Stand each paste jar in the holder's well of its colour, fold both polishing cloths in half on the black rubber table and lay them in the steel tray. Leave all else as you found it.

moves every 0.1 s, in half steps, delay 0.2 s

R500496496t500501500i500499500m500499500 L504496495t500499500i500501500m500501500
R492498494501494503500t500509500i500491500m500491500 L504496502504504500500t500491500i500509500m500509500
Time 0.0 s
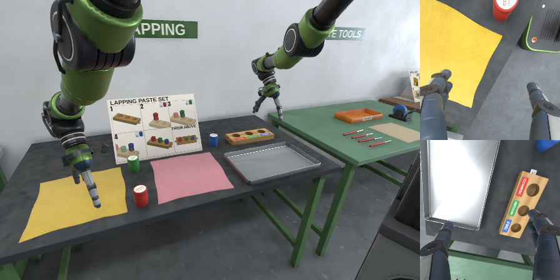C526 R572589516500600500432500574126t500425646i512574647m488574647e575502449 L410606385500600500568500426126t500575645i512426647m488426647e451500352

R477500493504486506500t500512500i500488500m500488500 L505498509509512499500t500488500i500512500m500512500
R455502488505472513500t500511500i500489500m500489500 L507498520519526501500t500489500i500511500m500511500
R434502481507458518500t500510499i500490499m500490499 L511496531527542503500t500489500i500511500m500511500
R419500470510444522500t500511500i500489500m500489500 L518492534535554504500t500489500i500511500m500511500
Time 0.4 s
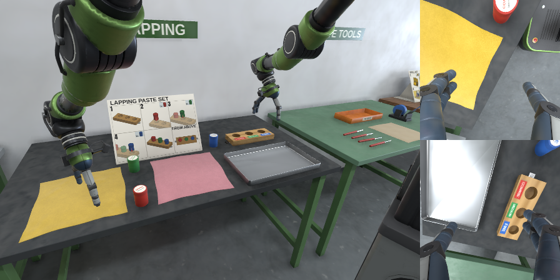C526 R570589516498600501429498570112t500435646i512564647m488564647e575504448 L410606387500600503565502424113t500566646i512436647m488436647e452501351

R414496457511434524500t500511500i500489500m500489500 L525484534537564505500t500489500i500511500m500511500
R417490445511428524500t500512500i500488500m500488500 L533476525536570507500t500489500i500511500m500511500
R422482437510426522500t500507500i500496500m500496500 L536468517536574508500t500489500i500510500m500510500
R430478429510424517500t500508500i500494500m500494500 L542462504531576509500t500493500i500506500m500506500
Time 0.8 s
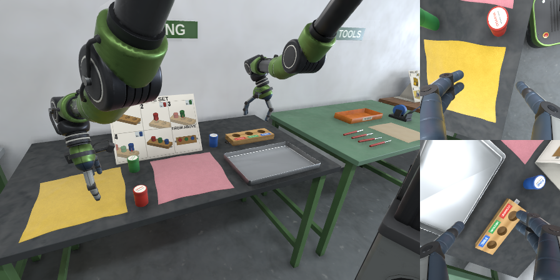C526 R556589511484599503411484542088t500447646i512552647m488552647e572513436 L413605394503597522536520409088t500553646i512448647m488448647e463514343

R439474424511424515500t500503500 L545458497528576510500t500498500
R447472419510424513500t500507500i500494500m500494500 L547454487524576510500t500494500i500505500m500505500
R453470415511424511500t500519498i500485499m500485499 L547452481521576511500t500484498i500513499m500513499
R459466411510424508500t500505500i500496500m500496500 L548448475516576513500t500495500i500504500m500504500
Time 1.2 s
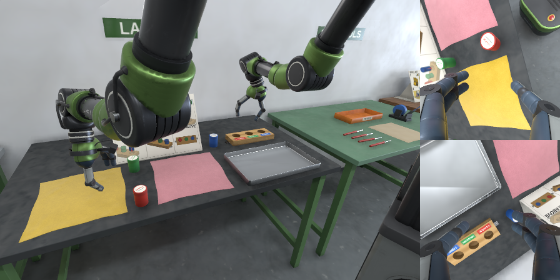C526 R542585497472596498404472491073t500455646i512545647m488545647e573525416 L421597395513592538486540409072t500545646i512456647m488456647e479526331

R464464411510424507500t500496500i500501500m500501500 L548446468513576516500t500503500i500498500m500498500
R470462411512424503500i500506500m500506500 L548444464509576519500
R475462411513424501500 L548442459507576520500t500506500
R477460410513424499500 L546440457504576521500
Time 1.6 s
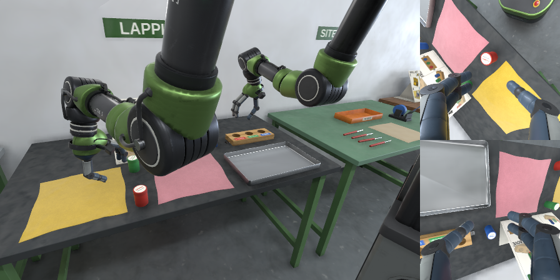C526 R536580483471595491417470453063t500460646i512540647m488540647e576530404 L428589391521590538449543426063t500540646i512460647m488460647e486530324

R480458409512424497500 L545440454499576523500
R482456410516424494500 L545438454495576526500
R482456410516424492500 L545436454493576527500
R481456412518424488500 L544434453489576530500
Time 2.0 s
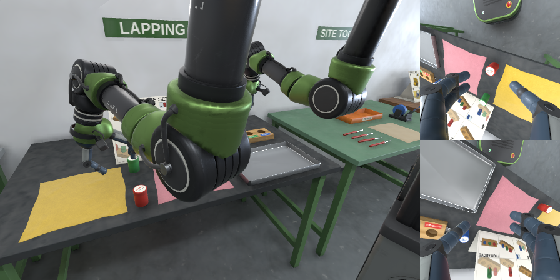C526 R532573468478597487447477418070t500456646i512543647m488543647e580533391 L436579383525593528416535458069t500544646i512457647m488457647e496533315

R479454411519426486500 L543434455487574531500
R479456415519430486500 L542436457484568532500
R479458422519434486500 L540440462484562532500
R483466437516446487500 L532452470486550529500
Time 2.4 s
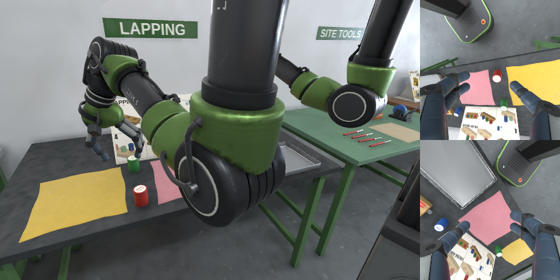C526 R529565452490599491488490401070t500456646i512543647m488543647e587534380 L444567375516598512401516499069t500544646i512457647m488457647e505534306

R486476451513460490500 L525464478487538521500
R493486471507476494500 L514478487490522513500
hold
R500498496 L503498497499504502500
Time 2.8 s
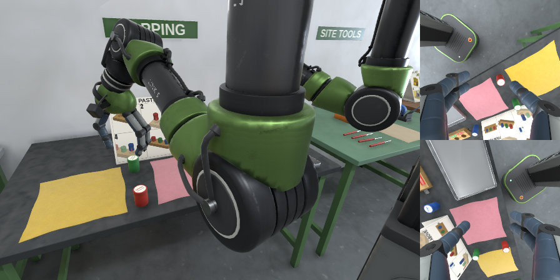C526 R526559442500600500519500402070t500456646i512543647m488543647e593533375 L449559370502600501404501527069t500544646i512457647m488457647e510533299

hold
hold
hold
hold
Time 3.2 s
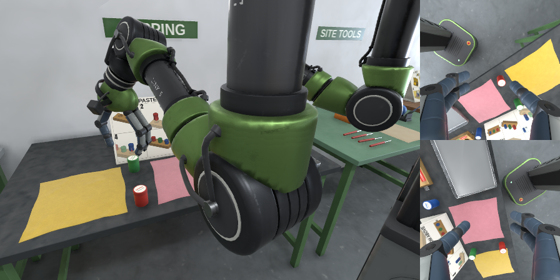C526 R526559441500600500522500402070t500456646i512543647m488543647e594533375 L449559370500600500405500530069t500544646i512457647m488457647e511533298

L503498499
R502498496 L503498499
hold
L503498497
R503498497
hold
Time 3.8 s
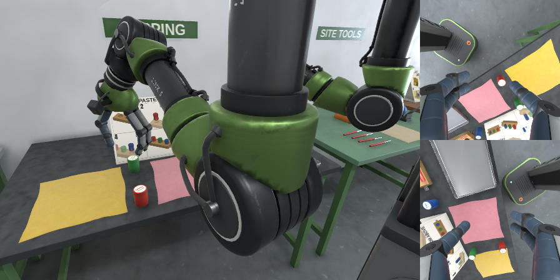C526 R526559441500600500522500402070t500456646i512543647m488543647e594533375 L449559370500600500405500530069t500544646i512457647m488457647e511533297

R503498499
hold
R500506500e500506500 L501506498e499506502
R501516498e500518500 L501516498e499518502
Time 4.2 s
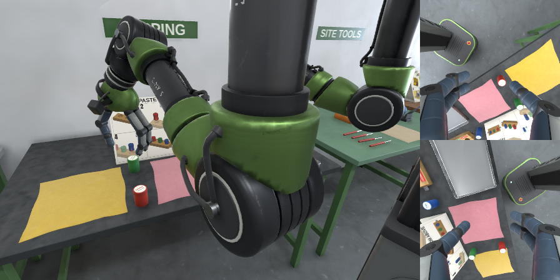C526 R526559441500600500522500402070t500456646i512543647m488543647e594533374 L449559369500600500405500530069t500544646i512457647m488457647e511533297

R501530498e500532500 L501528498e499532502
R503542497e500544500 L501540498e499544502
R503552499e503550499 L501552498e500550500
R503562499e503552497 L503564499e502552496
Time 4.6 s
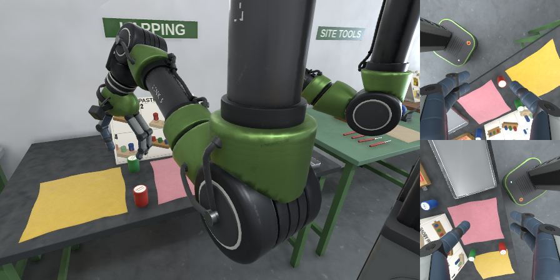C526 R526562441500600500522500402070t500456646i512543647m488543647e594536375 L449562369500600500405500530069t500544646i512457647m488457647e511536297

R501560498e503552499 L503562499e502552496
R501556498e501552498 L503556499e500552500
R501550498e500552500 L501550498e499552502
R501550498e500552500 L501550498e499552502
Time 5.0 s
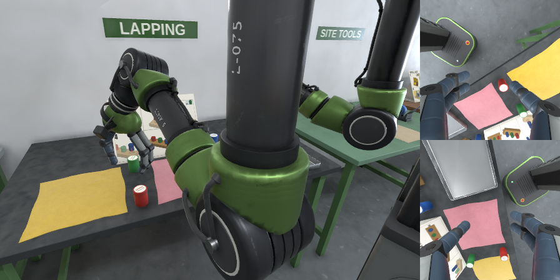C526 R526573441500600500522500402070t500456646i512543647m488543647e595545374 L449573370500600500405500530069t500544646i512457647m488457647e511545297

R501552498e500552500 L501552498e500552500
R501552498e500552500 L501552498e500552500
R503550499e500552500 L501550498e500552500
R503550499e500552500 L503550499e499552502
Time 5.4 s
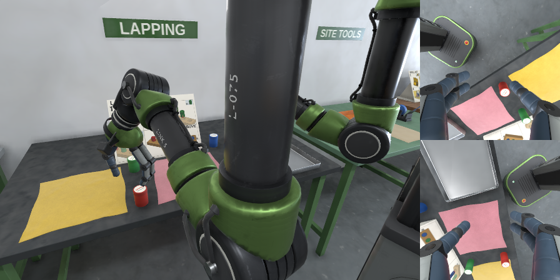C526 R526582441500600500522500402070t500456646i512543647m488543647e595554374 L449582370500600500405500530069t500544646i512457647m488457647e512554297

R503550499e500552500 L503550499e499552502
R501550498e500552500 L503550499e499552502
R501552498e500552500 L501550498e500552500
R501548498e500552500 L501548498e499552502
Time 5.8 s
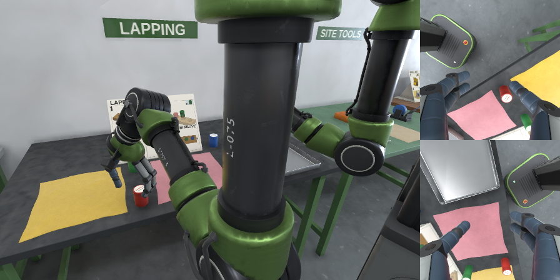C526 R526591441500600500522500402070t500456646i512543647m488543647e595563374 L449591370500600500405500530069t500544646i512457647m488457647e512563297

R501550498e500552500 L501550498e499552502
R501548498e500552500 L501550498e499552502
R501550498e500552500 L501550498e499552502
R503544499e497552501 L501544498e499552502
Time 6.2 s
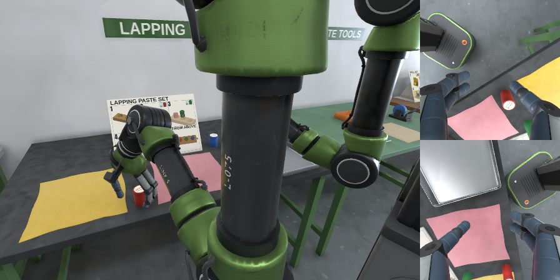C526 R526600441500600500522500402070t500456646i512543647m488543647e595572374 L449600370500600500405500530069t500544646i512457647m488457647e512572297

R503536499e497550503 L503536499e496550505
R500522500e497536503 L503522499e496536505
R500510500
hold
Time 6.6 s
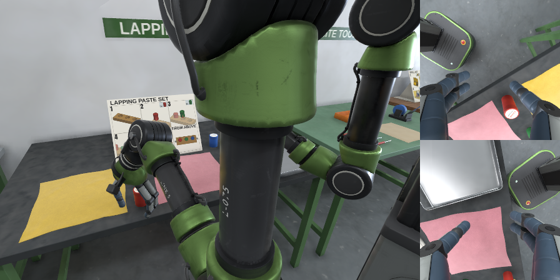C526 R526608441500600500522500402070t500456646i512543647m488543647e594581374 L449608369500600500405500530069t500544646i512457647m488457647e511581297

hold
L496500516500504500500
L491498537500510500500
L482494573500520500500
L475492600500526500500
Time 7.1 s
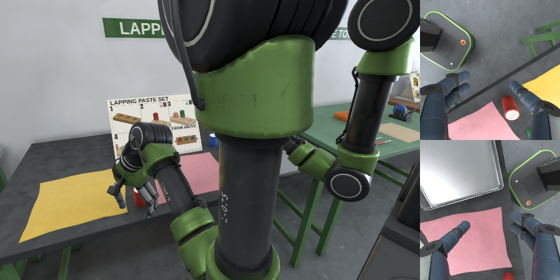C526 R526608441500600500522500402070t500456646i512543647m488543647e594583375 L449608370500600500405500530069t500544646i512457647m488457647e511583298

L469490626500532500500
L467490636502536501500
L467500629502534501500
L472514612502530501500
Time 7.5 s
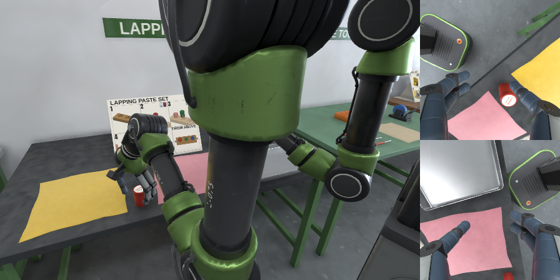C526 R526608441500600500522500402070t500456646i512543647m488543647e594583375 L445607386500600499410501543069t500544646i512457647m488457647e503583310

L482530575502520501500
L490538539
L497530512503504499500
hold
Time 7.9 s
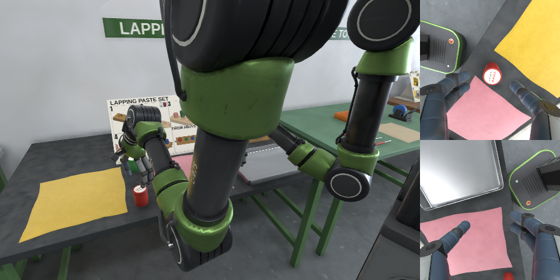C526 R526609441500600500522500402070t500456646i512543647m488543647e594583375 L440609406500600499419501559069t500544646i512457647m488457647e495581325

hold
R501500498
hold
L501502498
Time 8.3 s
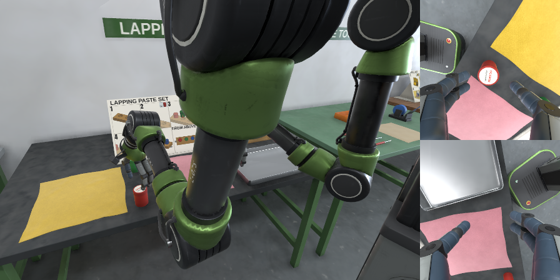C526 R526609441500600500522500402070t500456646i512543647m488543647e594583374 L439613408501600500421500561069t500544646i512457647m488457647e494581325

L502514496
L502528494
L502544494501500503500
L502550496
L503548497
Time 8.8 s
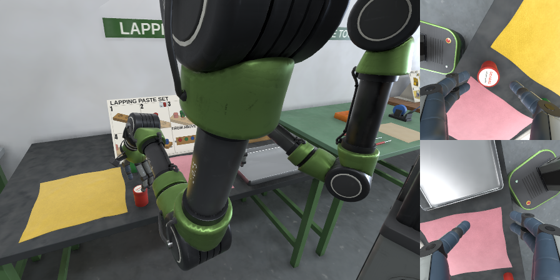C526 R526609441500600500522500402070t500456646i512543647m488543647e594583374 L439615408501600500421501561069t500544646i512457647m488457647e495581324

L503538497
L501524498
L501514498
hold
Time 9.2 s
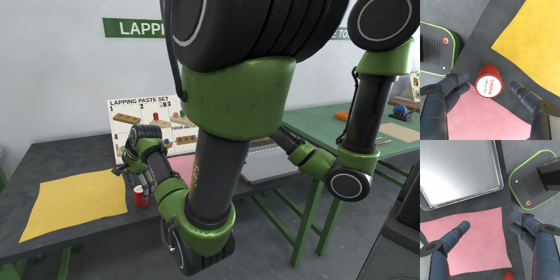C526 R526609441500600500522500402070t500456646i512543647m488543647e594583374 L439624407500600500421500561069t500544646i512457647m488457647e496581322

L501502498
hold
hold
hold
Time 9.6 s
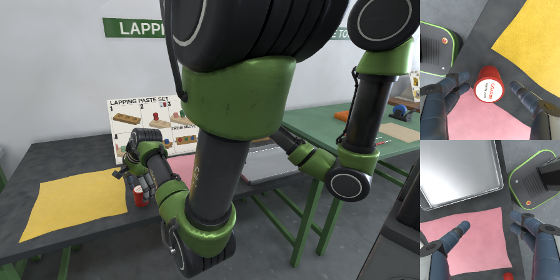C526 R526609441500600500522500402070t500456646i512543647m488543647e594583374 L439625407499600500421499561069t500544646i512457647m488457647e496581322

hold
hold
L500498500
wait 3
Lt500496500i500504500m500504500
Lt500488500i500512500m500512500
hold
Lt500488500i500512500m500512500
Lt500492500i500508500m500508500
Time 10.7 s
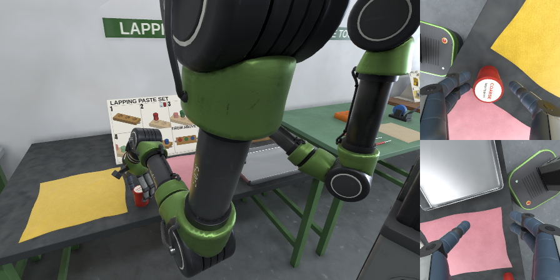C526 R526609441500600500522500402070t500456646i512543647m488543647e594583374 L439625407499600500421499561063t500540646i512460647m488460647e496581322

Lt500494499i500505499m500505499
Lt500489497i500508498m500509498
Lt500482494i500514496m500515496
L501496498t500481493i500514496m500516495
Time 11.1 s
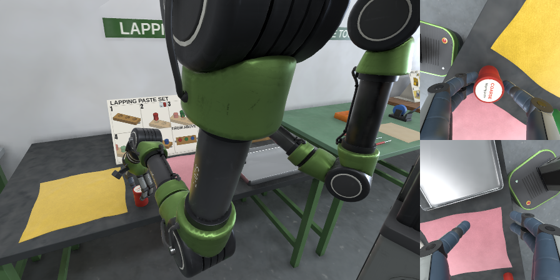C526 R526609441500600500522500402070t500456646i512543647m488543647e594583374 L439625407499600500421499561041t500529646i512472647m488470647e496581322

L501482498t500480493i500516496m500519495
L503460497i500517496
L507428494
L514402487
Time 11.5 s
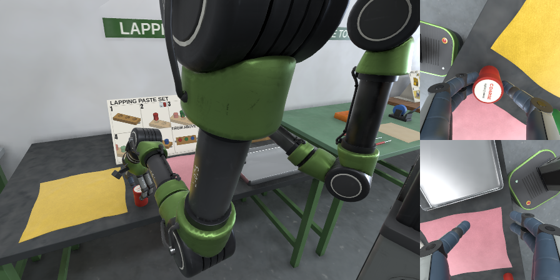C526 R526609441500600500522500402070t500456646i512543647m488543647e594583374 L439625407499600500421499561037t500526644i512473646m488471646e496581322

L534396465
L558404440498498499500
L580420419
L590432410499498497500
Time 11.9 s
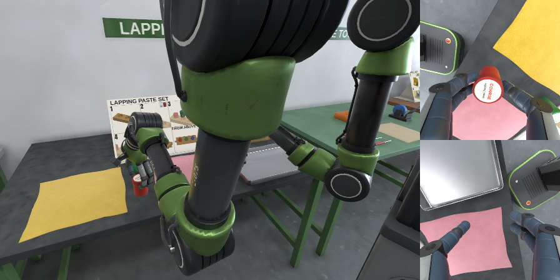C526 R526609441500600500522500402070t500456646i512543647m488543647e594583374 L441611405499600501421499561037t500526644i512473646m488471646e496581322

L590444410499498497500
L583452418
L564464436498498499500
L545474454498498499500
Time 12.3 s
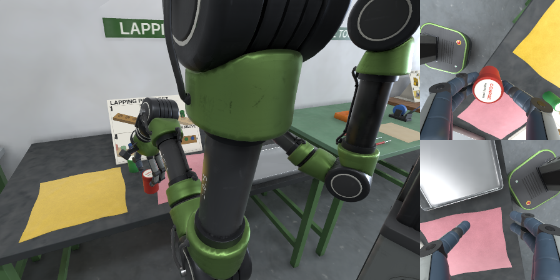C526 R526609441500600500522500402070t500456646i512543647m488543647e594583374 L456598391499600501420499560037t500526644i512473647m488471647e503583312

L526486474
hold
hold
hold
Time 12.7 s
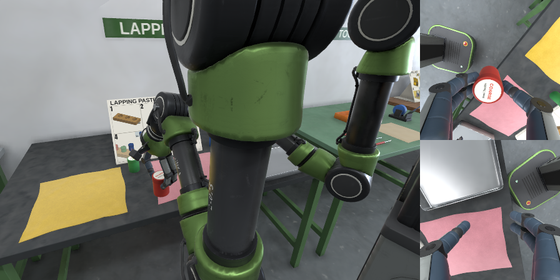C526 R526609441500600500522500402070t500456646i512543647m488543647e594583375 L465593382500600500419499559037t500526644i512473647m488471647e506584304

hold
B502499499
B508495494
B517488488
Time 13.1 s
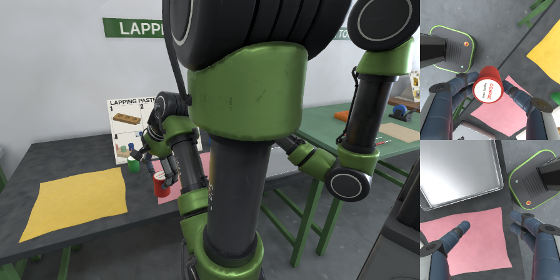C526 R526609441500600500522500402070t500456646i512543647m488543647e594583375 L465593382500600500419500559037t500526644i512473647m488471647e506584304

B526482482
L501500509498500499500 B533476477
B540471472
B546467468
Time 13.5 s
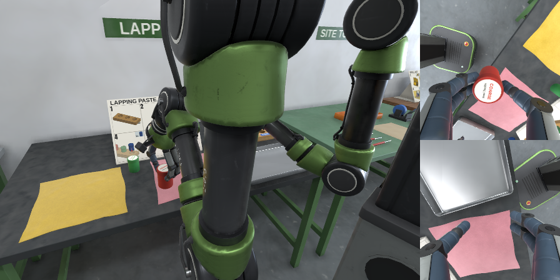C526 R529608451500600500518500402070t500456646i512543647m488543647e594583381 L466592394500600500422500562037t500526644i512473647m488471647e505584313

B551464464
B554462462
B555460460
Lt500482495i500517495 B555459460
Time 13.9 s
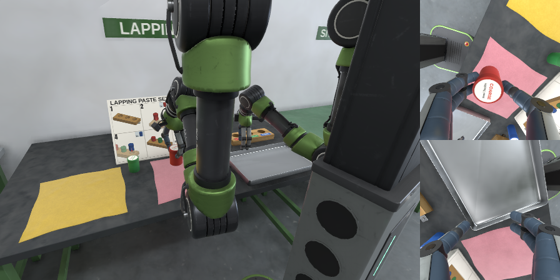C526 R539608478500600500508500400070t500456646i512543647m488543647e597583401 L470593429500600500428500569037t500526644i512473647m488471647e501584342

B555460461
B553462463
B548465465
B543469469
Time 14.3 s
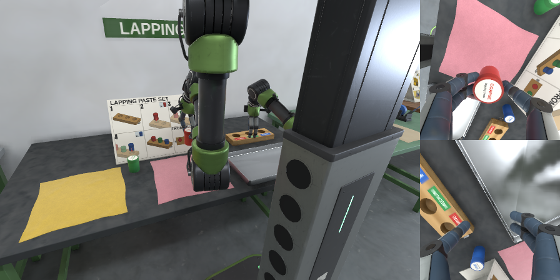C526 R554609509500600500496500400070t500456646i512543647m488543647e602583425 L480593468500600499437501577037t500527645i512474646m488472647e500584378

B537474474
B530479479
B522485484
B513491490
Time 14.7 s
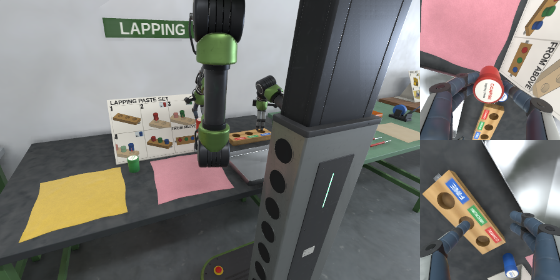C526 R568609531500600499488499401070t500456646i512543647m488543647e609583443 L491593496500600499444501583037t500527645i512474646m488472646e503584406

hold
hold
hold
hold
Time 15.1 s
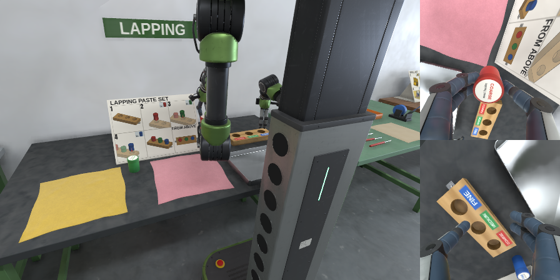C526 R572609536500600500485500401070t500456646i512543647m488543647e612583449 L494593503500600499446500584037t500527645i512474646m488472647e504584415

hold
hold
hold
hold
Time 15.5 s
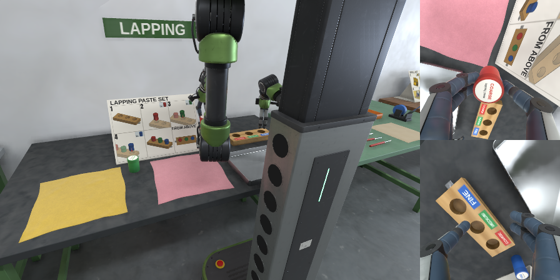C526 R572609536500600500485500401070t500456646i512543647m488543647e611583450 L494593503500600499446501584037t500527645i512474646m488472647e504584416

hold
hold
hold
R514490497500504500500 L513502510500498500500
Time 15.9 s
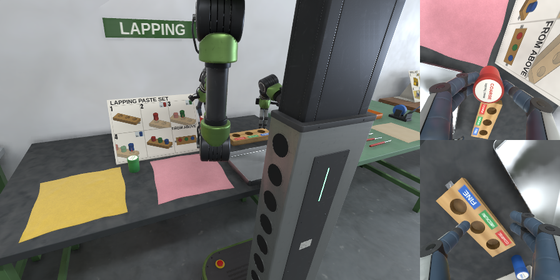C526 R572609536500600500485500401070t500456646i512543647m488543647e611583449 L494593502500600500446500584037t500527645i512474646m488472646e504584415

R532478496500508500500 L529504523500494500500
R560460493500514500500 L556510543500488500500
R580446490500520500500 L577516560500484500500
R593438491500524500500 L596520577500480500500
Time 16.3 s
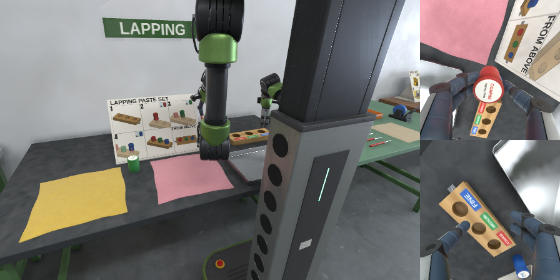C526 R575606535500600500482500402070t500456646i512543647m488543647e612583449 L496593505500600500444501583037t500527645i512474646m488472647e504584417

R593438491500524500500 L604522587502478501500
R576450491501520498500 L609522592502476501500
R555464493501514498500 L612522590502474501500
R530480495 L612522590501474498500
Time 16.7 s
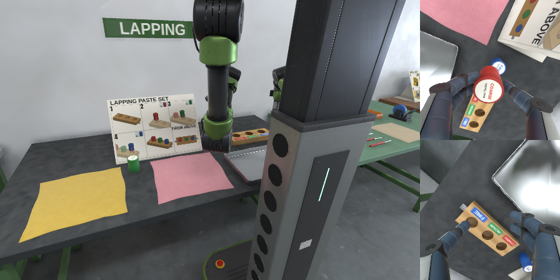C526 R590596534499600500469500405070t500456646i512543647m488543647e611583447 L513597519500600499434500575037t500527645i512474646m488472647e507583430

R512490497 L607528586501476498500
L589546572501482498500
L566564554503486499500
L540564530
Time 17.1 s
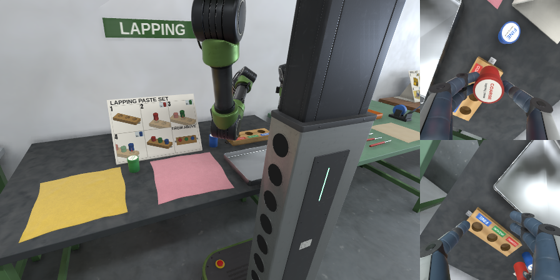C526 R596593534500600500465500406070t500456646i512543647m488543647e610583447 L534603537500600499423500564037t500527645i512474646m488472646e518576450

L516548513503496499500
L504528502
L499516497
L499508497500500500500
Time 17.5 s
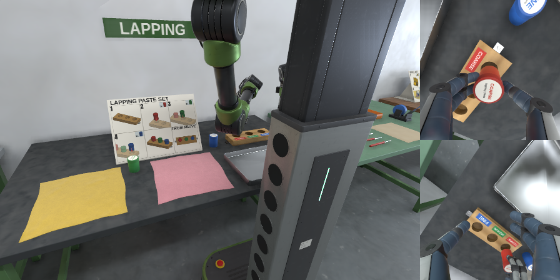C526 R596593534500600500465500406070t500456646i512543647m488543647e610583447 L539612541500600500420500561037t500527645i512474646m488472646e520575453

hold
hold
hold
hold
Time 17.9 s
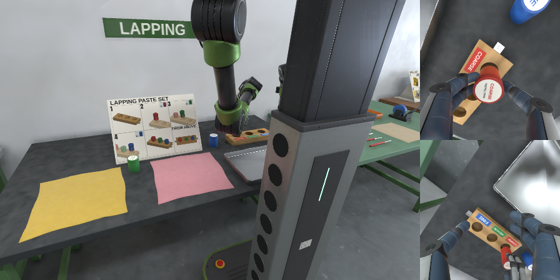C526 R596593534500600500465500406070t500456646i512543647m488543647e610583447 L539614541500600500420500561037t500527645i512474646m488472646e520575452

hold
hold
L497498497
R496498498
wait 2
R499498497
hold
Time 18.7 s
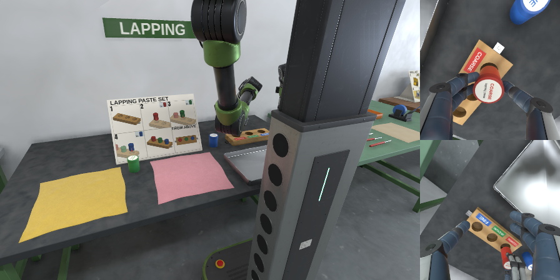C526 R595593534500600500465500406070t500456646i512543647m488543647e610583447 L539614541500600500420500561037t500527645i512474646m488472646e520575452

L499500497
L497504497499500497500
L498508495
L498510495497500497500
L498512495499500497500
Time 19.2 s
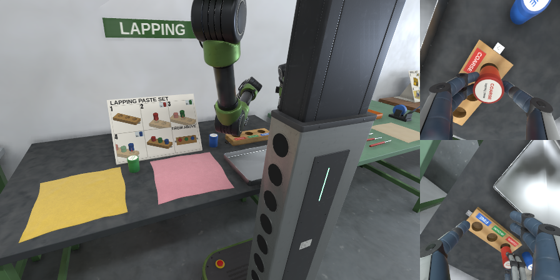C526 R595593534500600500465500406070t500456646i512543647m488543647e610583447 L538615541500600499420501561037t500527645i512474646m488472646e520575452

L497512497
L497512497
L499510497
L499510497
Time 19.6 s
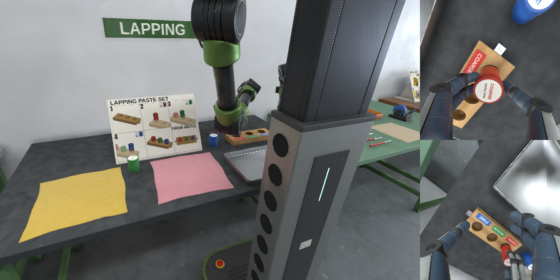C526 R595593534500600500465500406070t500456646i512543647m488543647e610583447 L538617540502600499420502561037t500527645i512474646m488472646e519575452

L499510497
L499510497
L499510497
L499510497
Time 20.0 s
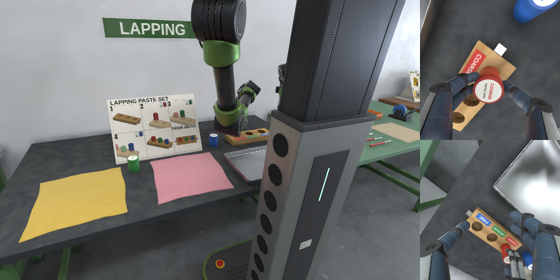C526 R595593534500600500465500406070t500456646i512543647m488543647e610583447 L538620540502600499421502561037t500527645i512474646m488472646e519576451

L501510498
L501510498
L501510498
L498510499
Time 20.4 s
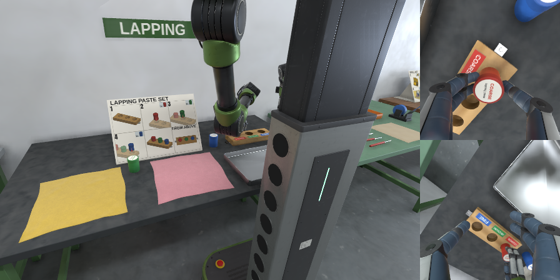C526 R595593534500600500465500406070t500456646i512543647m488543647e610583447 L538622540502600499421502561037t500527645i512474646m488472646e519576451

L499510497t500482495i500517494m500519494
L499508497
L499504497
hold
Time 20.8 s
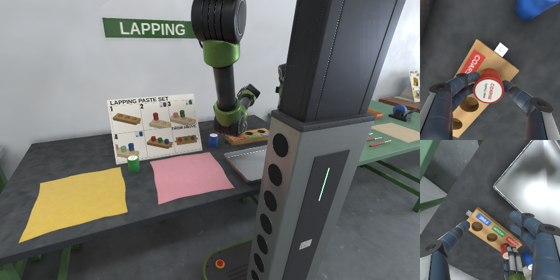C526 R595593534500600500465500406070t500456646i512543647m488543647e610583447 L538624541502600499420502561037t500527645i512474646m488472646e519576451

hold
L499498497
hold
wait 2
L499498497
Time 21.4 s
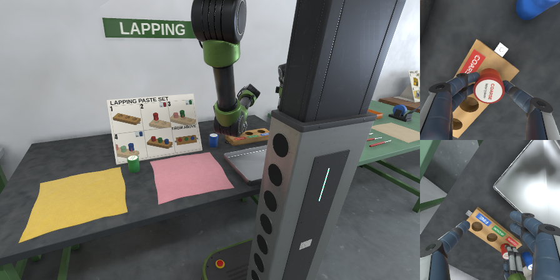C526 R595593534500600500465500406070t500456646i512543647m488543647e610583447 L538624540502600499420502561037t500527645i512474646m488472646e519576451

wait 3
Lt500486497i500511497m500513497
L499500497t500496499i500503499m500504499
L499502497t500501500i500499500m500499500
Lt500502500i500498500m500498500
Lt500503500i500497500m500497500
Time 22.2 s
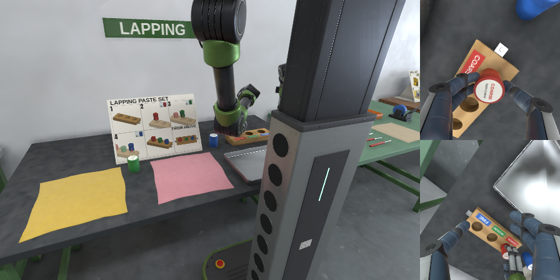C526 R595593534500600500465500406070t500456646i512543647m488543647e610583447 L538624540502600499421502561038t500528645i512474646m488472646e519576451

Lt500504500i500495500m500496500
Lt500514500i500486500m500486500
Lt500512500m500489500
hold
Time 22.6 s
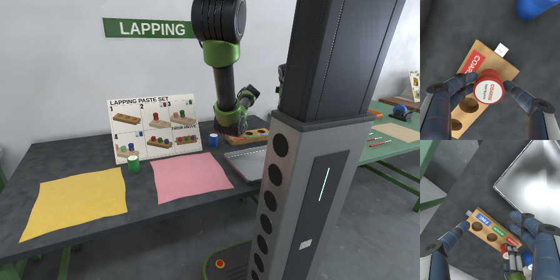C526 R595593534500600500465500406070t500456646i512543647m488543647e610583447 L538624540502600499421502561049t500534645i512468646m488466646e519576451

Li500496500
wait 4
L499494497
L496478494
L489460485500498500500
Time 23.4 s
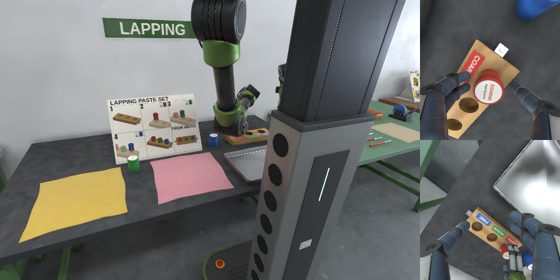C526 R595593534500600500465500406070t500456646i512543647m488543647e610583447 L538624540502600499421502561067t500543645i512459646m488458646e519576451

L469442461500494500500
L446436432500488500500
L422448402500484500500
L407466385500482500500
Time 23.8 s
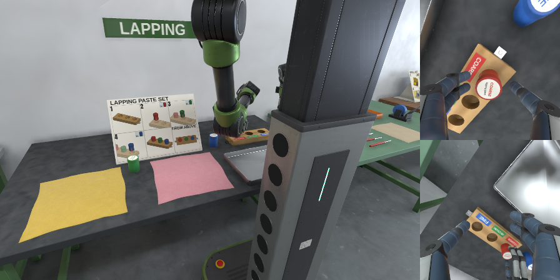C526 R595593534500600500465500406070t500456646i512543647m488543647e610583447 L535617537502600499419502559067t500543645i512459646m488458646e516578446

L398482377499480502500
L392490381497478501500
L384496388497478501500
L378498394497476501500
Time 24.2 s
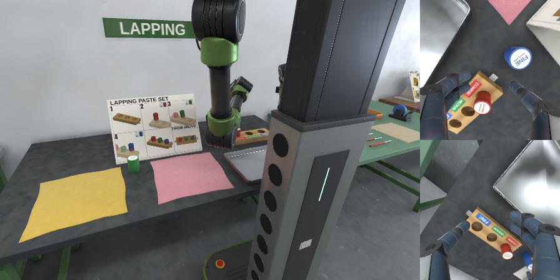C526 R595593534500600500465500406070t500456646i512543647m488543647e610583447 L519611518502600500413502550067t500543645i512459646m488458646e508583428

L371498404499474502500
L366498411499472502500
L360500419498472504500
L357500427498472504500
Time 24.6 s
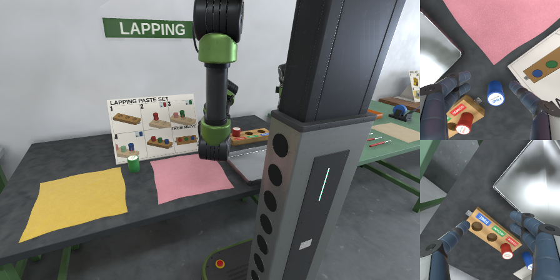C526 R595593534500600500465500406070t500456646i512543647m488543647e610583447 L501611502502600500408502539067t500543645i512459646m488458646e504584415

L356498430498472504500
L353498432501472503500
L354496430501474503500
L354496430500476504500
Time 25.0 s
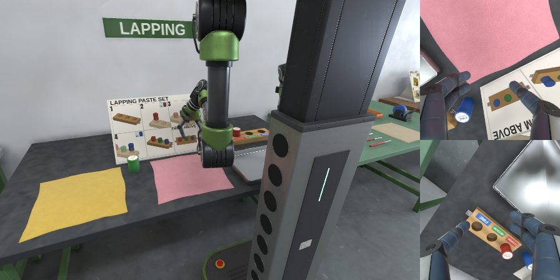C526 R595593534500600500465500406070t500456646i512543647m488543647e610583447 L477610489502600499403502523067t500543645i512459646m488458646e506583405

L355494428498480504500
L355494426498482504500
L356494424498484504500
L360498426498484504500
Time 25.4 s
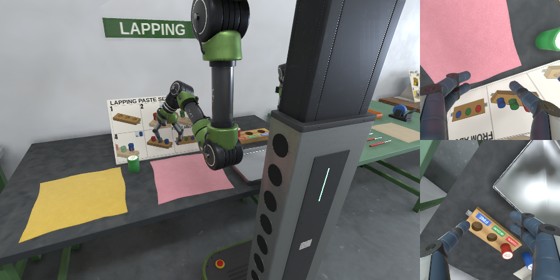C526 R595593534500600500465500406070t500456646i512543647m488543647e610583447 L452610477502600500400502508067t500543645i512459646m488458646e511583406

L367508429500486504500
L381522437501488503500
L415534453
L450538470499496502500
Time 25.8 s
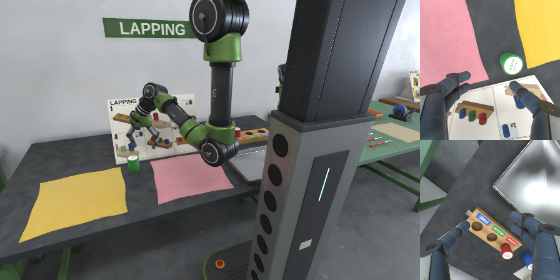C526 R595593534500600500465500406070t500456646i512543647m488543647e610583447 L425610462501600500400501498067t500543645i512459646m488458646e506584415

L478528486
hold
hold
hold
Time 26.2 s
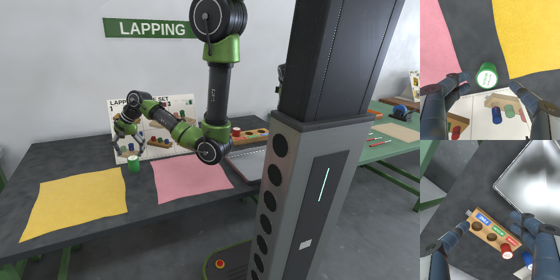C526 R595593534500600500465500406070t500456646i512543647m488543647e610583447 L416616458501600500400501495067t500543645i512459646m488458646e504584416

hold
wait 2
L504498500
hold
hold
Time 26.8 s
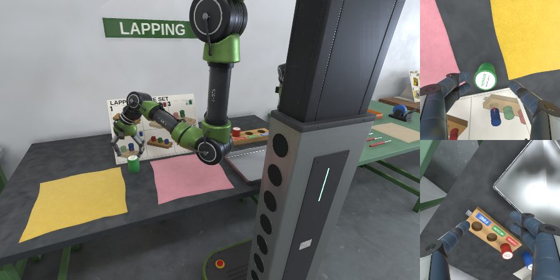C526 R595593534500600500465500406070t500456646i512543647m488543647e610583447 L416616458501600500400501495067t500543645i512459646m488458646e504584416

L501500498
hold
hold
L506508502
L509518504
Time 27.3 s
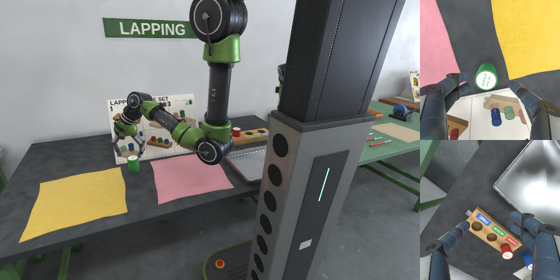C526 R595593534500600500465500406070t500456646i512543647m488543647e610583447 L416616458501600500400501495067t500543645i512459646m488458646e504584416

L509532504
L507540503
L504536500
L503526499
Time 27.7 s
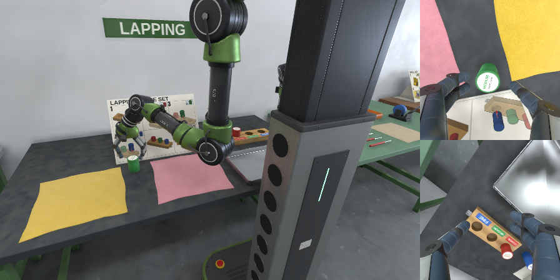C526 R595593534500600500465500406070t500456646i512543647m488543647e610583447 L417621459501600500400501495067t500543645i512459646m488458646e506584415

L501516498
L501510498
L501506498499500502500
hold
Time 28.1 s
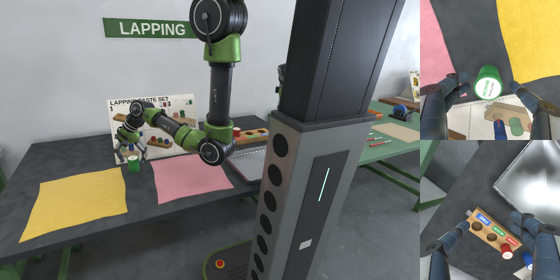C526 R595593534500600500465500406070t500456646i512543647m488543647e610583447 L417624459501600500400501495067t500543645i512459646m488458646e506583415

L503500499
hold
hold
hold
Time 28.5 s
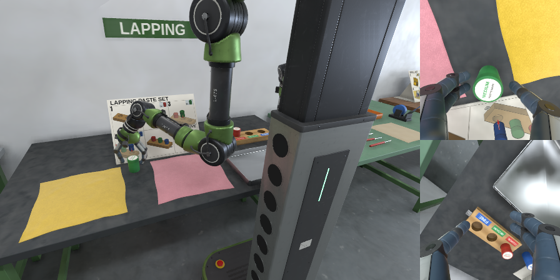C526 R595593534500600500465500406070t500456646i512543647m488543647e610583447 L417625459500600500400500495067t500543645i512459646m488458646e507583414

Lt500496500i500504500m500504500
Lt500488500i500512500m500512500
Lt500488500
Lt500488500i500512500m500512500
hold
Lt500495499i500504499m500504499
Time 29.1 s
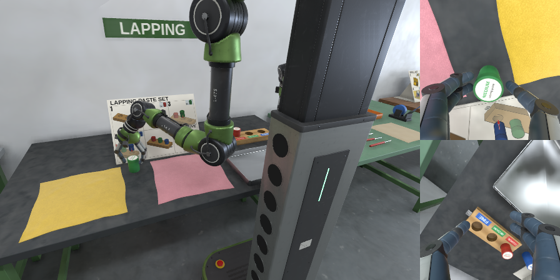C526 R595593534500600500465500406070t500456646i512543647m488543647e610583447 L417625459500600500400500495050t500534645i512467646m488466646e507583414

Lt500489497i500508498m500509498
Lt500481494i500513496m500515496
R505498498500502500500 L501496498t500481493i500514496m500515496
R517498496500506500500 L503478499t500480493i500516496m500518495
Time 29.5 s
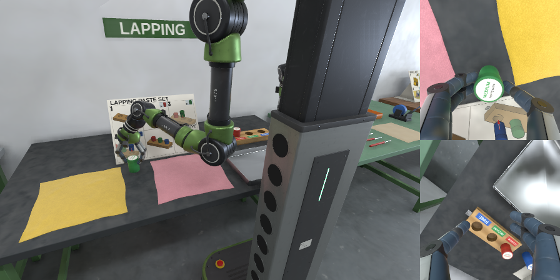C526 R595593534500600500465500406070t500456646i512543647m488543647e610583447 L417625459500600500400500495040t500529645i512472646m488471646e507583414

R533498494500512500500 L510458502t500481494i500517496
R555500493500522500500 L533432514502502501500m500519495
R576500491500532500500 L563420526
R589500490500536500500 L598432541500504500500
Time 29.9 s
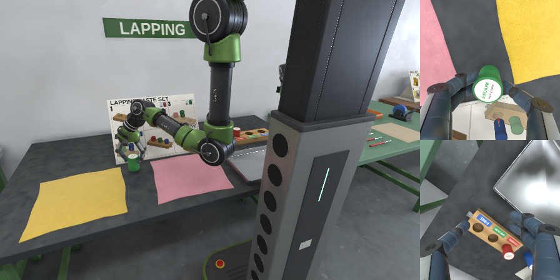C526 R597592534500600500462500407070t500456646i512543647m488543647e610583447 L418622459500600500400500495037t500526644i512472646m488471646e507583415

R590500488500536500500 L623456552500506500500
R574500490500530500500 L637484560501508498500
R552500494498522499500 L643500562501508498500
R529500497 L644506565501512498500
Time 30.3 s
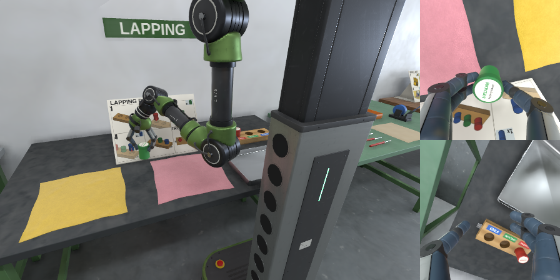C526 R611593532499600500445500417070t500456646i512543647m488543647e608583445 L432611466499600500400499497037t500526644i512473646m488471646e510583411

L643504567501516498500
R503500497501502498500 L642500569501522498500
L640494570501528498500
R501498498 L640488570501534498500
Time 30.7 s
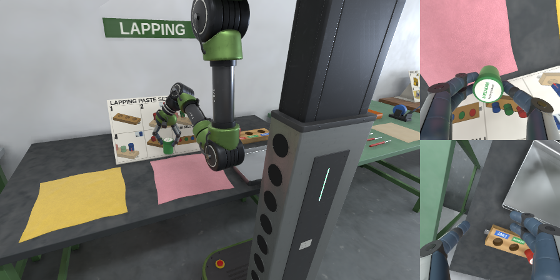C526 R618593532499600499437499423070t500456646i512543647m488543647e607583446 L456611477499600500400499504037t500526644i512473646m488471646e511582403

L639482572500538496500
L640476574500542496500
R501500498 L637472577502544496500
L636470579501544498500
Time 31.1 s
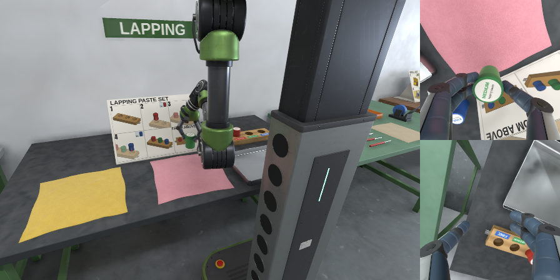C526 R618593532500600500436500423070t500456646i512543647m488543647e607583445 L480610490499600500403499523037t500526644i512473646m488471646e505583405

L635472581501542498500
L634474585501536498500
L630478587501532498500
L628480593501524498500
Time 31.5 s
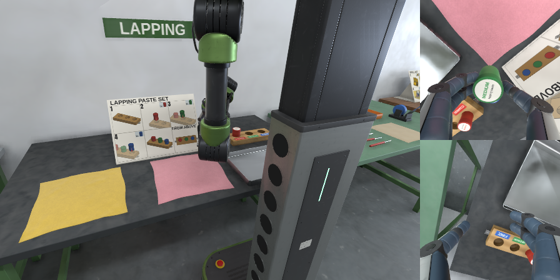C526 R618593532500600500436500423070t500456646i512543647m488543647e607583445 L507604506499600500413499549037t500526644i512473646m488471646e506583422

L625484594501518498500
L623488600
L620492601501506498500
L619502604501500498500
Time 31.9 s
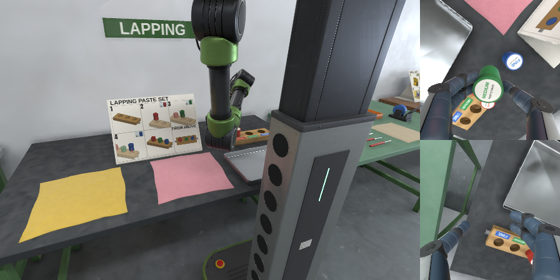C526 R618593532500600500436500423070t500456646i512543647m488543647e607583445 L526602520499600500420499560037t500526644i512473646m488471646e512581436

L615512603
L602534593
L585552577503498499500
L555556549
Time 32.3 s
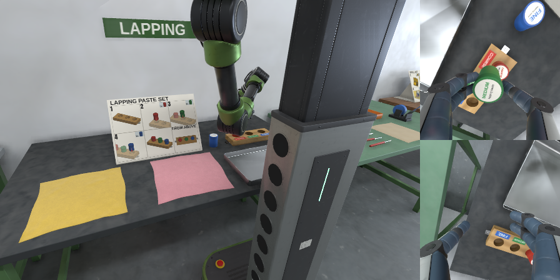C526 R618593532500600500436500423070t500456646i512543647m488543647e607583445 L546602538499600500421500562037t500526644i512473646m488471646e524573454

L530546526
L511530511
L501518503
L500508500
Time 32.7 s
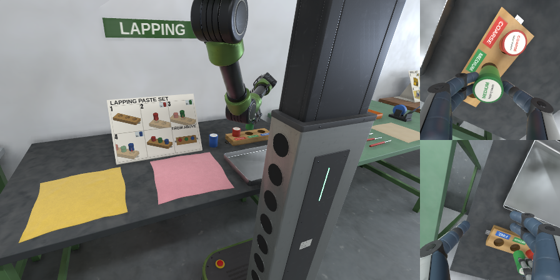C526 R618593532500600500436500423070t500456646i512543647m488543647e607583445 L558612549499600500421499561037t500526644i512473646m488471646e531566463

L499504497501500498500
L499500497
hold
hold
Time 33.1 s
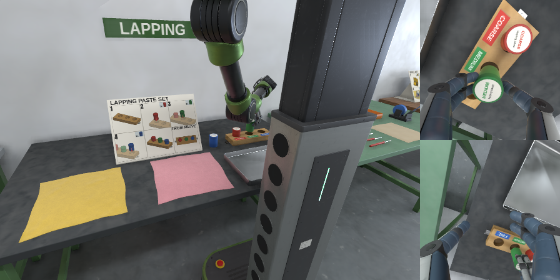C526 R618593532500600500436500423070t500456646i512543647m488543647e607583445 L559614549500600500421500561037t500526644i512473646m488471646e531566463

hold
hold
L497498497
hold
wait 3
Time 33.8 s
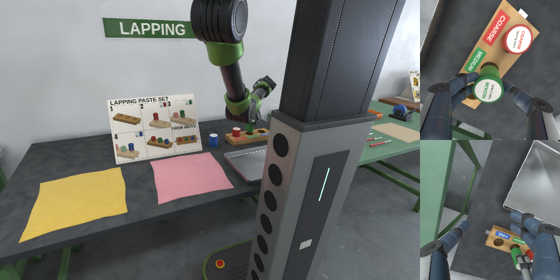C526 R618593532500600500436500423070t500456646i512543647m488543647e607583445 L558614549500600501421500561037t500526644i512473646m488471646e530567463

L497500497t500482495
L497504497499500497500
L495506496
L495508496497500497500
L495508496
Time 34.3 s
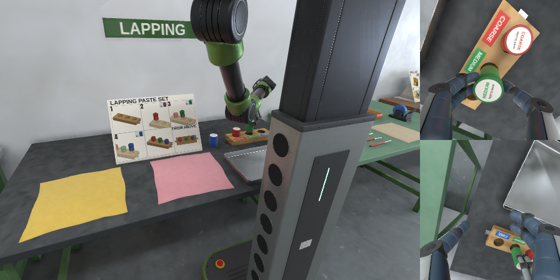C526 R618593532500600500436500423070t500456646i512543647m488543647e607583445 L558615549501600500421501561037t500527644i512473646m488472646e530567463

L495508496499500497500
L497508497
L499508497
L499508497
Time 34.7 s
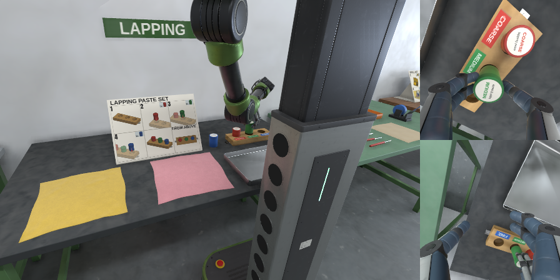C526 R618593532500600500436500423070t500456646i512543647m488543647e607583445 L557616549502600499421503561037t500527644i512473646m488472646e530567463

L499510497
L499510497
L499510497
L499512497
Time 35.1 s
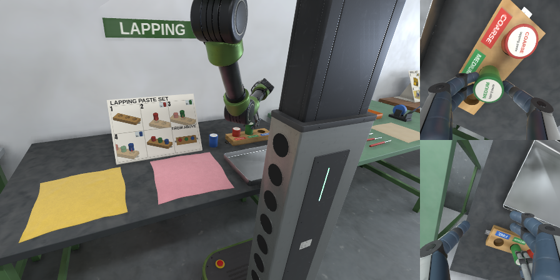C526 R618593532500600500436500423070t500456646i512543647m488543647e607583445 L558619549503600499421503561037t500527644i512473646m488472646e529567462

L499510497
L499510497
L499510497
L499510497
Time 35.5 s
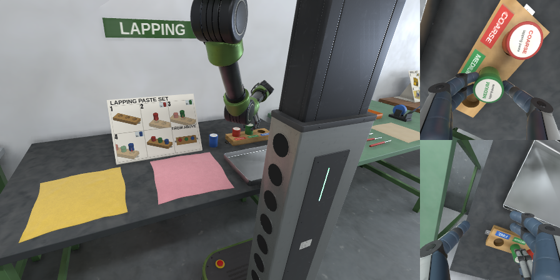C526 R618593532500600500436500423070t500456646i512543647m488543647e607583445 L558621549503600499421503561037t500527644i512473646m488472646e529568462

L499510497
L499510497
L499510497
hold
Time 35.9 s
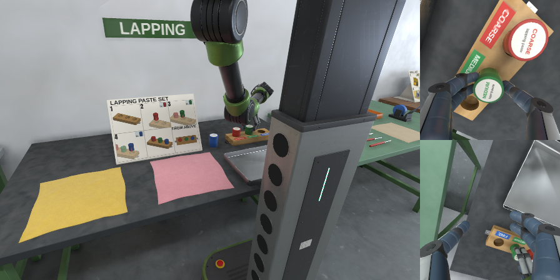C526 R618593532500600500436500423070t500456646i512543647m488543647e607583445 L558623549503600499421503561037t500527644i512473646m488472646e529568462

hold
hold
L499498497
hold
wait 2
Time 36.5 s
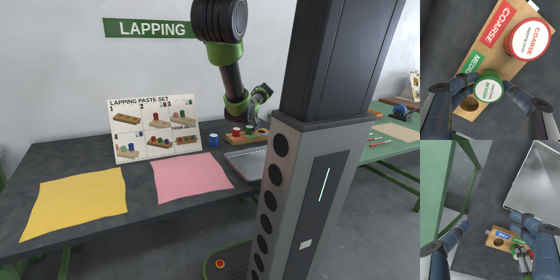C526 R618593532500600500436500423070t500456646i512543647m488543647e607583445 L558624549503600499421503561037t500527644i512473646m488472646e529568462

L499498497
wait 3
Lt500487497i500511497m500513497
L499500497t500496499i500503499m500504499
L497502497t500501500i500499500m500499500
Lt500502500i500498500m500498500
Lt500503500i500497500m500497500
Lt500504500i500495500m500496500
Lt500513500i500487500m500487500
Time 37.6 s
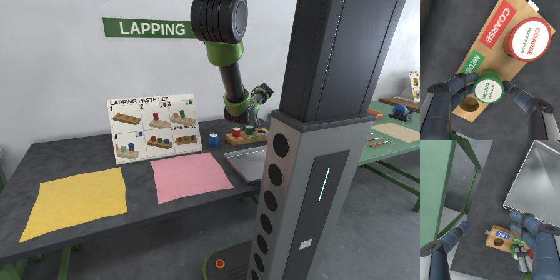C526 R618593532500600500436500423070t500456646i512543647m488543647e607583445 L558624549503600499421503561041t500529645i512472646m488470646e529568462

Lm500489500
Lt500510500m500492500
Lt500504501i500496500
Lt500502501
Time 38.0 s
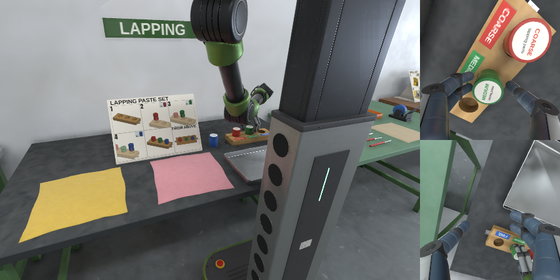C526 R618593532500600500436500423070t500456646i512543647m488543647e607583445 L557624549503600499421503561063t500540645i512461646m488459646e529568462

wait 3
L499494497
L497478497
L489460489500498500500
L469438472500496500500
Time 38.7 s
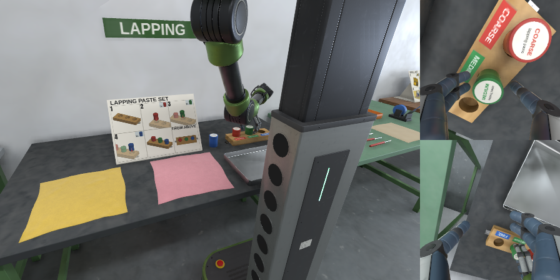C526 R618593532500600500436500423070t500456646i512543647m488543647e607583445 L557624549503600499421503561068t500543646i512458646m488458646e529568462

R494498498500498500500 L443430450500494500500
R476500494500494500500 L414440427500492500500
R451504492500488500500 L394458412499490502500
R415510490500480500500 L383474403499488502500
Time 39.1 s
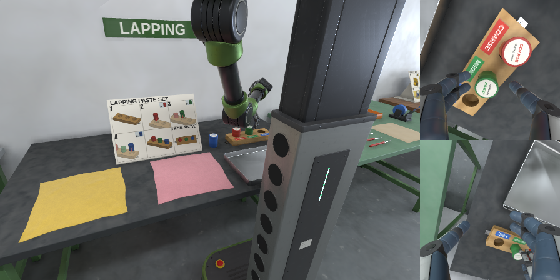C526 R618593532500600500436500423070t500456646i512543647m488543647e607583445 L553615545503600499420503559068t500543646i512458646m488458646e526570458

R385514489502474501500 L379482401499486502500
R360516487502468501500 L376486402499484502500
R348518484502466501500 L375488404497482501500
R342520483499464502500 L372488407497482501500
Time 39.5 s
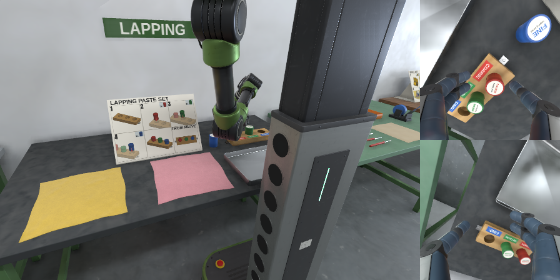C526 R606594531500600500445500417070t500456646i512543647m488543647e610583443 L534609529503600500416502554068t500543646i512458646m488458646e516579444

R341520485499462502500 L372486407499480502500
R339520484499462502500 L371486409498482504500
R339520484499462502500 L371488411498484504500
R339520484499464502500 L370490413498490504500
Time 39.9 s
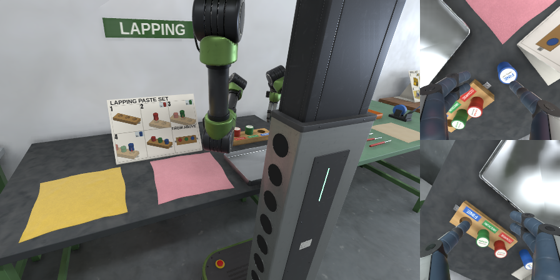C526 R579598528501600500464500407070t500456646i512543647m488543647e613583447 L513607513503600500410503544068t500543646i512458646m488458646e507583428

R341518485499462502500 L369492414
R341518485501462503500 L369494414
R341518485500462504500 L370496417501502503500
R341520485498464504500 L377498422501506503500
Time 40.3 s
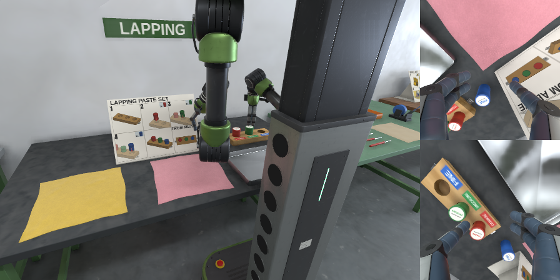C526 R548602525501600500488500401070t500456646i512543647m488543647e604583459 L487604496502600500407502538068t500543646i512458646m488458646e505583409

R343522486499464502500 L388500431500508504500
R354532486499466502500 L411502447500508504500
R375542488499470502500 L438502463500508504500
R414548492499480502500 L465500479
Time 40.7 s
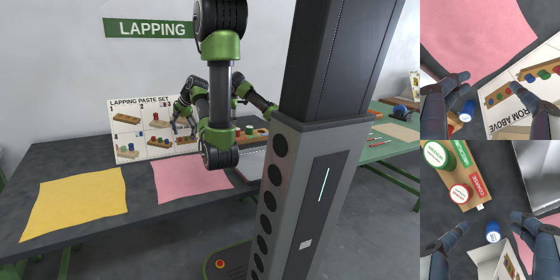C526 R524605523501600500507500400070t500456646i512543647m488543647e593582465 L469604485502600500409502540068t500543646i512458646m488458646e509582402

R452544495501488503500 L487498490499502502500
R481530499
hold
L503500499
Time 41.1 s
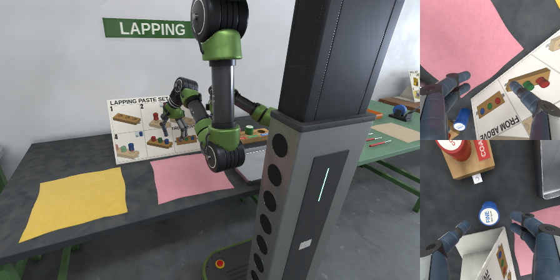C526 R506613521501600500521500402070t500456646i512543647m488543647e584580468 L460605480501600500410500544068t500543646i512458646m488458646e512582401

R503500499499500502500
hold
hold
hold
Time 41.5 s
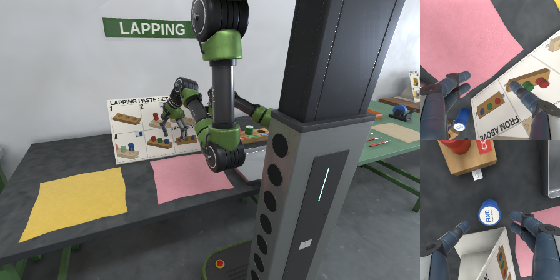C526 R505615521500600500522500403070t500456646i512543647m488543647e585580468 L460605480500600500410500543068t500543646i512458646m488458646e512582401

hold
R504498502 L504498500
hold
L504498500
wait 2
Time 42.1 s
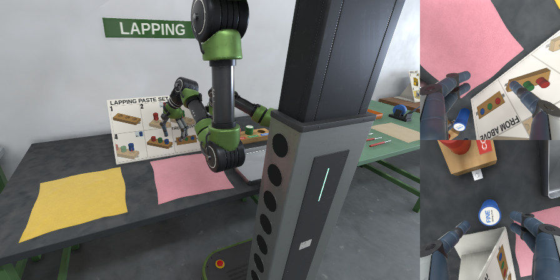C526 R506615522500600500522500403070t500456646i512543647m488543647e585580468 L461605480500600500410500543068t500543646i512458646m488458646e512582401

R503500499
R504510500
R506522500
R507536503
R506542502
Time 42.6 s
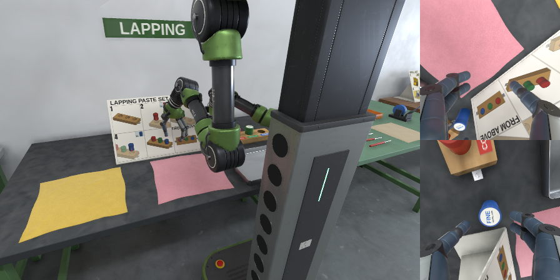C526 R506616522500600500522500403070t500456646i512543647m488543647e585580468 L461605480500600500410500543068t500543646i512458646m488458646e512582401

R504538500
R503528499
R503518499
R501510498
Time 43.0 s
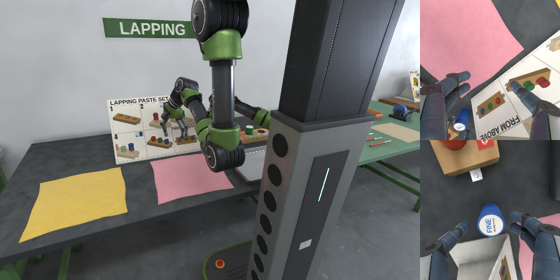C526 R507623522500600500522500403070t500456646i512543647m488543647e586581467 L461605480500600500410500543068t500543646i512458646m488458646e512582401

R501506498
hold
hold
hold
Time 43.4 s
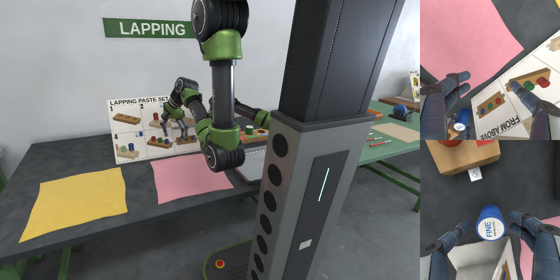C526 R506625522500600500522500403070t500456646i512543647m488543647e587581467 L461605480500600500410500543068t500543646i512458646m488458646e512582401

Rt500504500i500496500m500496500
Rt500512500i500488500m500488500
Ri500488500m500488500
Rt500512500i500488500m500488500
Rt500511500i500489500m500489500
Rt500506498i500496499m500496499
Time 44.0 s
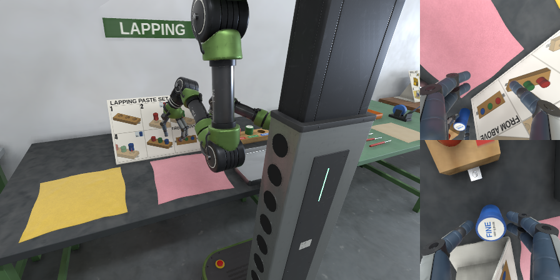C526 R506625522500600500522500403050t500466646i512533647m488533647e587581467 L461605480500600500410500543068t500543646i512458646m488458646e512582401

Rt500512496i500491498m500491498
Rt500519493i500486496m500485496
R503496499t500520493i500484495m500483495
R503478499t500520494i500483495m500482495
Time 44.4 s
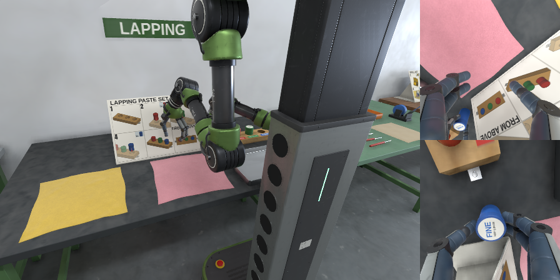C526 R506625522500600500522500403041t500471645i512528646m488529647e587581467 L461605480500600500410500543068t500543646i512458646m488458646e512582401

R506456500m500482495
R518422503
R537398509500502500500
R572398520
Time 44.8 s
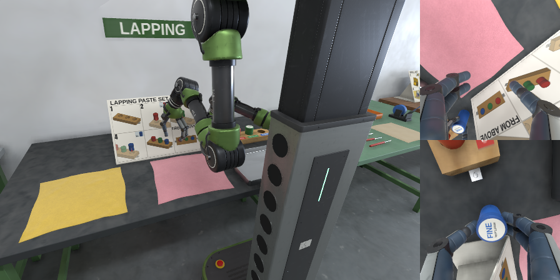C526 R507622522500600500522500403038t500473644i512528646m488528646e587581467 L461605480500600500410500543068t500543646i512458646m488458646e512582401

R604414531500504500500
R629440544500506500500
R639460556501508498500
R639478567501510498500
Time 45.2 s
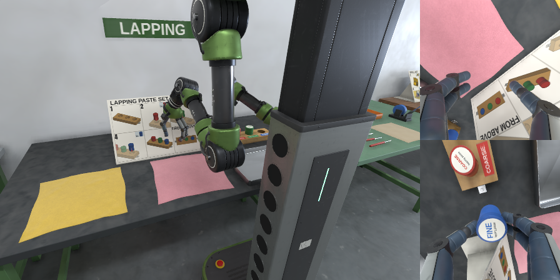C526 R517606525499600500521500402038t500473644i512528646m488528646e590581467 L461605480500600500410501543068t500543646i512458646m488458646e512582401

R637490577501514498500
R635496581501518498500
R635500581501522498500
R637502577501528498500
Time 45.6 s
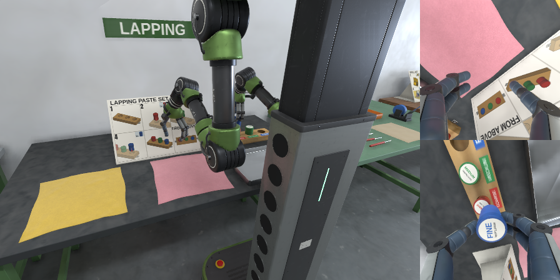C526 R540601537499600500515500401038t500473644i512528646m488528646e599583465 L461604480500600500410500543068t500543646i512458646m488458646e512582401

R635510570500532500500
R621534558501532498500
R599558544501526498500
R563564526501518498500
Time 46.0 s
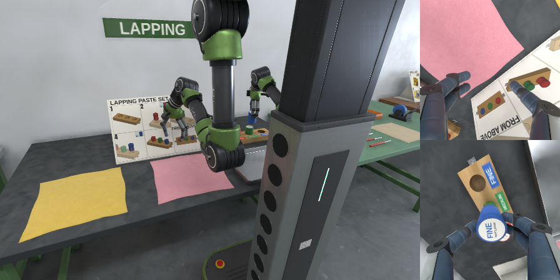C526 R564601551499600500500500400038t500473644i512527646m488528646e602583465 L461604480500600500410500543068t500543646i512458646m488458646e512582401

R532554511
R509534504
R503518499
R501508498
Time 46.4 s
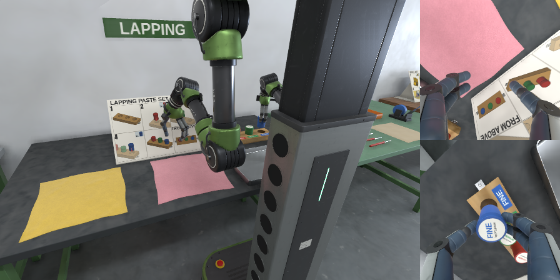C526 R577611557499600499488499401038t500473644i512527646m488528646e604583464 L461604480500600500410500543068t500543646i512458646m488458646e512582401

hold
hold
hold
hold
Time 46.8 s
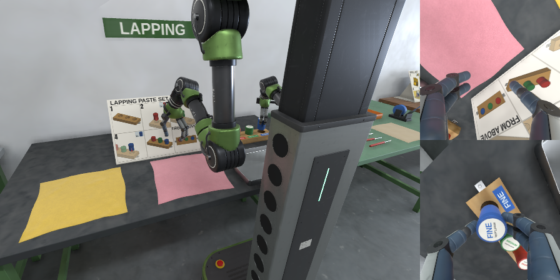C526 R577614557500600500487500401038t500473644i512528646m488528646e605583463 L461604480500600500410500543068t500543646i512458646m488458646e512582401

hold
R499498497
hold
R499498497
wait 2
R501500498
R503504499
R504508500497500501500
R506508500
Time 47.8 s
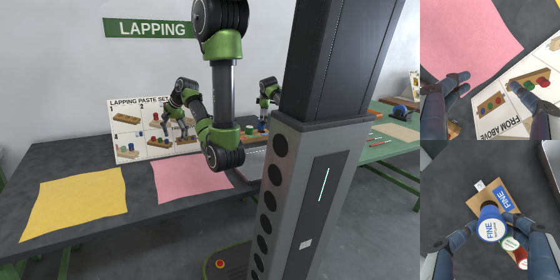C526 R577614557500600500487500401038t500473644i512527646m488528646e605583463 L461604480500600500410500543068t500543646i512458646m488458646e512582401

R506508500
R506510500497500501500t500518495i500483495m500481494
R504510500
R503510499
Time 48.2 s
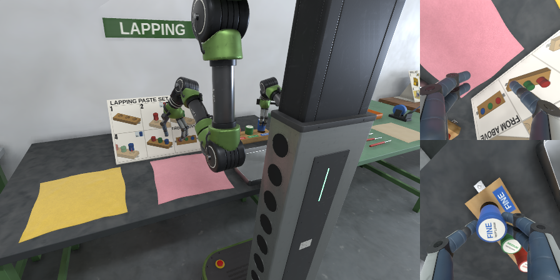C526 R578616557499600499487499401038t500473644i512527646m488528646e605583463 L461604480500600500410500543068t500543646i512458646m488458646e512582401

R501510498
R501510498
R501510498
R501510498
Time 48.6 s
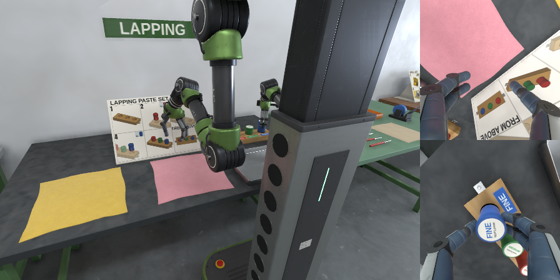C526 R578618557499600498487497401038t500472644i512527646m488528646e605583463 L461604480500600500410500543068t500543646i512458646m488458646e512582401

R501510498
R501510498
R501510498
R501510498
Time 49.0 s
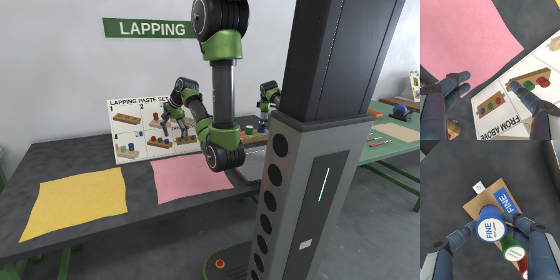C526 R578620557499600498487497401038t500472644i512527646m488528646e605583462 L461604480500600500410500543068t500543646i512458646m488458646e512582401

R501510498
R501510498
R501510498
R500510500
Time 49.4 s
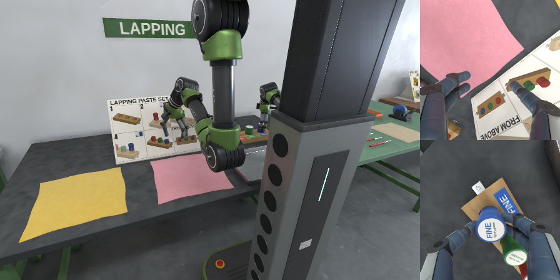C526 R578622557499600498487498401038t500472644i512527646m488528646e605583462 L461604480500600500410500543068t500543646i512458646m488458646e512582401

R500508500
hold
R501498498
hold
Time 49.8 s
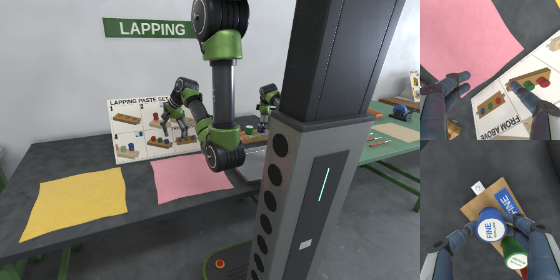C526 R578624557499600498487498401038t500473644i512527646m488527646e605583461 L461604480500600500410500543068t500543646i512458646m488458646e512582401

hold
hold
hold
hold
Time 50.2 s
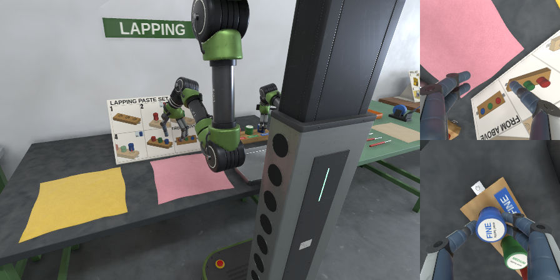C526 R578624558499600498487498401038t500472644i512527646m488527646e605583461 L461605480500600500410500543068t500543646i512458646m488458646e512582401

Rt500514497i500489497m500488497 L516498504500504500500
Rt500504499i500497499m500496499 L532498511500510500500
Rt500499500i500501500m500501500 L562496522500518500500
R501494498t500498500i500502500m500502500 L585494529500524500500
R501482498t500497500i500503500m500503500 L607494539500530500500
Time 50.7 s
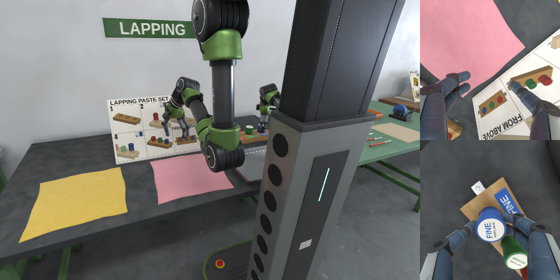C526 R578624557499600498487498401039t500472645i512527646m488528646e605583461 L463604481500600500411500545068t500543646i512458646m488458646e511582401

R498464495t500496500i500505500m500504500 L618494543501534498500
R492438484t500487500i500514500m500513500 L617494543501534498500
R482420464500498500500 L606494538501530498500
R467426430500494500500i500509501m500509501 L583494531501522498500
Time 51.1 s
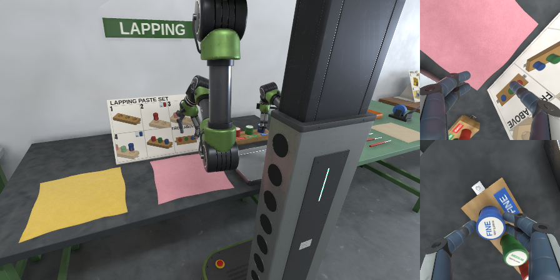C526 R578621557499600498487498401046t500468645i512530646m488531646e605583462 L480604487499600499420500559068t500543646i512458646m488458646e507582399

R451446399502490501500 L559496520501516498500
R441464377502488501500 L533498510
R438470374503488499500t500500501 L514498502501504498500
R442474380500490500500
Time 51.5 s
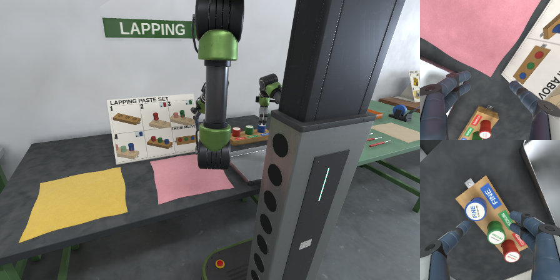C526 R572608545499600499491499400069t500457645i512542647m488542647e608583454 L496603494499600500430500572068t500543646i512458646m488458646e503583403

R449478394500490500500
R461484418
R472488443500494500500 L500500500
R484494467
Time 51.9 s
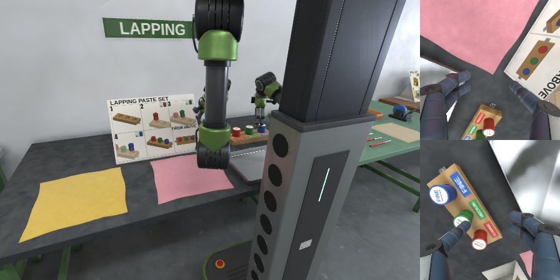C526 R563604527500600501497501400069t500457646i512542647m488542647e614583449 L497603494500600500431500572068t500543646i512458646m488458646e503583403

hold
R498500495497500501500
hold
R501498498
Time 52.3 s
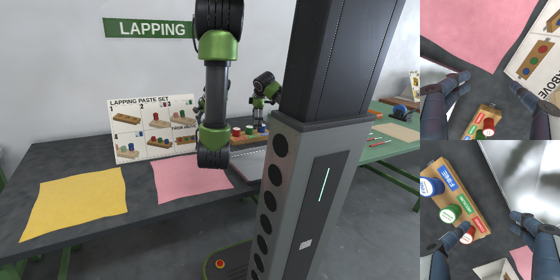C526 R560603519500600501499501400069t500457646i512542647m488542647e617583448 L497603494500600500431500572068t500543646i512458646m488458646e503583403

hold
hold
hold
R501500498
hold
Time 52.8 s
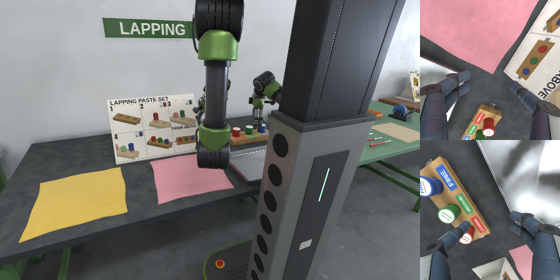C526 R559603519500600500499500400069t500457646i512542647m488542647e616583448 L497603494500600500431500572068t500543646i512458646m488458646e503583403

hold
B498502500
B493506500
B486513500
B478520500
B471527500
L495498491 B465533500
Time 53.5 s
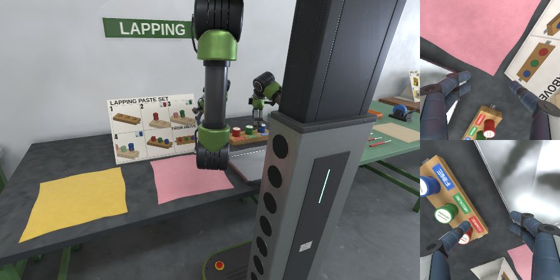C526 R558603515499600499499499400069t500457646i512542647m488542647e614583441 L495603490500600499431500572068t500543646i512458646m488458646e501583396

B460538501
B455542501
B452545500
B450547500
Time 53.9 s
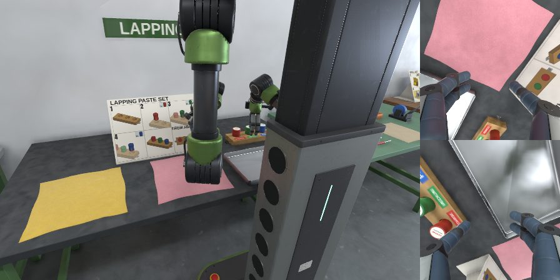C526 R551603497499600500499500400069t500457646i512542647m488542647e608583426 L488603472500600500431500572068t500543646i512458646m488458646e495583381

B449547500
B449547501
B451546501
B454544500
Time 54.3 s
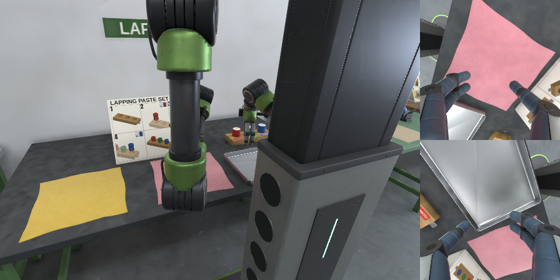C526 R540603471500600500499500400069t500457646i512542647m488542647e598583399 L477603445500600500431500572068t500543646i512458646m488458646e485583354

B457540500
B462535500
B468530501
B474524500
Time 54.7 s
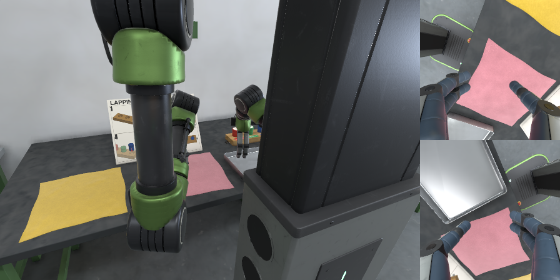C526 R530603445500600500499500400069t500457646i512542647m488542647e587583374 L467603420500600500431500572068t500543646i512458646m488458646e475583329

B481517500
B489510500
hold
hold
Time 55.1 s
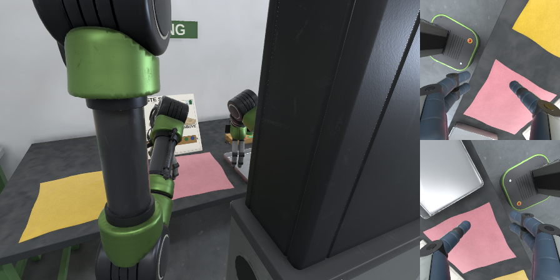C526 R524603430500600500500500400069t500457646i512542647m488542647e582583359 L462602404500600500431500572068t500543646i512458646m488458646e469583314

hold
hold
hold
hold
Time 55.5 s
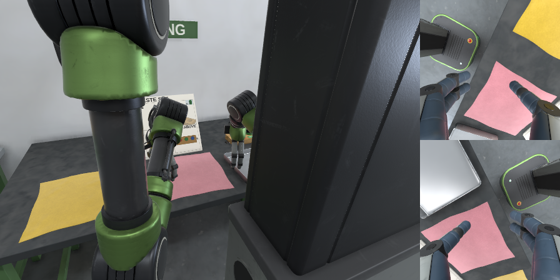C526 R524603430500600500500500400069t500457646i512542647m488542647e581583358 L461603404500600500430500572068t500543646i512458646m488458646e469583313

hold
hold
hold
R495508513500498500500t500505500i500495500m500495500 L498508514500504500500t500495500i500505500m500505500
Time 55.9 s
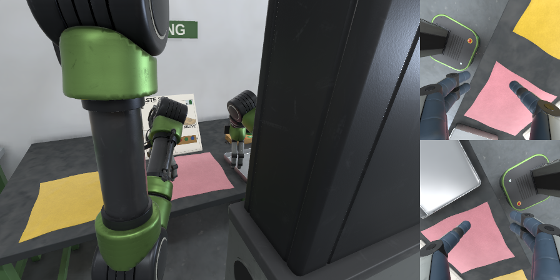C526 R524603429500600500500500400069t500457646i512542647m488542647e581583358 L461603404500600500430500572068t500543646i512458646m488458646e469583313

R484516528500494500500 L493516532500508500500
R471532553500490500500 L487532562500514500500t500499500i500501500m500501500
R460544574500486500500t500503499 L482544588500520500500t500494499i500505500m500505500
R451554595500482500500t500508499i500493499m500493499 L478556608500526500500t500499500i500501500m500501500
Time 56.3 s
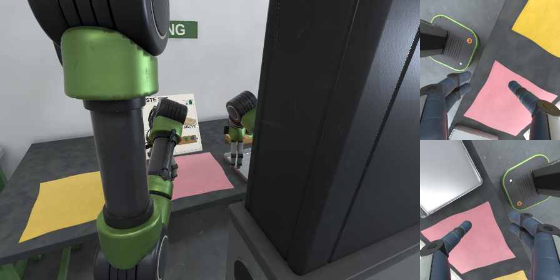C526 R523604431500600500501500400063t500460646i512539647m488540647e580583359 L461604406500600500432500573062t500540646i512461646m488461646e469583315

R446560603500480500500t500501500i500499500m500499500 L475562620500530500500t500494499i500505500m500505500
R444564607502478501500t500499500 L474564624502530501500t500501500i500499500m500500501
R446566603502480501500 L475566620502530501500i500499500m500499500
R456572584502484501500 L481572596503524499500m500499500
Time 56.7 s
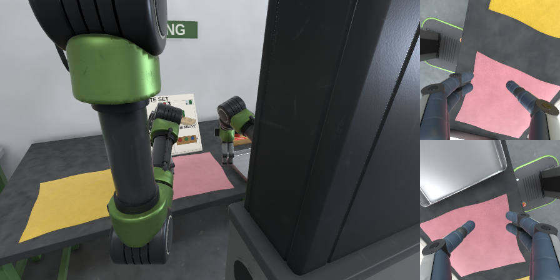C526 R515613446500600499511499401052t500466645i512535646m488535647e571584368 L457613423500600498443501582056t500537645i512464646m488463646e469584328

R468576560502488501500t500499500 L486578568503518499500
R482570532 L493572536
R493556512 L498556514
R500534500 L499532502
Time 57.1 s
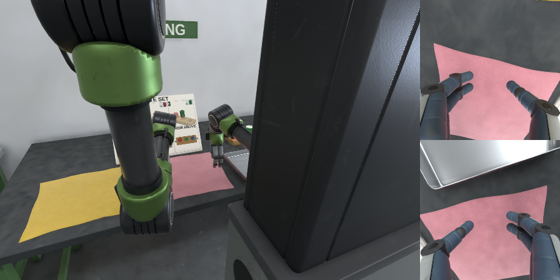C526 R506627463501600498522498402057t500462645i512536647m488537647e562582379 L453627443501600498457502590057t500538645i512463646m488463647e468582342

L501514498
R501504498
hold
hold
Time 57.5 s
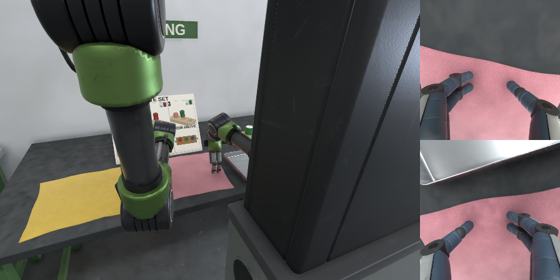C526 R506633464500600499522499402057t500462645i512537647m488537647e563582379 L453633444500600499457501590057t500538645i512463646m488463647e468582342

hold
R501500498 L501502498
R501504498 L501504498
R501506498 L501508498
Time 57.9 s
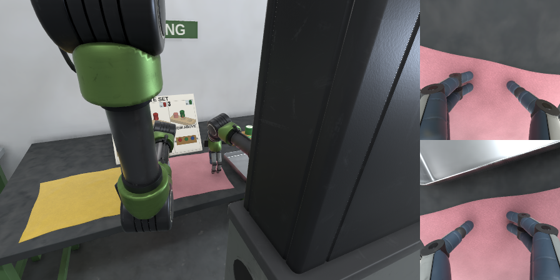C526 R506633464500600499522499402057t500462645i512537647m488537647e563582379 L453633444500600499457501590057t500538645i512463646m488463647e468582342

R501506498 L501508498
R501506498 L501508498
R501506498 L501508498
R501508498
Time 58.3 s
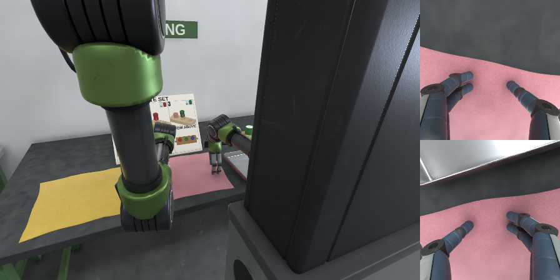C526 R506634464500600499522499402057t500462645i512537647m488537647e563582379 L453634444500600499457501590057t500538645i512463646m488463647e468582342

hold
Ri500501500m500501500 Lt500500501
Li500500501
hold
hold
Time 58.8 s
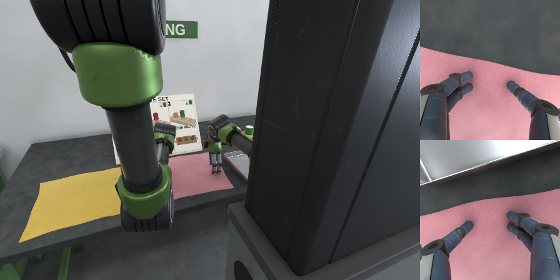C526 R506635464500600499522499402057t500463645i512537646m488537646e562582379 L453634444500600500457500590057t500537645i512462646m488463646e468582342

Rt500499501 Lt500501500
R501506498 L501506498
hold
Lt500501500i500501500
Rt500498500
hold
L501504498t500502501
Rt500497500
R501504498
hold
Rt500503500i500496500m500496500 Lt500496500i500505500m500504500
Rt500505500i500495500m500495500 Lt500495500m500505500
R501506498 L501506498
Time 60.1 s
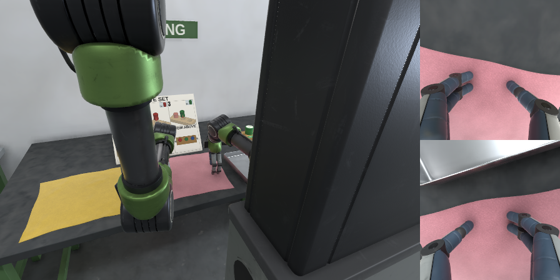C526 R506635464500600499522499402057t500463645i512537646m488537646e562582379 L453634444500600500457500590057t500537646i512463647m488463647e468582342

Rt500505500i500495500m500495500 Lt500495500i500505500m500505500
Rt500505500i500495500m500495500 Lt500499500i500505500m500505500
Lm500505500
R501504498t500505500i500495500m500495500 Li500505500m500505500
Rt500505500i500495500m500495500 Lt500499500i500505500m500505500
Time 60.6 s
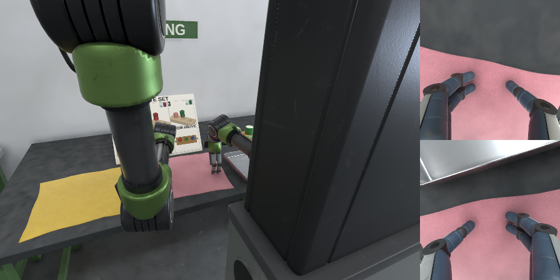C526 R506635464500600500522500402052t500466645i512534647m488534647e563582379 L453634444500600500457500590052t500537646i512466647m488469647e468582342

R501506498t500505500i500495500m500495500 Li500505500m500505500
Rt500505500i500495500m500495500 Lt500499500i500505500m500506500
Rt500501500i500495500m500495500 Li500505500
Rm500495500 Li500506500m500501500
Ri500494500m500495500
Rm500495500 Lt500499500i500506500
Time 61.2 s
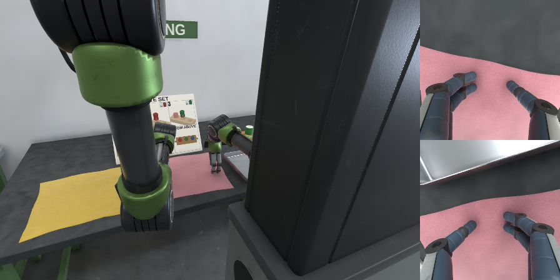C526 R506634464500600500522500402046t500467646i512531647m488529647e562582379 L453634444500600499457501590051t500538646i512469647m488470647e468582342

Rt500501500m500494500 Li500502499m500502499
Ri500499500 L501504498t500495499i500505499m500505499
R500504500t500501500m500494500 Lt500491498i500507498m500507498
Rt500503499i500497499m500497499 L501506498t500491498i500507498m500507498
Rt500506499i500494499m500494499 Lt500492499i500508499m500506499
Rt500509498i500492498m500491498 Lt500494499i500508499m500505499
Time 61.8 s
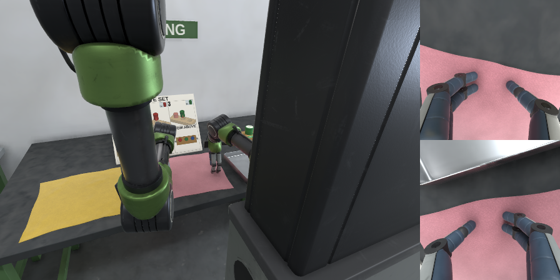C526 R506634464500600499522499402046t500466646i512530647m488528647e562582379 L453634444500600499457501590046t500536645i512471647m488474646e468582342

Rm500491498 Li500508499
R500504500t500507499i500494499m500490498 Lt500495499i500509499m500503500
R500504500i500496499m500491498 L498506499t500496500m500503500
Rt500504500i500496500m500492499 Lt500496500
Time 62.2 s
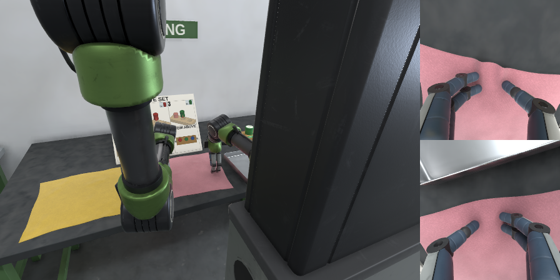C526 R506635463500600499522499403034t500474644i512523646m488526647e562582379 L453635444500600499457501590035t500529644i512473646m488480645e468582342

Rt500501502i500498502m500502501 Lt500496500i500509499m500502500
Rt500501502 Lm500502500
Rt500502501i500497501 Lt500496500i500509499m500502500
Rt500504500i500495500 Li500509499m500502500
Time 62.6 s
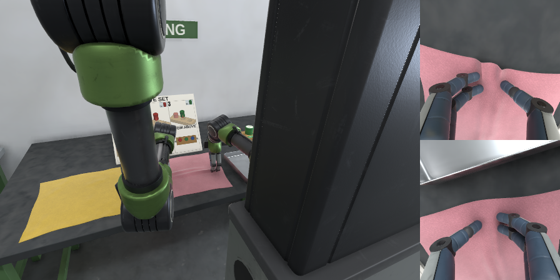C526 R506635464500600499522499402025t500478645i512520646m488521646e562582379 L453635444500600499457501590030t500526644i512475646m488482645e468582342

Rt500505500 Lt500494499i500510499m500503500
Ri500499500 Lt500489497i500513497m500507498
Rt500505500 Lt500488497i500514497m500508498
Rt500505500 Lt500490497i500513497m500508498
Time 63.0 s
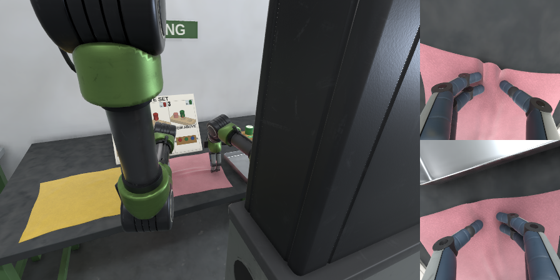C526 R506634464500600499522499402024t500480645i512519647m488524647e562582379 L453635444500600499457501590027t500525644i512478646m488484645e468582342

Rt500506500 Lt500493498i500511498m500506499
Rt500505498i500495498m500496499 Lt500493498i500507498m500506499
Rt500510496i500490497m500491498 Lt500494499i500506499
Rt500515493i500486495m500487496 Li500506499m500504500
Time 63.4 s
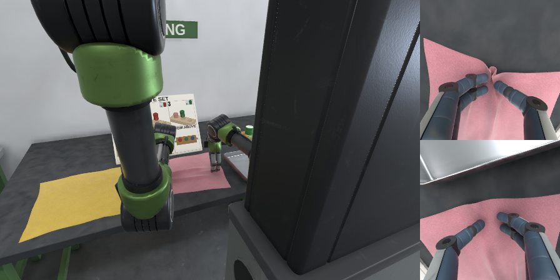C526 R505634464500600500522500402022t500483646i512520647m488524647e562582379 L453635444500600499457501590006t500514641i512490644m488492643e468582342

Ri500489497m500488497 Lt500496500i500506499m500504500
Ri500492498m500491498 Lt500495499i500506498
Rt500505499m500494499 Lt500494499i500507498m500504499
R501500498i500494499 L501502498m500505498
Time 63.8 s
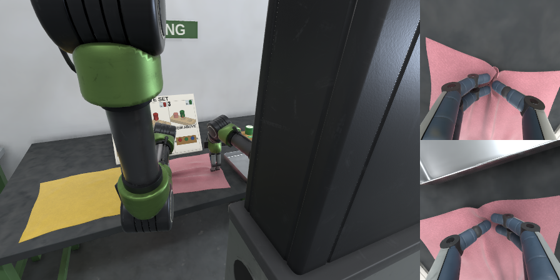C526 R506635464500600499522499402000t500495641i512509644m488514644e563582379 L453635444500600500457501590001t500512641i512492644m488495643e468582342

R501496498t500505499m500495499 L501498498t500493498i500507498
R501492498t500505498i500493498m500495498 L501494498
R500488500t500506498i500493498m500494499 L501488498i500507497
R501476498i500493498 L502478494t500493497i500507498m500506498
R502464494t500505498m500495499 L501466492t500494498
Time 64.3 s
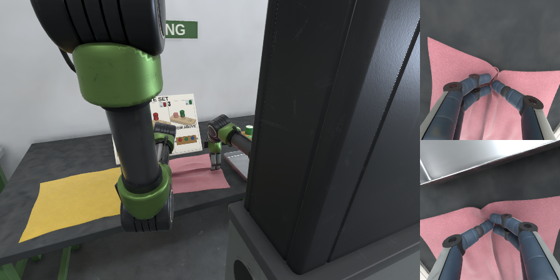C526 R506634464500600499522499402000t500497641i512506644m488511644e563582379 L453634444500600499457501590000t500510642i512495644m488496644e468582342

R505454489t500505498i500494498m500496499 L502454490i500505499
R504446486t500506498i500493498 L503446488m500504499
R503450488m500496499 L505450489t500495499i500504499m500505499
R504460491i500493497 L505460489i500505498
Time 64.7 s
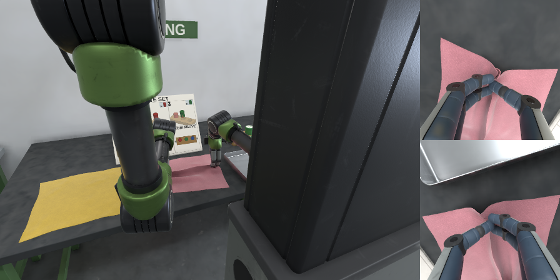C526 R506628463500600499522499402000t500499641i512505644m488508644e563582378 L453628443500600500457501590000t500507641i512498643m488499643e468582341

R503476493t500506497i500492497m500495498 L503474493m500505498
Rt500507497 Lt500494498i500506498m500506498
R502494496t500497504i500499502m500500503 Lt500503504i500499503m500499503
Rt500496504 Lt500502504i500497503m500497503
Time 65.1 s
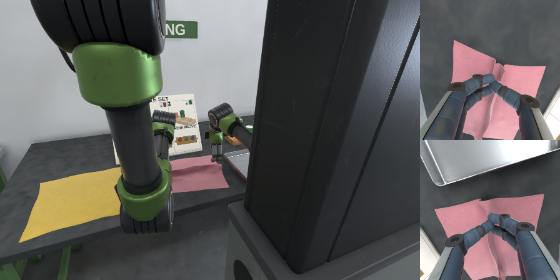C526 R506622461500600499522499402000t500499641i512505645m488507644e563582378 L454622441500600500457501590000t500507642i512499644m488499644e468582341

Rt500496503m500499502 Lt500501503
Lt500497501
Ri500500499m500501499 Lt500499500i500498500m500498500
Rt500488502i500511501m500511501 Lt500510501i500488501m500487501
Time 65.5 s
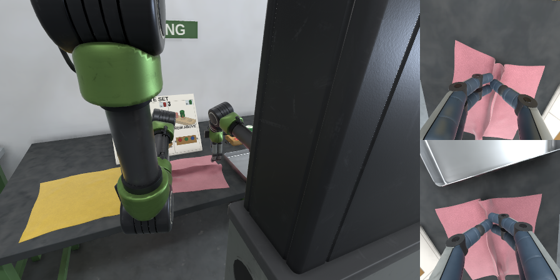C526 R507621461500600499522499402000t500496645i512505647m488507647e563582378 L454622441500600499457501590000t500508646i512496646m488497647e468582341

Rt500477501i500520500m500523500 Lt500520501i500478501m500477501
Rt500473500i500524500m500524500 Lt500525500i500473500m500473500
Rt500476499i500523499m500522499 L501498498t500523499i500476499m500477499
Rt500485499i500517499 Li500484499m500484499
Rm500507500
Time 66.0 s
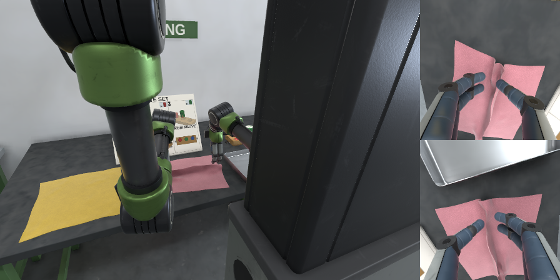C526 R507621461500600499522499402028t500477646i512520647m488524647e563582378 L454622441500600499457501590027t500524647i512479647m488479648e468582341

Lm500496500
hold
hold
hold
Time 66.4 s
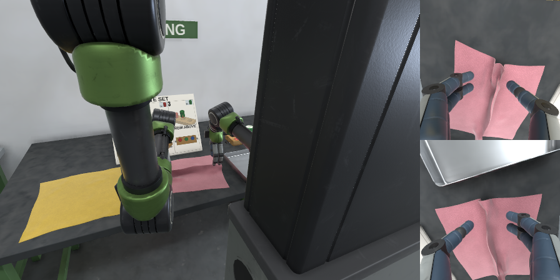C526 R507621461500600499522499402058t500462646i512537646m488537647e563582378 L454622441500600499457501590057t500538646i512464646m488463647e468582341

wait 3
R500512500 L500512500
R498526504 L498526504
R497542507 L498542506
R496550509 L496550509
R496548509 L497548507
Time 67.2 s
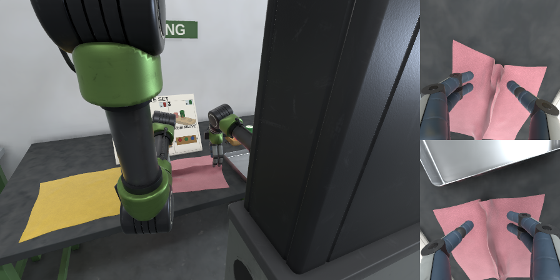C526 R506624462500600499522499402058t500462646i512537646m488537647e563582378 L453624442500600499457501591058t500538646i512463646m488463647e468582341

R497540507 L498540506
R498524504 L499524502
hold
hold
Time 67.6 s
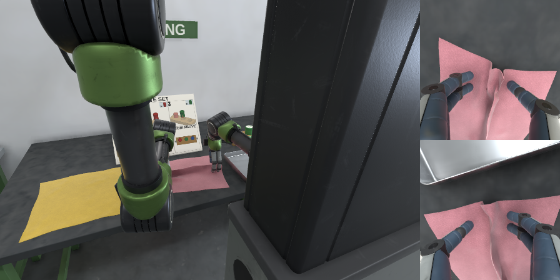C526 R506632464500600499522499402058t500462646i512537646m488537647e563582379 L453633443500600499457501590058t500538646i512463646m488463647e468582342

hold
hold
R501502498 L500502500
R501506498 L500506500
R501510498 L501508498
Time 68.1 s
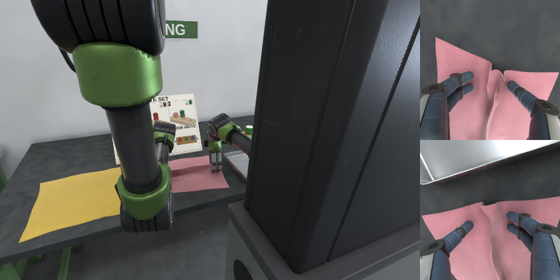C526 R506633464500600499522499402058t500462646i512537646m488537647e563582379 L453633443500600499457501590058t500538646i512463646m488463647e468582342

R501510498 L501510498
R501508498 L501510498
R501510498 L501512498
hold
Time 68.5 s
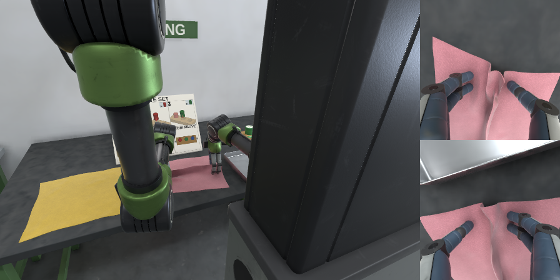C526 R506635464500600499522499402058t500462645i512537646m488537647e563582379 L453634444500600500457501591058t500538646i512463646m488463647e468582342

R501508498 L501510498
hold
hold
hold
Rt500499500 L502508496
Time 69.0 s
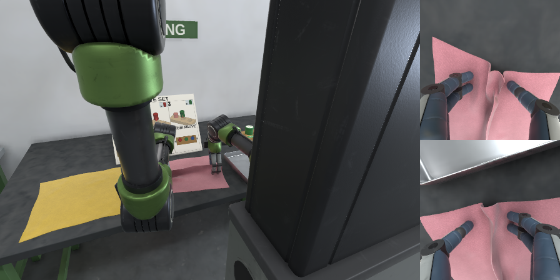C526 R506635464500600500522500402058t500462645i512537646m488537646e562582379 L453635444500600500458501591058t500538645i512463646m488463646e468582342

Ri500499501
R501506498 L501506498i500499501
hold
Rt500499501
hold
hold
Rt500505500i500495500m500495500 Lt500495500i500505500m500505500
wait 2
Rt500501500m500495500 Lt500495500i500505500m500505500
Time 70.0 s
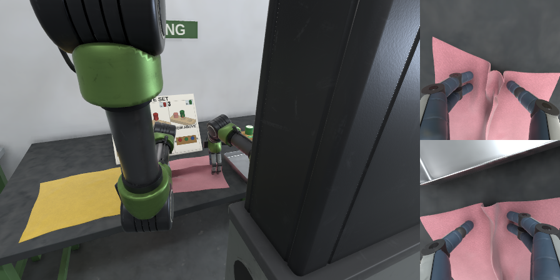C526 R506635464500600500522499402058t500463646i512537647m488537647e562582379 L453635444500600499458501591057t500538645i512463647m488463647e468582342

Ri500495500m500495500 Lt500495500
Ri500499500m500495500 Lt500495500i500501500m500501500
Rm500495500 Lt500495500
Rt500501500m500495500 Lt500495500
Lt500495500
R501506498m500499500 L502508496t500495500i500501500
Rt500505499i500496499m500496499 Lt500494500i500501500m500501500
Rt500508499i500494499m500493499
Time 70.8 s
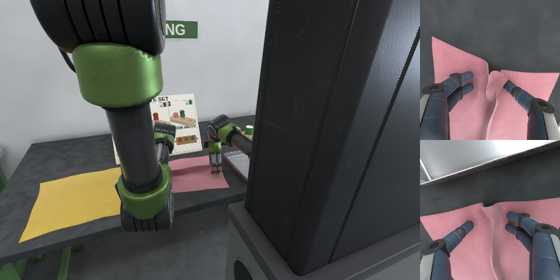C526 R506634464500600499522499402056t500463646i512537647m488534647e562582379 L453634444500600500457500591051t500532646i512463647m488464647e468582342

Rt500509499i500493499m500492499 Li500501500
Rt500508499m500491499 Lt500494499m500501500
R501506498t500507499i500495500m500490499 Lt500494499i500501500
Rt500507499i500495500m500490499 Lt500493499
Ri500495500m500490499
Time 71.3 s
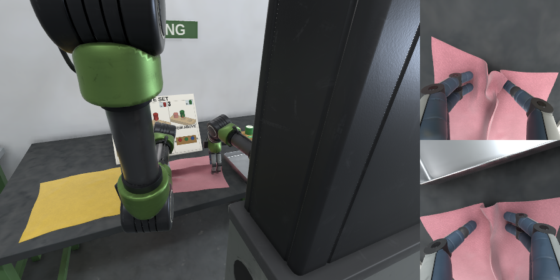C526 R506635464500600499522499402047t500469645i512531646m488533646e563582379 L453634444500600500458500591050t500530646i512463647m488463647e468582342

Rt500505499i500495499m500489499 Lt500495500
R499506502i500495499 Lt500495500
Rt500503500i500494500m500490499 Lt500495500
Rt500503500i500496500m500489499 Lt500494500
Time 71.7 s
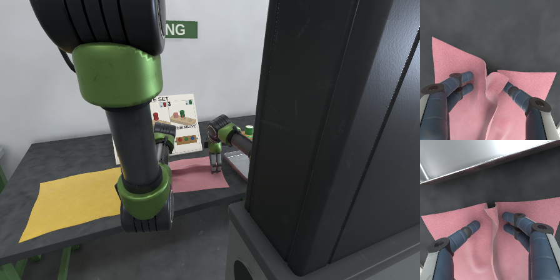C526 R506635463500600499522499403038t500475644i512529646m488530646e562582379 L453635444500600500458500591045t500526646i512463646m488464646e468582342

Ri500497500
Rt500503500i500497500m500488499 Lt500493499
Rm500487499 Lt500493499
Rt500502500i500497500 L502510494t500493499
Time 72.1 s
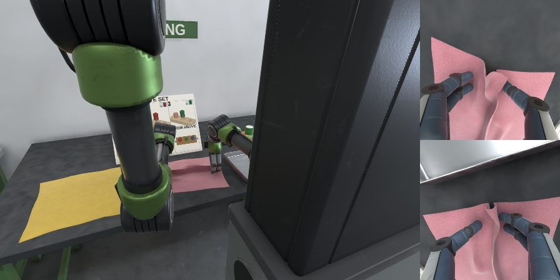C526 R506635463500600498522498403031t500479644i512523646m488530646e562582379 L453634444500600500457500590044t500525646i512463647m488464647e468582342

Rt500502499m500486498 Lt500494499
R499504502t500502499i500497499 Lt500494499
Rm500486498
Rt500502500 Lt500494500
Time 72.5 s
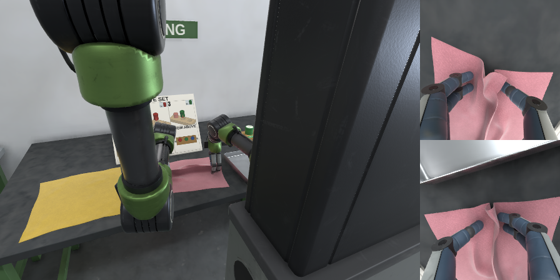C526 R506635463500600498522498403027t500481643i512521646m488529647e562582379 L453634444500600500458500591040t500521646i512463646m488464646e468582342

R502504501i500498500m500491499
R502506501t500502500 Lt500494500
Rm500491499 L500508494t500493499
Rt500502500i500498500 Lt500493499
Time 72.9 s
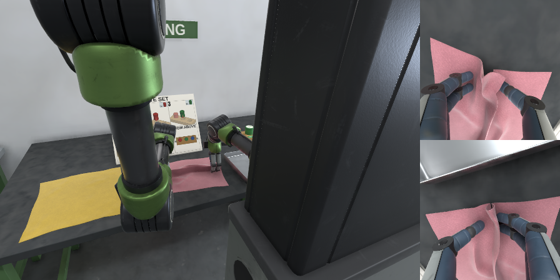C526 R505635463500600499522499403021t500482643i512519645m488523646e562582379 L453634444500600500457500591039t500519646i512463647m488464647e468582342

L500510494t500492499
Rm500491499 L502510494t500493499
Rt500502500i500498500m500490499 Lt500493499
R502504501 Lt500493499
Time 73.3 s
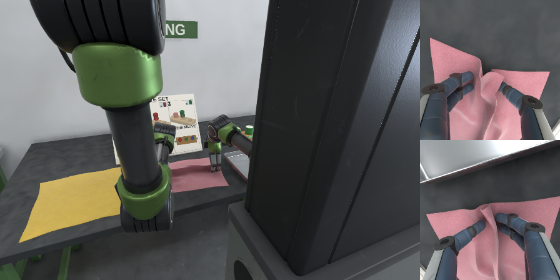C526 R506635463500600498522498403018t500484643i512517645m488522646e562582379 L452634444500600501457499591035t500516646i512463647m488464647e468582342

Lt500492499
Rt500501500i500498500m500489498
R501506503t500502500 Lt500492499
Rm500489498 Lt500492499
Ri500499500 Lt500492499
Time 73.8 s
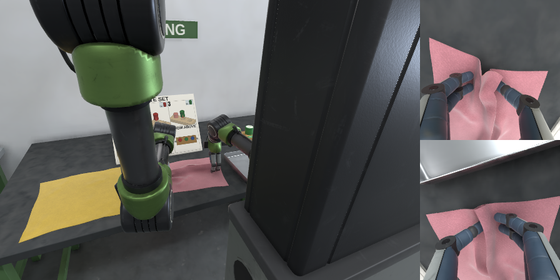C526 R506635463500600498522498403015t500486643i512515645m488522647e562582379 L452634444500600501457499591032t500513647i512463647m488464647e468582342

Ri500498500m500488498 Lt500491498m500499500
Rt500501500 Lt500491498
R501504503 Lt500494498m500501500
Rt500501500 Lt500494497i500504500m500504500
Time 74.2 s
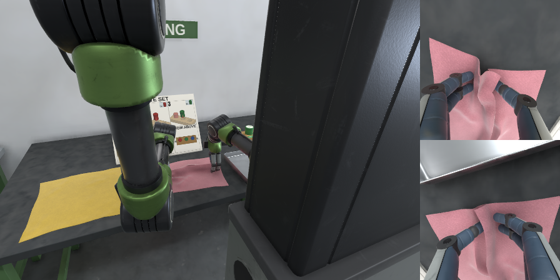C526 R506635463500600498522498403013t500488643i512513645m488521647e562582379 L452634444500600501457499591027t500508647i512464647m488464647e468582342

Rt500502500i500499500m500489498 Lt500491495i500506499m500507499
Ri500498500m500490498 Lt500490495i500507499m500507499
R500504500m500491498
R500506500t500502499i500498499m500493498 Lt500497499i500505500m500505500
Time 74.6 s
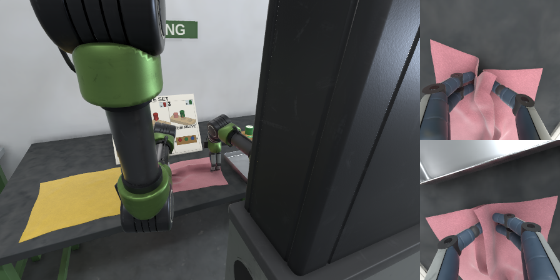C526 R506635463500600499522499403008t500489643i512512645m488516646e562582379 L453635444500600499457501590018t500502644i512466646m488467646e468582342

Ri500498499m500493498
Lt500499500
Ri500499500
Rt500501500 Lt500499500i500504500m500504500
Lm500505500
Lt500499500
Rt500504499i500497499m500491498 Lt500496498i500508499m500508499
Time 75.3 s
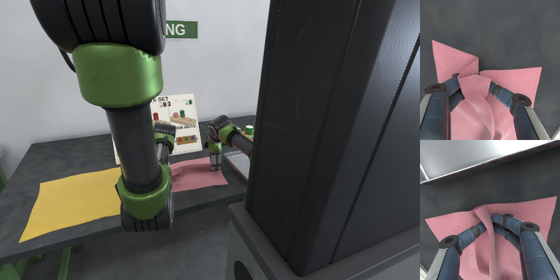C526 R506635463500600499522499403003t500491643i512510644m488513645e563582379 L453635443501600499457502590010t500497642i512469646m488469646e468582342

Rt500507497i500495498m500488497 Lt500493497i500510499m500510499
Rt500507497i500494498 Lt500493497i500510499m500511499
Rt500507497m500489496 Li500508499
Rm500489496 Lt500496498i500506499m500512498
Ri500495498 Li500506499
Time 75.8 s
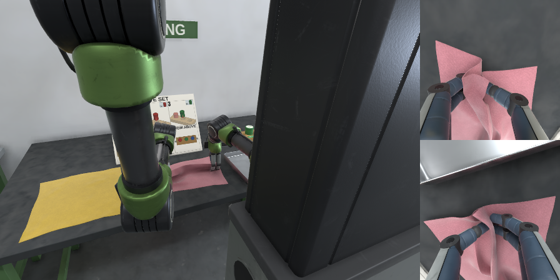C526 R506635463500600499522499403000t500493642i512508644m488510645e563582379 L453635443501600499458502591001t500491639i512475645m488470646e468582342

Li500506499m500512498
Lt500497499i500507499
hold
hold
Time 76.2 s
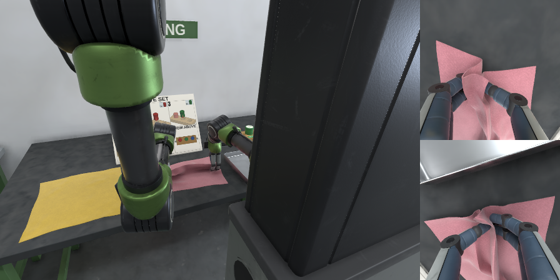C526 R506635463500600499522499403000t500493642i512508644m488510645e563582379 L453635443501600499457502590000t500491639i512474645m488475645e468582342

R500502500 L498502499
R500498500 L498498499
R500492500 L498494499
R501486498 L500486500t500497498i500508498m500508498
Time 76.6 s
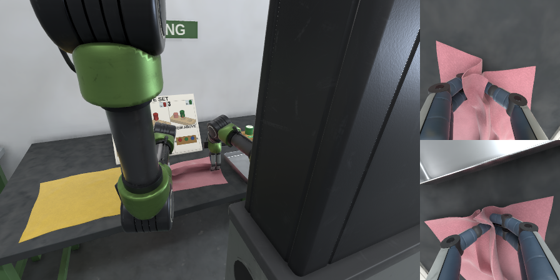C526 R506635463500600499522499403000t500493642i512508644m488509645e563582379 L453635443501600499457501590000t500491640i512475645m488475645e468582342

R502474494 L502474496i500508498
R504462491i500494498 L503462493
R505450489t500507497 L505450489
R503446488 L504446486
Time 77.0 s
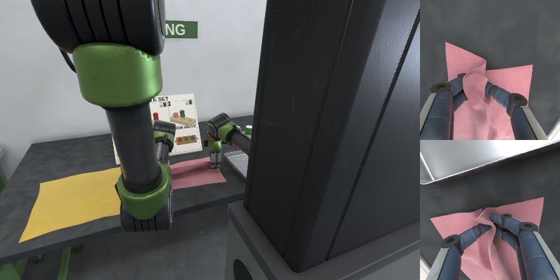C526 R506632463500600499522499402000t500494642i512508644m488507645e563582379 L453632443500600499457501590000t500491640i512476645m488476645e468582342

R502452490m500492497 L503452488
R504464491 L502464490
R502478494 L503480493
R502490496 L502490496
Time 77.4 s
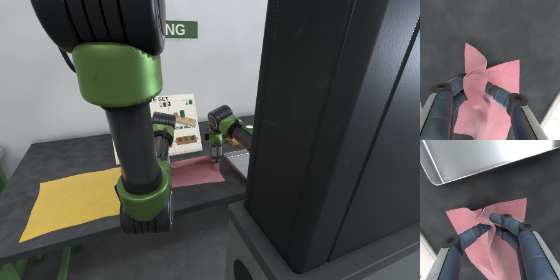C526 R506624462500600499522499402000t500493642i512507644m488507645e563582378 L453624442500600500457501590000t500491640i512477645m488477645e468582341

hold
hold
hold
R505484487 L505484487
R508468475 L508468475
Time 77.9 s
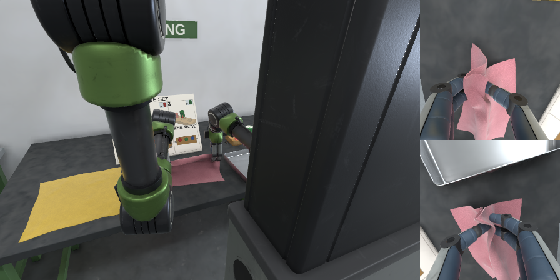C526 R506622461500600499522499402000t500493642i512507644m488507645e563582378 L453622441500600499457501590000t500491640i512477645m488477645e468582341

R516444457 L514444456
R520426443500502500500 L520426443502498501500
R524414434 L524414434
R522410431500504500500 L524408432500496500500
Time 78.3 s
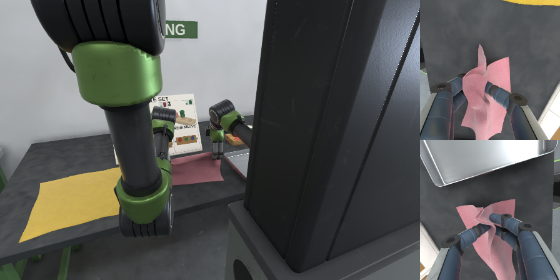C526 R508616457500600500522500402000t500493642i512507644m488507645e565583375 L455616437500600500457500590000t500491640i512477645m488477645e469583337

R522410433 L522410433
R520420443498504499500 L520420443
R509468478494502498500 L507468477494498500500
R496520516491502496500 L495520517490498498500
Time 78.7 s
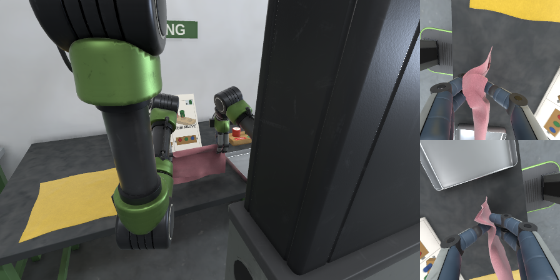C526 R511602447500600500520500402000t500493642i512507644m488507645e568583372 L459602427500600501456499590000t500491640i512477645m488477645e469583333

R483556545489500495500 L484556548488500497500
R480568559489500495500 L480570559489500495500
R479570561489500495500 L480570559489500495500
R480568559488500497500 L480568557489500495500
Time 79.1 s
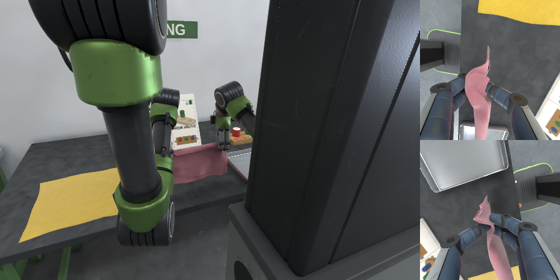C526 R512601446501600496519496402000t500493642i512507644m488507645e566583374 L459601426501600496455504589000t500491640i512477645m488477645e469583336

R482568558488500497500 L480566557488500497500
R481566559488500497500 L480566559488500497500
R481564561491500496500 L481564561491500496500
R478562562493500497500 L478562562491500496500
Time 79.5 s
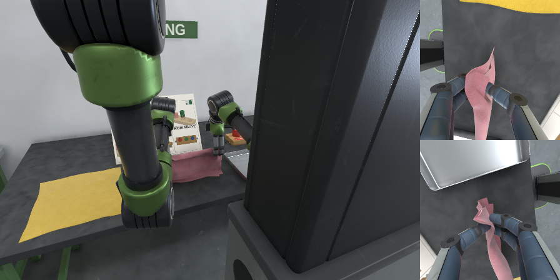C526 R508614457504599488519488403000t500493642i512507644m488507645e560582382 L455614437504599488455512589000t500491640i512477645m488477645e468581345

R478558562493500497500 L478558562493500497500
R481552561492500499500 L478552562493500497500
R484544554 L482544553
R487534542496500498500 L487534542496500498500
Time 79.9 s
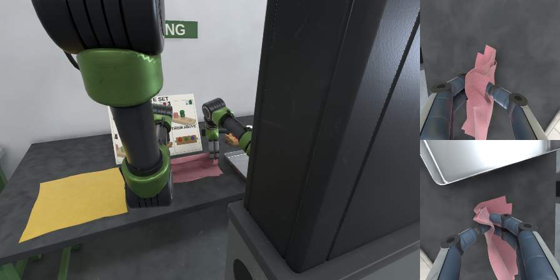C526 R504625468507598482519481404000t500493642i512507644m488507645e554578392 L451625448506598481456519588000t500491640i512477645m488477645e466578358

R492520525 L492520525
hold
L500500500
hold
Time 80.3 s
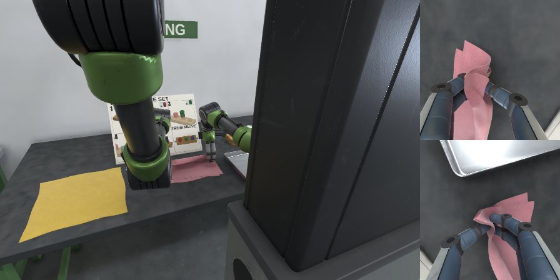C526 R501632476508597478518477404000t500493642i512507644m488507645e549575400 L448632456507597478456523587000t500491640i512477645m488477645e464574367

L501498498502500501500
Rt500507497 Lt500497498
Rt500498500i500503500m500501499 Lt500508502i500502499m500503499
Rt500482503i500517502m500517501 L501498498t500528506i500494501m500494501
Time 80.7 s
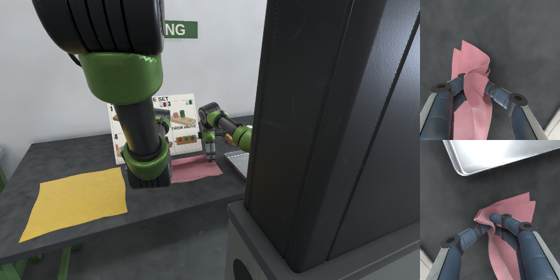C526 R501632477508597479518478404000t500493642i512507644m488507645e549574400 L448632457507597479456522587000t500491640i512477645m488477645e464574367

Rt500471504i500526503m500528502 Lt500539505i500488501m500488501
Rt500472503i500525502m500526502 Lt500538504i500487502m500486502
Rt500483501i500517501m500518501 Lm500491501
Rm500508500
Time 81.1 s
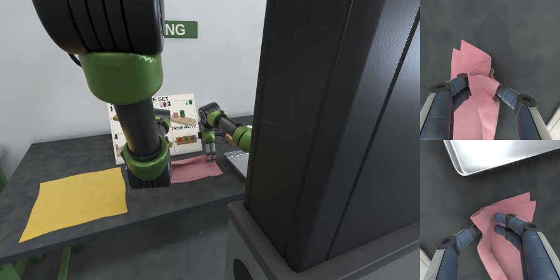C526 R501632477508597479518478404022t500480645i512519646m488518646e549575400 L448632457507597479456522587022t500513645i512473646m488473646e464574367

Lt500505499i500498500
hold
hold
hold
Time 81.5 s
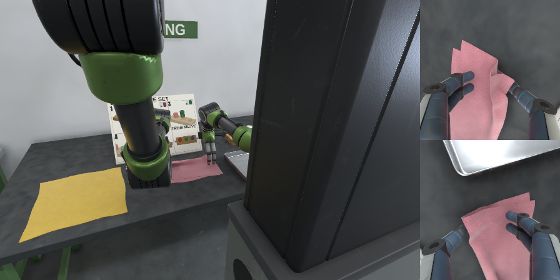C526 R501632477508597479518478404055t500463646i512536647m488536647e549575400 L448632457507597479456522587055t500537646i512465647m488465647e464574367

R501496498
L501496498
R501496498
R501496498 L501494498
R501494498
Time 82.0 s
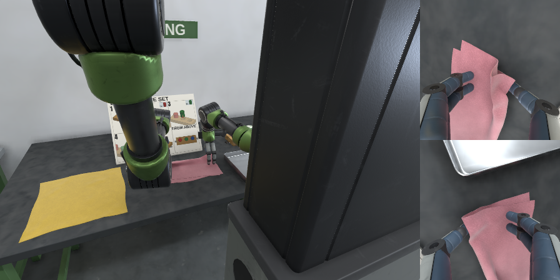C526 R501632477508597479518478404055t500463646i512536647m488536647e549575400 L448632457507597479456522587056t500537645i512464647m488465647e464574367

R501492498 L501492498
R501480498 L501480498
R502462496 L502462496
R506436492504500502500 L501436487504498502500
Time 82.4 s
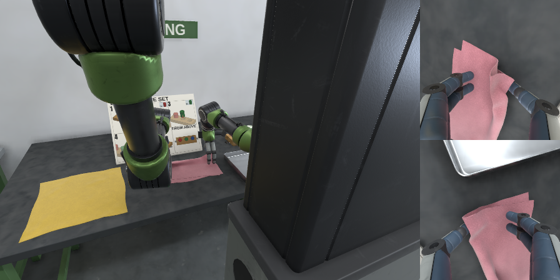C526 R501631477508597479518478404055t500463646i512536647m488536647e549575400 L448631457507597479456522587056t500538645i512464647m488465647e464574367

R512416481507500503500 L502416475507496503500
R525410461515500506500 L502410449513494505500
R536414441520498509500 L503414425518492508500
R542422431525498508500 L505422411522490509500
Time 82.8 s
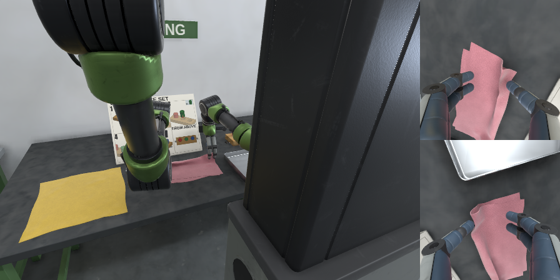C526 R502622476507598481519480404056t500463645i512536647m488536647e550575399 L448622455507598481455520587056t500538645i512464647m488465647e464575365

R542430431525498508500 L504430413524490510500
R536446446519500506500 L502446429518492508500
R525462461513500505500 L499462450513494505500
R513480479 L501480472507496503500
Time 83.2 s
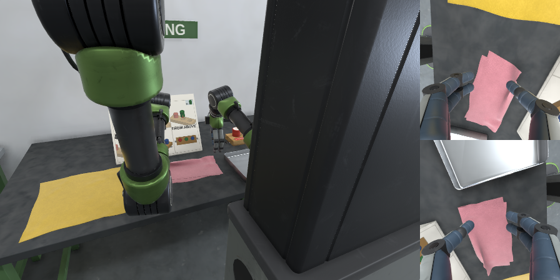C526 R509607464501600496520496402056t500463645i512536647m488536647e560582383 L449607440501600496449504586056t500538645i512464647m488465647e467581346

R506492492
hold
hold
hold
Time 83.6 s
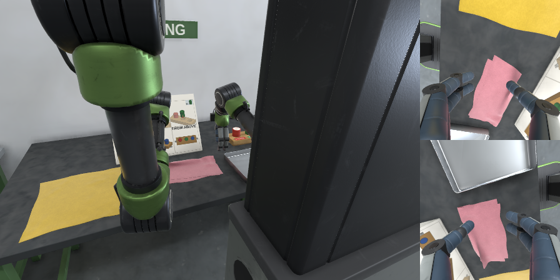C526 R511603461499600500520501402056t500463645i512536647m488536647e562582380 L449603436500600501447499585056t500538645i512464647m488465647e468582342

L501510507
L501524518502500501500
L503548534504502502500
L506566548506504502500
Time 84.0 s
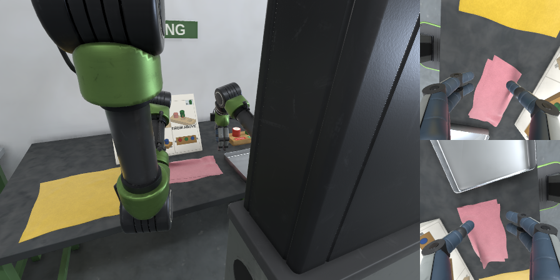C526 R511603461499600500520500402056t500463645i512536647m488536647e562582380 L449604436500600501447499585056t500538645i512464647m488465647e468582342

L507582560506504502500
L507592561507504503500
L506594548
L505588530506502500500
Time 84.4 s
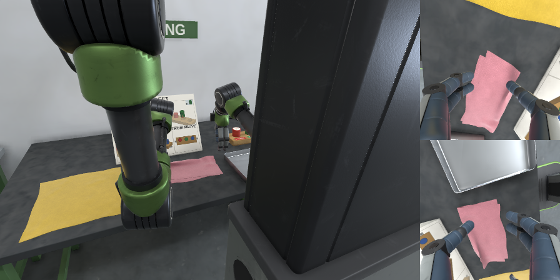C526 R511603461499600500520500402056t500463645i512536647m488536647e562582380 L450614444499600503449497586056t500538645i512464647m488464647e468582344

L503570514
L500550504
L500528500
L501512498
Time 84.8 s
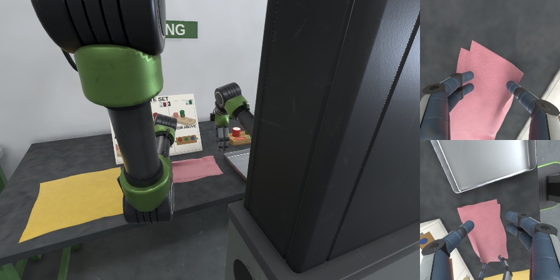C526 R511603461499600500520500402056t500463645i512536647m488536647e562582380 L450630451498600505450495586056t500538645i512464647m488464647e468581347

hold
hold
hold
hold
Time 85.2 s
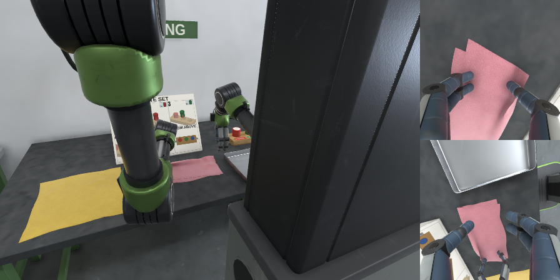C526 R511603461499600500520500402056t500463645i512536647m488536647e562582380 L450633451498600506450494586056t500538645i512464647m488464647e468581347

L501500498
hold
L501502498
L501502498
L501502498
L501502498
hold
hold
Lm500499500
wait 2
L503502493
L506502481
L511502468
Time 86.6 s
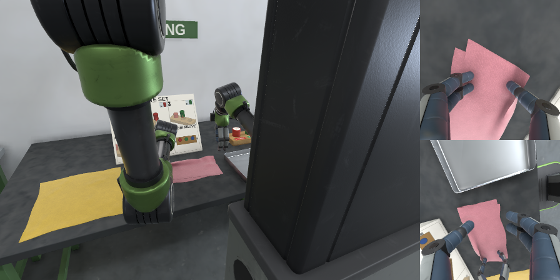C526 R511603461499600500520500402056t500463645i512536647m488536647e562582380 L450634451498600506450494586056t500538645i512464647m488464647e468581347

L514502461i500498500
L512502466i500497500m500498500
L507502479
Li500496500
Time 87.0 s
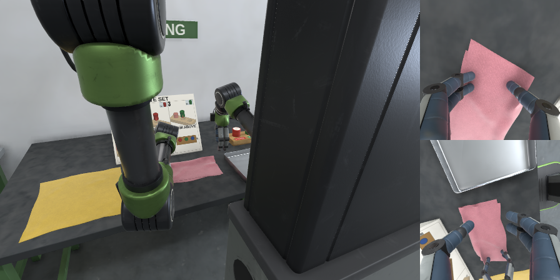C526 R511603461499600500520500402056t500463645i512536647m488536647e562582380 L452634447498600506450494586054t500538645i512466646m488465646e468582343

hold
Li500496501m500497501
Li500496501
L500496496m500496501
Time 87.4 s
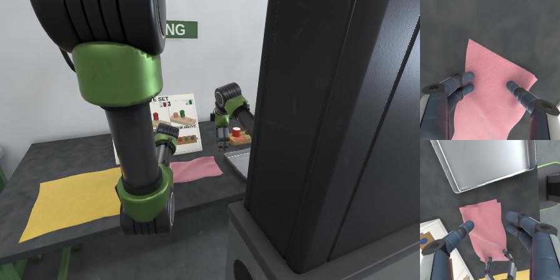C526 R511603461499600500520500402056t500463645i512536647m488536647e562582380 L453634445498600506450494586055t500538645i512465646m488465646e468582340

L502484496i500496501
L500466496
L499440493500500500500i500500501m500499500
L495420485498498499500i500502500m500502500
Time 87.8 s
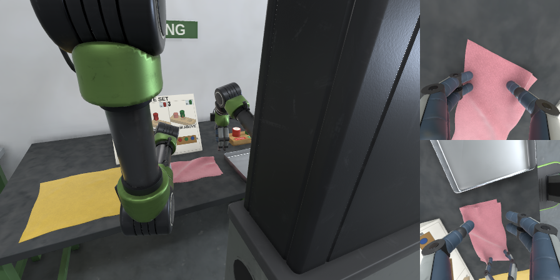C526 R511603461499600500520500402056t500463645i512536647m488536647e562582380 L453631445498600506450494586059t500538645i512461647m488462647e468582340

L490404472496498500500
L485398463494496500500i500502499
L484404461492496499500
L486418466
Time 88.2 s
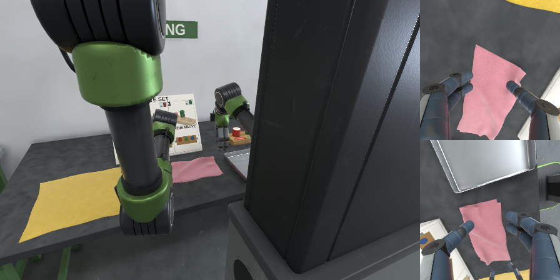C526 R511603461499600500520500402056t500463645i512536647m488536647e562582380 L451619442498600505449495586057t500538645i512463647m488463647e468582340

L489438474494498498500
L494460482
L498478488
hold
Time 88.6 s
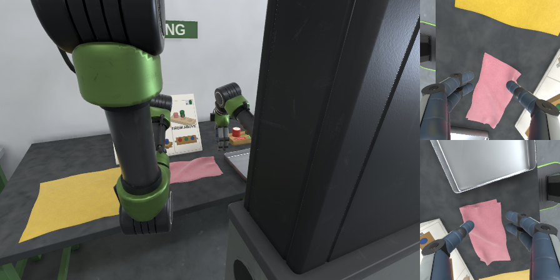C526 R511603461499600500520500402056t500463645i512536647m488536647e562582380 L449605436499600501447498585057t500538645i512464646m488464647e468582341

hold
hold
hold
B500504500
B500511500
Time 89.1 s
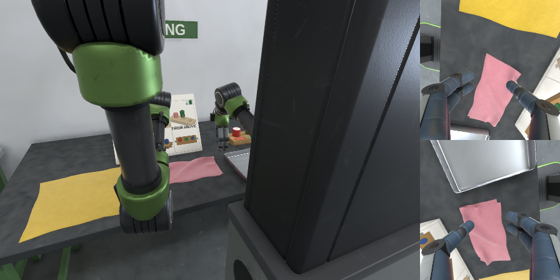C526 R511603461499600500520500402056t500463645i512536647m488536647e562582380 L449603436499600501447499585057t500538645i512464646m488464647e468582341

B500521500
B500531501
B500540501
B499548501
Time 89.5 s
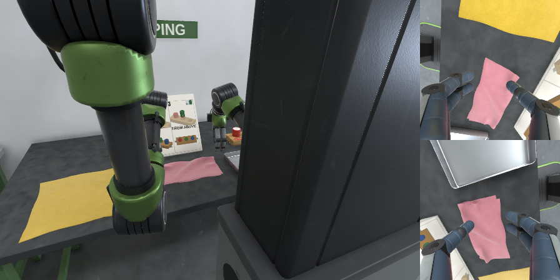C526 R507603459499600500520500402056t500463645i512536647m488536647e558582378 L444603434499600500447499585057t500538645i512464646m488464647e464582340

B499554501
B500560501
B500564501
L498500499 B500568502
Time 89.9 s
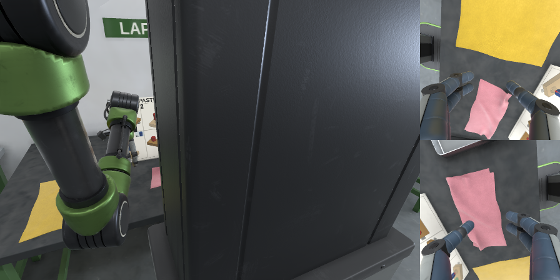C526 R486603451499600500521500402056t500463645i512536647m488536647e540582371 L424603425499600501447499585057t500538645i512464646m488464647e445582332

B499569502
B499570502
B500569501
B500566501
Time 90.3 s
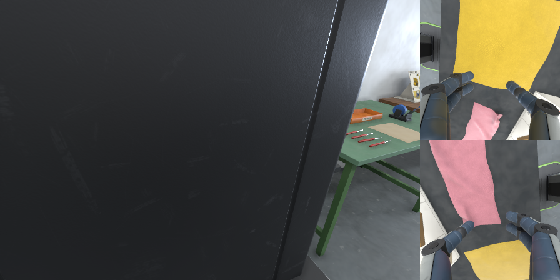C526 R459603440499600500521500402056t500463645i512536647m488536647e514582360 L396604414499600500447499585057t500538645i512464646m488464647e419582321

B500562501
B499557502
B500550501
B500543501
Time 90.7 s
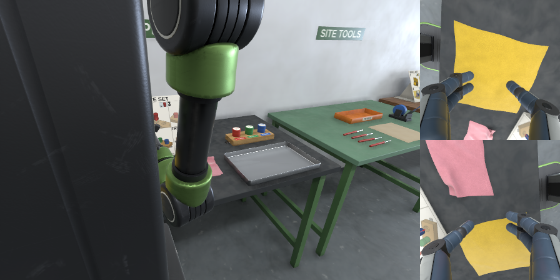C526 R432603429500600500521500402056t500463645i512536647m488536647e487582350 L370604403500600501446499584057t500538645i512464646m488464647e393582310

B500535501
B499526501
B500516500
hold
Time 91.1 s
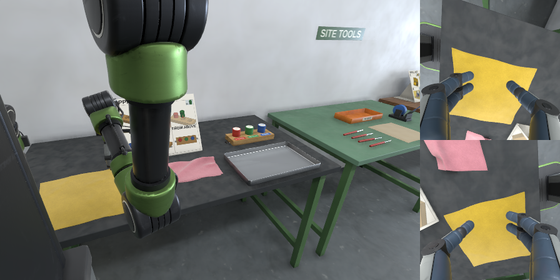C526 R416603422500600500522500402056t500463645i512536647m488536647e470582342 L354604396500600501446499584057t500538645i512464646m488464647e376582302

hold
hold
hold
hold
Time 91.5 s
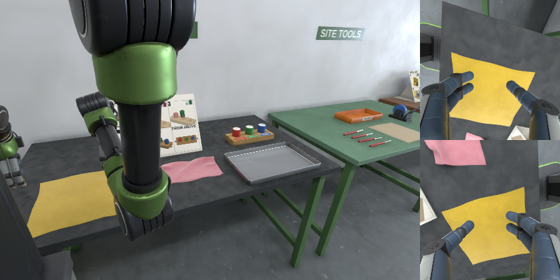C526 R414603421499600500522500402056t500463645i512536647m488536647e466582341 L352604395499600501446499584057t500538645i512464646m488464647e372582301

hold
R496512500500498500500t500499500i500501500m500501500 L502512501i500499500m500499499
R493528506500496500500 L510526508500502500500
R488552512500494500500 L517550516498504499500
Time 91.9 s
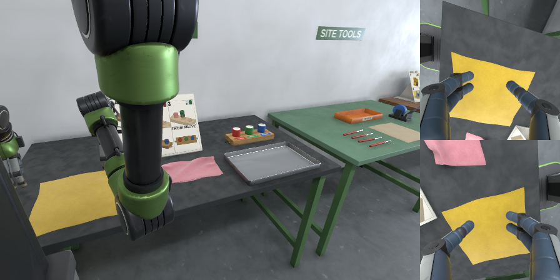C526 R414603421499600500522500402056t500463645i512536647m488536647e466582341 L352604395499600501446499584057t500538645i512464646m488464647e372582301

R482570516500490500500t500499500 L521570522
R477588519501490498500 L522588525498506499500
R477596519501488498500 L522596525
R482594512 L518594519501504498500
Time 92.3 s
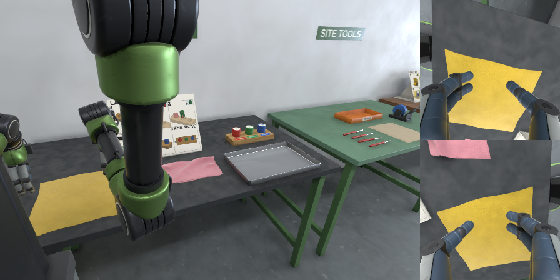C526 R411613423500600500526500403057t500462645i512537647m488536647e466582341 L354613398500600499448500585057t500538645i512463646m488463646e372582301

R490584509500494500500 L512584512
R497566503 L506566502
R500546500 L503546499
R501526498 L501526498
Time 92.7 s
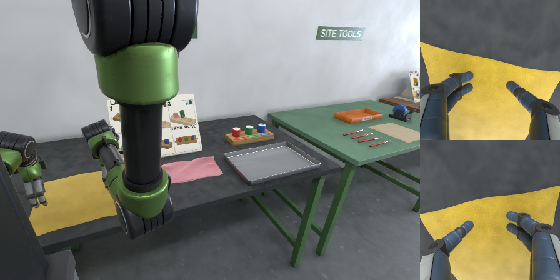C526 R408630426501600499531499405057t500462645i512537647m488536647e465582341 L357630401501600499450501586057t500538645i512463646m488463646e373582301

hold
hold
hold
hold
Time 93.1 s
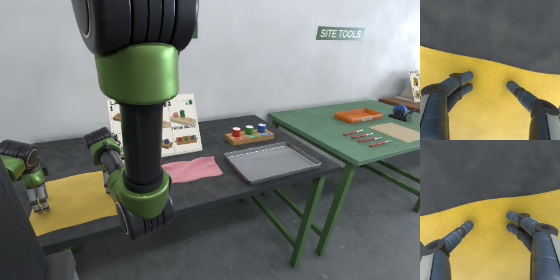C526 R408634426501600499531499405057t500462645i512537647m488536647e466582341 L357634401501600499450501586057t500538645i512463646m488463646e373582300

R501502498 L501502498
R501504498 L501506498
R501508498 L501508498
R501508498 L501508498
R501510498 L501510498t500501500
Lt500501501
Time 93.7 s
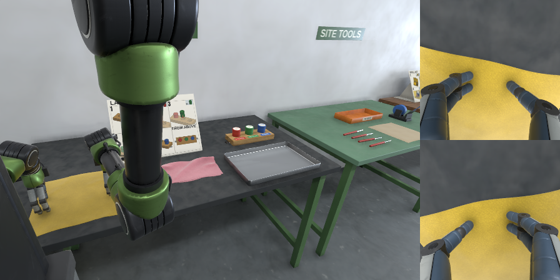C526 R408635426501600500531499405058t500462645i512537647m488537647e466582341 L357635401501600500450501586057t500537645i512463646m488463646e373582300

L501508498m500501501
R500508500m500501500 Li500500501
hold
L501508498
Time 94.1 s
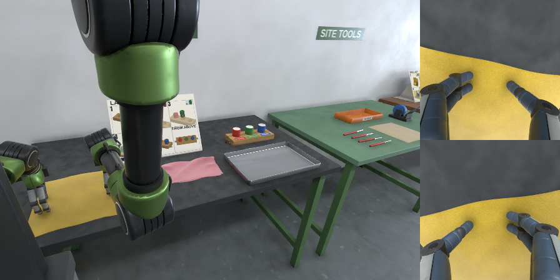C526 R408635426501600500531499405058t500462645i512537647m488537646e466582341 L357635401500600500449500586057t500537645i512463646m488463646e373582300

hold
Lt500502500
hold
Rt500504500i500496500m500496500 Lt500496500i500504500m500505500
Rt500505500i500495500m500495500 Lt500495500i500505500
R499506497 Lm500505500
Rt500500501 L501506498t500499500
Rm500495500 Li500505500
Ri500495500 Li500505500m500505500
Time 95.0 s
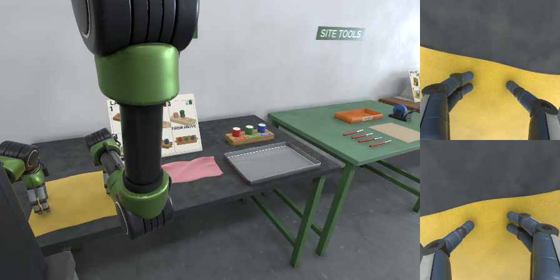C526 R408635426501600500531499405055t500464645i512536647m488536646e465582341 L357634401501600500449500586056t500537646i512464647m488463647e373582301

Ri500495500m500495500 L501508498500502500500i500505500m500505500
R501506498i500495500m500495500 Lt500499500i500505500m500505500
Ri500495500m500495500 Lm500505500
Ri500495500m500495500 L500506500i500505500
Ri500495500m500495500 Lt500499500m500506500
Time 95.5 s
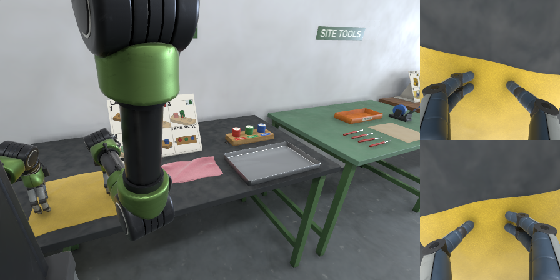C526 R408635426501600500531500405053t500463646i512534647m488532647e466582341 L357634401501600500450501587056t500537646i512465647m488464647e373582301

Rm500495500 Li500501500m500501500
R501508498i500494500m500495500 L500508500t500496499i500503499m500503499
Rm500495500 Lt500493499i500506499m500505499
Ri500494500m500494500 Lt500491499i500508499m500507499
R500506500
Rt500501499i500494499m500497499 Lt500493499i500509499m500508499
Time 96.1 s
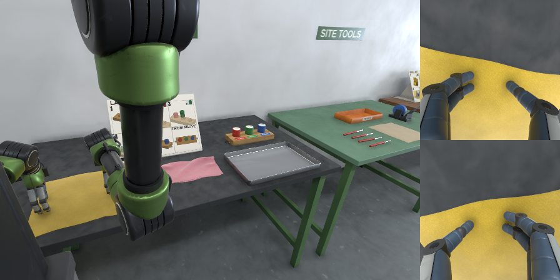C526 R408634426501600500531500405050t500463646i512532647m488528647e466582341 L357635401501600499450501587054t500536645i512465646m488465647e373582301

Ri500494499m500499499 Lt500494499i500509499m500507499
Ri500494499 Li500510499m500507499
R500506500i500495500m500499500 Lt500495499m500506499
Rm500499500 Li500511499m500504500
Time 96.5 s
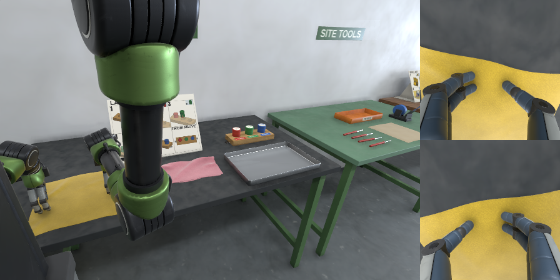C526 R408635426501600499531499405048t500462646i512527647m488528647e466582341 L357635401501600499450501587043t500529644i512466646m488471646e373582301

Ri500499500 Lt500496500i500512499m500503500
Rt500505499i500496499m500497499 Lm500503500
Rt500508499i500494499m500494499 Lt500497500i500512499
R500508500t500509499i500493499m500493499 L498508499t500497500i500512499m500503500
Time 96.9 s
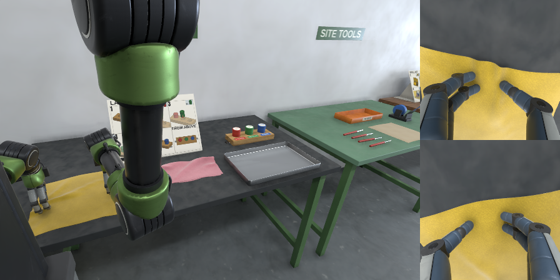C526 R408635426501600499531499405048t500462645i512526647m488528647e466582341 L357635401501600499450501587036t500525644i512467646m488476645e373582301

R500506500t500507499i500492498 Li500512499
Rt500505500i500491499m500493499 Lt500497500i500512499m500502500
Rt500504500i500491499m500493499 Li500512499m500502500
Rt500504500i500494499m500492499 Lt500496499
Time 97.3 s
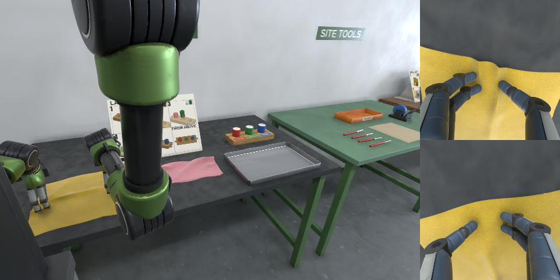C526 R408635426501600499531499405038t500471644i512525646m488525646e466582341 L358635401501600499450501587031t500523644i512469646m488479645e373582301

Rt500504499i500496499m500491499 Li500513498m500502499
Ri500497500m500490499
Rt500503500i500497500
Rt500504500i500497500m500489499 Lt500496499i500513498m500502500
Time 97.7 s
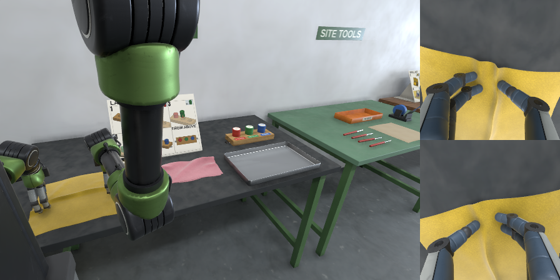C526 R408635426501600499531499405029t500475644i512516645m488525646e466582341 L358635401501600499450501587028t500521644i512470647m488481645e373582301

Rt500509498i500493498m500485497 Lt500491497i500515497m500506499
Rt500510497i500492498m500484496 Lt500491497i500515497
Rt500509497i500492498m500484496 Lt500491498i500512498m500506499
Rt500506498i500494499m500487497 L499504497t500494499i500509499m500506499
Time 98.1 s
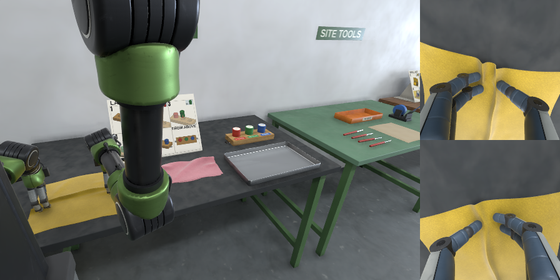C526 R408635426501600499531499405018t500481643i512511644m488522646e466582341 L357635401501600500450501587016t500517642i512481645m488484644e373582301

Rt500504499i500495499m500491498 Lt500496500i500509499m500505499
Rt500504499m500493499 Lt500496499i500509498m500505499
Ri500496499m500493499 Lt500496499i500508498m500504499
Rt500504499 Lt500496499i500508498m500504499
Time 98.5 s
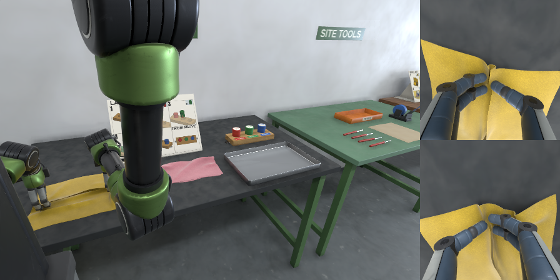C526 R408635426501600499531499405003t500487641i512505643m488510643e466582341 L357635401501600499450501587004t500510641i512486644m488490643e373582300

Rt500505499i500496499m500494499 Lt500496499
Li500508498m500504499
Rt500507498i500495499m500493498 Lt500495498i500509497m500505499
Rt500508497i500494498m500492497 Lt500495498i500510497
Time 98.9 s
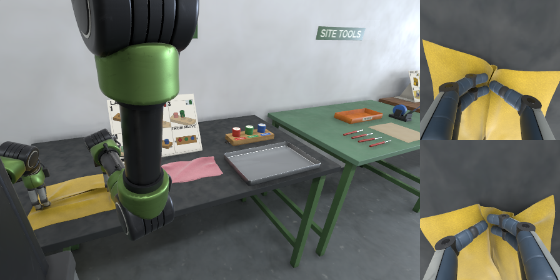C526 R408635426501600499531499405001t500488641i512503643m488508644e466582341 L358635401501600500450501587000t500507641i512488644m488493643e373582300

R500504500m500491497 Lt500494498
Rt500508497i500494498 Lm500503499
Li500510497m500504499
Lt500494498
Rt500509497i500493497
R502504501 Li500511497m500504499
Lt500493497
Rm500490497 Lm500505498
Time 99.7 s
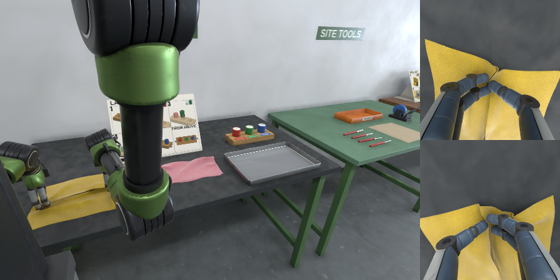C526 R408635426501600500531499405000t500488642i512503644m488508644e466582341 L358635401501600500450501587000t500506641i512490645m488496643e373582300

R502502501 L498504499i500512496
R502500501 L498502499t500493497m500505498
R502496501 L498498499
R500490500t500510496 L498492499
R502480496m500490496 L499480497t500493497m500505498
R502466494i500492497 L501468492
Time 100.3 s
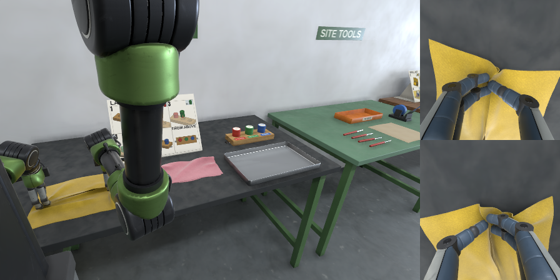C526 R408635426501600499531499405000t500488642i512503644m488507645e466582341 L357634401501600499450501587000t500505641i512491645m488496643e373582300

R507454490 L505454489t500493497i500510496m500505498
R505444489 L505446487
R505448487t500510496m500491496 L505448489
R505458489 L504458491t500492497m500506498
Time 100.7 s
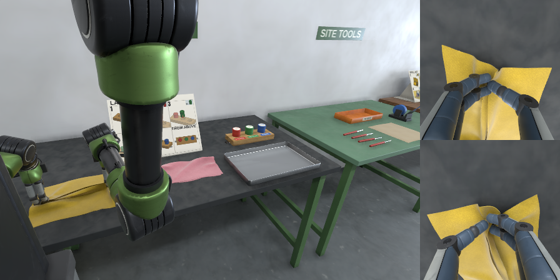C526 R409629425501600500531499405000t500488643i512503644m488505644e466582341 L358629400501600500450501587000t500504641i512493645m488497643e373582300

R505474493 L503474493
Ri500491496
Li500510496
R501498498 L501498498t500492496
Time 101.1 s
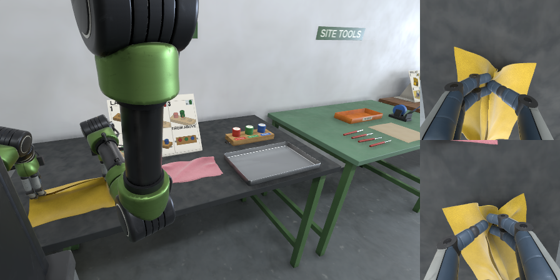C526 R409622424501600500531500405000t500488643i512503645m488505644e466582340 L358622399501600500450500587000t500504642i512493645m488497643e373582299

Li500511495m500507497
hold
R503492493 L502490494
R507478483 L506476485500498500500
R513456469500502500500 L514456471
R520432457 L520434457
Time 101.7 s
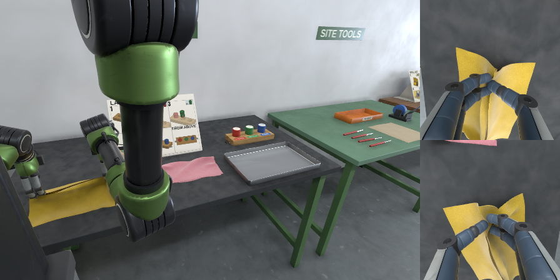C526 R409621423501600499531499405000t500488643i512503645m488505644e466582340 L358621399501600500450501587000t500504642i512494646m488498644e373582299

R524416447501504503500 L525418445499498502500
R527408440 L527408440499496502500
R527410442500504500500 L527410442
R525414445 L525414445498496499500
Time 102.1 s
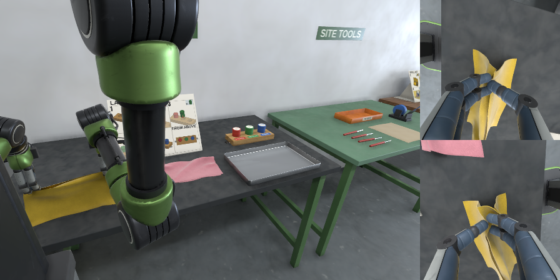C526 R413610416500600500529500404000t500488643i512503645m488505644e469583336 L362610392500600500449500586000t500504642i512494646m488498644e373583296

R515446469494502498500 L515446469496496498500
R498496504493502497500 L500498504493498497500
R484542537491502496500 L484542537491498496500
R476566553489500495500 L476564553489500495500
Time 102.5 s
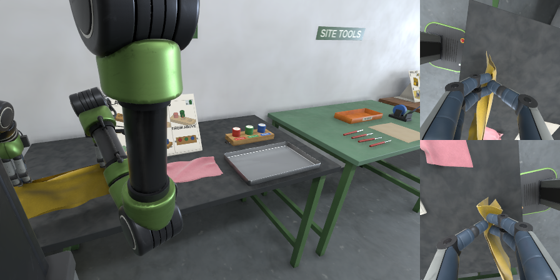C526 R416598409500600499528499404000t500488643i512503645m488505644e470583335 L366598384500600499447501585000t500504642i512494646m488498644e374583295

R476570557489500495500 L474568556489500495500
R477568555489500495500 L475568555489500495500
R477566555489500495500 L477568555489500495500
R475564555489500495500 L475566555489500495500
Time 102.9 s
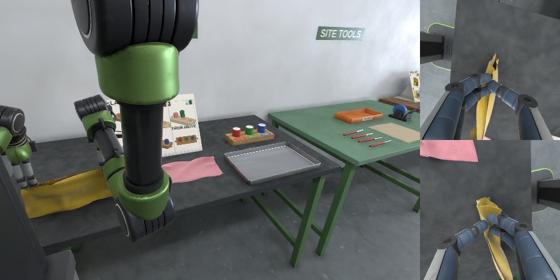C526 R412610418504600492527491404000t500488643i512503645m488505644e465582342 L361609394504600491447509584000t500504641i512494646m488498644e373582303

R473564558491500496500 L474564556491500496500
R473562558491500496500 L473562558491500496500
R474560561491500496500 L474560561493500497500
R474554561493500497500 L474556561493500497500
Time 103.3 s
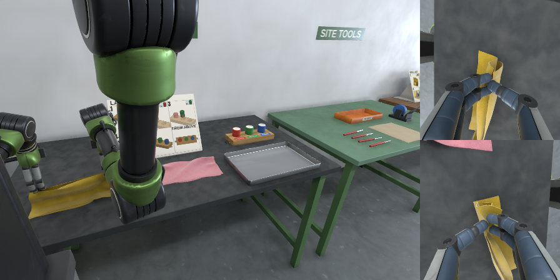C526 R408620427507599485527484405000t500488643i512503645m488505644e460580349 L357620403506599485447516583000t500504642i512494645m488498644e372580311

R476548557494500498500 L474548556495500496500
R480538548496500498500 L478538547497500497500
R487526531 L484526532498500499500
R494512515
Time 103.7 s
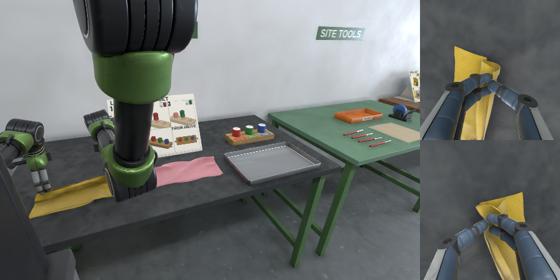C526 R403630439509597479527478406000t500488643i512503645m488505644e452574362 L352630414509597480448522582000t500504641i512494645m488498644e368575325

hold
Rt500511496
hold
hold
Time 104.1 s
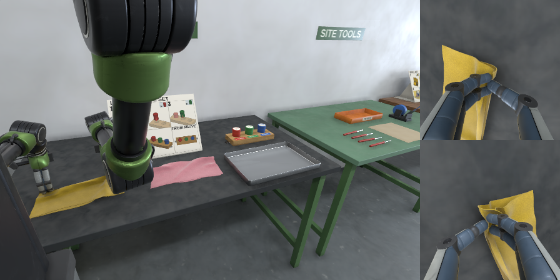C526 R402632441509597479527478406000t500488643i512503645m488505644e451573364 L351632416509597479448523582000t500504642i512494645m488498644e368573328

Rm500491496
hold
R502500501t500511495
hold
Rm500490496
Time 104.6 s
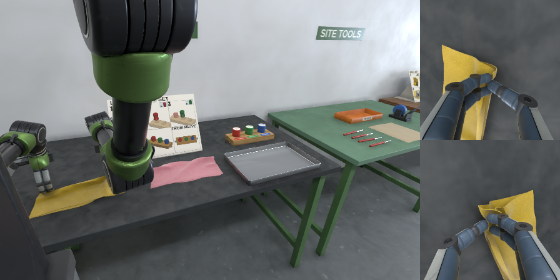C526 R402632441509597480527478406000t500489643i512503645m488505645e451573364 L351632416509597479448522582000t500504642i512494645m488498644e368573327

R501500498
hold
Ri500490496
Ri500491496m500491496 Lm500506498
R501498498t500503498i500501499m500500499 Lt500501500i500501498m500497500
Rt500487502i500519502m500518502 Lt500519504i500483501m500481503
Rt500476503i500530502m500524502 Lt500530504i500475501m500475503
Rt500475503m500529502 L501498498t500530503i500474501m500471502
Ri500521500m500520500 Li500481501m500479501
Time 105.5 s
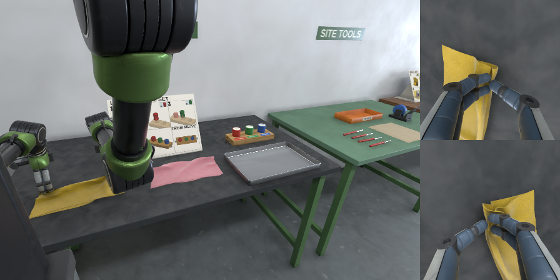C526 R402632441509597480527478406020t500479645i512515646m488516646e451573364 L351632416509597479448522582016t500518645i512483646m488485646e368573327

hold
Li500495500
Ri500502500
hold
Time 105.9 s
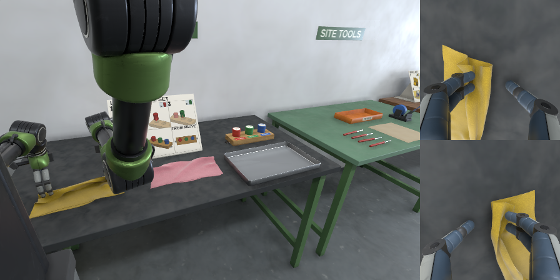C526 R402632441509597480527478406056t500463646i512536646m488536647e451573364 L351632416509597479448522582055t500537645i512465647m488465647e368573327

hold
R501496498
L501496498
R501496498
R501496498 L501494498
R501494498
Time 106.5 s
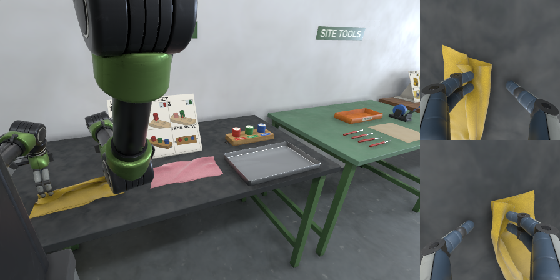C526 R402632441509597480527478406056t500463646i512536646m488536646e451573364 L351632416509597479448522582055t500537645i512464646m488464647e368573327

R501492498 L501492498
R501482498 L501482498
R501470498 L501468498
R502448496 L502448496
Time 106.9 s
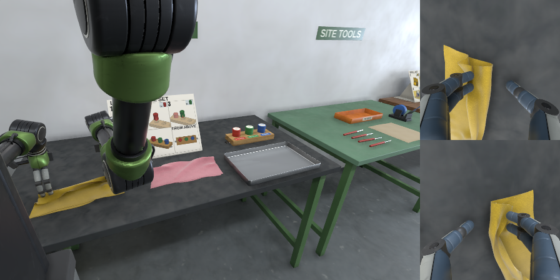C526 R402631441509597480527478406056t500463646i512536646m488536646e451573364 L351631416509597479448522582055t500537645i512464646m488464647e368573327

R503430493 L502432494
R505420487 L505420489
R508422482 L507422483
R508438482 L509436480
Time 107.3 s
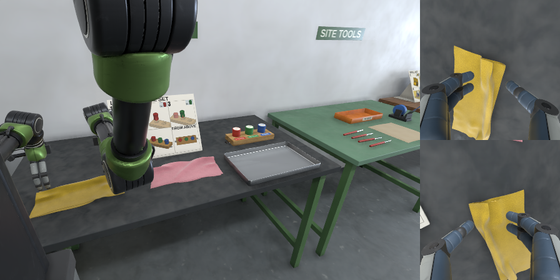C526 R402622441509598480527478406056t500463646i512536646m488536646e451573364 L351622416509598480448522582055t500537645i512464646m488464647e368573327

R507454483 L507454483
R505474489 L505474489
hold
hold
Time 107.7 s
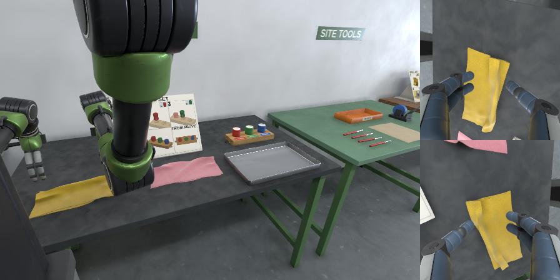C526 R404611438509598480527478406056t500463646i512536646m488536646e451573363 L353611413509598480448522582055t500537645i512464646m488464647e368574327

hold
R494512504504500502500t500504500i500496500m500496500 L497512503506496502500t500496500i500504500m500504500
R486526512511500505500t500505500i500495500m500495500 L491526505511492505500i500503500
R475550522518500508500 L485552511518486510500t500497500
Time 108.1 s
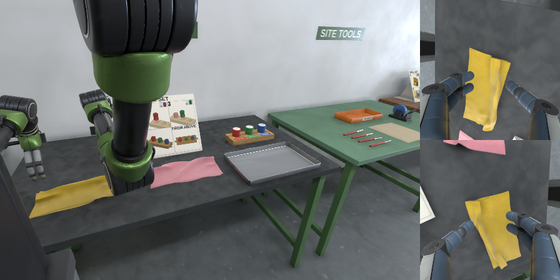C526 R404611438509598480527478406056t500463646i512536646m488536646e451573363 L353611413509597479448522582055t500537645i512464646m488464647e368574327

R470568529526502511500t500505499i500497500m500497500 L479572515523482512500t500495499i500504499m500504499
R471584527524500510500t500501500 L480586516523482512500t500499500i500501500m500501500
R479588519518500508500 L486588512518488508500
R489576511511500505500 L493574506511492505500m500499500
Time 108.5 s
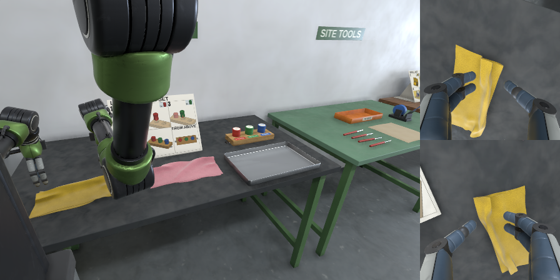C526 R399620442505599490527489404046t500468645i512531647m488532647e452574361 L350620416505599490440511579046t500532645i512468646m488469647e369576323

R496556505 L497556501
R500530500 L500530500504498502500t500501500
R501512498 L501512498
hold
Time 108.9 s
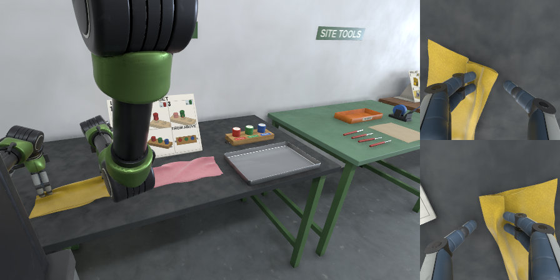C526 R397633444502600496527496404046t500468646i512531647m488531647e452575360 L348634417502600496436504577047t500533645i512468646m488468647e369577320

hold
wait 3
R500500500 L501500498
L501502498
R501502498 L501504498
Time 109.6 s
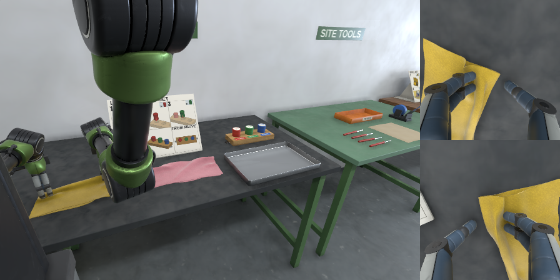C526 R397634444502600497527496404046t500468646i512531647m488531647e452575359 L348634417502600497436503577048t500533645i512468646m488468646e369577319

R501504498 L501504498
L501504498
L501506498
L501504498
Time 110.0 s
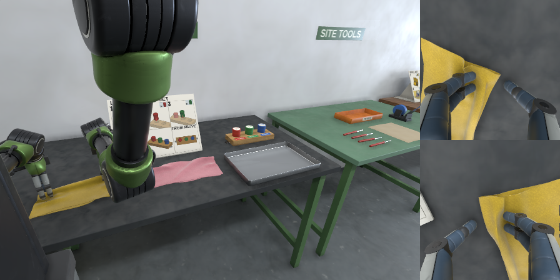C526 R397634444502600497527497404046t500468646i512531647m488531647e452575360 L348634417502600497436503577048t500533645i512468646m488468646e369577319

R501504498
hold
Lt500500501
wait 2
R502504496t500505500i500495500m500495500 Lt500495500i500505500m500505500
Lt500495500
Ri500495500m500495500 L502504496t500495500
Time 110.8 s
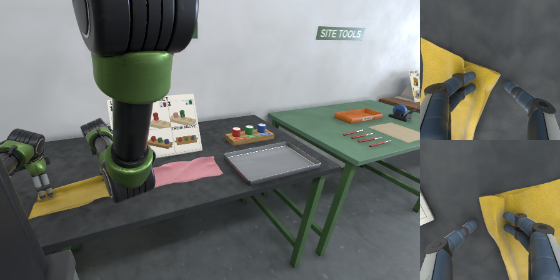C526 R397634445502600497527497404046t500468646i512531647m488531647e452575360 L348634417502600498436503577047t500533646i512468646m488468646e369577319

R502504494t500505500i500495500m500495500 Lt500495500i500505500m500505500
Rt500505500i500495500m500495500 Lt500494500i500505500m500505500
Rt500506500i500495500m500495500 Lm500505500
Rt500506500i500495500m500495500 Lt500494499i500505500m500505500
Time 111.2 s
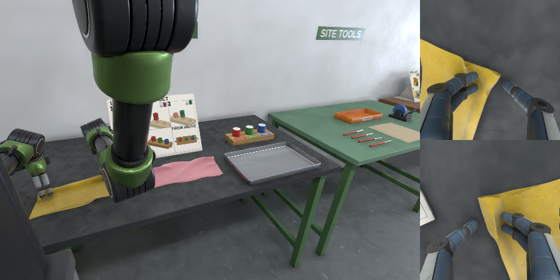C526 R397634445501600498527497404038t500471646i512525647m488525647e452575359 L348634417502600498436503577040t500530646i512472646m488474646e369577319

R502504494t500506500i500495500m500495500 Lt500494499i500505500m500505500
Rt500506499i500495500m500495500 Lt500494499m500505500
Rt500507499i500495500m500495500 Lt500495500i500505500m500505500
Rt500507499i500495500m500495500 Lt500496500m500505500
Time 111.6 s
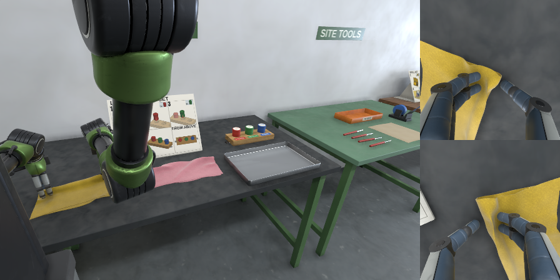C526 R397634445501600498527497404029t500474646i512519647m488520647e452575359 L348634417502600498436503577030t500525645i512477646m488479647e370577319

Ri500495500m500495500 Lt500496500i500505500m500505500
Rt500505500i500495500m500495500 Lt500495500i500505500m500505500
Rt500504500i500495500m500495500 Li500505500m500505500
Rt500504500i500495500m500494500 Lt500496500i500505500m500506500
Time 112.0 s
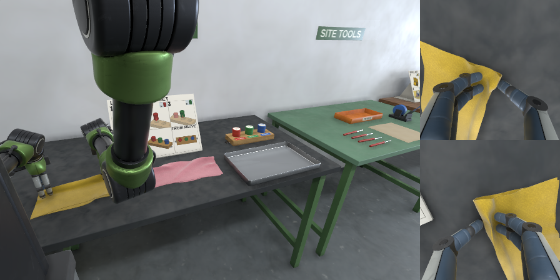C526 R397634444502600497527497404019t500480645i512515647m488516647e452575359 L348634417502600497436503577023t500521645i512479647m488483647e369577319

Rt500505500i500494500m500494500 Lt500496500i500505500m500506500
Rm500494499 Lt500496500i500505500m500506499
Rt500505500i500494499m500494499 Lt500496500i500506500m500502499
Rt500505500i500494499m500494499 L500504500t500495500i500506500
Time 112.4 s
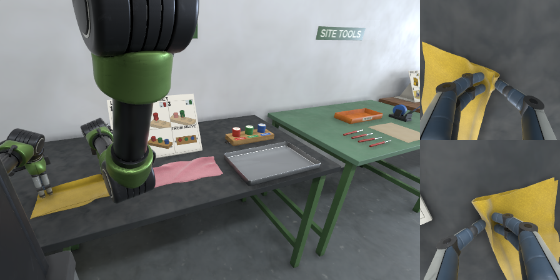C526 R397634444502600497527496404010t500485645i512511647m488513647e452575360 L348634417502600497436504577015t500516645i512482647m488486647e369577319

R500502500t500505500i500494500m500495500 L500502500t500495500i500501500
Rt500506500i500494500m500495500 Lt500495500
R501504498t500501500i500494500m500494500 Lt500495500
Rt500500499i500498499m500493499 L499504497t500494499
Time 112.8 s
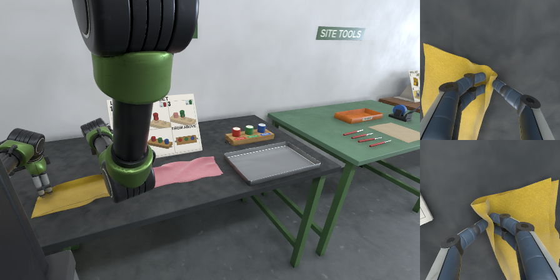C526 R397634444502600497527496404002t500488646i512507648m488508647e452575360 L348634417502600497436504577008t500511646i512484647m488488646e369577320

R502504496t500503499i500496499m500495499 Lt500494499
Rt500510496i500493496m500494497 Lt500494499
Rt500516494i500489495m500491495 Lt500494500
Rt500519491i500486493m500488493 Lt500499500
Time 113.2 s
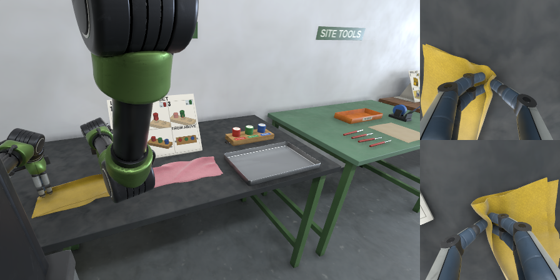C526 R397634444502600497527496404001t500487646i512505648m488505648e452575360 L348634417502600497436503577005t500508646i512483647m488487647e369577320

Rm500488494 L502504496t500493497i500507498m500506498
Lt500488493i500512496m500511496
Lt500484491i500514495m500514495
hold
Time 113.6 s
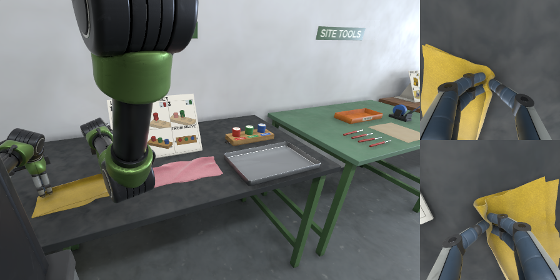C526 R397634444502600497527496404000t500491645i512504647m488505647e452575360 L348634417502600497436503577002t500505646i512485647m488487647e369577319

R503504497
hold
R504504495
L500506496
R504504495 L500504496
R504504495
R505506493
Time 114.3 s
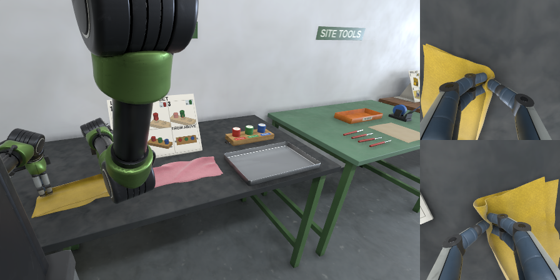C526 R397634444501600497527497404000t500491645i512503647m488505647e452575359 L348634417502600497436503577000t500504645i512486646m488487646e369577319

hold
R505504493
hold
R505506493
R505506493 L500504496
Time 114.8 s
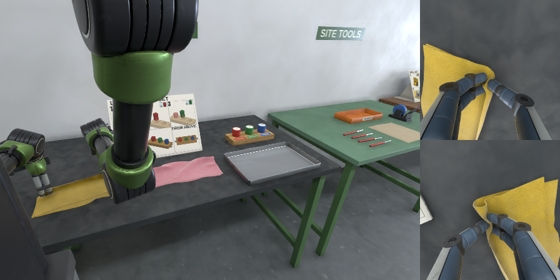C526 R397634444501600497527497404000t500491645i512503647m488505646e453575359 L348634417502600497436503577000t500504645i512486646m488487646e369577319

hold
R507504494
R507506494
hold
R505506493
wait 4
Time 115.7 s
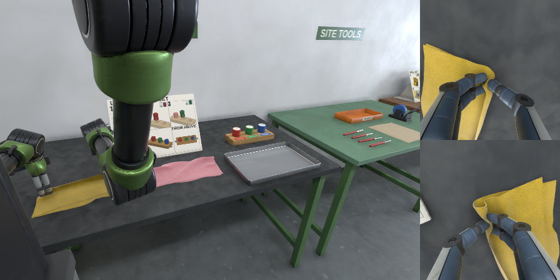C526 R397634443501600497527497404000t500491645i512503647m488505646e453576358 L348634417502600497436503577000t500504645i512486646m488487646e370577319

R504502495 L500502496
R504500495 L500498494
R504494495 L500494496
R504488495 L500486496
R505474493 L500474494
R505462493 L503462493t500487493
R506450492 L505452489
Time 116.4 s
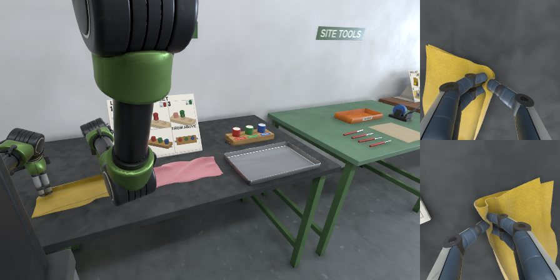C526 R398633443502600497527496404000t500492645i512503647m488505646e453576358 L348633417502600497436503577000t500503644i512487646m488488646e370577319

R507446490 L505446489
R507452490 L505452489
R504464491 L505464489
R503480493 L503480493
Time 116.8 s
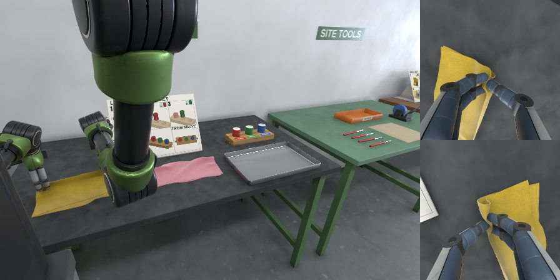C526 R399625441502600497527497404000t500492645i512503647m488505646e454576357 L349625415502600497436503577000t500502644i512488646m488488646e370578318

L502490496
hold
hold
hold
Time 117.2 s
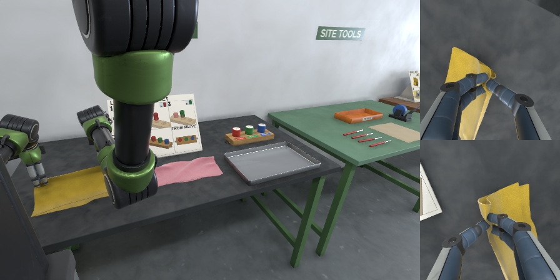C526 R399621440502600497527496404000t500492645i512503647m488505646e454577356 L350621414502600497436503577000t500502644i512488646m488488646e370578317

R506486492500502500500 L502486490
R508472482 L505472483
R513450469502504501500 L510452472502502501500
R519434456502506501500 L514434462
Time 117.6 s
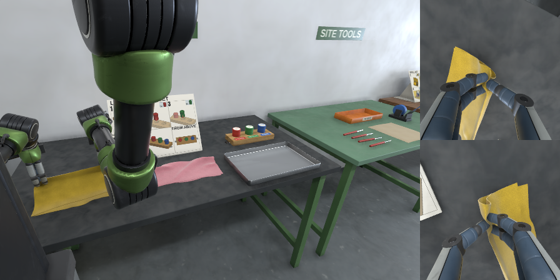C526 R399620440502600497527496404000t500492645i512503647m488505646e454577356 L350620414502600497436503577000t500502644i512488646m488488646e370578317

R524420443502510501500 L519420449
R530414430502510501500 L524414438
R533414423502510501500 L527416431501502503500
R536418415502510501500 L528420423
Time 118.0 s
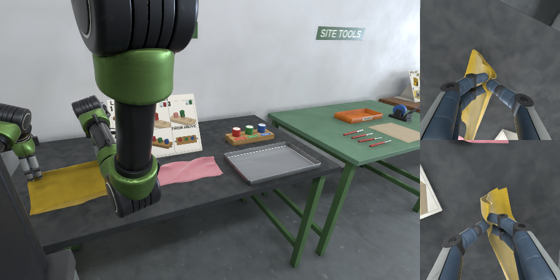C526 R402609432501600498523498403000t500492645i512503647m488505646e457578352 L352609407502600498437502577000t500502644i512488646m488488646e371579313

R538426410500510500500 L531428417
R538434405500510500500 L532434414
R539446408500510500500 L532446418500500500500
R535456417500508500500 L529456426
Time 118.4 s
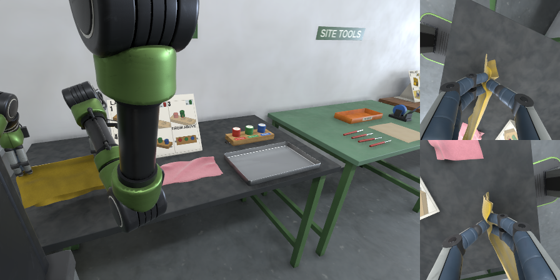C526 R409594416500600500517500401000t500492645i512503647m488505646e462581343 L358594392500600500437501578000t500502644i512488646m488488646e373582304

R528468434500508500500 L523468440
R519476454 L516478457
R511488474 L508488475
hold
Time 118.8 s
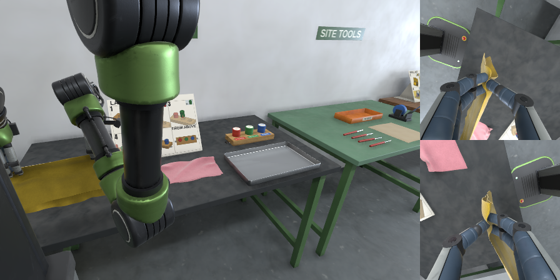C526 R414588404499600500512501401000t500492645i512503647m488505646e466583338 L362588382500600500437500578000t500502644i512488646m488488646e374583299

L502498496499502502500
R503498499
hold
L501500498500500500500
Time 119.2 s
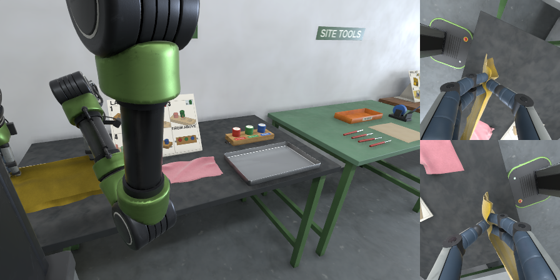C526 R415587402499600500512500401000t500492645i512503647m488505646e467583336 L363587380500600500438500578000t500502644i512488646m488488646e374583297

hold
hold
L498500499
hold
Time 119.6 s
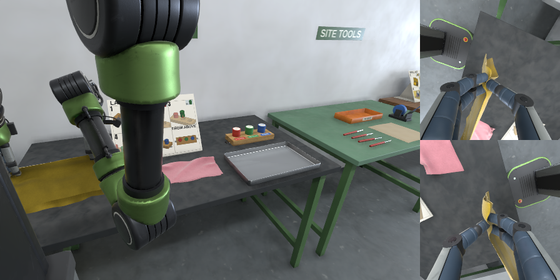C526 R415587402499600500512500401000t500492645i512503647m488505646e467583337 L363587380500600500438500578000t500502644i512488646m488488646e374583297

hold
hold
hold
B500497500
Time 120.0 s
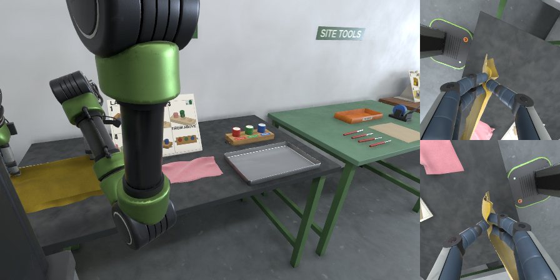C526 R415587402499600500512500401000t500492645i512503647m488505646e467583337 L363587380500600500438500578000t500502644i512488646m488488646e374583297

B499493500
B499487500
B499481500
B498475500
B498470500
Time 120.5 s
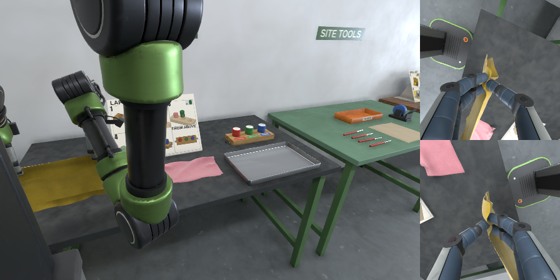C526 R417587403500600500512500401000t500492645i512503647m488505646e469583337 L365587381500600500438500578000t500502644i512488646m488488646e377583298

B498465500
B497460500
B496455500
B496450500
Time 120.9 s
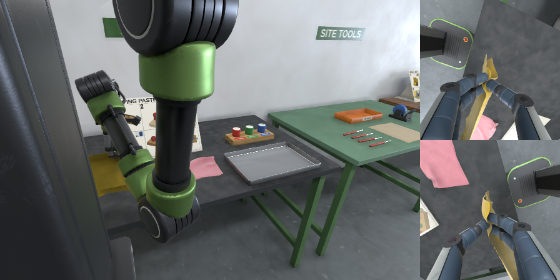C526 R431587407500600500512500401000t500492645i512503647m488505646e485583343 L379587386500600500438500578000t500502644i512488646m488488646e392583304

B496446500
B496442500
B496439500
B496436500
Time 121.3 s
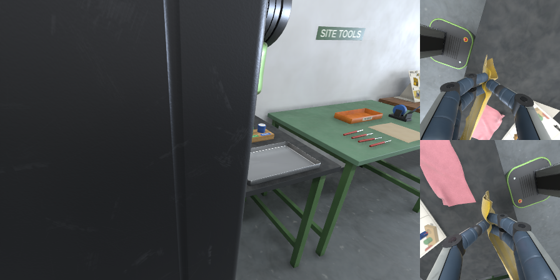C526 R449587413500600500512500401000t500492645i512503647m488505646e501583348 L397587391500600500438500578000t500502644i512488646m488488646e408583309

B495433500
B495430500
B495428500
B495427500
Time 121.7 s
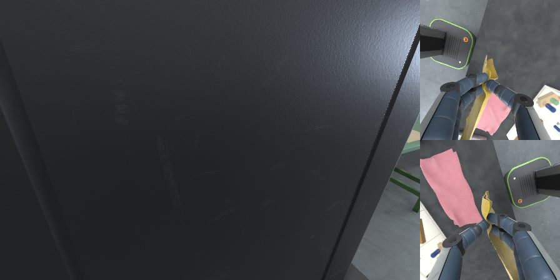C526 R478587423500600500512500401000t500492645i512503647m488505646e534583359 L426587401500600500438500578000t500502644i512488646m488488646e441583320

B495426501
B495426501
B494426500
B494426500
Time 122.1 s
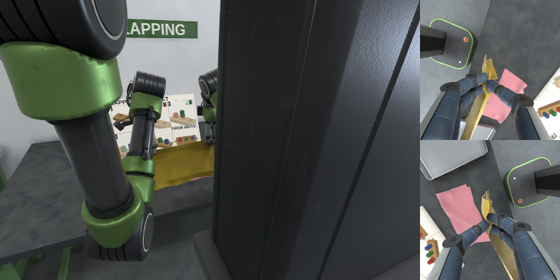C526 R504587432499600500512500401000t500492645i512503647m488505646e556583367 L452587410500600500438500578000t500502644i512488646m488488646e463583327

B495426500
B495427500
B495429500
B495431500
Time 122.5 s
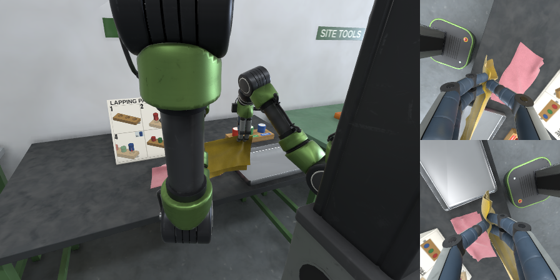C526 R538587443499600500512500401000t500492645i512503647m488505646e593583379 L486587421500600500438500578000t500502644i512488646m488488646e501583340

B495434500
B495437500
B496440500
B496444500
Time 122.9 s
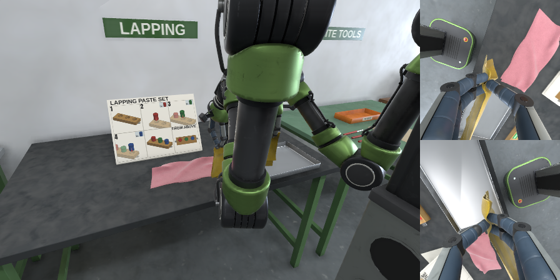C526 R562587452499600500512500401000t500492645i512503647m488505646e614583386 L511587430500600500438500578000t500502644i512488646m488488646e521583347

B496448500
B496452500
B497456500
B498461500
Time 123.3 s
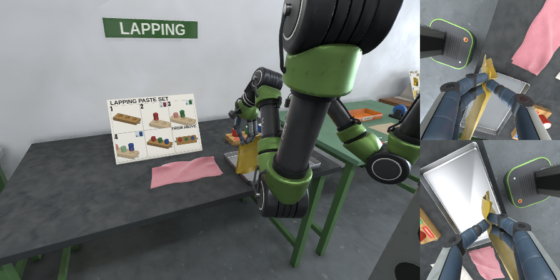C526 R585587460499600500512500401000t500492645i512503647m488505646e637583394 L534587438500600500438500578000t500502644i512488646m488488646e544583355

B498467500
B498472500
B498478500
B499483500
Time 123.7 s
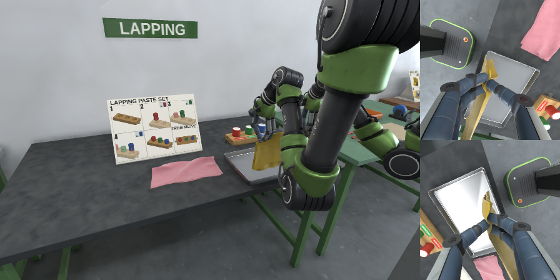C526 R602587465499600500512500401000t500492645i512503647m488505646e653583400 L550587443500600500438500578000t500502644i512488646m488488646e560583360

B499489500
B500494500
hold
hold
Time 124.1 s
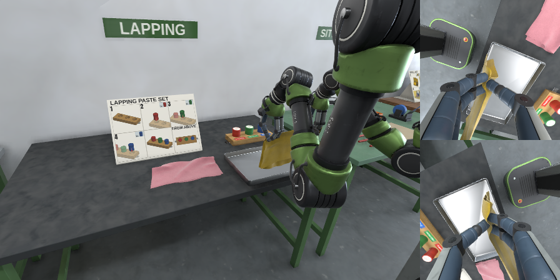C526 R609587467499600500512500401000t500492645i512503647m488505646e660583402 L557587445500600500438500578000t500502644i512488646m488488646e568583363

hold
hold
R503500499
hold
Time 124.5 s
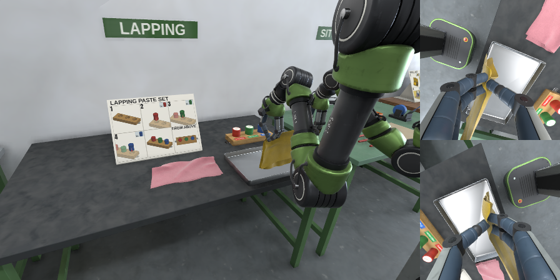C526 R609587468499600500512500401000t500492645i512503647m488505646e661583402 L557587446500600500438500578000t500502644i512488646m488488646e568583363

hold
hold
R504514495498496499500 L503514497498504499500
R506532496496492498500 L506532496498508499500
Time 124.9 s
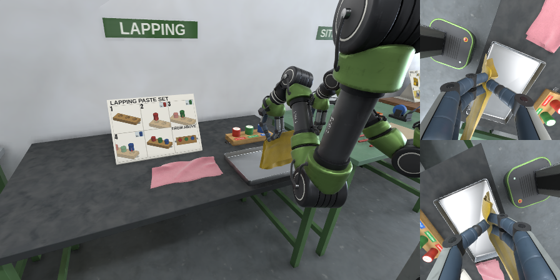C526 R609587468499600500512500401000t500492645i512503647m488505646e661583402 L557587446500600500438500578000t500502644i512488646m488488646e568583363

R502554505494490498500 L502554505494512498500
R496568520493490495500 L496568520493510495500
R489574537492494494500 L486574538490508493500
R482572547489496495500 L482572549489504495500
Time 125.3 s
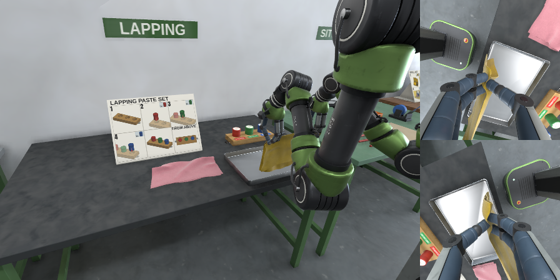C526 R609591467500600498516498401000t500492645i512503647m488505646e663583401 L558591445500600498441502580000t500502644i512488646m488488646e568583361

R479568554487500495500 L477570555489502495500
R479566556487500495500 L476566557489500495500
R479564556487500495500 L476564557487500495500
R478562558486500496500 L476562557487500495500
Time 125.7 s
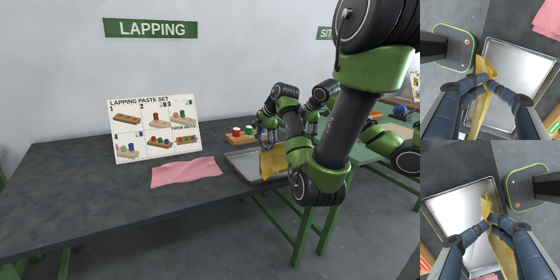C526 R607604474504600491518491402000t500492645i512503647m488505646e660583404 L555604453503600491444509582000t500502644i512488646m488488646e567582365

R478560558486500496500 L476562557485500494500
R477560560487500495500 L475562559485500494500
R477558560487500495500 L475560559485500494500
R475556559487500495500 L475558559487498495500
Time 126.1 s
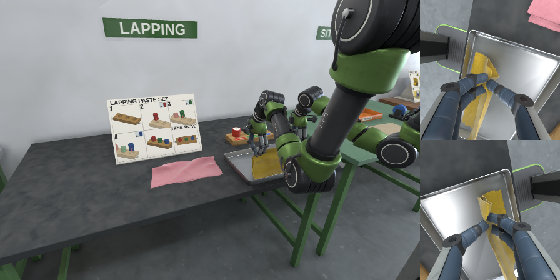C526 R602615484507598482518481403000t500492645i512503647m488505646e654580413 L551615463507598482444518581000t500502644i512488646m488488646e565580375

R476552557487500495500 L476554557489498495500
R479548556487500495500 L477548555489500495500
R482540549491500496500 L479540550491500496500
R486530539493500497500 L484530539493500497500
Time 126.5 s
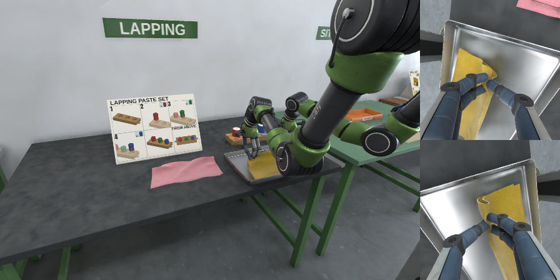C526 R598625494511596474517472405000t500492645i512503647m488505646e647576424 L547625473511596473445528578000t500502644i512488646m488488646e563576388

R491518522 L491518522
hold
hold
hold
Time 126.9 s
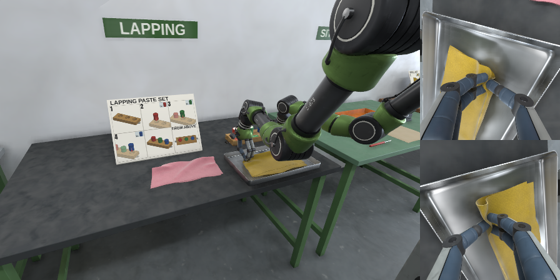C526 R595631502514594468517466407000t500492645i512503647m488505646e641570433 L544631480513594468445534577000t500502644i512488646m488488646e560570399

hold
hold
Rt500512494i500491495m500492496 Lt500492495i500506497m500509496
R503498499t500497498i500506499m500506499 L498498499t500508500i500495500m500497499
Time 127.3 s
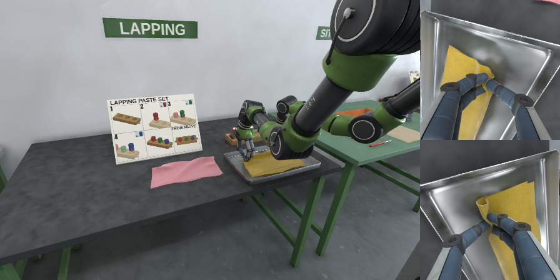C526 R595631502514594469517467407000t500492645i512503647m488505646e641570433 L544631480513594469445533577000t500502644i512488646m488488646e560570399

R503496499t500480500i500523500m500522500 Lt500525502i500483501m500484500
Rt500474501i500523501m500525501 Lt500527502i500479501m500479500
Rt500476502i500525501m500525501 Lt500527502i500482501m500481501
Rt500488500m500514500 Lt500514500
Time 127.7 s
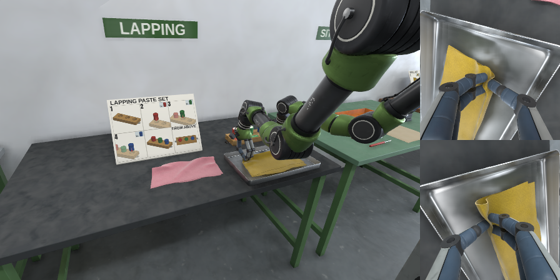C526 R595631502514594469516467407004t500488644i512508646m488510646e641570433 L543631481513594468445533577006t500509644i512485646m488485646e560570399

Rt500494500 Lt500509500m500496500
Rt500496500 Lt500507500
Rt500496500
Lt500506500
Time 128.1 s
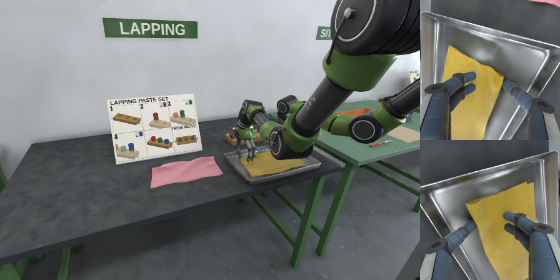C526 R595631502513594469517467407048t500468645i512532647m488533647e641570433 L543631480513594469445533577046t500531645i512468646m488467647e560570399

Lt500506501
Rt500496501 L501500498
R501500498
R501498498 L501500498t500505501
R501498498t500496501 L501500498
R501496498 L501498498
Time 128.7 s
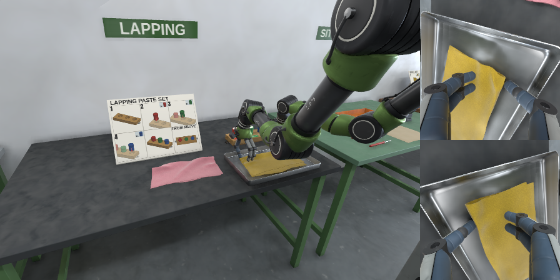C526 R595631502513594469517467407050t500466645i512533647m488533647e641570433 L543631481513594469445533577050t500534645i512467646m488467647e560570399

R501488498 L501488498
R501474498 L502474496
R502450494502500501500t500501500 L501450492502500501500t500500501
R508426486506500502500t500503500 L503426482506500500500t500497500
R522412468515500506500 L505412463516502504500t500496499
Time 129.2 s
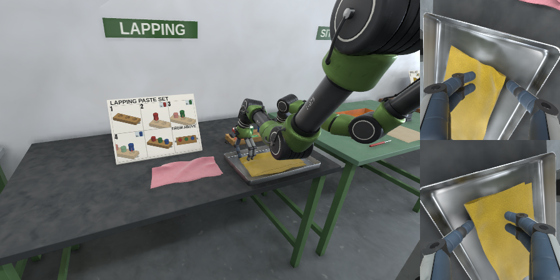C526 R595628502513594469516467407053t500463646i512533647m488533647e642570433 L543628481513594469445533577054t500538646i512467646m488467647e560570398

R539412449525498513500 L508412436527504509500t500497499
R550420432532496516500 L509422417533504514500
R554428427537496516500 L510428409537504516500
R549440436533496514500t500500499 L508440419531504513500
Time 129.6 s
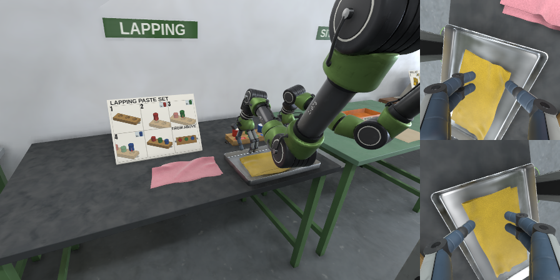C526 R599614497509597479518478404051t500466646i512533647m488533647e649577421 L544614474509597479445522581050t500535645i512467646m488467647e563577385

R538454451526498511500 L507454438524502510500
R524472469517498507500 L503472462515502506500
L501486481507500503500
R504496495
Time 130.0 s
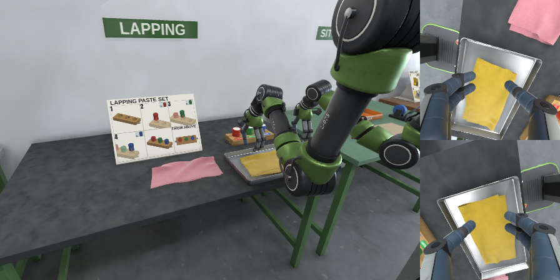C526 R607604487500600498521498402051t500466645i512533647m488533647e659582407 L545604461501600498446502584050t500535645i512467646m488467647e565582368

hold
L501500498
hold
hold
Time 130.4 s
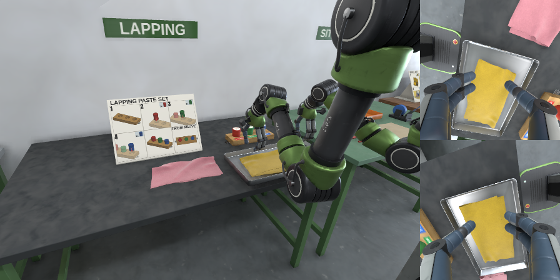C526 R608603486500600500522500402051t500466645i512533647m488533647e660582406 L545603460500600500446500584050t500535645i512467646m488467647e566582367

hold
R499500497
hold
hold
R502498496
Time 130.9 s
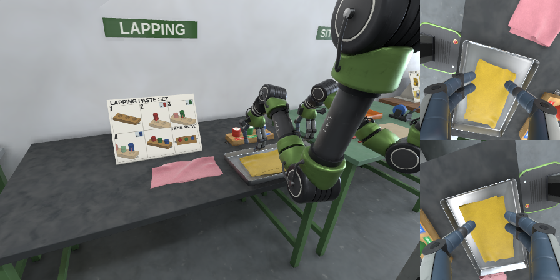C526 R608603486500600500522500402051t500466645i512533647m488533647e660582406 L545603460500600500446500584050t500535645i512467646m488467647e566582367

hold
hold
hold
B501505500
B503514499
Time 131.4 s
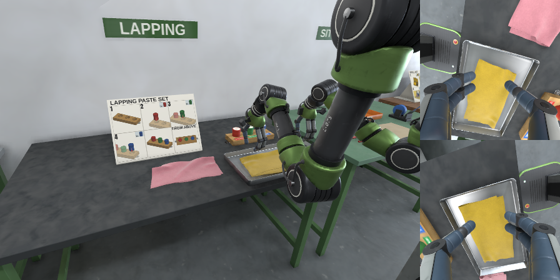C526 R608603486500600500522500402051t500466645i512533647m488533647e660582406 L545603460500600500446500584050t500535645i512467646m488467647e566582367

B505524499
B507534499
B508543499
B510550498
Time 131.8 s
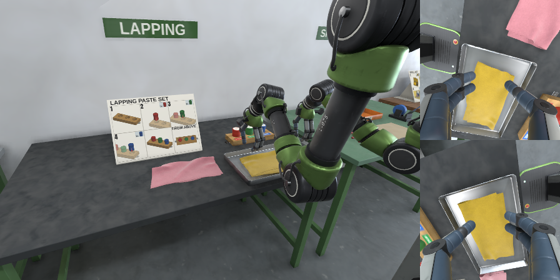C526 R604603485499600500521500402051t500466645i512533647m488533647e655582405 L541603459500600500446500584050t500535645i512467646m488467647e560582366

B511556498
B513562497
B513566497
B514568497
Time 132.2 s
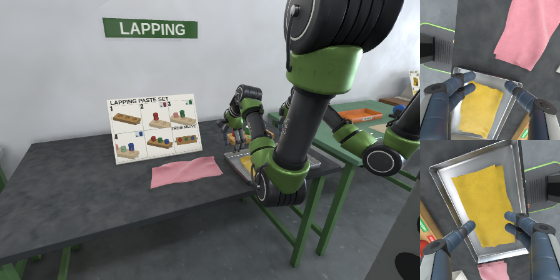C526 R583603481500600500521500402051t500466645i512533647m488533647e635582401 L520603455500600500446500584050t500535645i512467646m488467647e540582362

B514568498
B514567498
B513565498
B512562497
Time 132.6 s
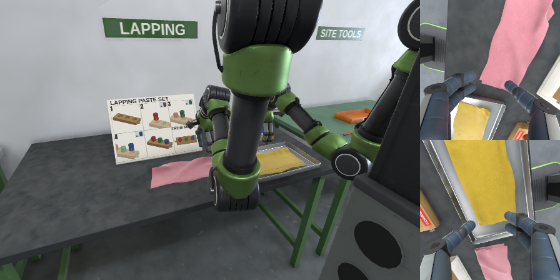C526 R552603475500600500520500402051t500466645i512533647m488533647e599582394 L489603450500600500447500585050t500535645i512467646m488467647e504582356

B511556498
B510549498
B508542498
B506533498
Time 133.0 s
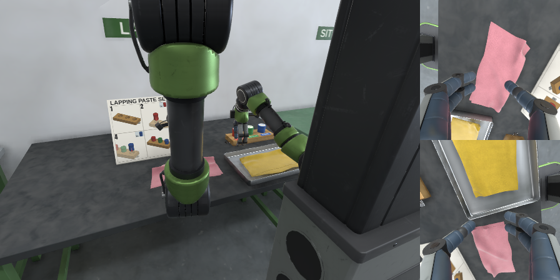C526 R529603470500600500520500402051t500466645i512533647m488533647e580582390 L466603446501600500448500585050t500535645i512467646m488467647e485582353

B505524499
B503514500
hold
hold
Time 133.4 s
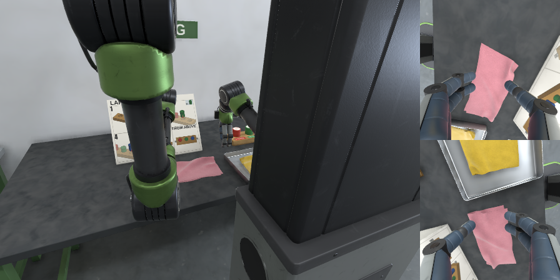C526 R515603468500600500519500402051t500466645i512533647m488533647e566582387 L452603444501600500448500585050t500535645i512467646m488467647e470582350

hold
hold
hold
hold
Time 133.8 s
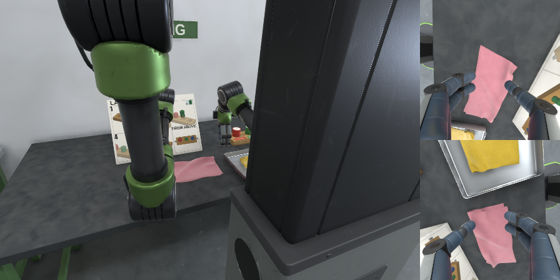C526 R515603468500600500519500402051t500466645i512533647m488533647e565582387 L451603444500600500448500585050t500535645i512467646m488467647e469582350

hold
hold
hold
R491510507t500501500i500499500m500499500 L498510510t500499500i500501500m500501500
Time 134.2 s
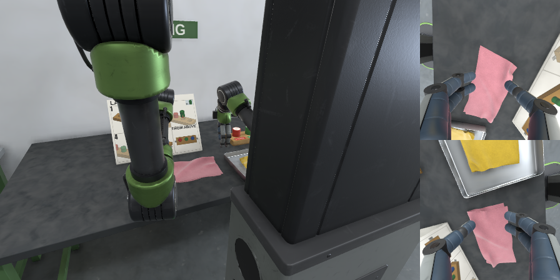C526 R514603468500600500519500402051t500466645i512533647m488533647e565582387 L451603444500600500448500585050t500535645i512467646m488467647e469582350

R477524519498502499500t500505499i500496499m500496499 L490524524t500495499i500504499m500504499
R457546536498506499500t500503500i500497500m500497500 L481546546498500499500t500497500i500502500m500502500
R442564549498508499500t500505499i500496499m500496499 L475564565t500495500i500504500m500504500
R429580561496508498500t500499501i500499500m500501501 L471578579496502498500t500501501i500499501m500499501
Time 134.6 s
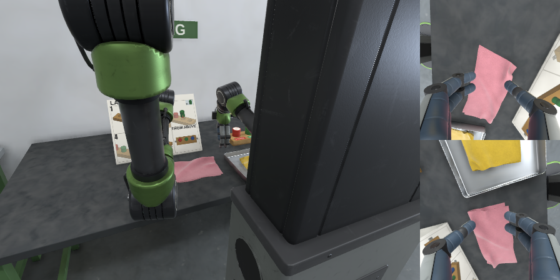C526 R513605469500600500519500402049t500467645i512532647m488533646e564582388 L451605445500600500448500585048t500533645i512468646m488468646e469582351

R425588564496508498500t500499501i500501500m500500501 L469586583t500501500i500500501m500500501
R439590552498506499500m500501501 L474590567i500499500m500499500
R457590536500504500500i500501500 L482590547500500500500
R478576517 L493576523
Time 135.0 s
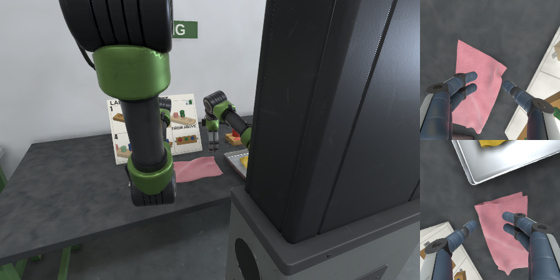C526 R501618479501600497514497401045t500469645i512530646m488531647e556579397 L446618458501600497449503586044t500531646i512469647m488470647e467580361

R491558505502502501500 L499558508
R498534499 L500534500
hold
hold
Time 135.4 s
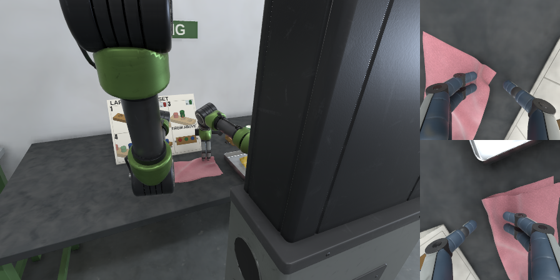C526 R496633484502600496512496401046t500468646i512531646m488531647e552577401 L443633464501600496449504586045t500532645i512469646m488470647e466578366

hold
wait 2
R503500499 L501500498
R503502499 L501502498
R501504498 L501504498
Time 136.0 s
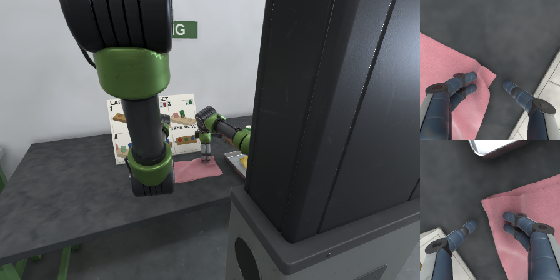C526 R495634484501600497512497401046t500468646i512531646m488531647e552577401 L443634464501600497449503586045t500532645i512469646m488470646e466578365

R501504498
R501504498 L501504498
hold
hold
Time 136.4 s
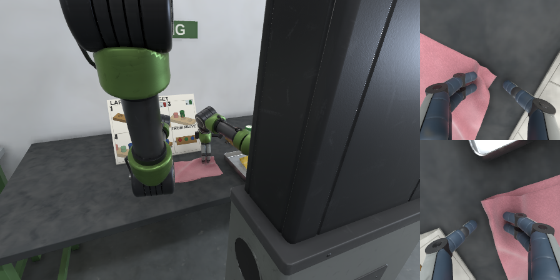C526 R496634484501600497512497401046t500468646i512531646m488531647e552577401 L443634464501600497449503586045t500532645i512469646m488470646e466578365

R501502498 Lt500500501
hold
Rm500499499
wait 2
Rt500505500i500495500m500495500 Lt500495500i500505500m500505500
R502502496
Rt500505500 L502504496t500495500
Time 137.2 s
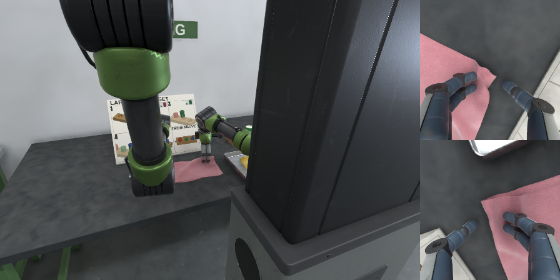C526 R496634484501600497512497401044t500469646i512530646m488530646e552577401 L443634464501600497449503586044t500531646i512469646m488470646e466578365

Rt500505500i500495500m500496500 Lt500494500i500505500m500505500
Rt500506500i500496500m500496500 Lm500505500
Ri500496500m500496500 L502502494t500494499i500505500m500505500
Rt500506499i500496500m500496500 Lt500494499i500505500m500505500
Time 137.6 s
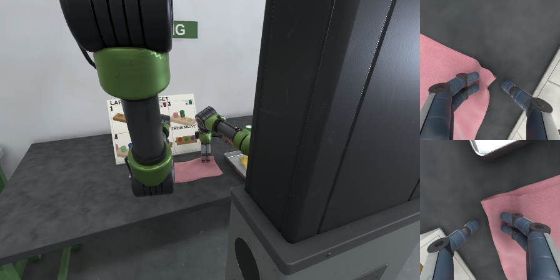C526 R496634484501600497512497401036t500472646i512525646m488525646e552577401 L443634465501600498449502586037t500528646i512474646m488475646e466578365

Rt500506499i500496500m500496500 Lt500494499m500505500
Ri500496500m500496500 Lt500495500i500505500m500505500
Rt500505500i500496500m500496500 L501502498t500496500m500505500
Rt500504500i500496500m500496500 Lt500496500i500505500m500505500
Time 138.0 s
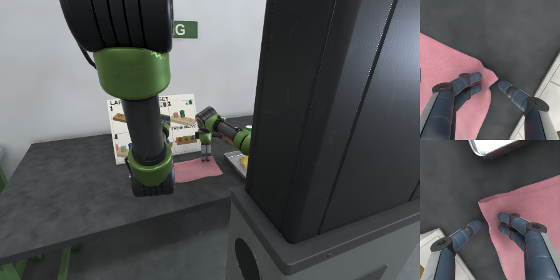C526 R496635484501600497512497401026t500478645i512520646m488520646e552577401 L443634464501600497449503586025t500522645i512478646m488479647e466578365

Rt500504500i500495500m500496500 Lt500496500i500505500m500506500
R501502498t500505500i500495500m500496500 Lt500496500i500505500
Ri500495500m500495500 Lt500496500i500505500m500501499
Rt500504500i500495500m500495500 Lt500496500i500505500
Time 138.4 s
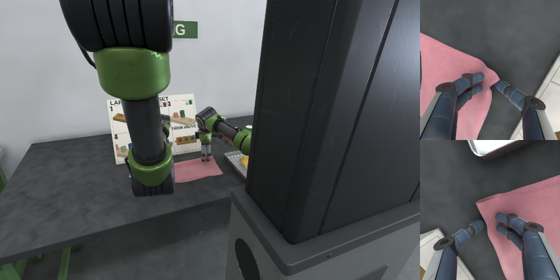C526 R496635483501600497512497401019t500481645i512517647m488517646e552577401 L443634464502600497449504586019t500518645i512482647m488481647e466578365

Rt500505500i500495500m500495500 L500502500t500496500i500505500
Rt500505500i500495500m500495500 Lt500496501i500506500
Rt500505500i500495500m500495500 L500502500t500496500i500501499
R500502500t500505500i500494500m500495500 Lt500495500
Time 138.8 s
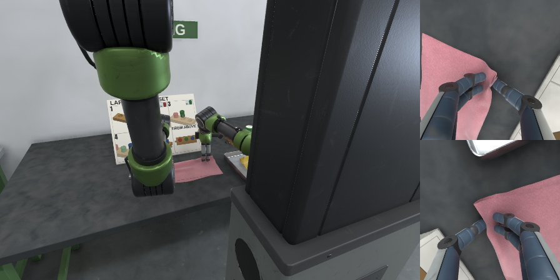C526 R496634483501600497512496401010t500486645i512513647m488513647e552577401 L443634464501600497449504586013t500513645i512485647m488481646e466578365

Rt500505500i500494500m500494500 Lt500494499
Rt500505500i500494500m500494500 Lt500495500
Rt500505500i500493499m500498499 Lt500495500m500499500
R500502500t500506500i500493499 L501504498t500495500i500499500
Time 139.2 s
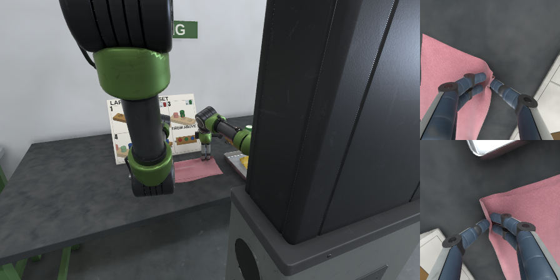C526 R496634483501600496512496401001t500491646i512509647m488510648e552577401 L443634464501600497449503586008t500508645i512485646m488481646e466578365

Rt500503499i500496498m500497498 Lt500494499
R501502498t500507497i500492497m500492498 L501504498t500495497i500504499m500504499
Rt500512493i500487494m500487496 Lt500490494i500509497m500509498
Rt500517491i500484493m500484494 Lt500486491i500513495m500513496
Rm500486494 Lt500488493i500512496
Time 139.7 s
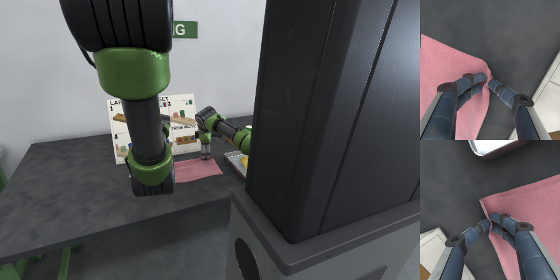C526 R495634484501600497512496401000t500493646i512508648m488509647e552577401 L443634464501600497449503586005t500504646i512484646m488480646e466578365

R503502499
L502502496
R503502497
L500504494
R504504495
L500502494
R504502495 L500502494
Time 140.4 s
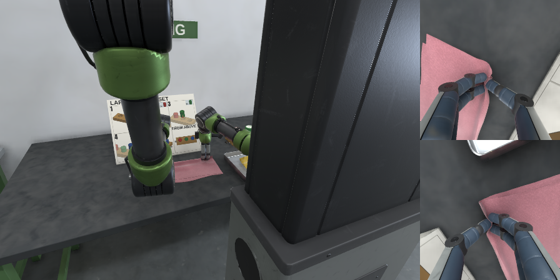C526 R495634483501600497512497401000t500494646i512506647m488506647e552577401 L443634464501600497449503586000t500501643i512486646m488485645e466578365

R502502494 L501504492
hold
R502504494 L501502492
R505504493
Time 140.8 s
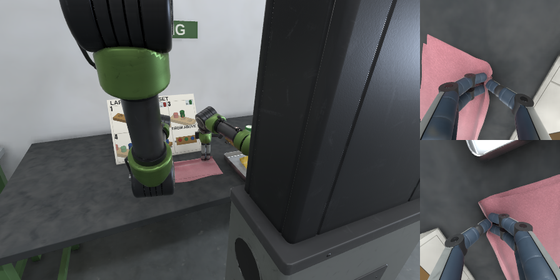C526 R496634483501600497512497401000t500494646i512506647m488506647e552577400 L443634464501600497449503586000t500501643i512486646m488486645e466578365

L501504492m500507498
R505502493
L501502492
R503502493
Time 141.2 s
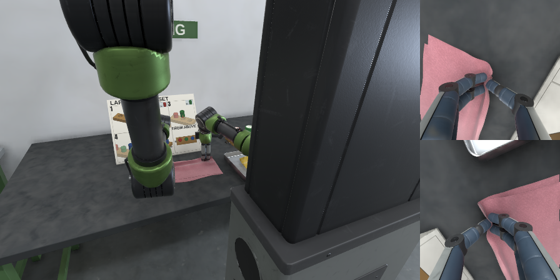C526 R496634482501600497512497401000t500494646i512505647m488506647e552577400 L443634463501600497449503586000t500501643i512487646m488486645e466578364

L501504492
R502504494
R504504495
L500504494
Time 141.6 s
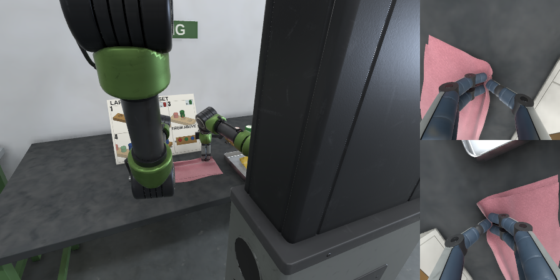C526 R496634482501600497512497401000t500494646i512505647m488506646e553578399 L444634463501600497449503586000t500501643i512487646m488486645e466579364

hold
R503502497
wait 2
R503500497 L500502494
R503496497 L500498494
R503492497 L500494494
R502484496 L500486494
R502472494 L501474492
R503462493 L501462492
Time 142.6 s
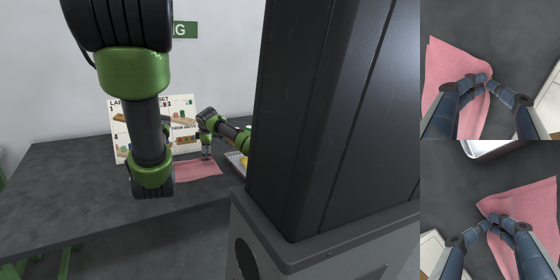C526 R496634482501600497512496401000t500494646i512505647m488506646e553578399 L444634462501600497449503586000t500501643i512487646m488487645e466579363

R504450491 L504452491
R505446489 L505446489
R505452489 L505452489
R504464491 L504462491
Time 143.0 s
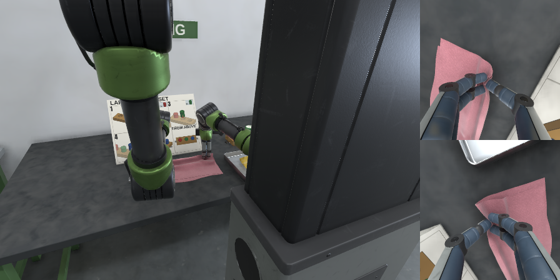C526 R496628481501600497512497401000t500494646i512505647m488506646e553578399 L444629461501600497449503586000t500501643i512487646m488487645e466579363

R502478494 L502478494
L502490496
R501496498
hold
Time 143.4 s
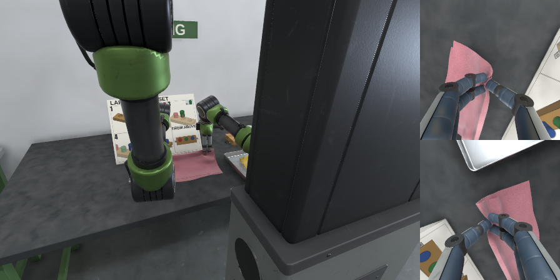C526 R497621479501600497512497401000t500494646i512505647m488506646e554578398 L445622460501600497449503586000t500501643i512487646m488487645e467579362

hold
R505488493 L503486493
R510474487 L508472486
R516454478502500501500 L515452476502498501500
R521438470 L522438468502496501500
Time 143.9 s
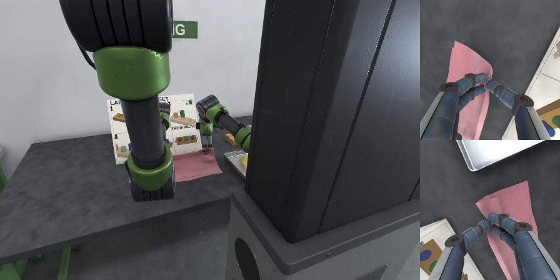C526 R497621479501600497512496401000t500494646i512505647m488506646e554578398 L445621460501600497449503586000t500501643i512487646m488487645e467579362

R528424460502502501500 L528424455501494503500
R533416449502502501500 L533416447499492502500
R538416440 L537414438500492500500
R541420433 L540418432500492500500
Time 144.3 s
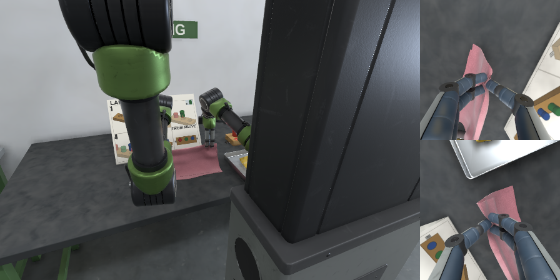C526 R501609474500600498511498401000t500494646i512505647m488506646e557580394 L449609454500600498447502584000t500501643i512487646m488487645e468580358

R542426426502502501500 L543424425502492501500
R543432423 L544432421
R543444425 L541444424500494500500
R537454433501502498500 L536454430500494500500
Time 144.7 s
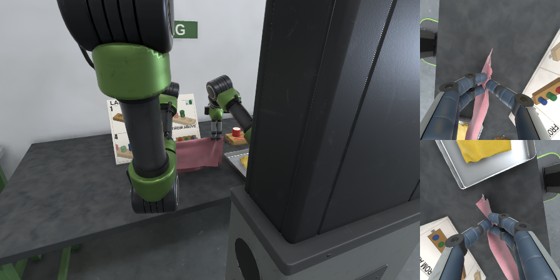C526 R507597464500600499511499401000t500494646i512505647m488506646e560581390 L455597444500600499443501582000t500501643i512487646m488487645e470581353

R529468447 L529468447
R520478463 L521478461
R511488479 L511488479498498499500
L505494489
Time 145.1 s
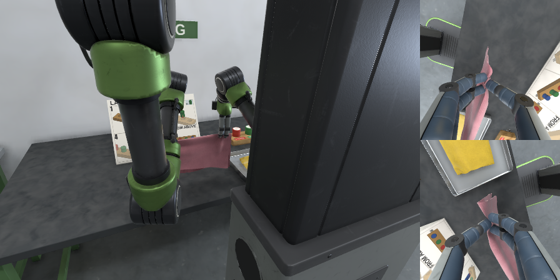C526 R514588452500600500510501400000t500494646i512505647m488506646e564583384 L461588432500600501440499580000t500501643i512487646m488486645e471583347

hold
hold
hold
hold
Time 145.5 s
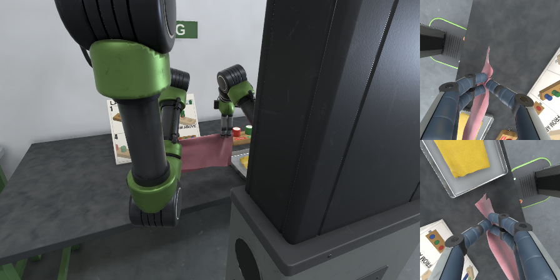C526 R515587450500600500509500400000t500494646i512505647m488506646e565583383 L463587429500600500439500580000t500501643i512487646m488486645e471583346

hold
hold
hold
hold
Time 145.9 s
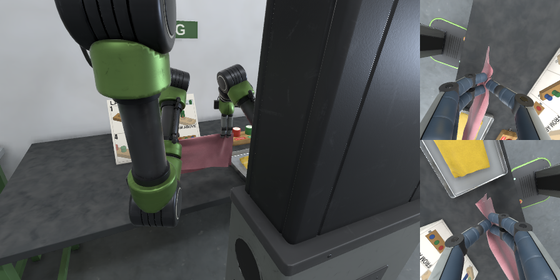C526 R515587450500600500509500400000t500494646i512505647m488506646e565583383 L463587429500600500439500580000t500501643i512487646m488486645e471583346

hold
hold
B500499500
B498494500
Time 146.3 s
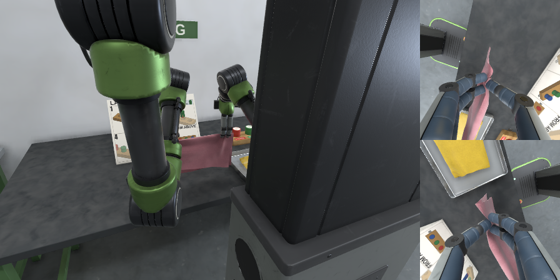C526 R515587450500600500509500400000t500494646i512505647m488506646e565583383 L463587429500600500439500580000t500501643i512487646m488486645e471583346

B495484500
B491474501
B488464501
B485455500
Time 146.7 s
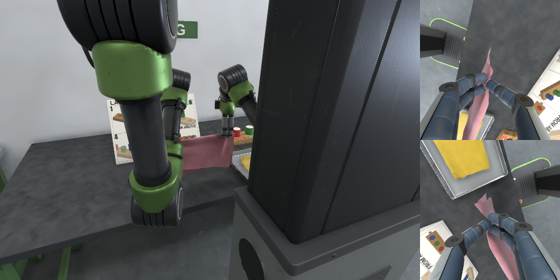C526 R518587450501600500509500400000t500494646i512505647m488506646e571583383 L466587429501600500439501580000t500501643i512487646m488486645e478583347

B483448500
R504500500 B481443501
B480439501
B479436501
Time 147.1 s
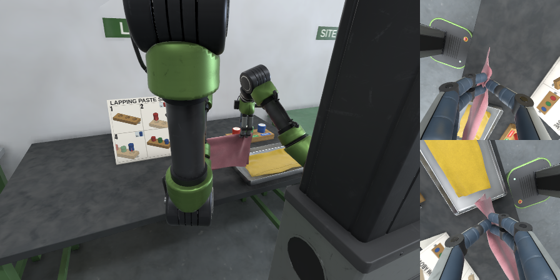C526 R537587451500600500509500400000t500494646i512505647m488506646e587583384 L485587430500600500439500580000t500501643i512487646m488486645e493583347

B478434501
B478435501
B479437500
B481441500
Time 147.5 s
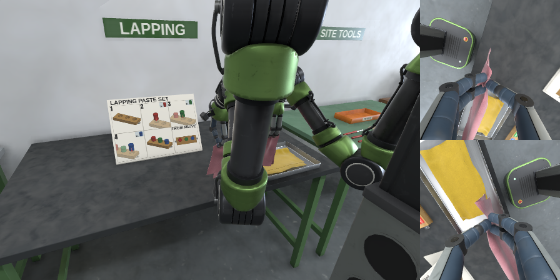C526 R564587452500600500510500400000t500494646i512505647m488506646e615583386 L512587432500600500439500579000t500501643i512487646m488486645e522583349

B482446501
B484453501
B487460500
B490469500
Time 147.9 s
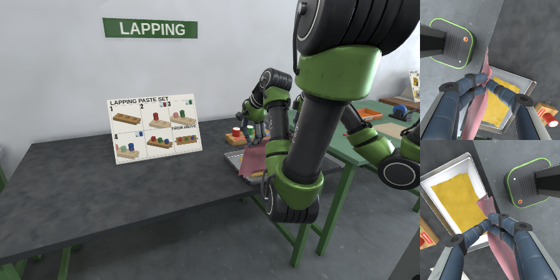C526 R592587454500600500510500401000t500494646i512505647m488506646e642583387 L540587433500600500439500579000t500501643i512487646m488486645e548583350

B493479500
B497489500
hold
hold
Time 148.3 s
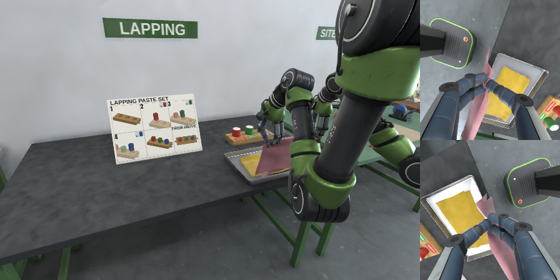C526 R607587455500600500510500401000t500494646i512505647m488506646e657583388 L555587434500600500439500579000t500501643i512487646m488486645e564583351

hold
hold
hold
hold
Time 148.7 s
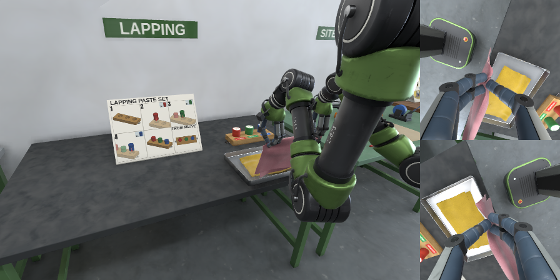C526 R606587455500600500510500401000t500494646i512505647m488506646e657583388 L554587434500600500439500579000t500501643i512487646m488486645e564583351

hold
hold
hold
R511506511500496500500 L511506509500502500500
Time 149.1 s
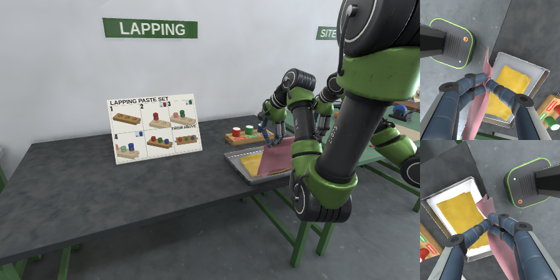C526 R607587455500600500510500401000t500494646i512505647m488506646e657583388 L555587434500600500439500579000t500501643i512487646m488486645e564583351

R521514526498492499500 L523516523498504499500
R527532548496488498500 L529532540496506498500
R524546562493486497500 L525546554494506498500
R510558565491490496500 L511558561493506497500
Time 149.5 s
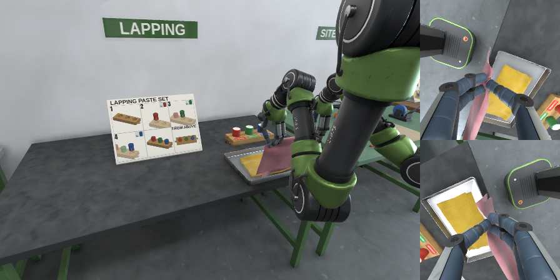C526 R608588457500600500512500401000t500494646i512505647m488506646e658583388 L556588436500600499440501580000t500501643i512487646m488486645e564583352

R493564562491494496500 L494564560491504496500
R482566558491498496500 L482568558490502493500
R479566556489498495500 L477568555488500493500
R476566557487500495500 L474566556488500493500
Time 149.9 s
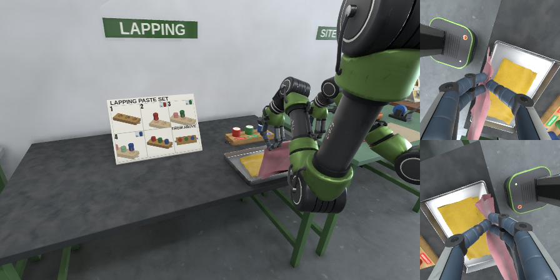C526 R610599469503600493519493402000t500494646i512505647m488506646e656582394 L558599447502600493443507582000t500501643i512487646m488486645e564581360

R475566559487500495500 L475566559487500495500
R474564561485500494500 L474566561485500494500
R475562559485500494500 L474564561485500494500
R475560559485500494500 L473562560485500494500
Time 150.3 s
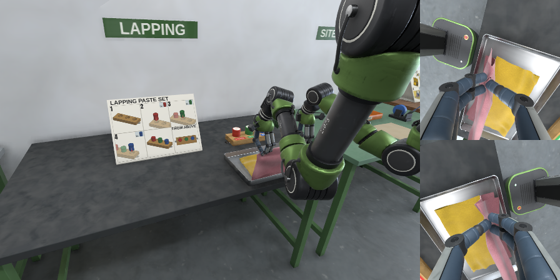C526 R605611479507599485519484403000t500494646i512505647m488506646e650579404 L554611457506599485443516581000t500501643i512487646m488486645e562578370

R475558559487500495500 L473558560485500494500
R477554560487500495500 L473554560487500495500
R477550560487500495500 L473550558488500493500t500490495
R478542552491500496500 L478542552492500494500
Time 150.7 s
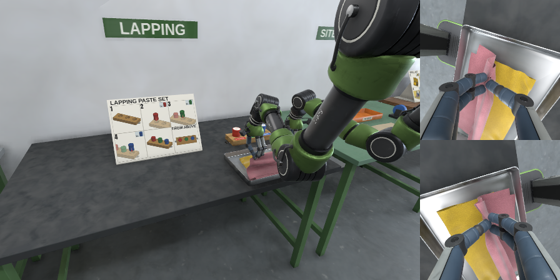C526 R601621488510597476518475405000t500494646i512505647m488505646e645575413 L550621466510597476444525579000t500501643i512487646m488486645e561574380

R483532541493500497500 L483532541493500497500
R491518522 L490518524496500498500
hold
hold
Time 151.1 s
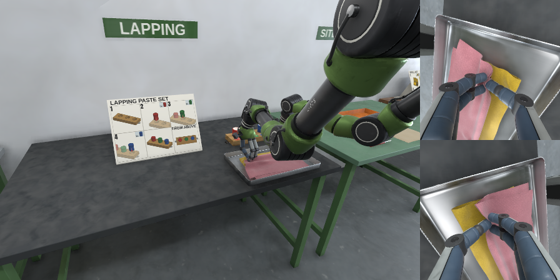C526 R597629498513594469517467407000t500494646i512505647m488505646e638567425 L546629476513594469445533577000t500501643i512487646m488486645e558566393

R501496498
L499498497
hold
hold
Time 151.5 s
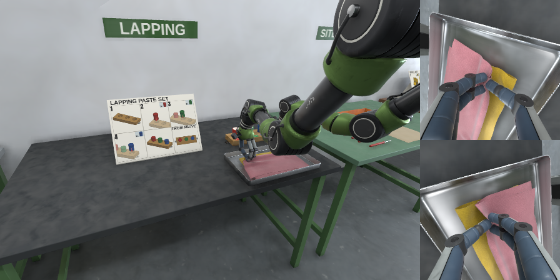C526 R597630499513594469517467407000t500494646i512505647m488505646e637566426 L545630477513594468445534577000t500501643i512486646m488486645e557564395

R500498500
R500498500 L498498499
hold
hold
hold
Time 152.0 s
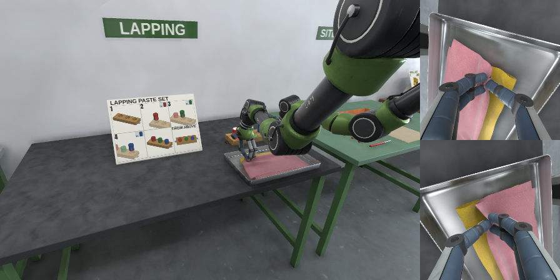C526 R597630499513594469517467407000t500494646i512505647m488506646e637566426 L545630477513594469445533577000t500501643i512486646m488486645e557564395

Rt500515492i500487494m500489495 L501498498
Rt500505496i500497497m500498498 Lt500500498i500503498m500500499
Rt500486499i500514499m500515500 Lt500519502i500490500m500489501
R501496498t500476500i500521500m500526500 Lt500531503i500482501m500482502
Rt500471501i500525501m500527501 Lt500531503i500480502m500482502
Rt500481500i500520500m500518500 Li500487501
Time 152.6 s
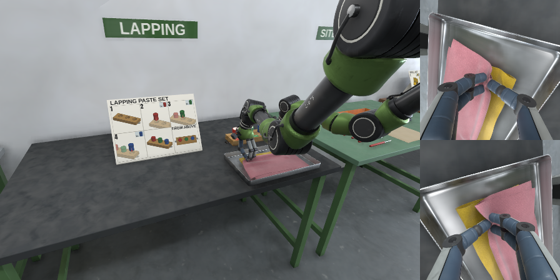C526 R597630499513594469517467407004t500489644i512509646m488510646e637566427 L545630478513594469445533577009t500509644i512484645m488482645e557564396

R501498498t500491500i500511500m500508500 Lt500508500
Rt500498500
hold
hold
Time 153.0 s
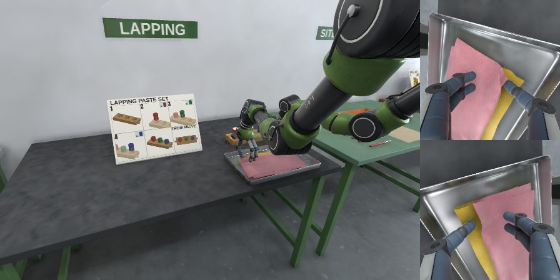C526 R597630500514594469517467407050t500466645i512532647m488533647e637566427 L545630478513594469445533577049t500534646i512467647m488467647e557564395

L501496498
R501496498
L501494498
R501494498
R501492498 L499492497
R501478498 L499478497
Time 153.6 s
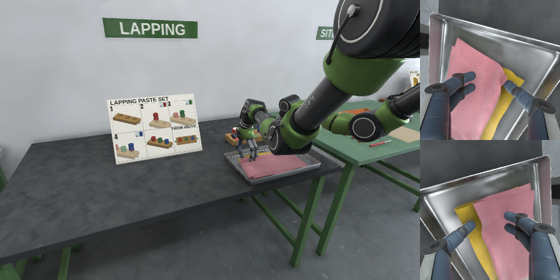C526 R597629500514594469517467407050t500466645i512532647m488533647e637566427 L545629478513594469445533577049t500534646i512467647m488467647e557564395

R502460496 L500460496
R506434485504502502500 L501434483504498502500
R511416470508504501500 L497416466509498504500
R521414444516506504500 L494416437516496509500
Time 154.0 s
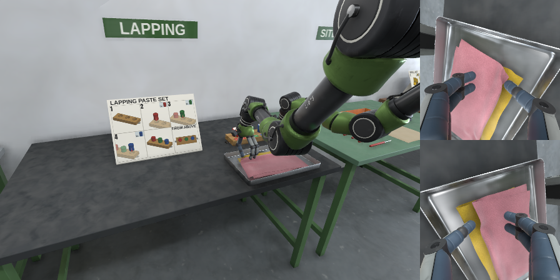C526 R597625499513594469517467407050t500466645i512532647m488533647e637566426 L545625477513594469445533577049t500534646i512467647m488467647e557565395

R531424422523508507500 L492422410521494511500
R537434407527510509500 L491434392525492513500
R539438402528512510500 L491436388525492513500
R538440405527512509500 L489442391525492513500
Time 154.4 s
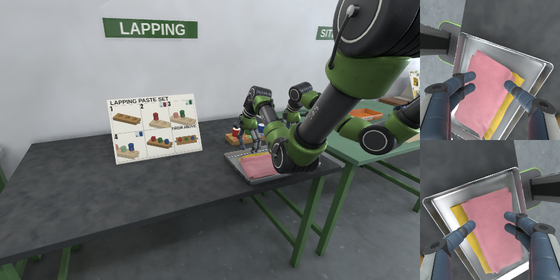C526 R601610488508598481514480403050t500466645i512532647m488533647e645575412 L544610465508598482441520578049t500534646i512467647m488467647e559575378

R535446413525512508500 L490446400523494512500
R529458432521508507500 L491458418519494510500
R522470448516506504500 L493468439515496506500
R512482471 L497482466
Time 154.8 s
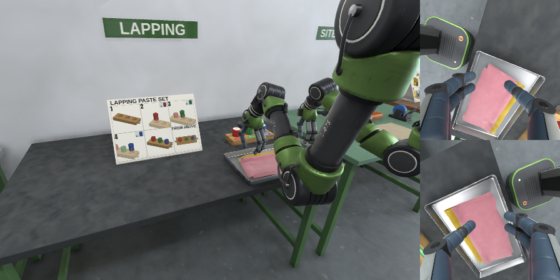C526 R607601475502600495508495400050t500466645i512532647m488533647e652581399 L542601449502600495437505578049t500534646i512467647m488467647e561581362

R505492487502502501500
L500498496
hold
hold
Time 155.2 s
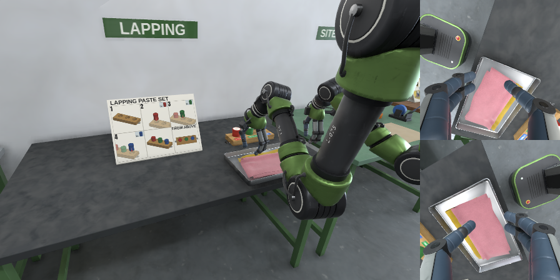C526 R609598470500600500506500400050t500466645i512532647m488533647e656582392 L541598443500600500436500577049t500534646i512467647m488467647e562582354

hold
hold
R502498496
R502500496 L503498497
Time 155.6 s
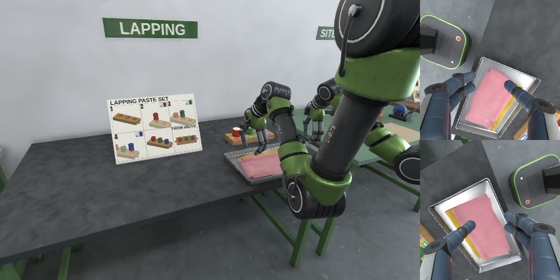C526 R609598470500600500506500400050t500466645i512532647m488533647e656582392 L541598443500600500436500577049t500534646i512467647m488467647e562582354

hold
hold
hold
hold
hold
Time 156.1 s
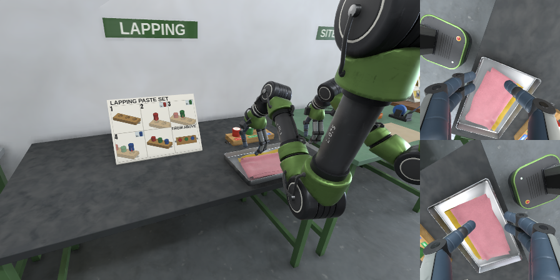C526 R609598470500600500506500400050t500466645i512532647m488533647e657582392 L542598443500600500436500577049t500534646i512467647m488467647e562582354

R501498498
hold
hold
hold
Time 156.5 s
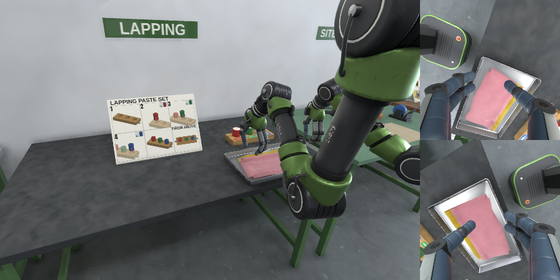C526 R609598470500600500506500400050t500466645i512532647m488533647e657582392 L542598443500600500436500577049t500534646i512467647m488467647e562582354

hold
hold
hold
hold
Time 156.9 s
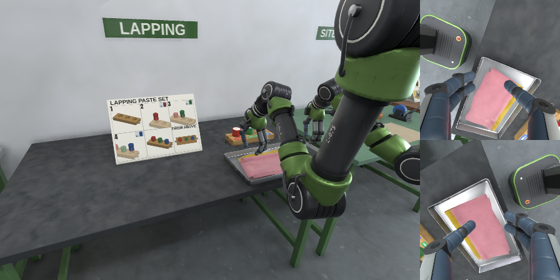C526 R609598470500600500506500400050t500466645i512532647m488533647e657582392 L542598443500600500436500577049t500534646i512467647m488467647e562582354

done
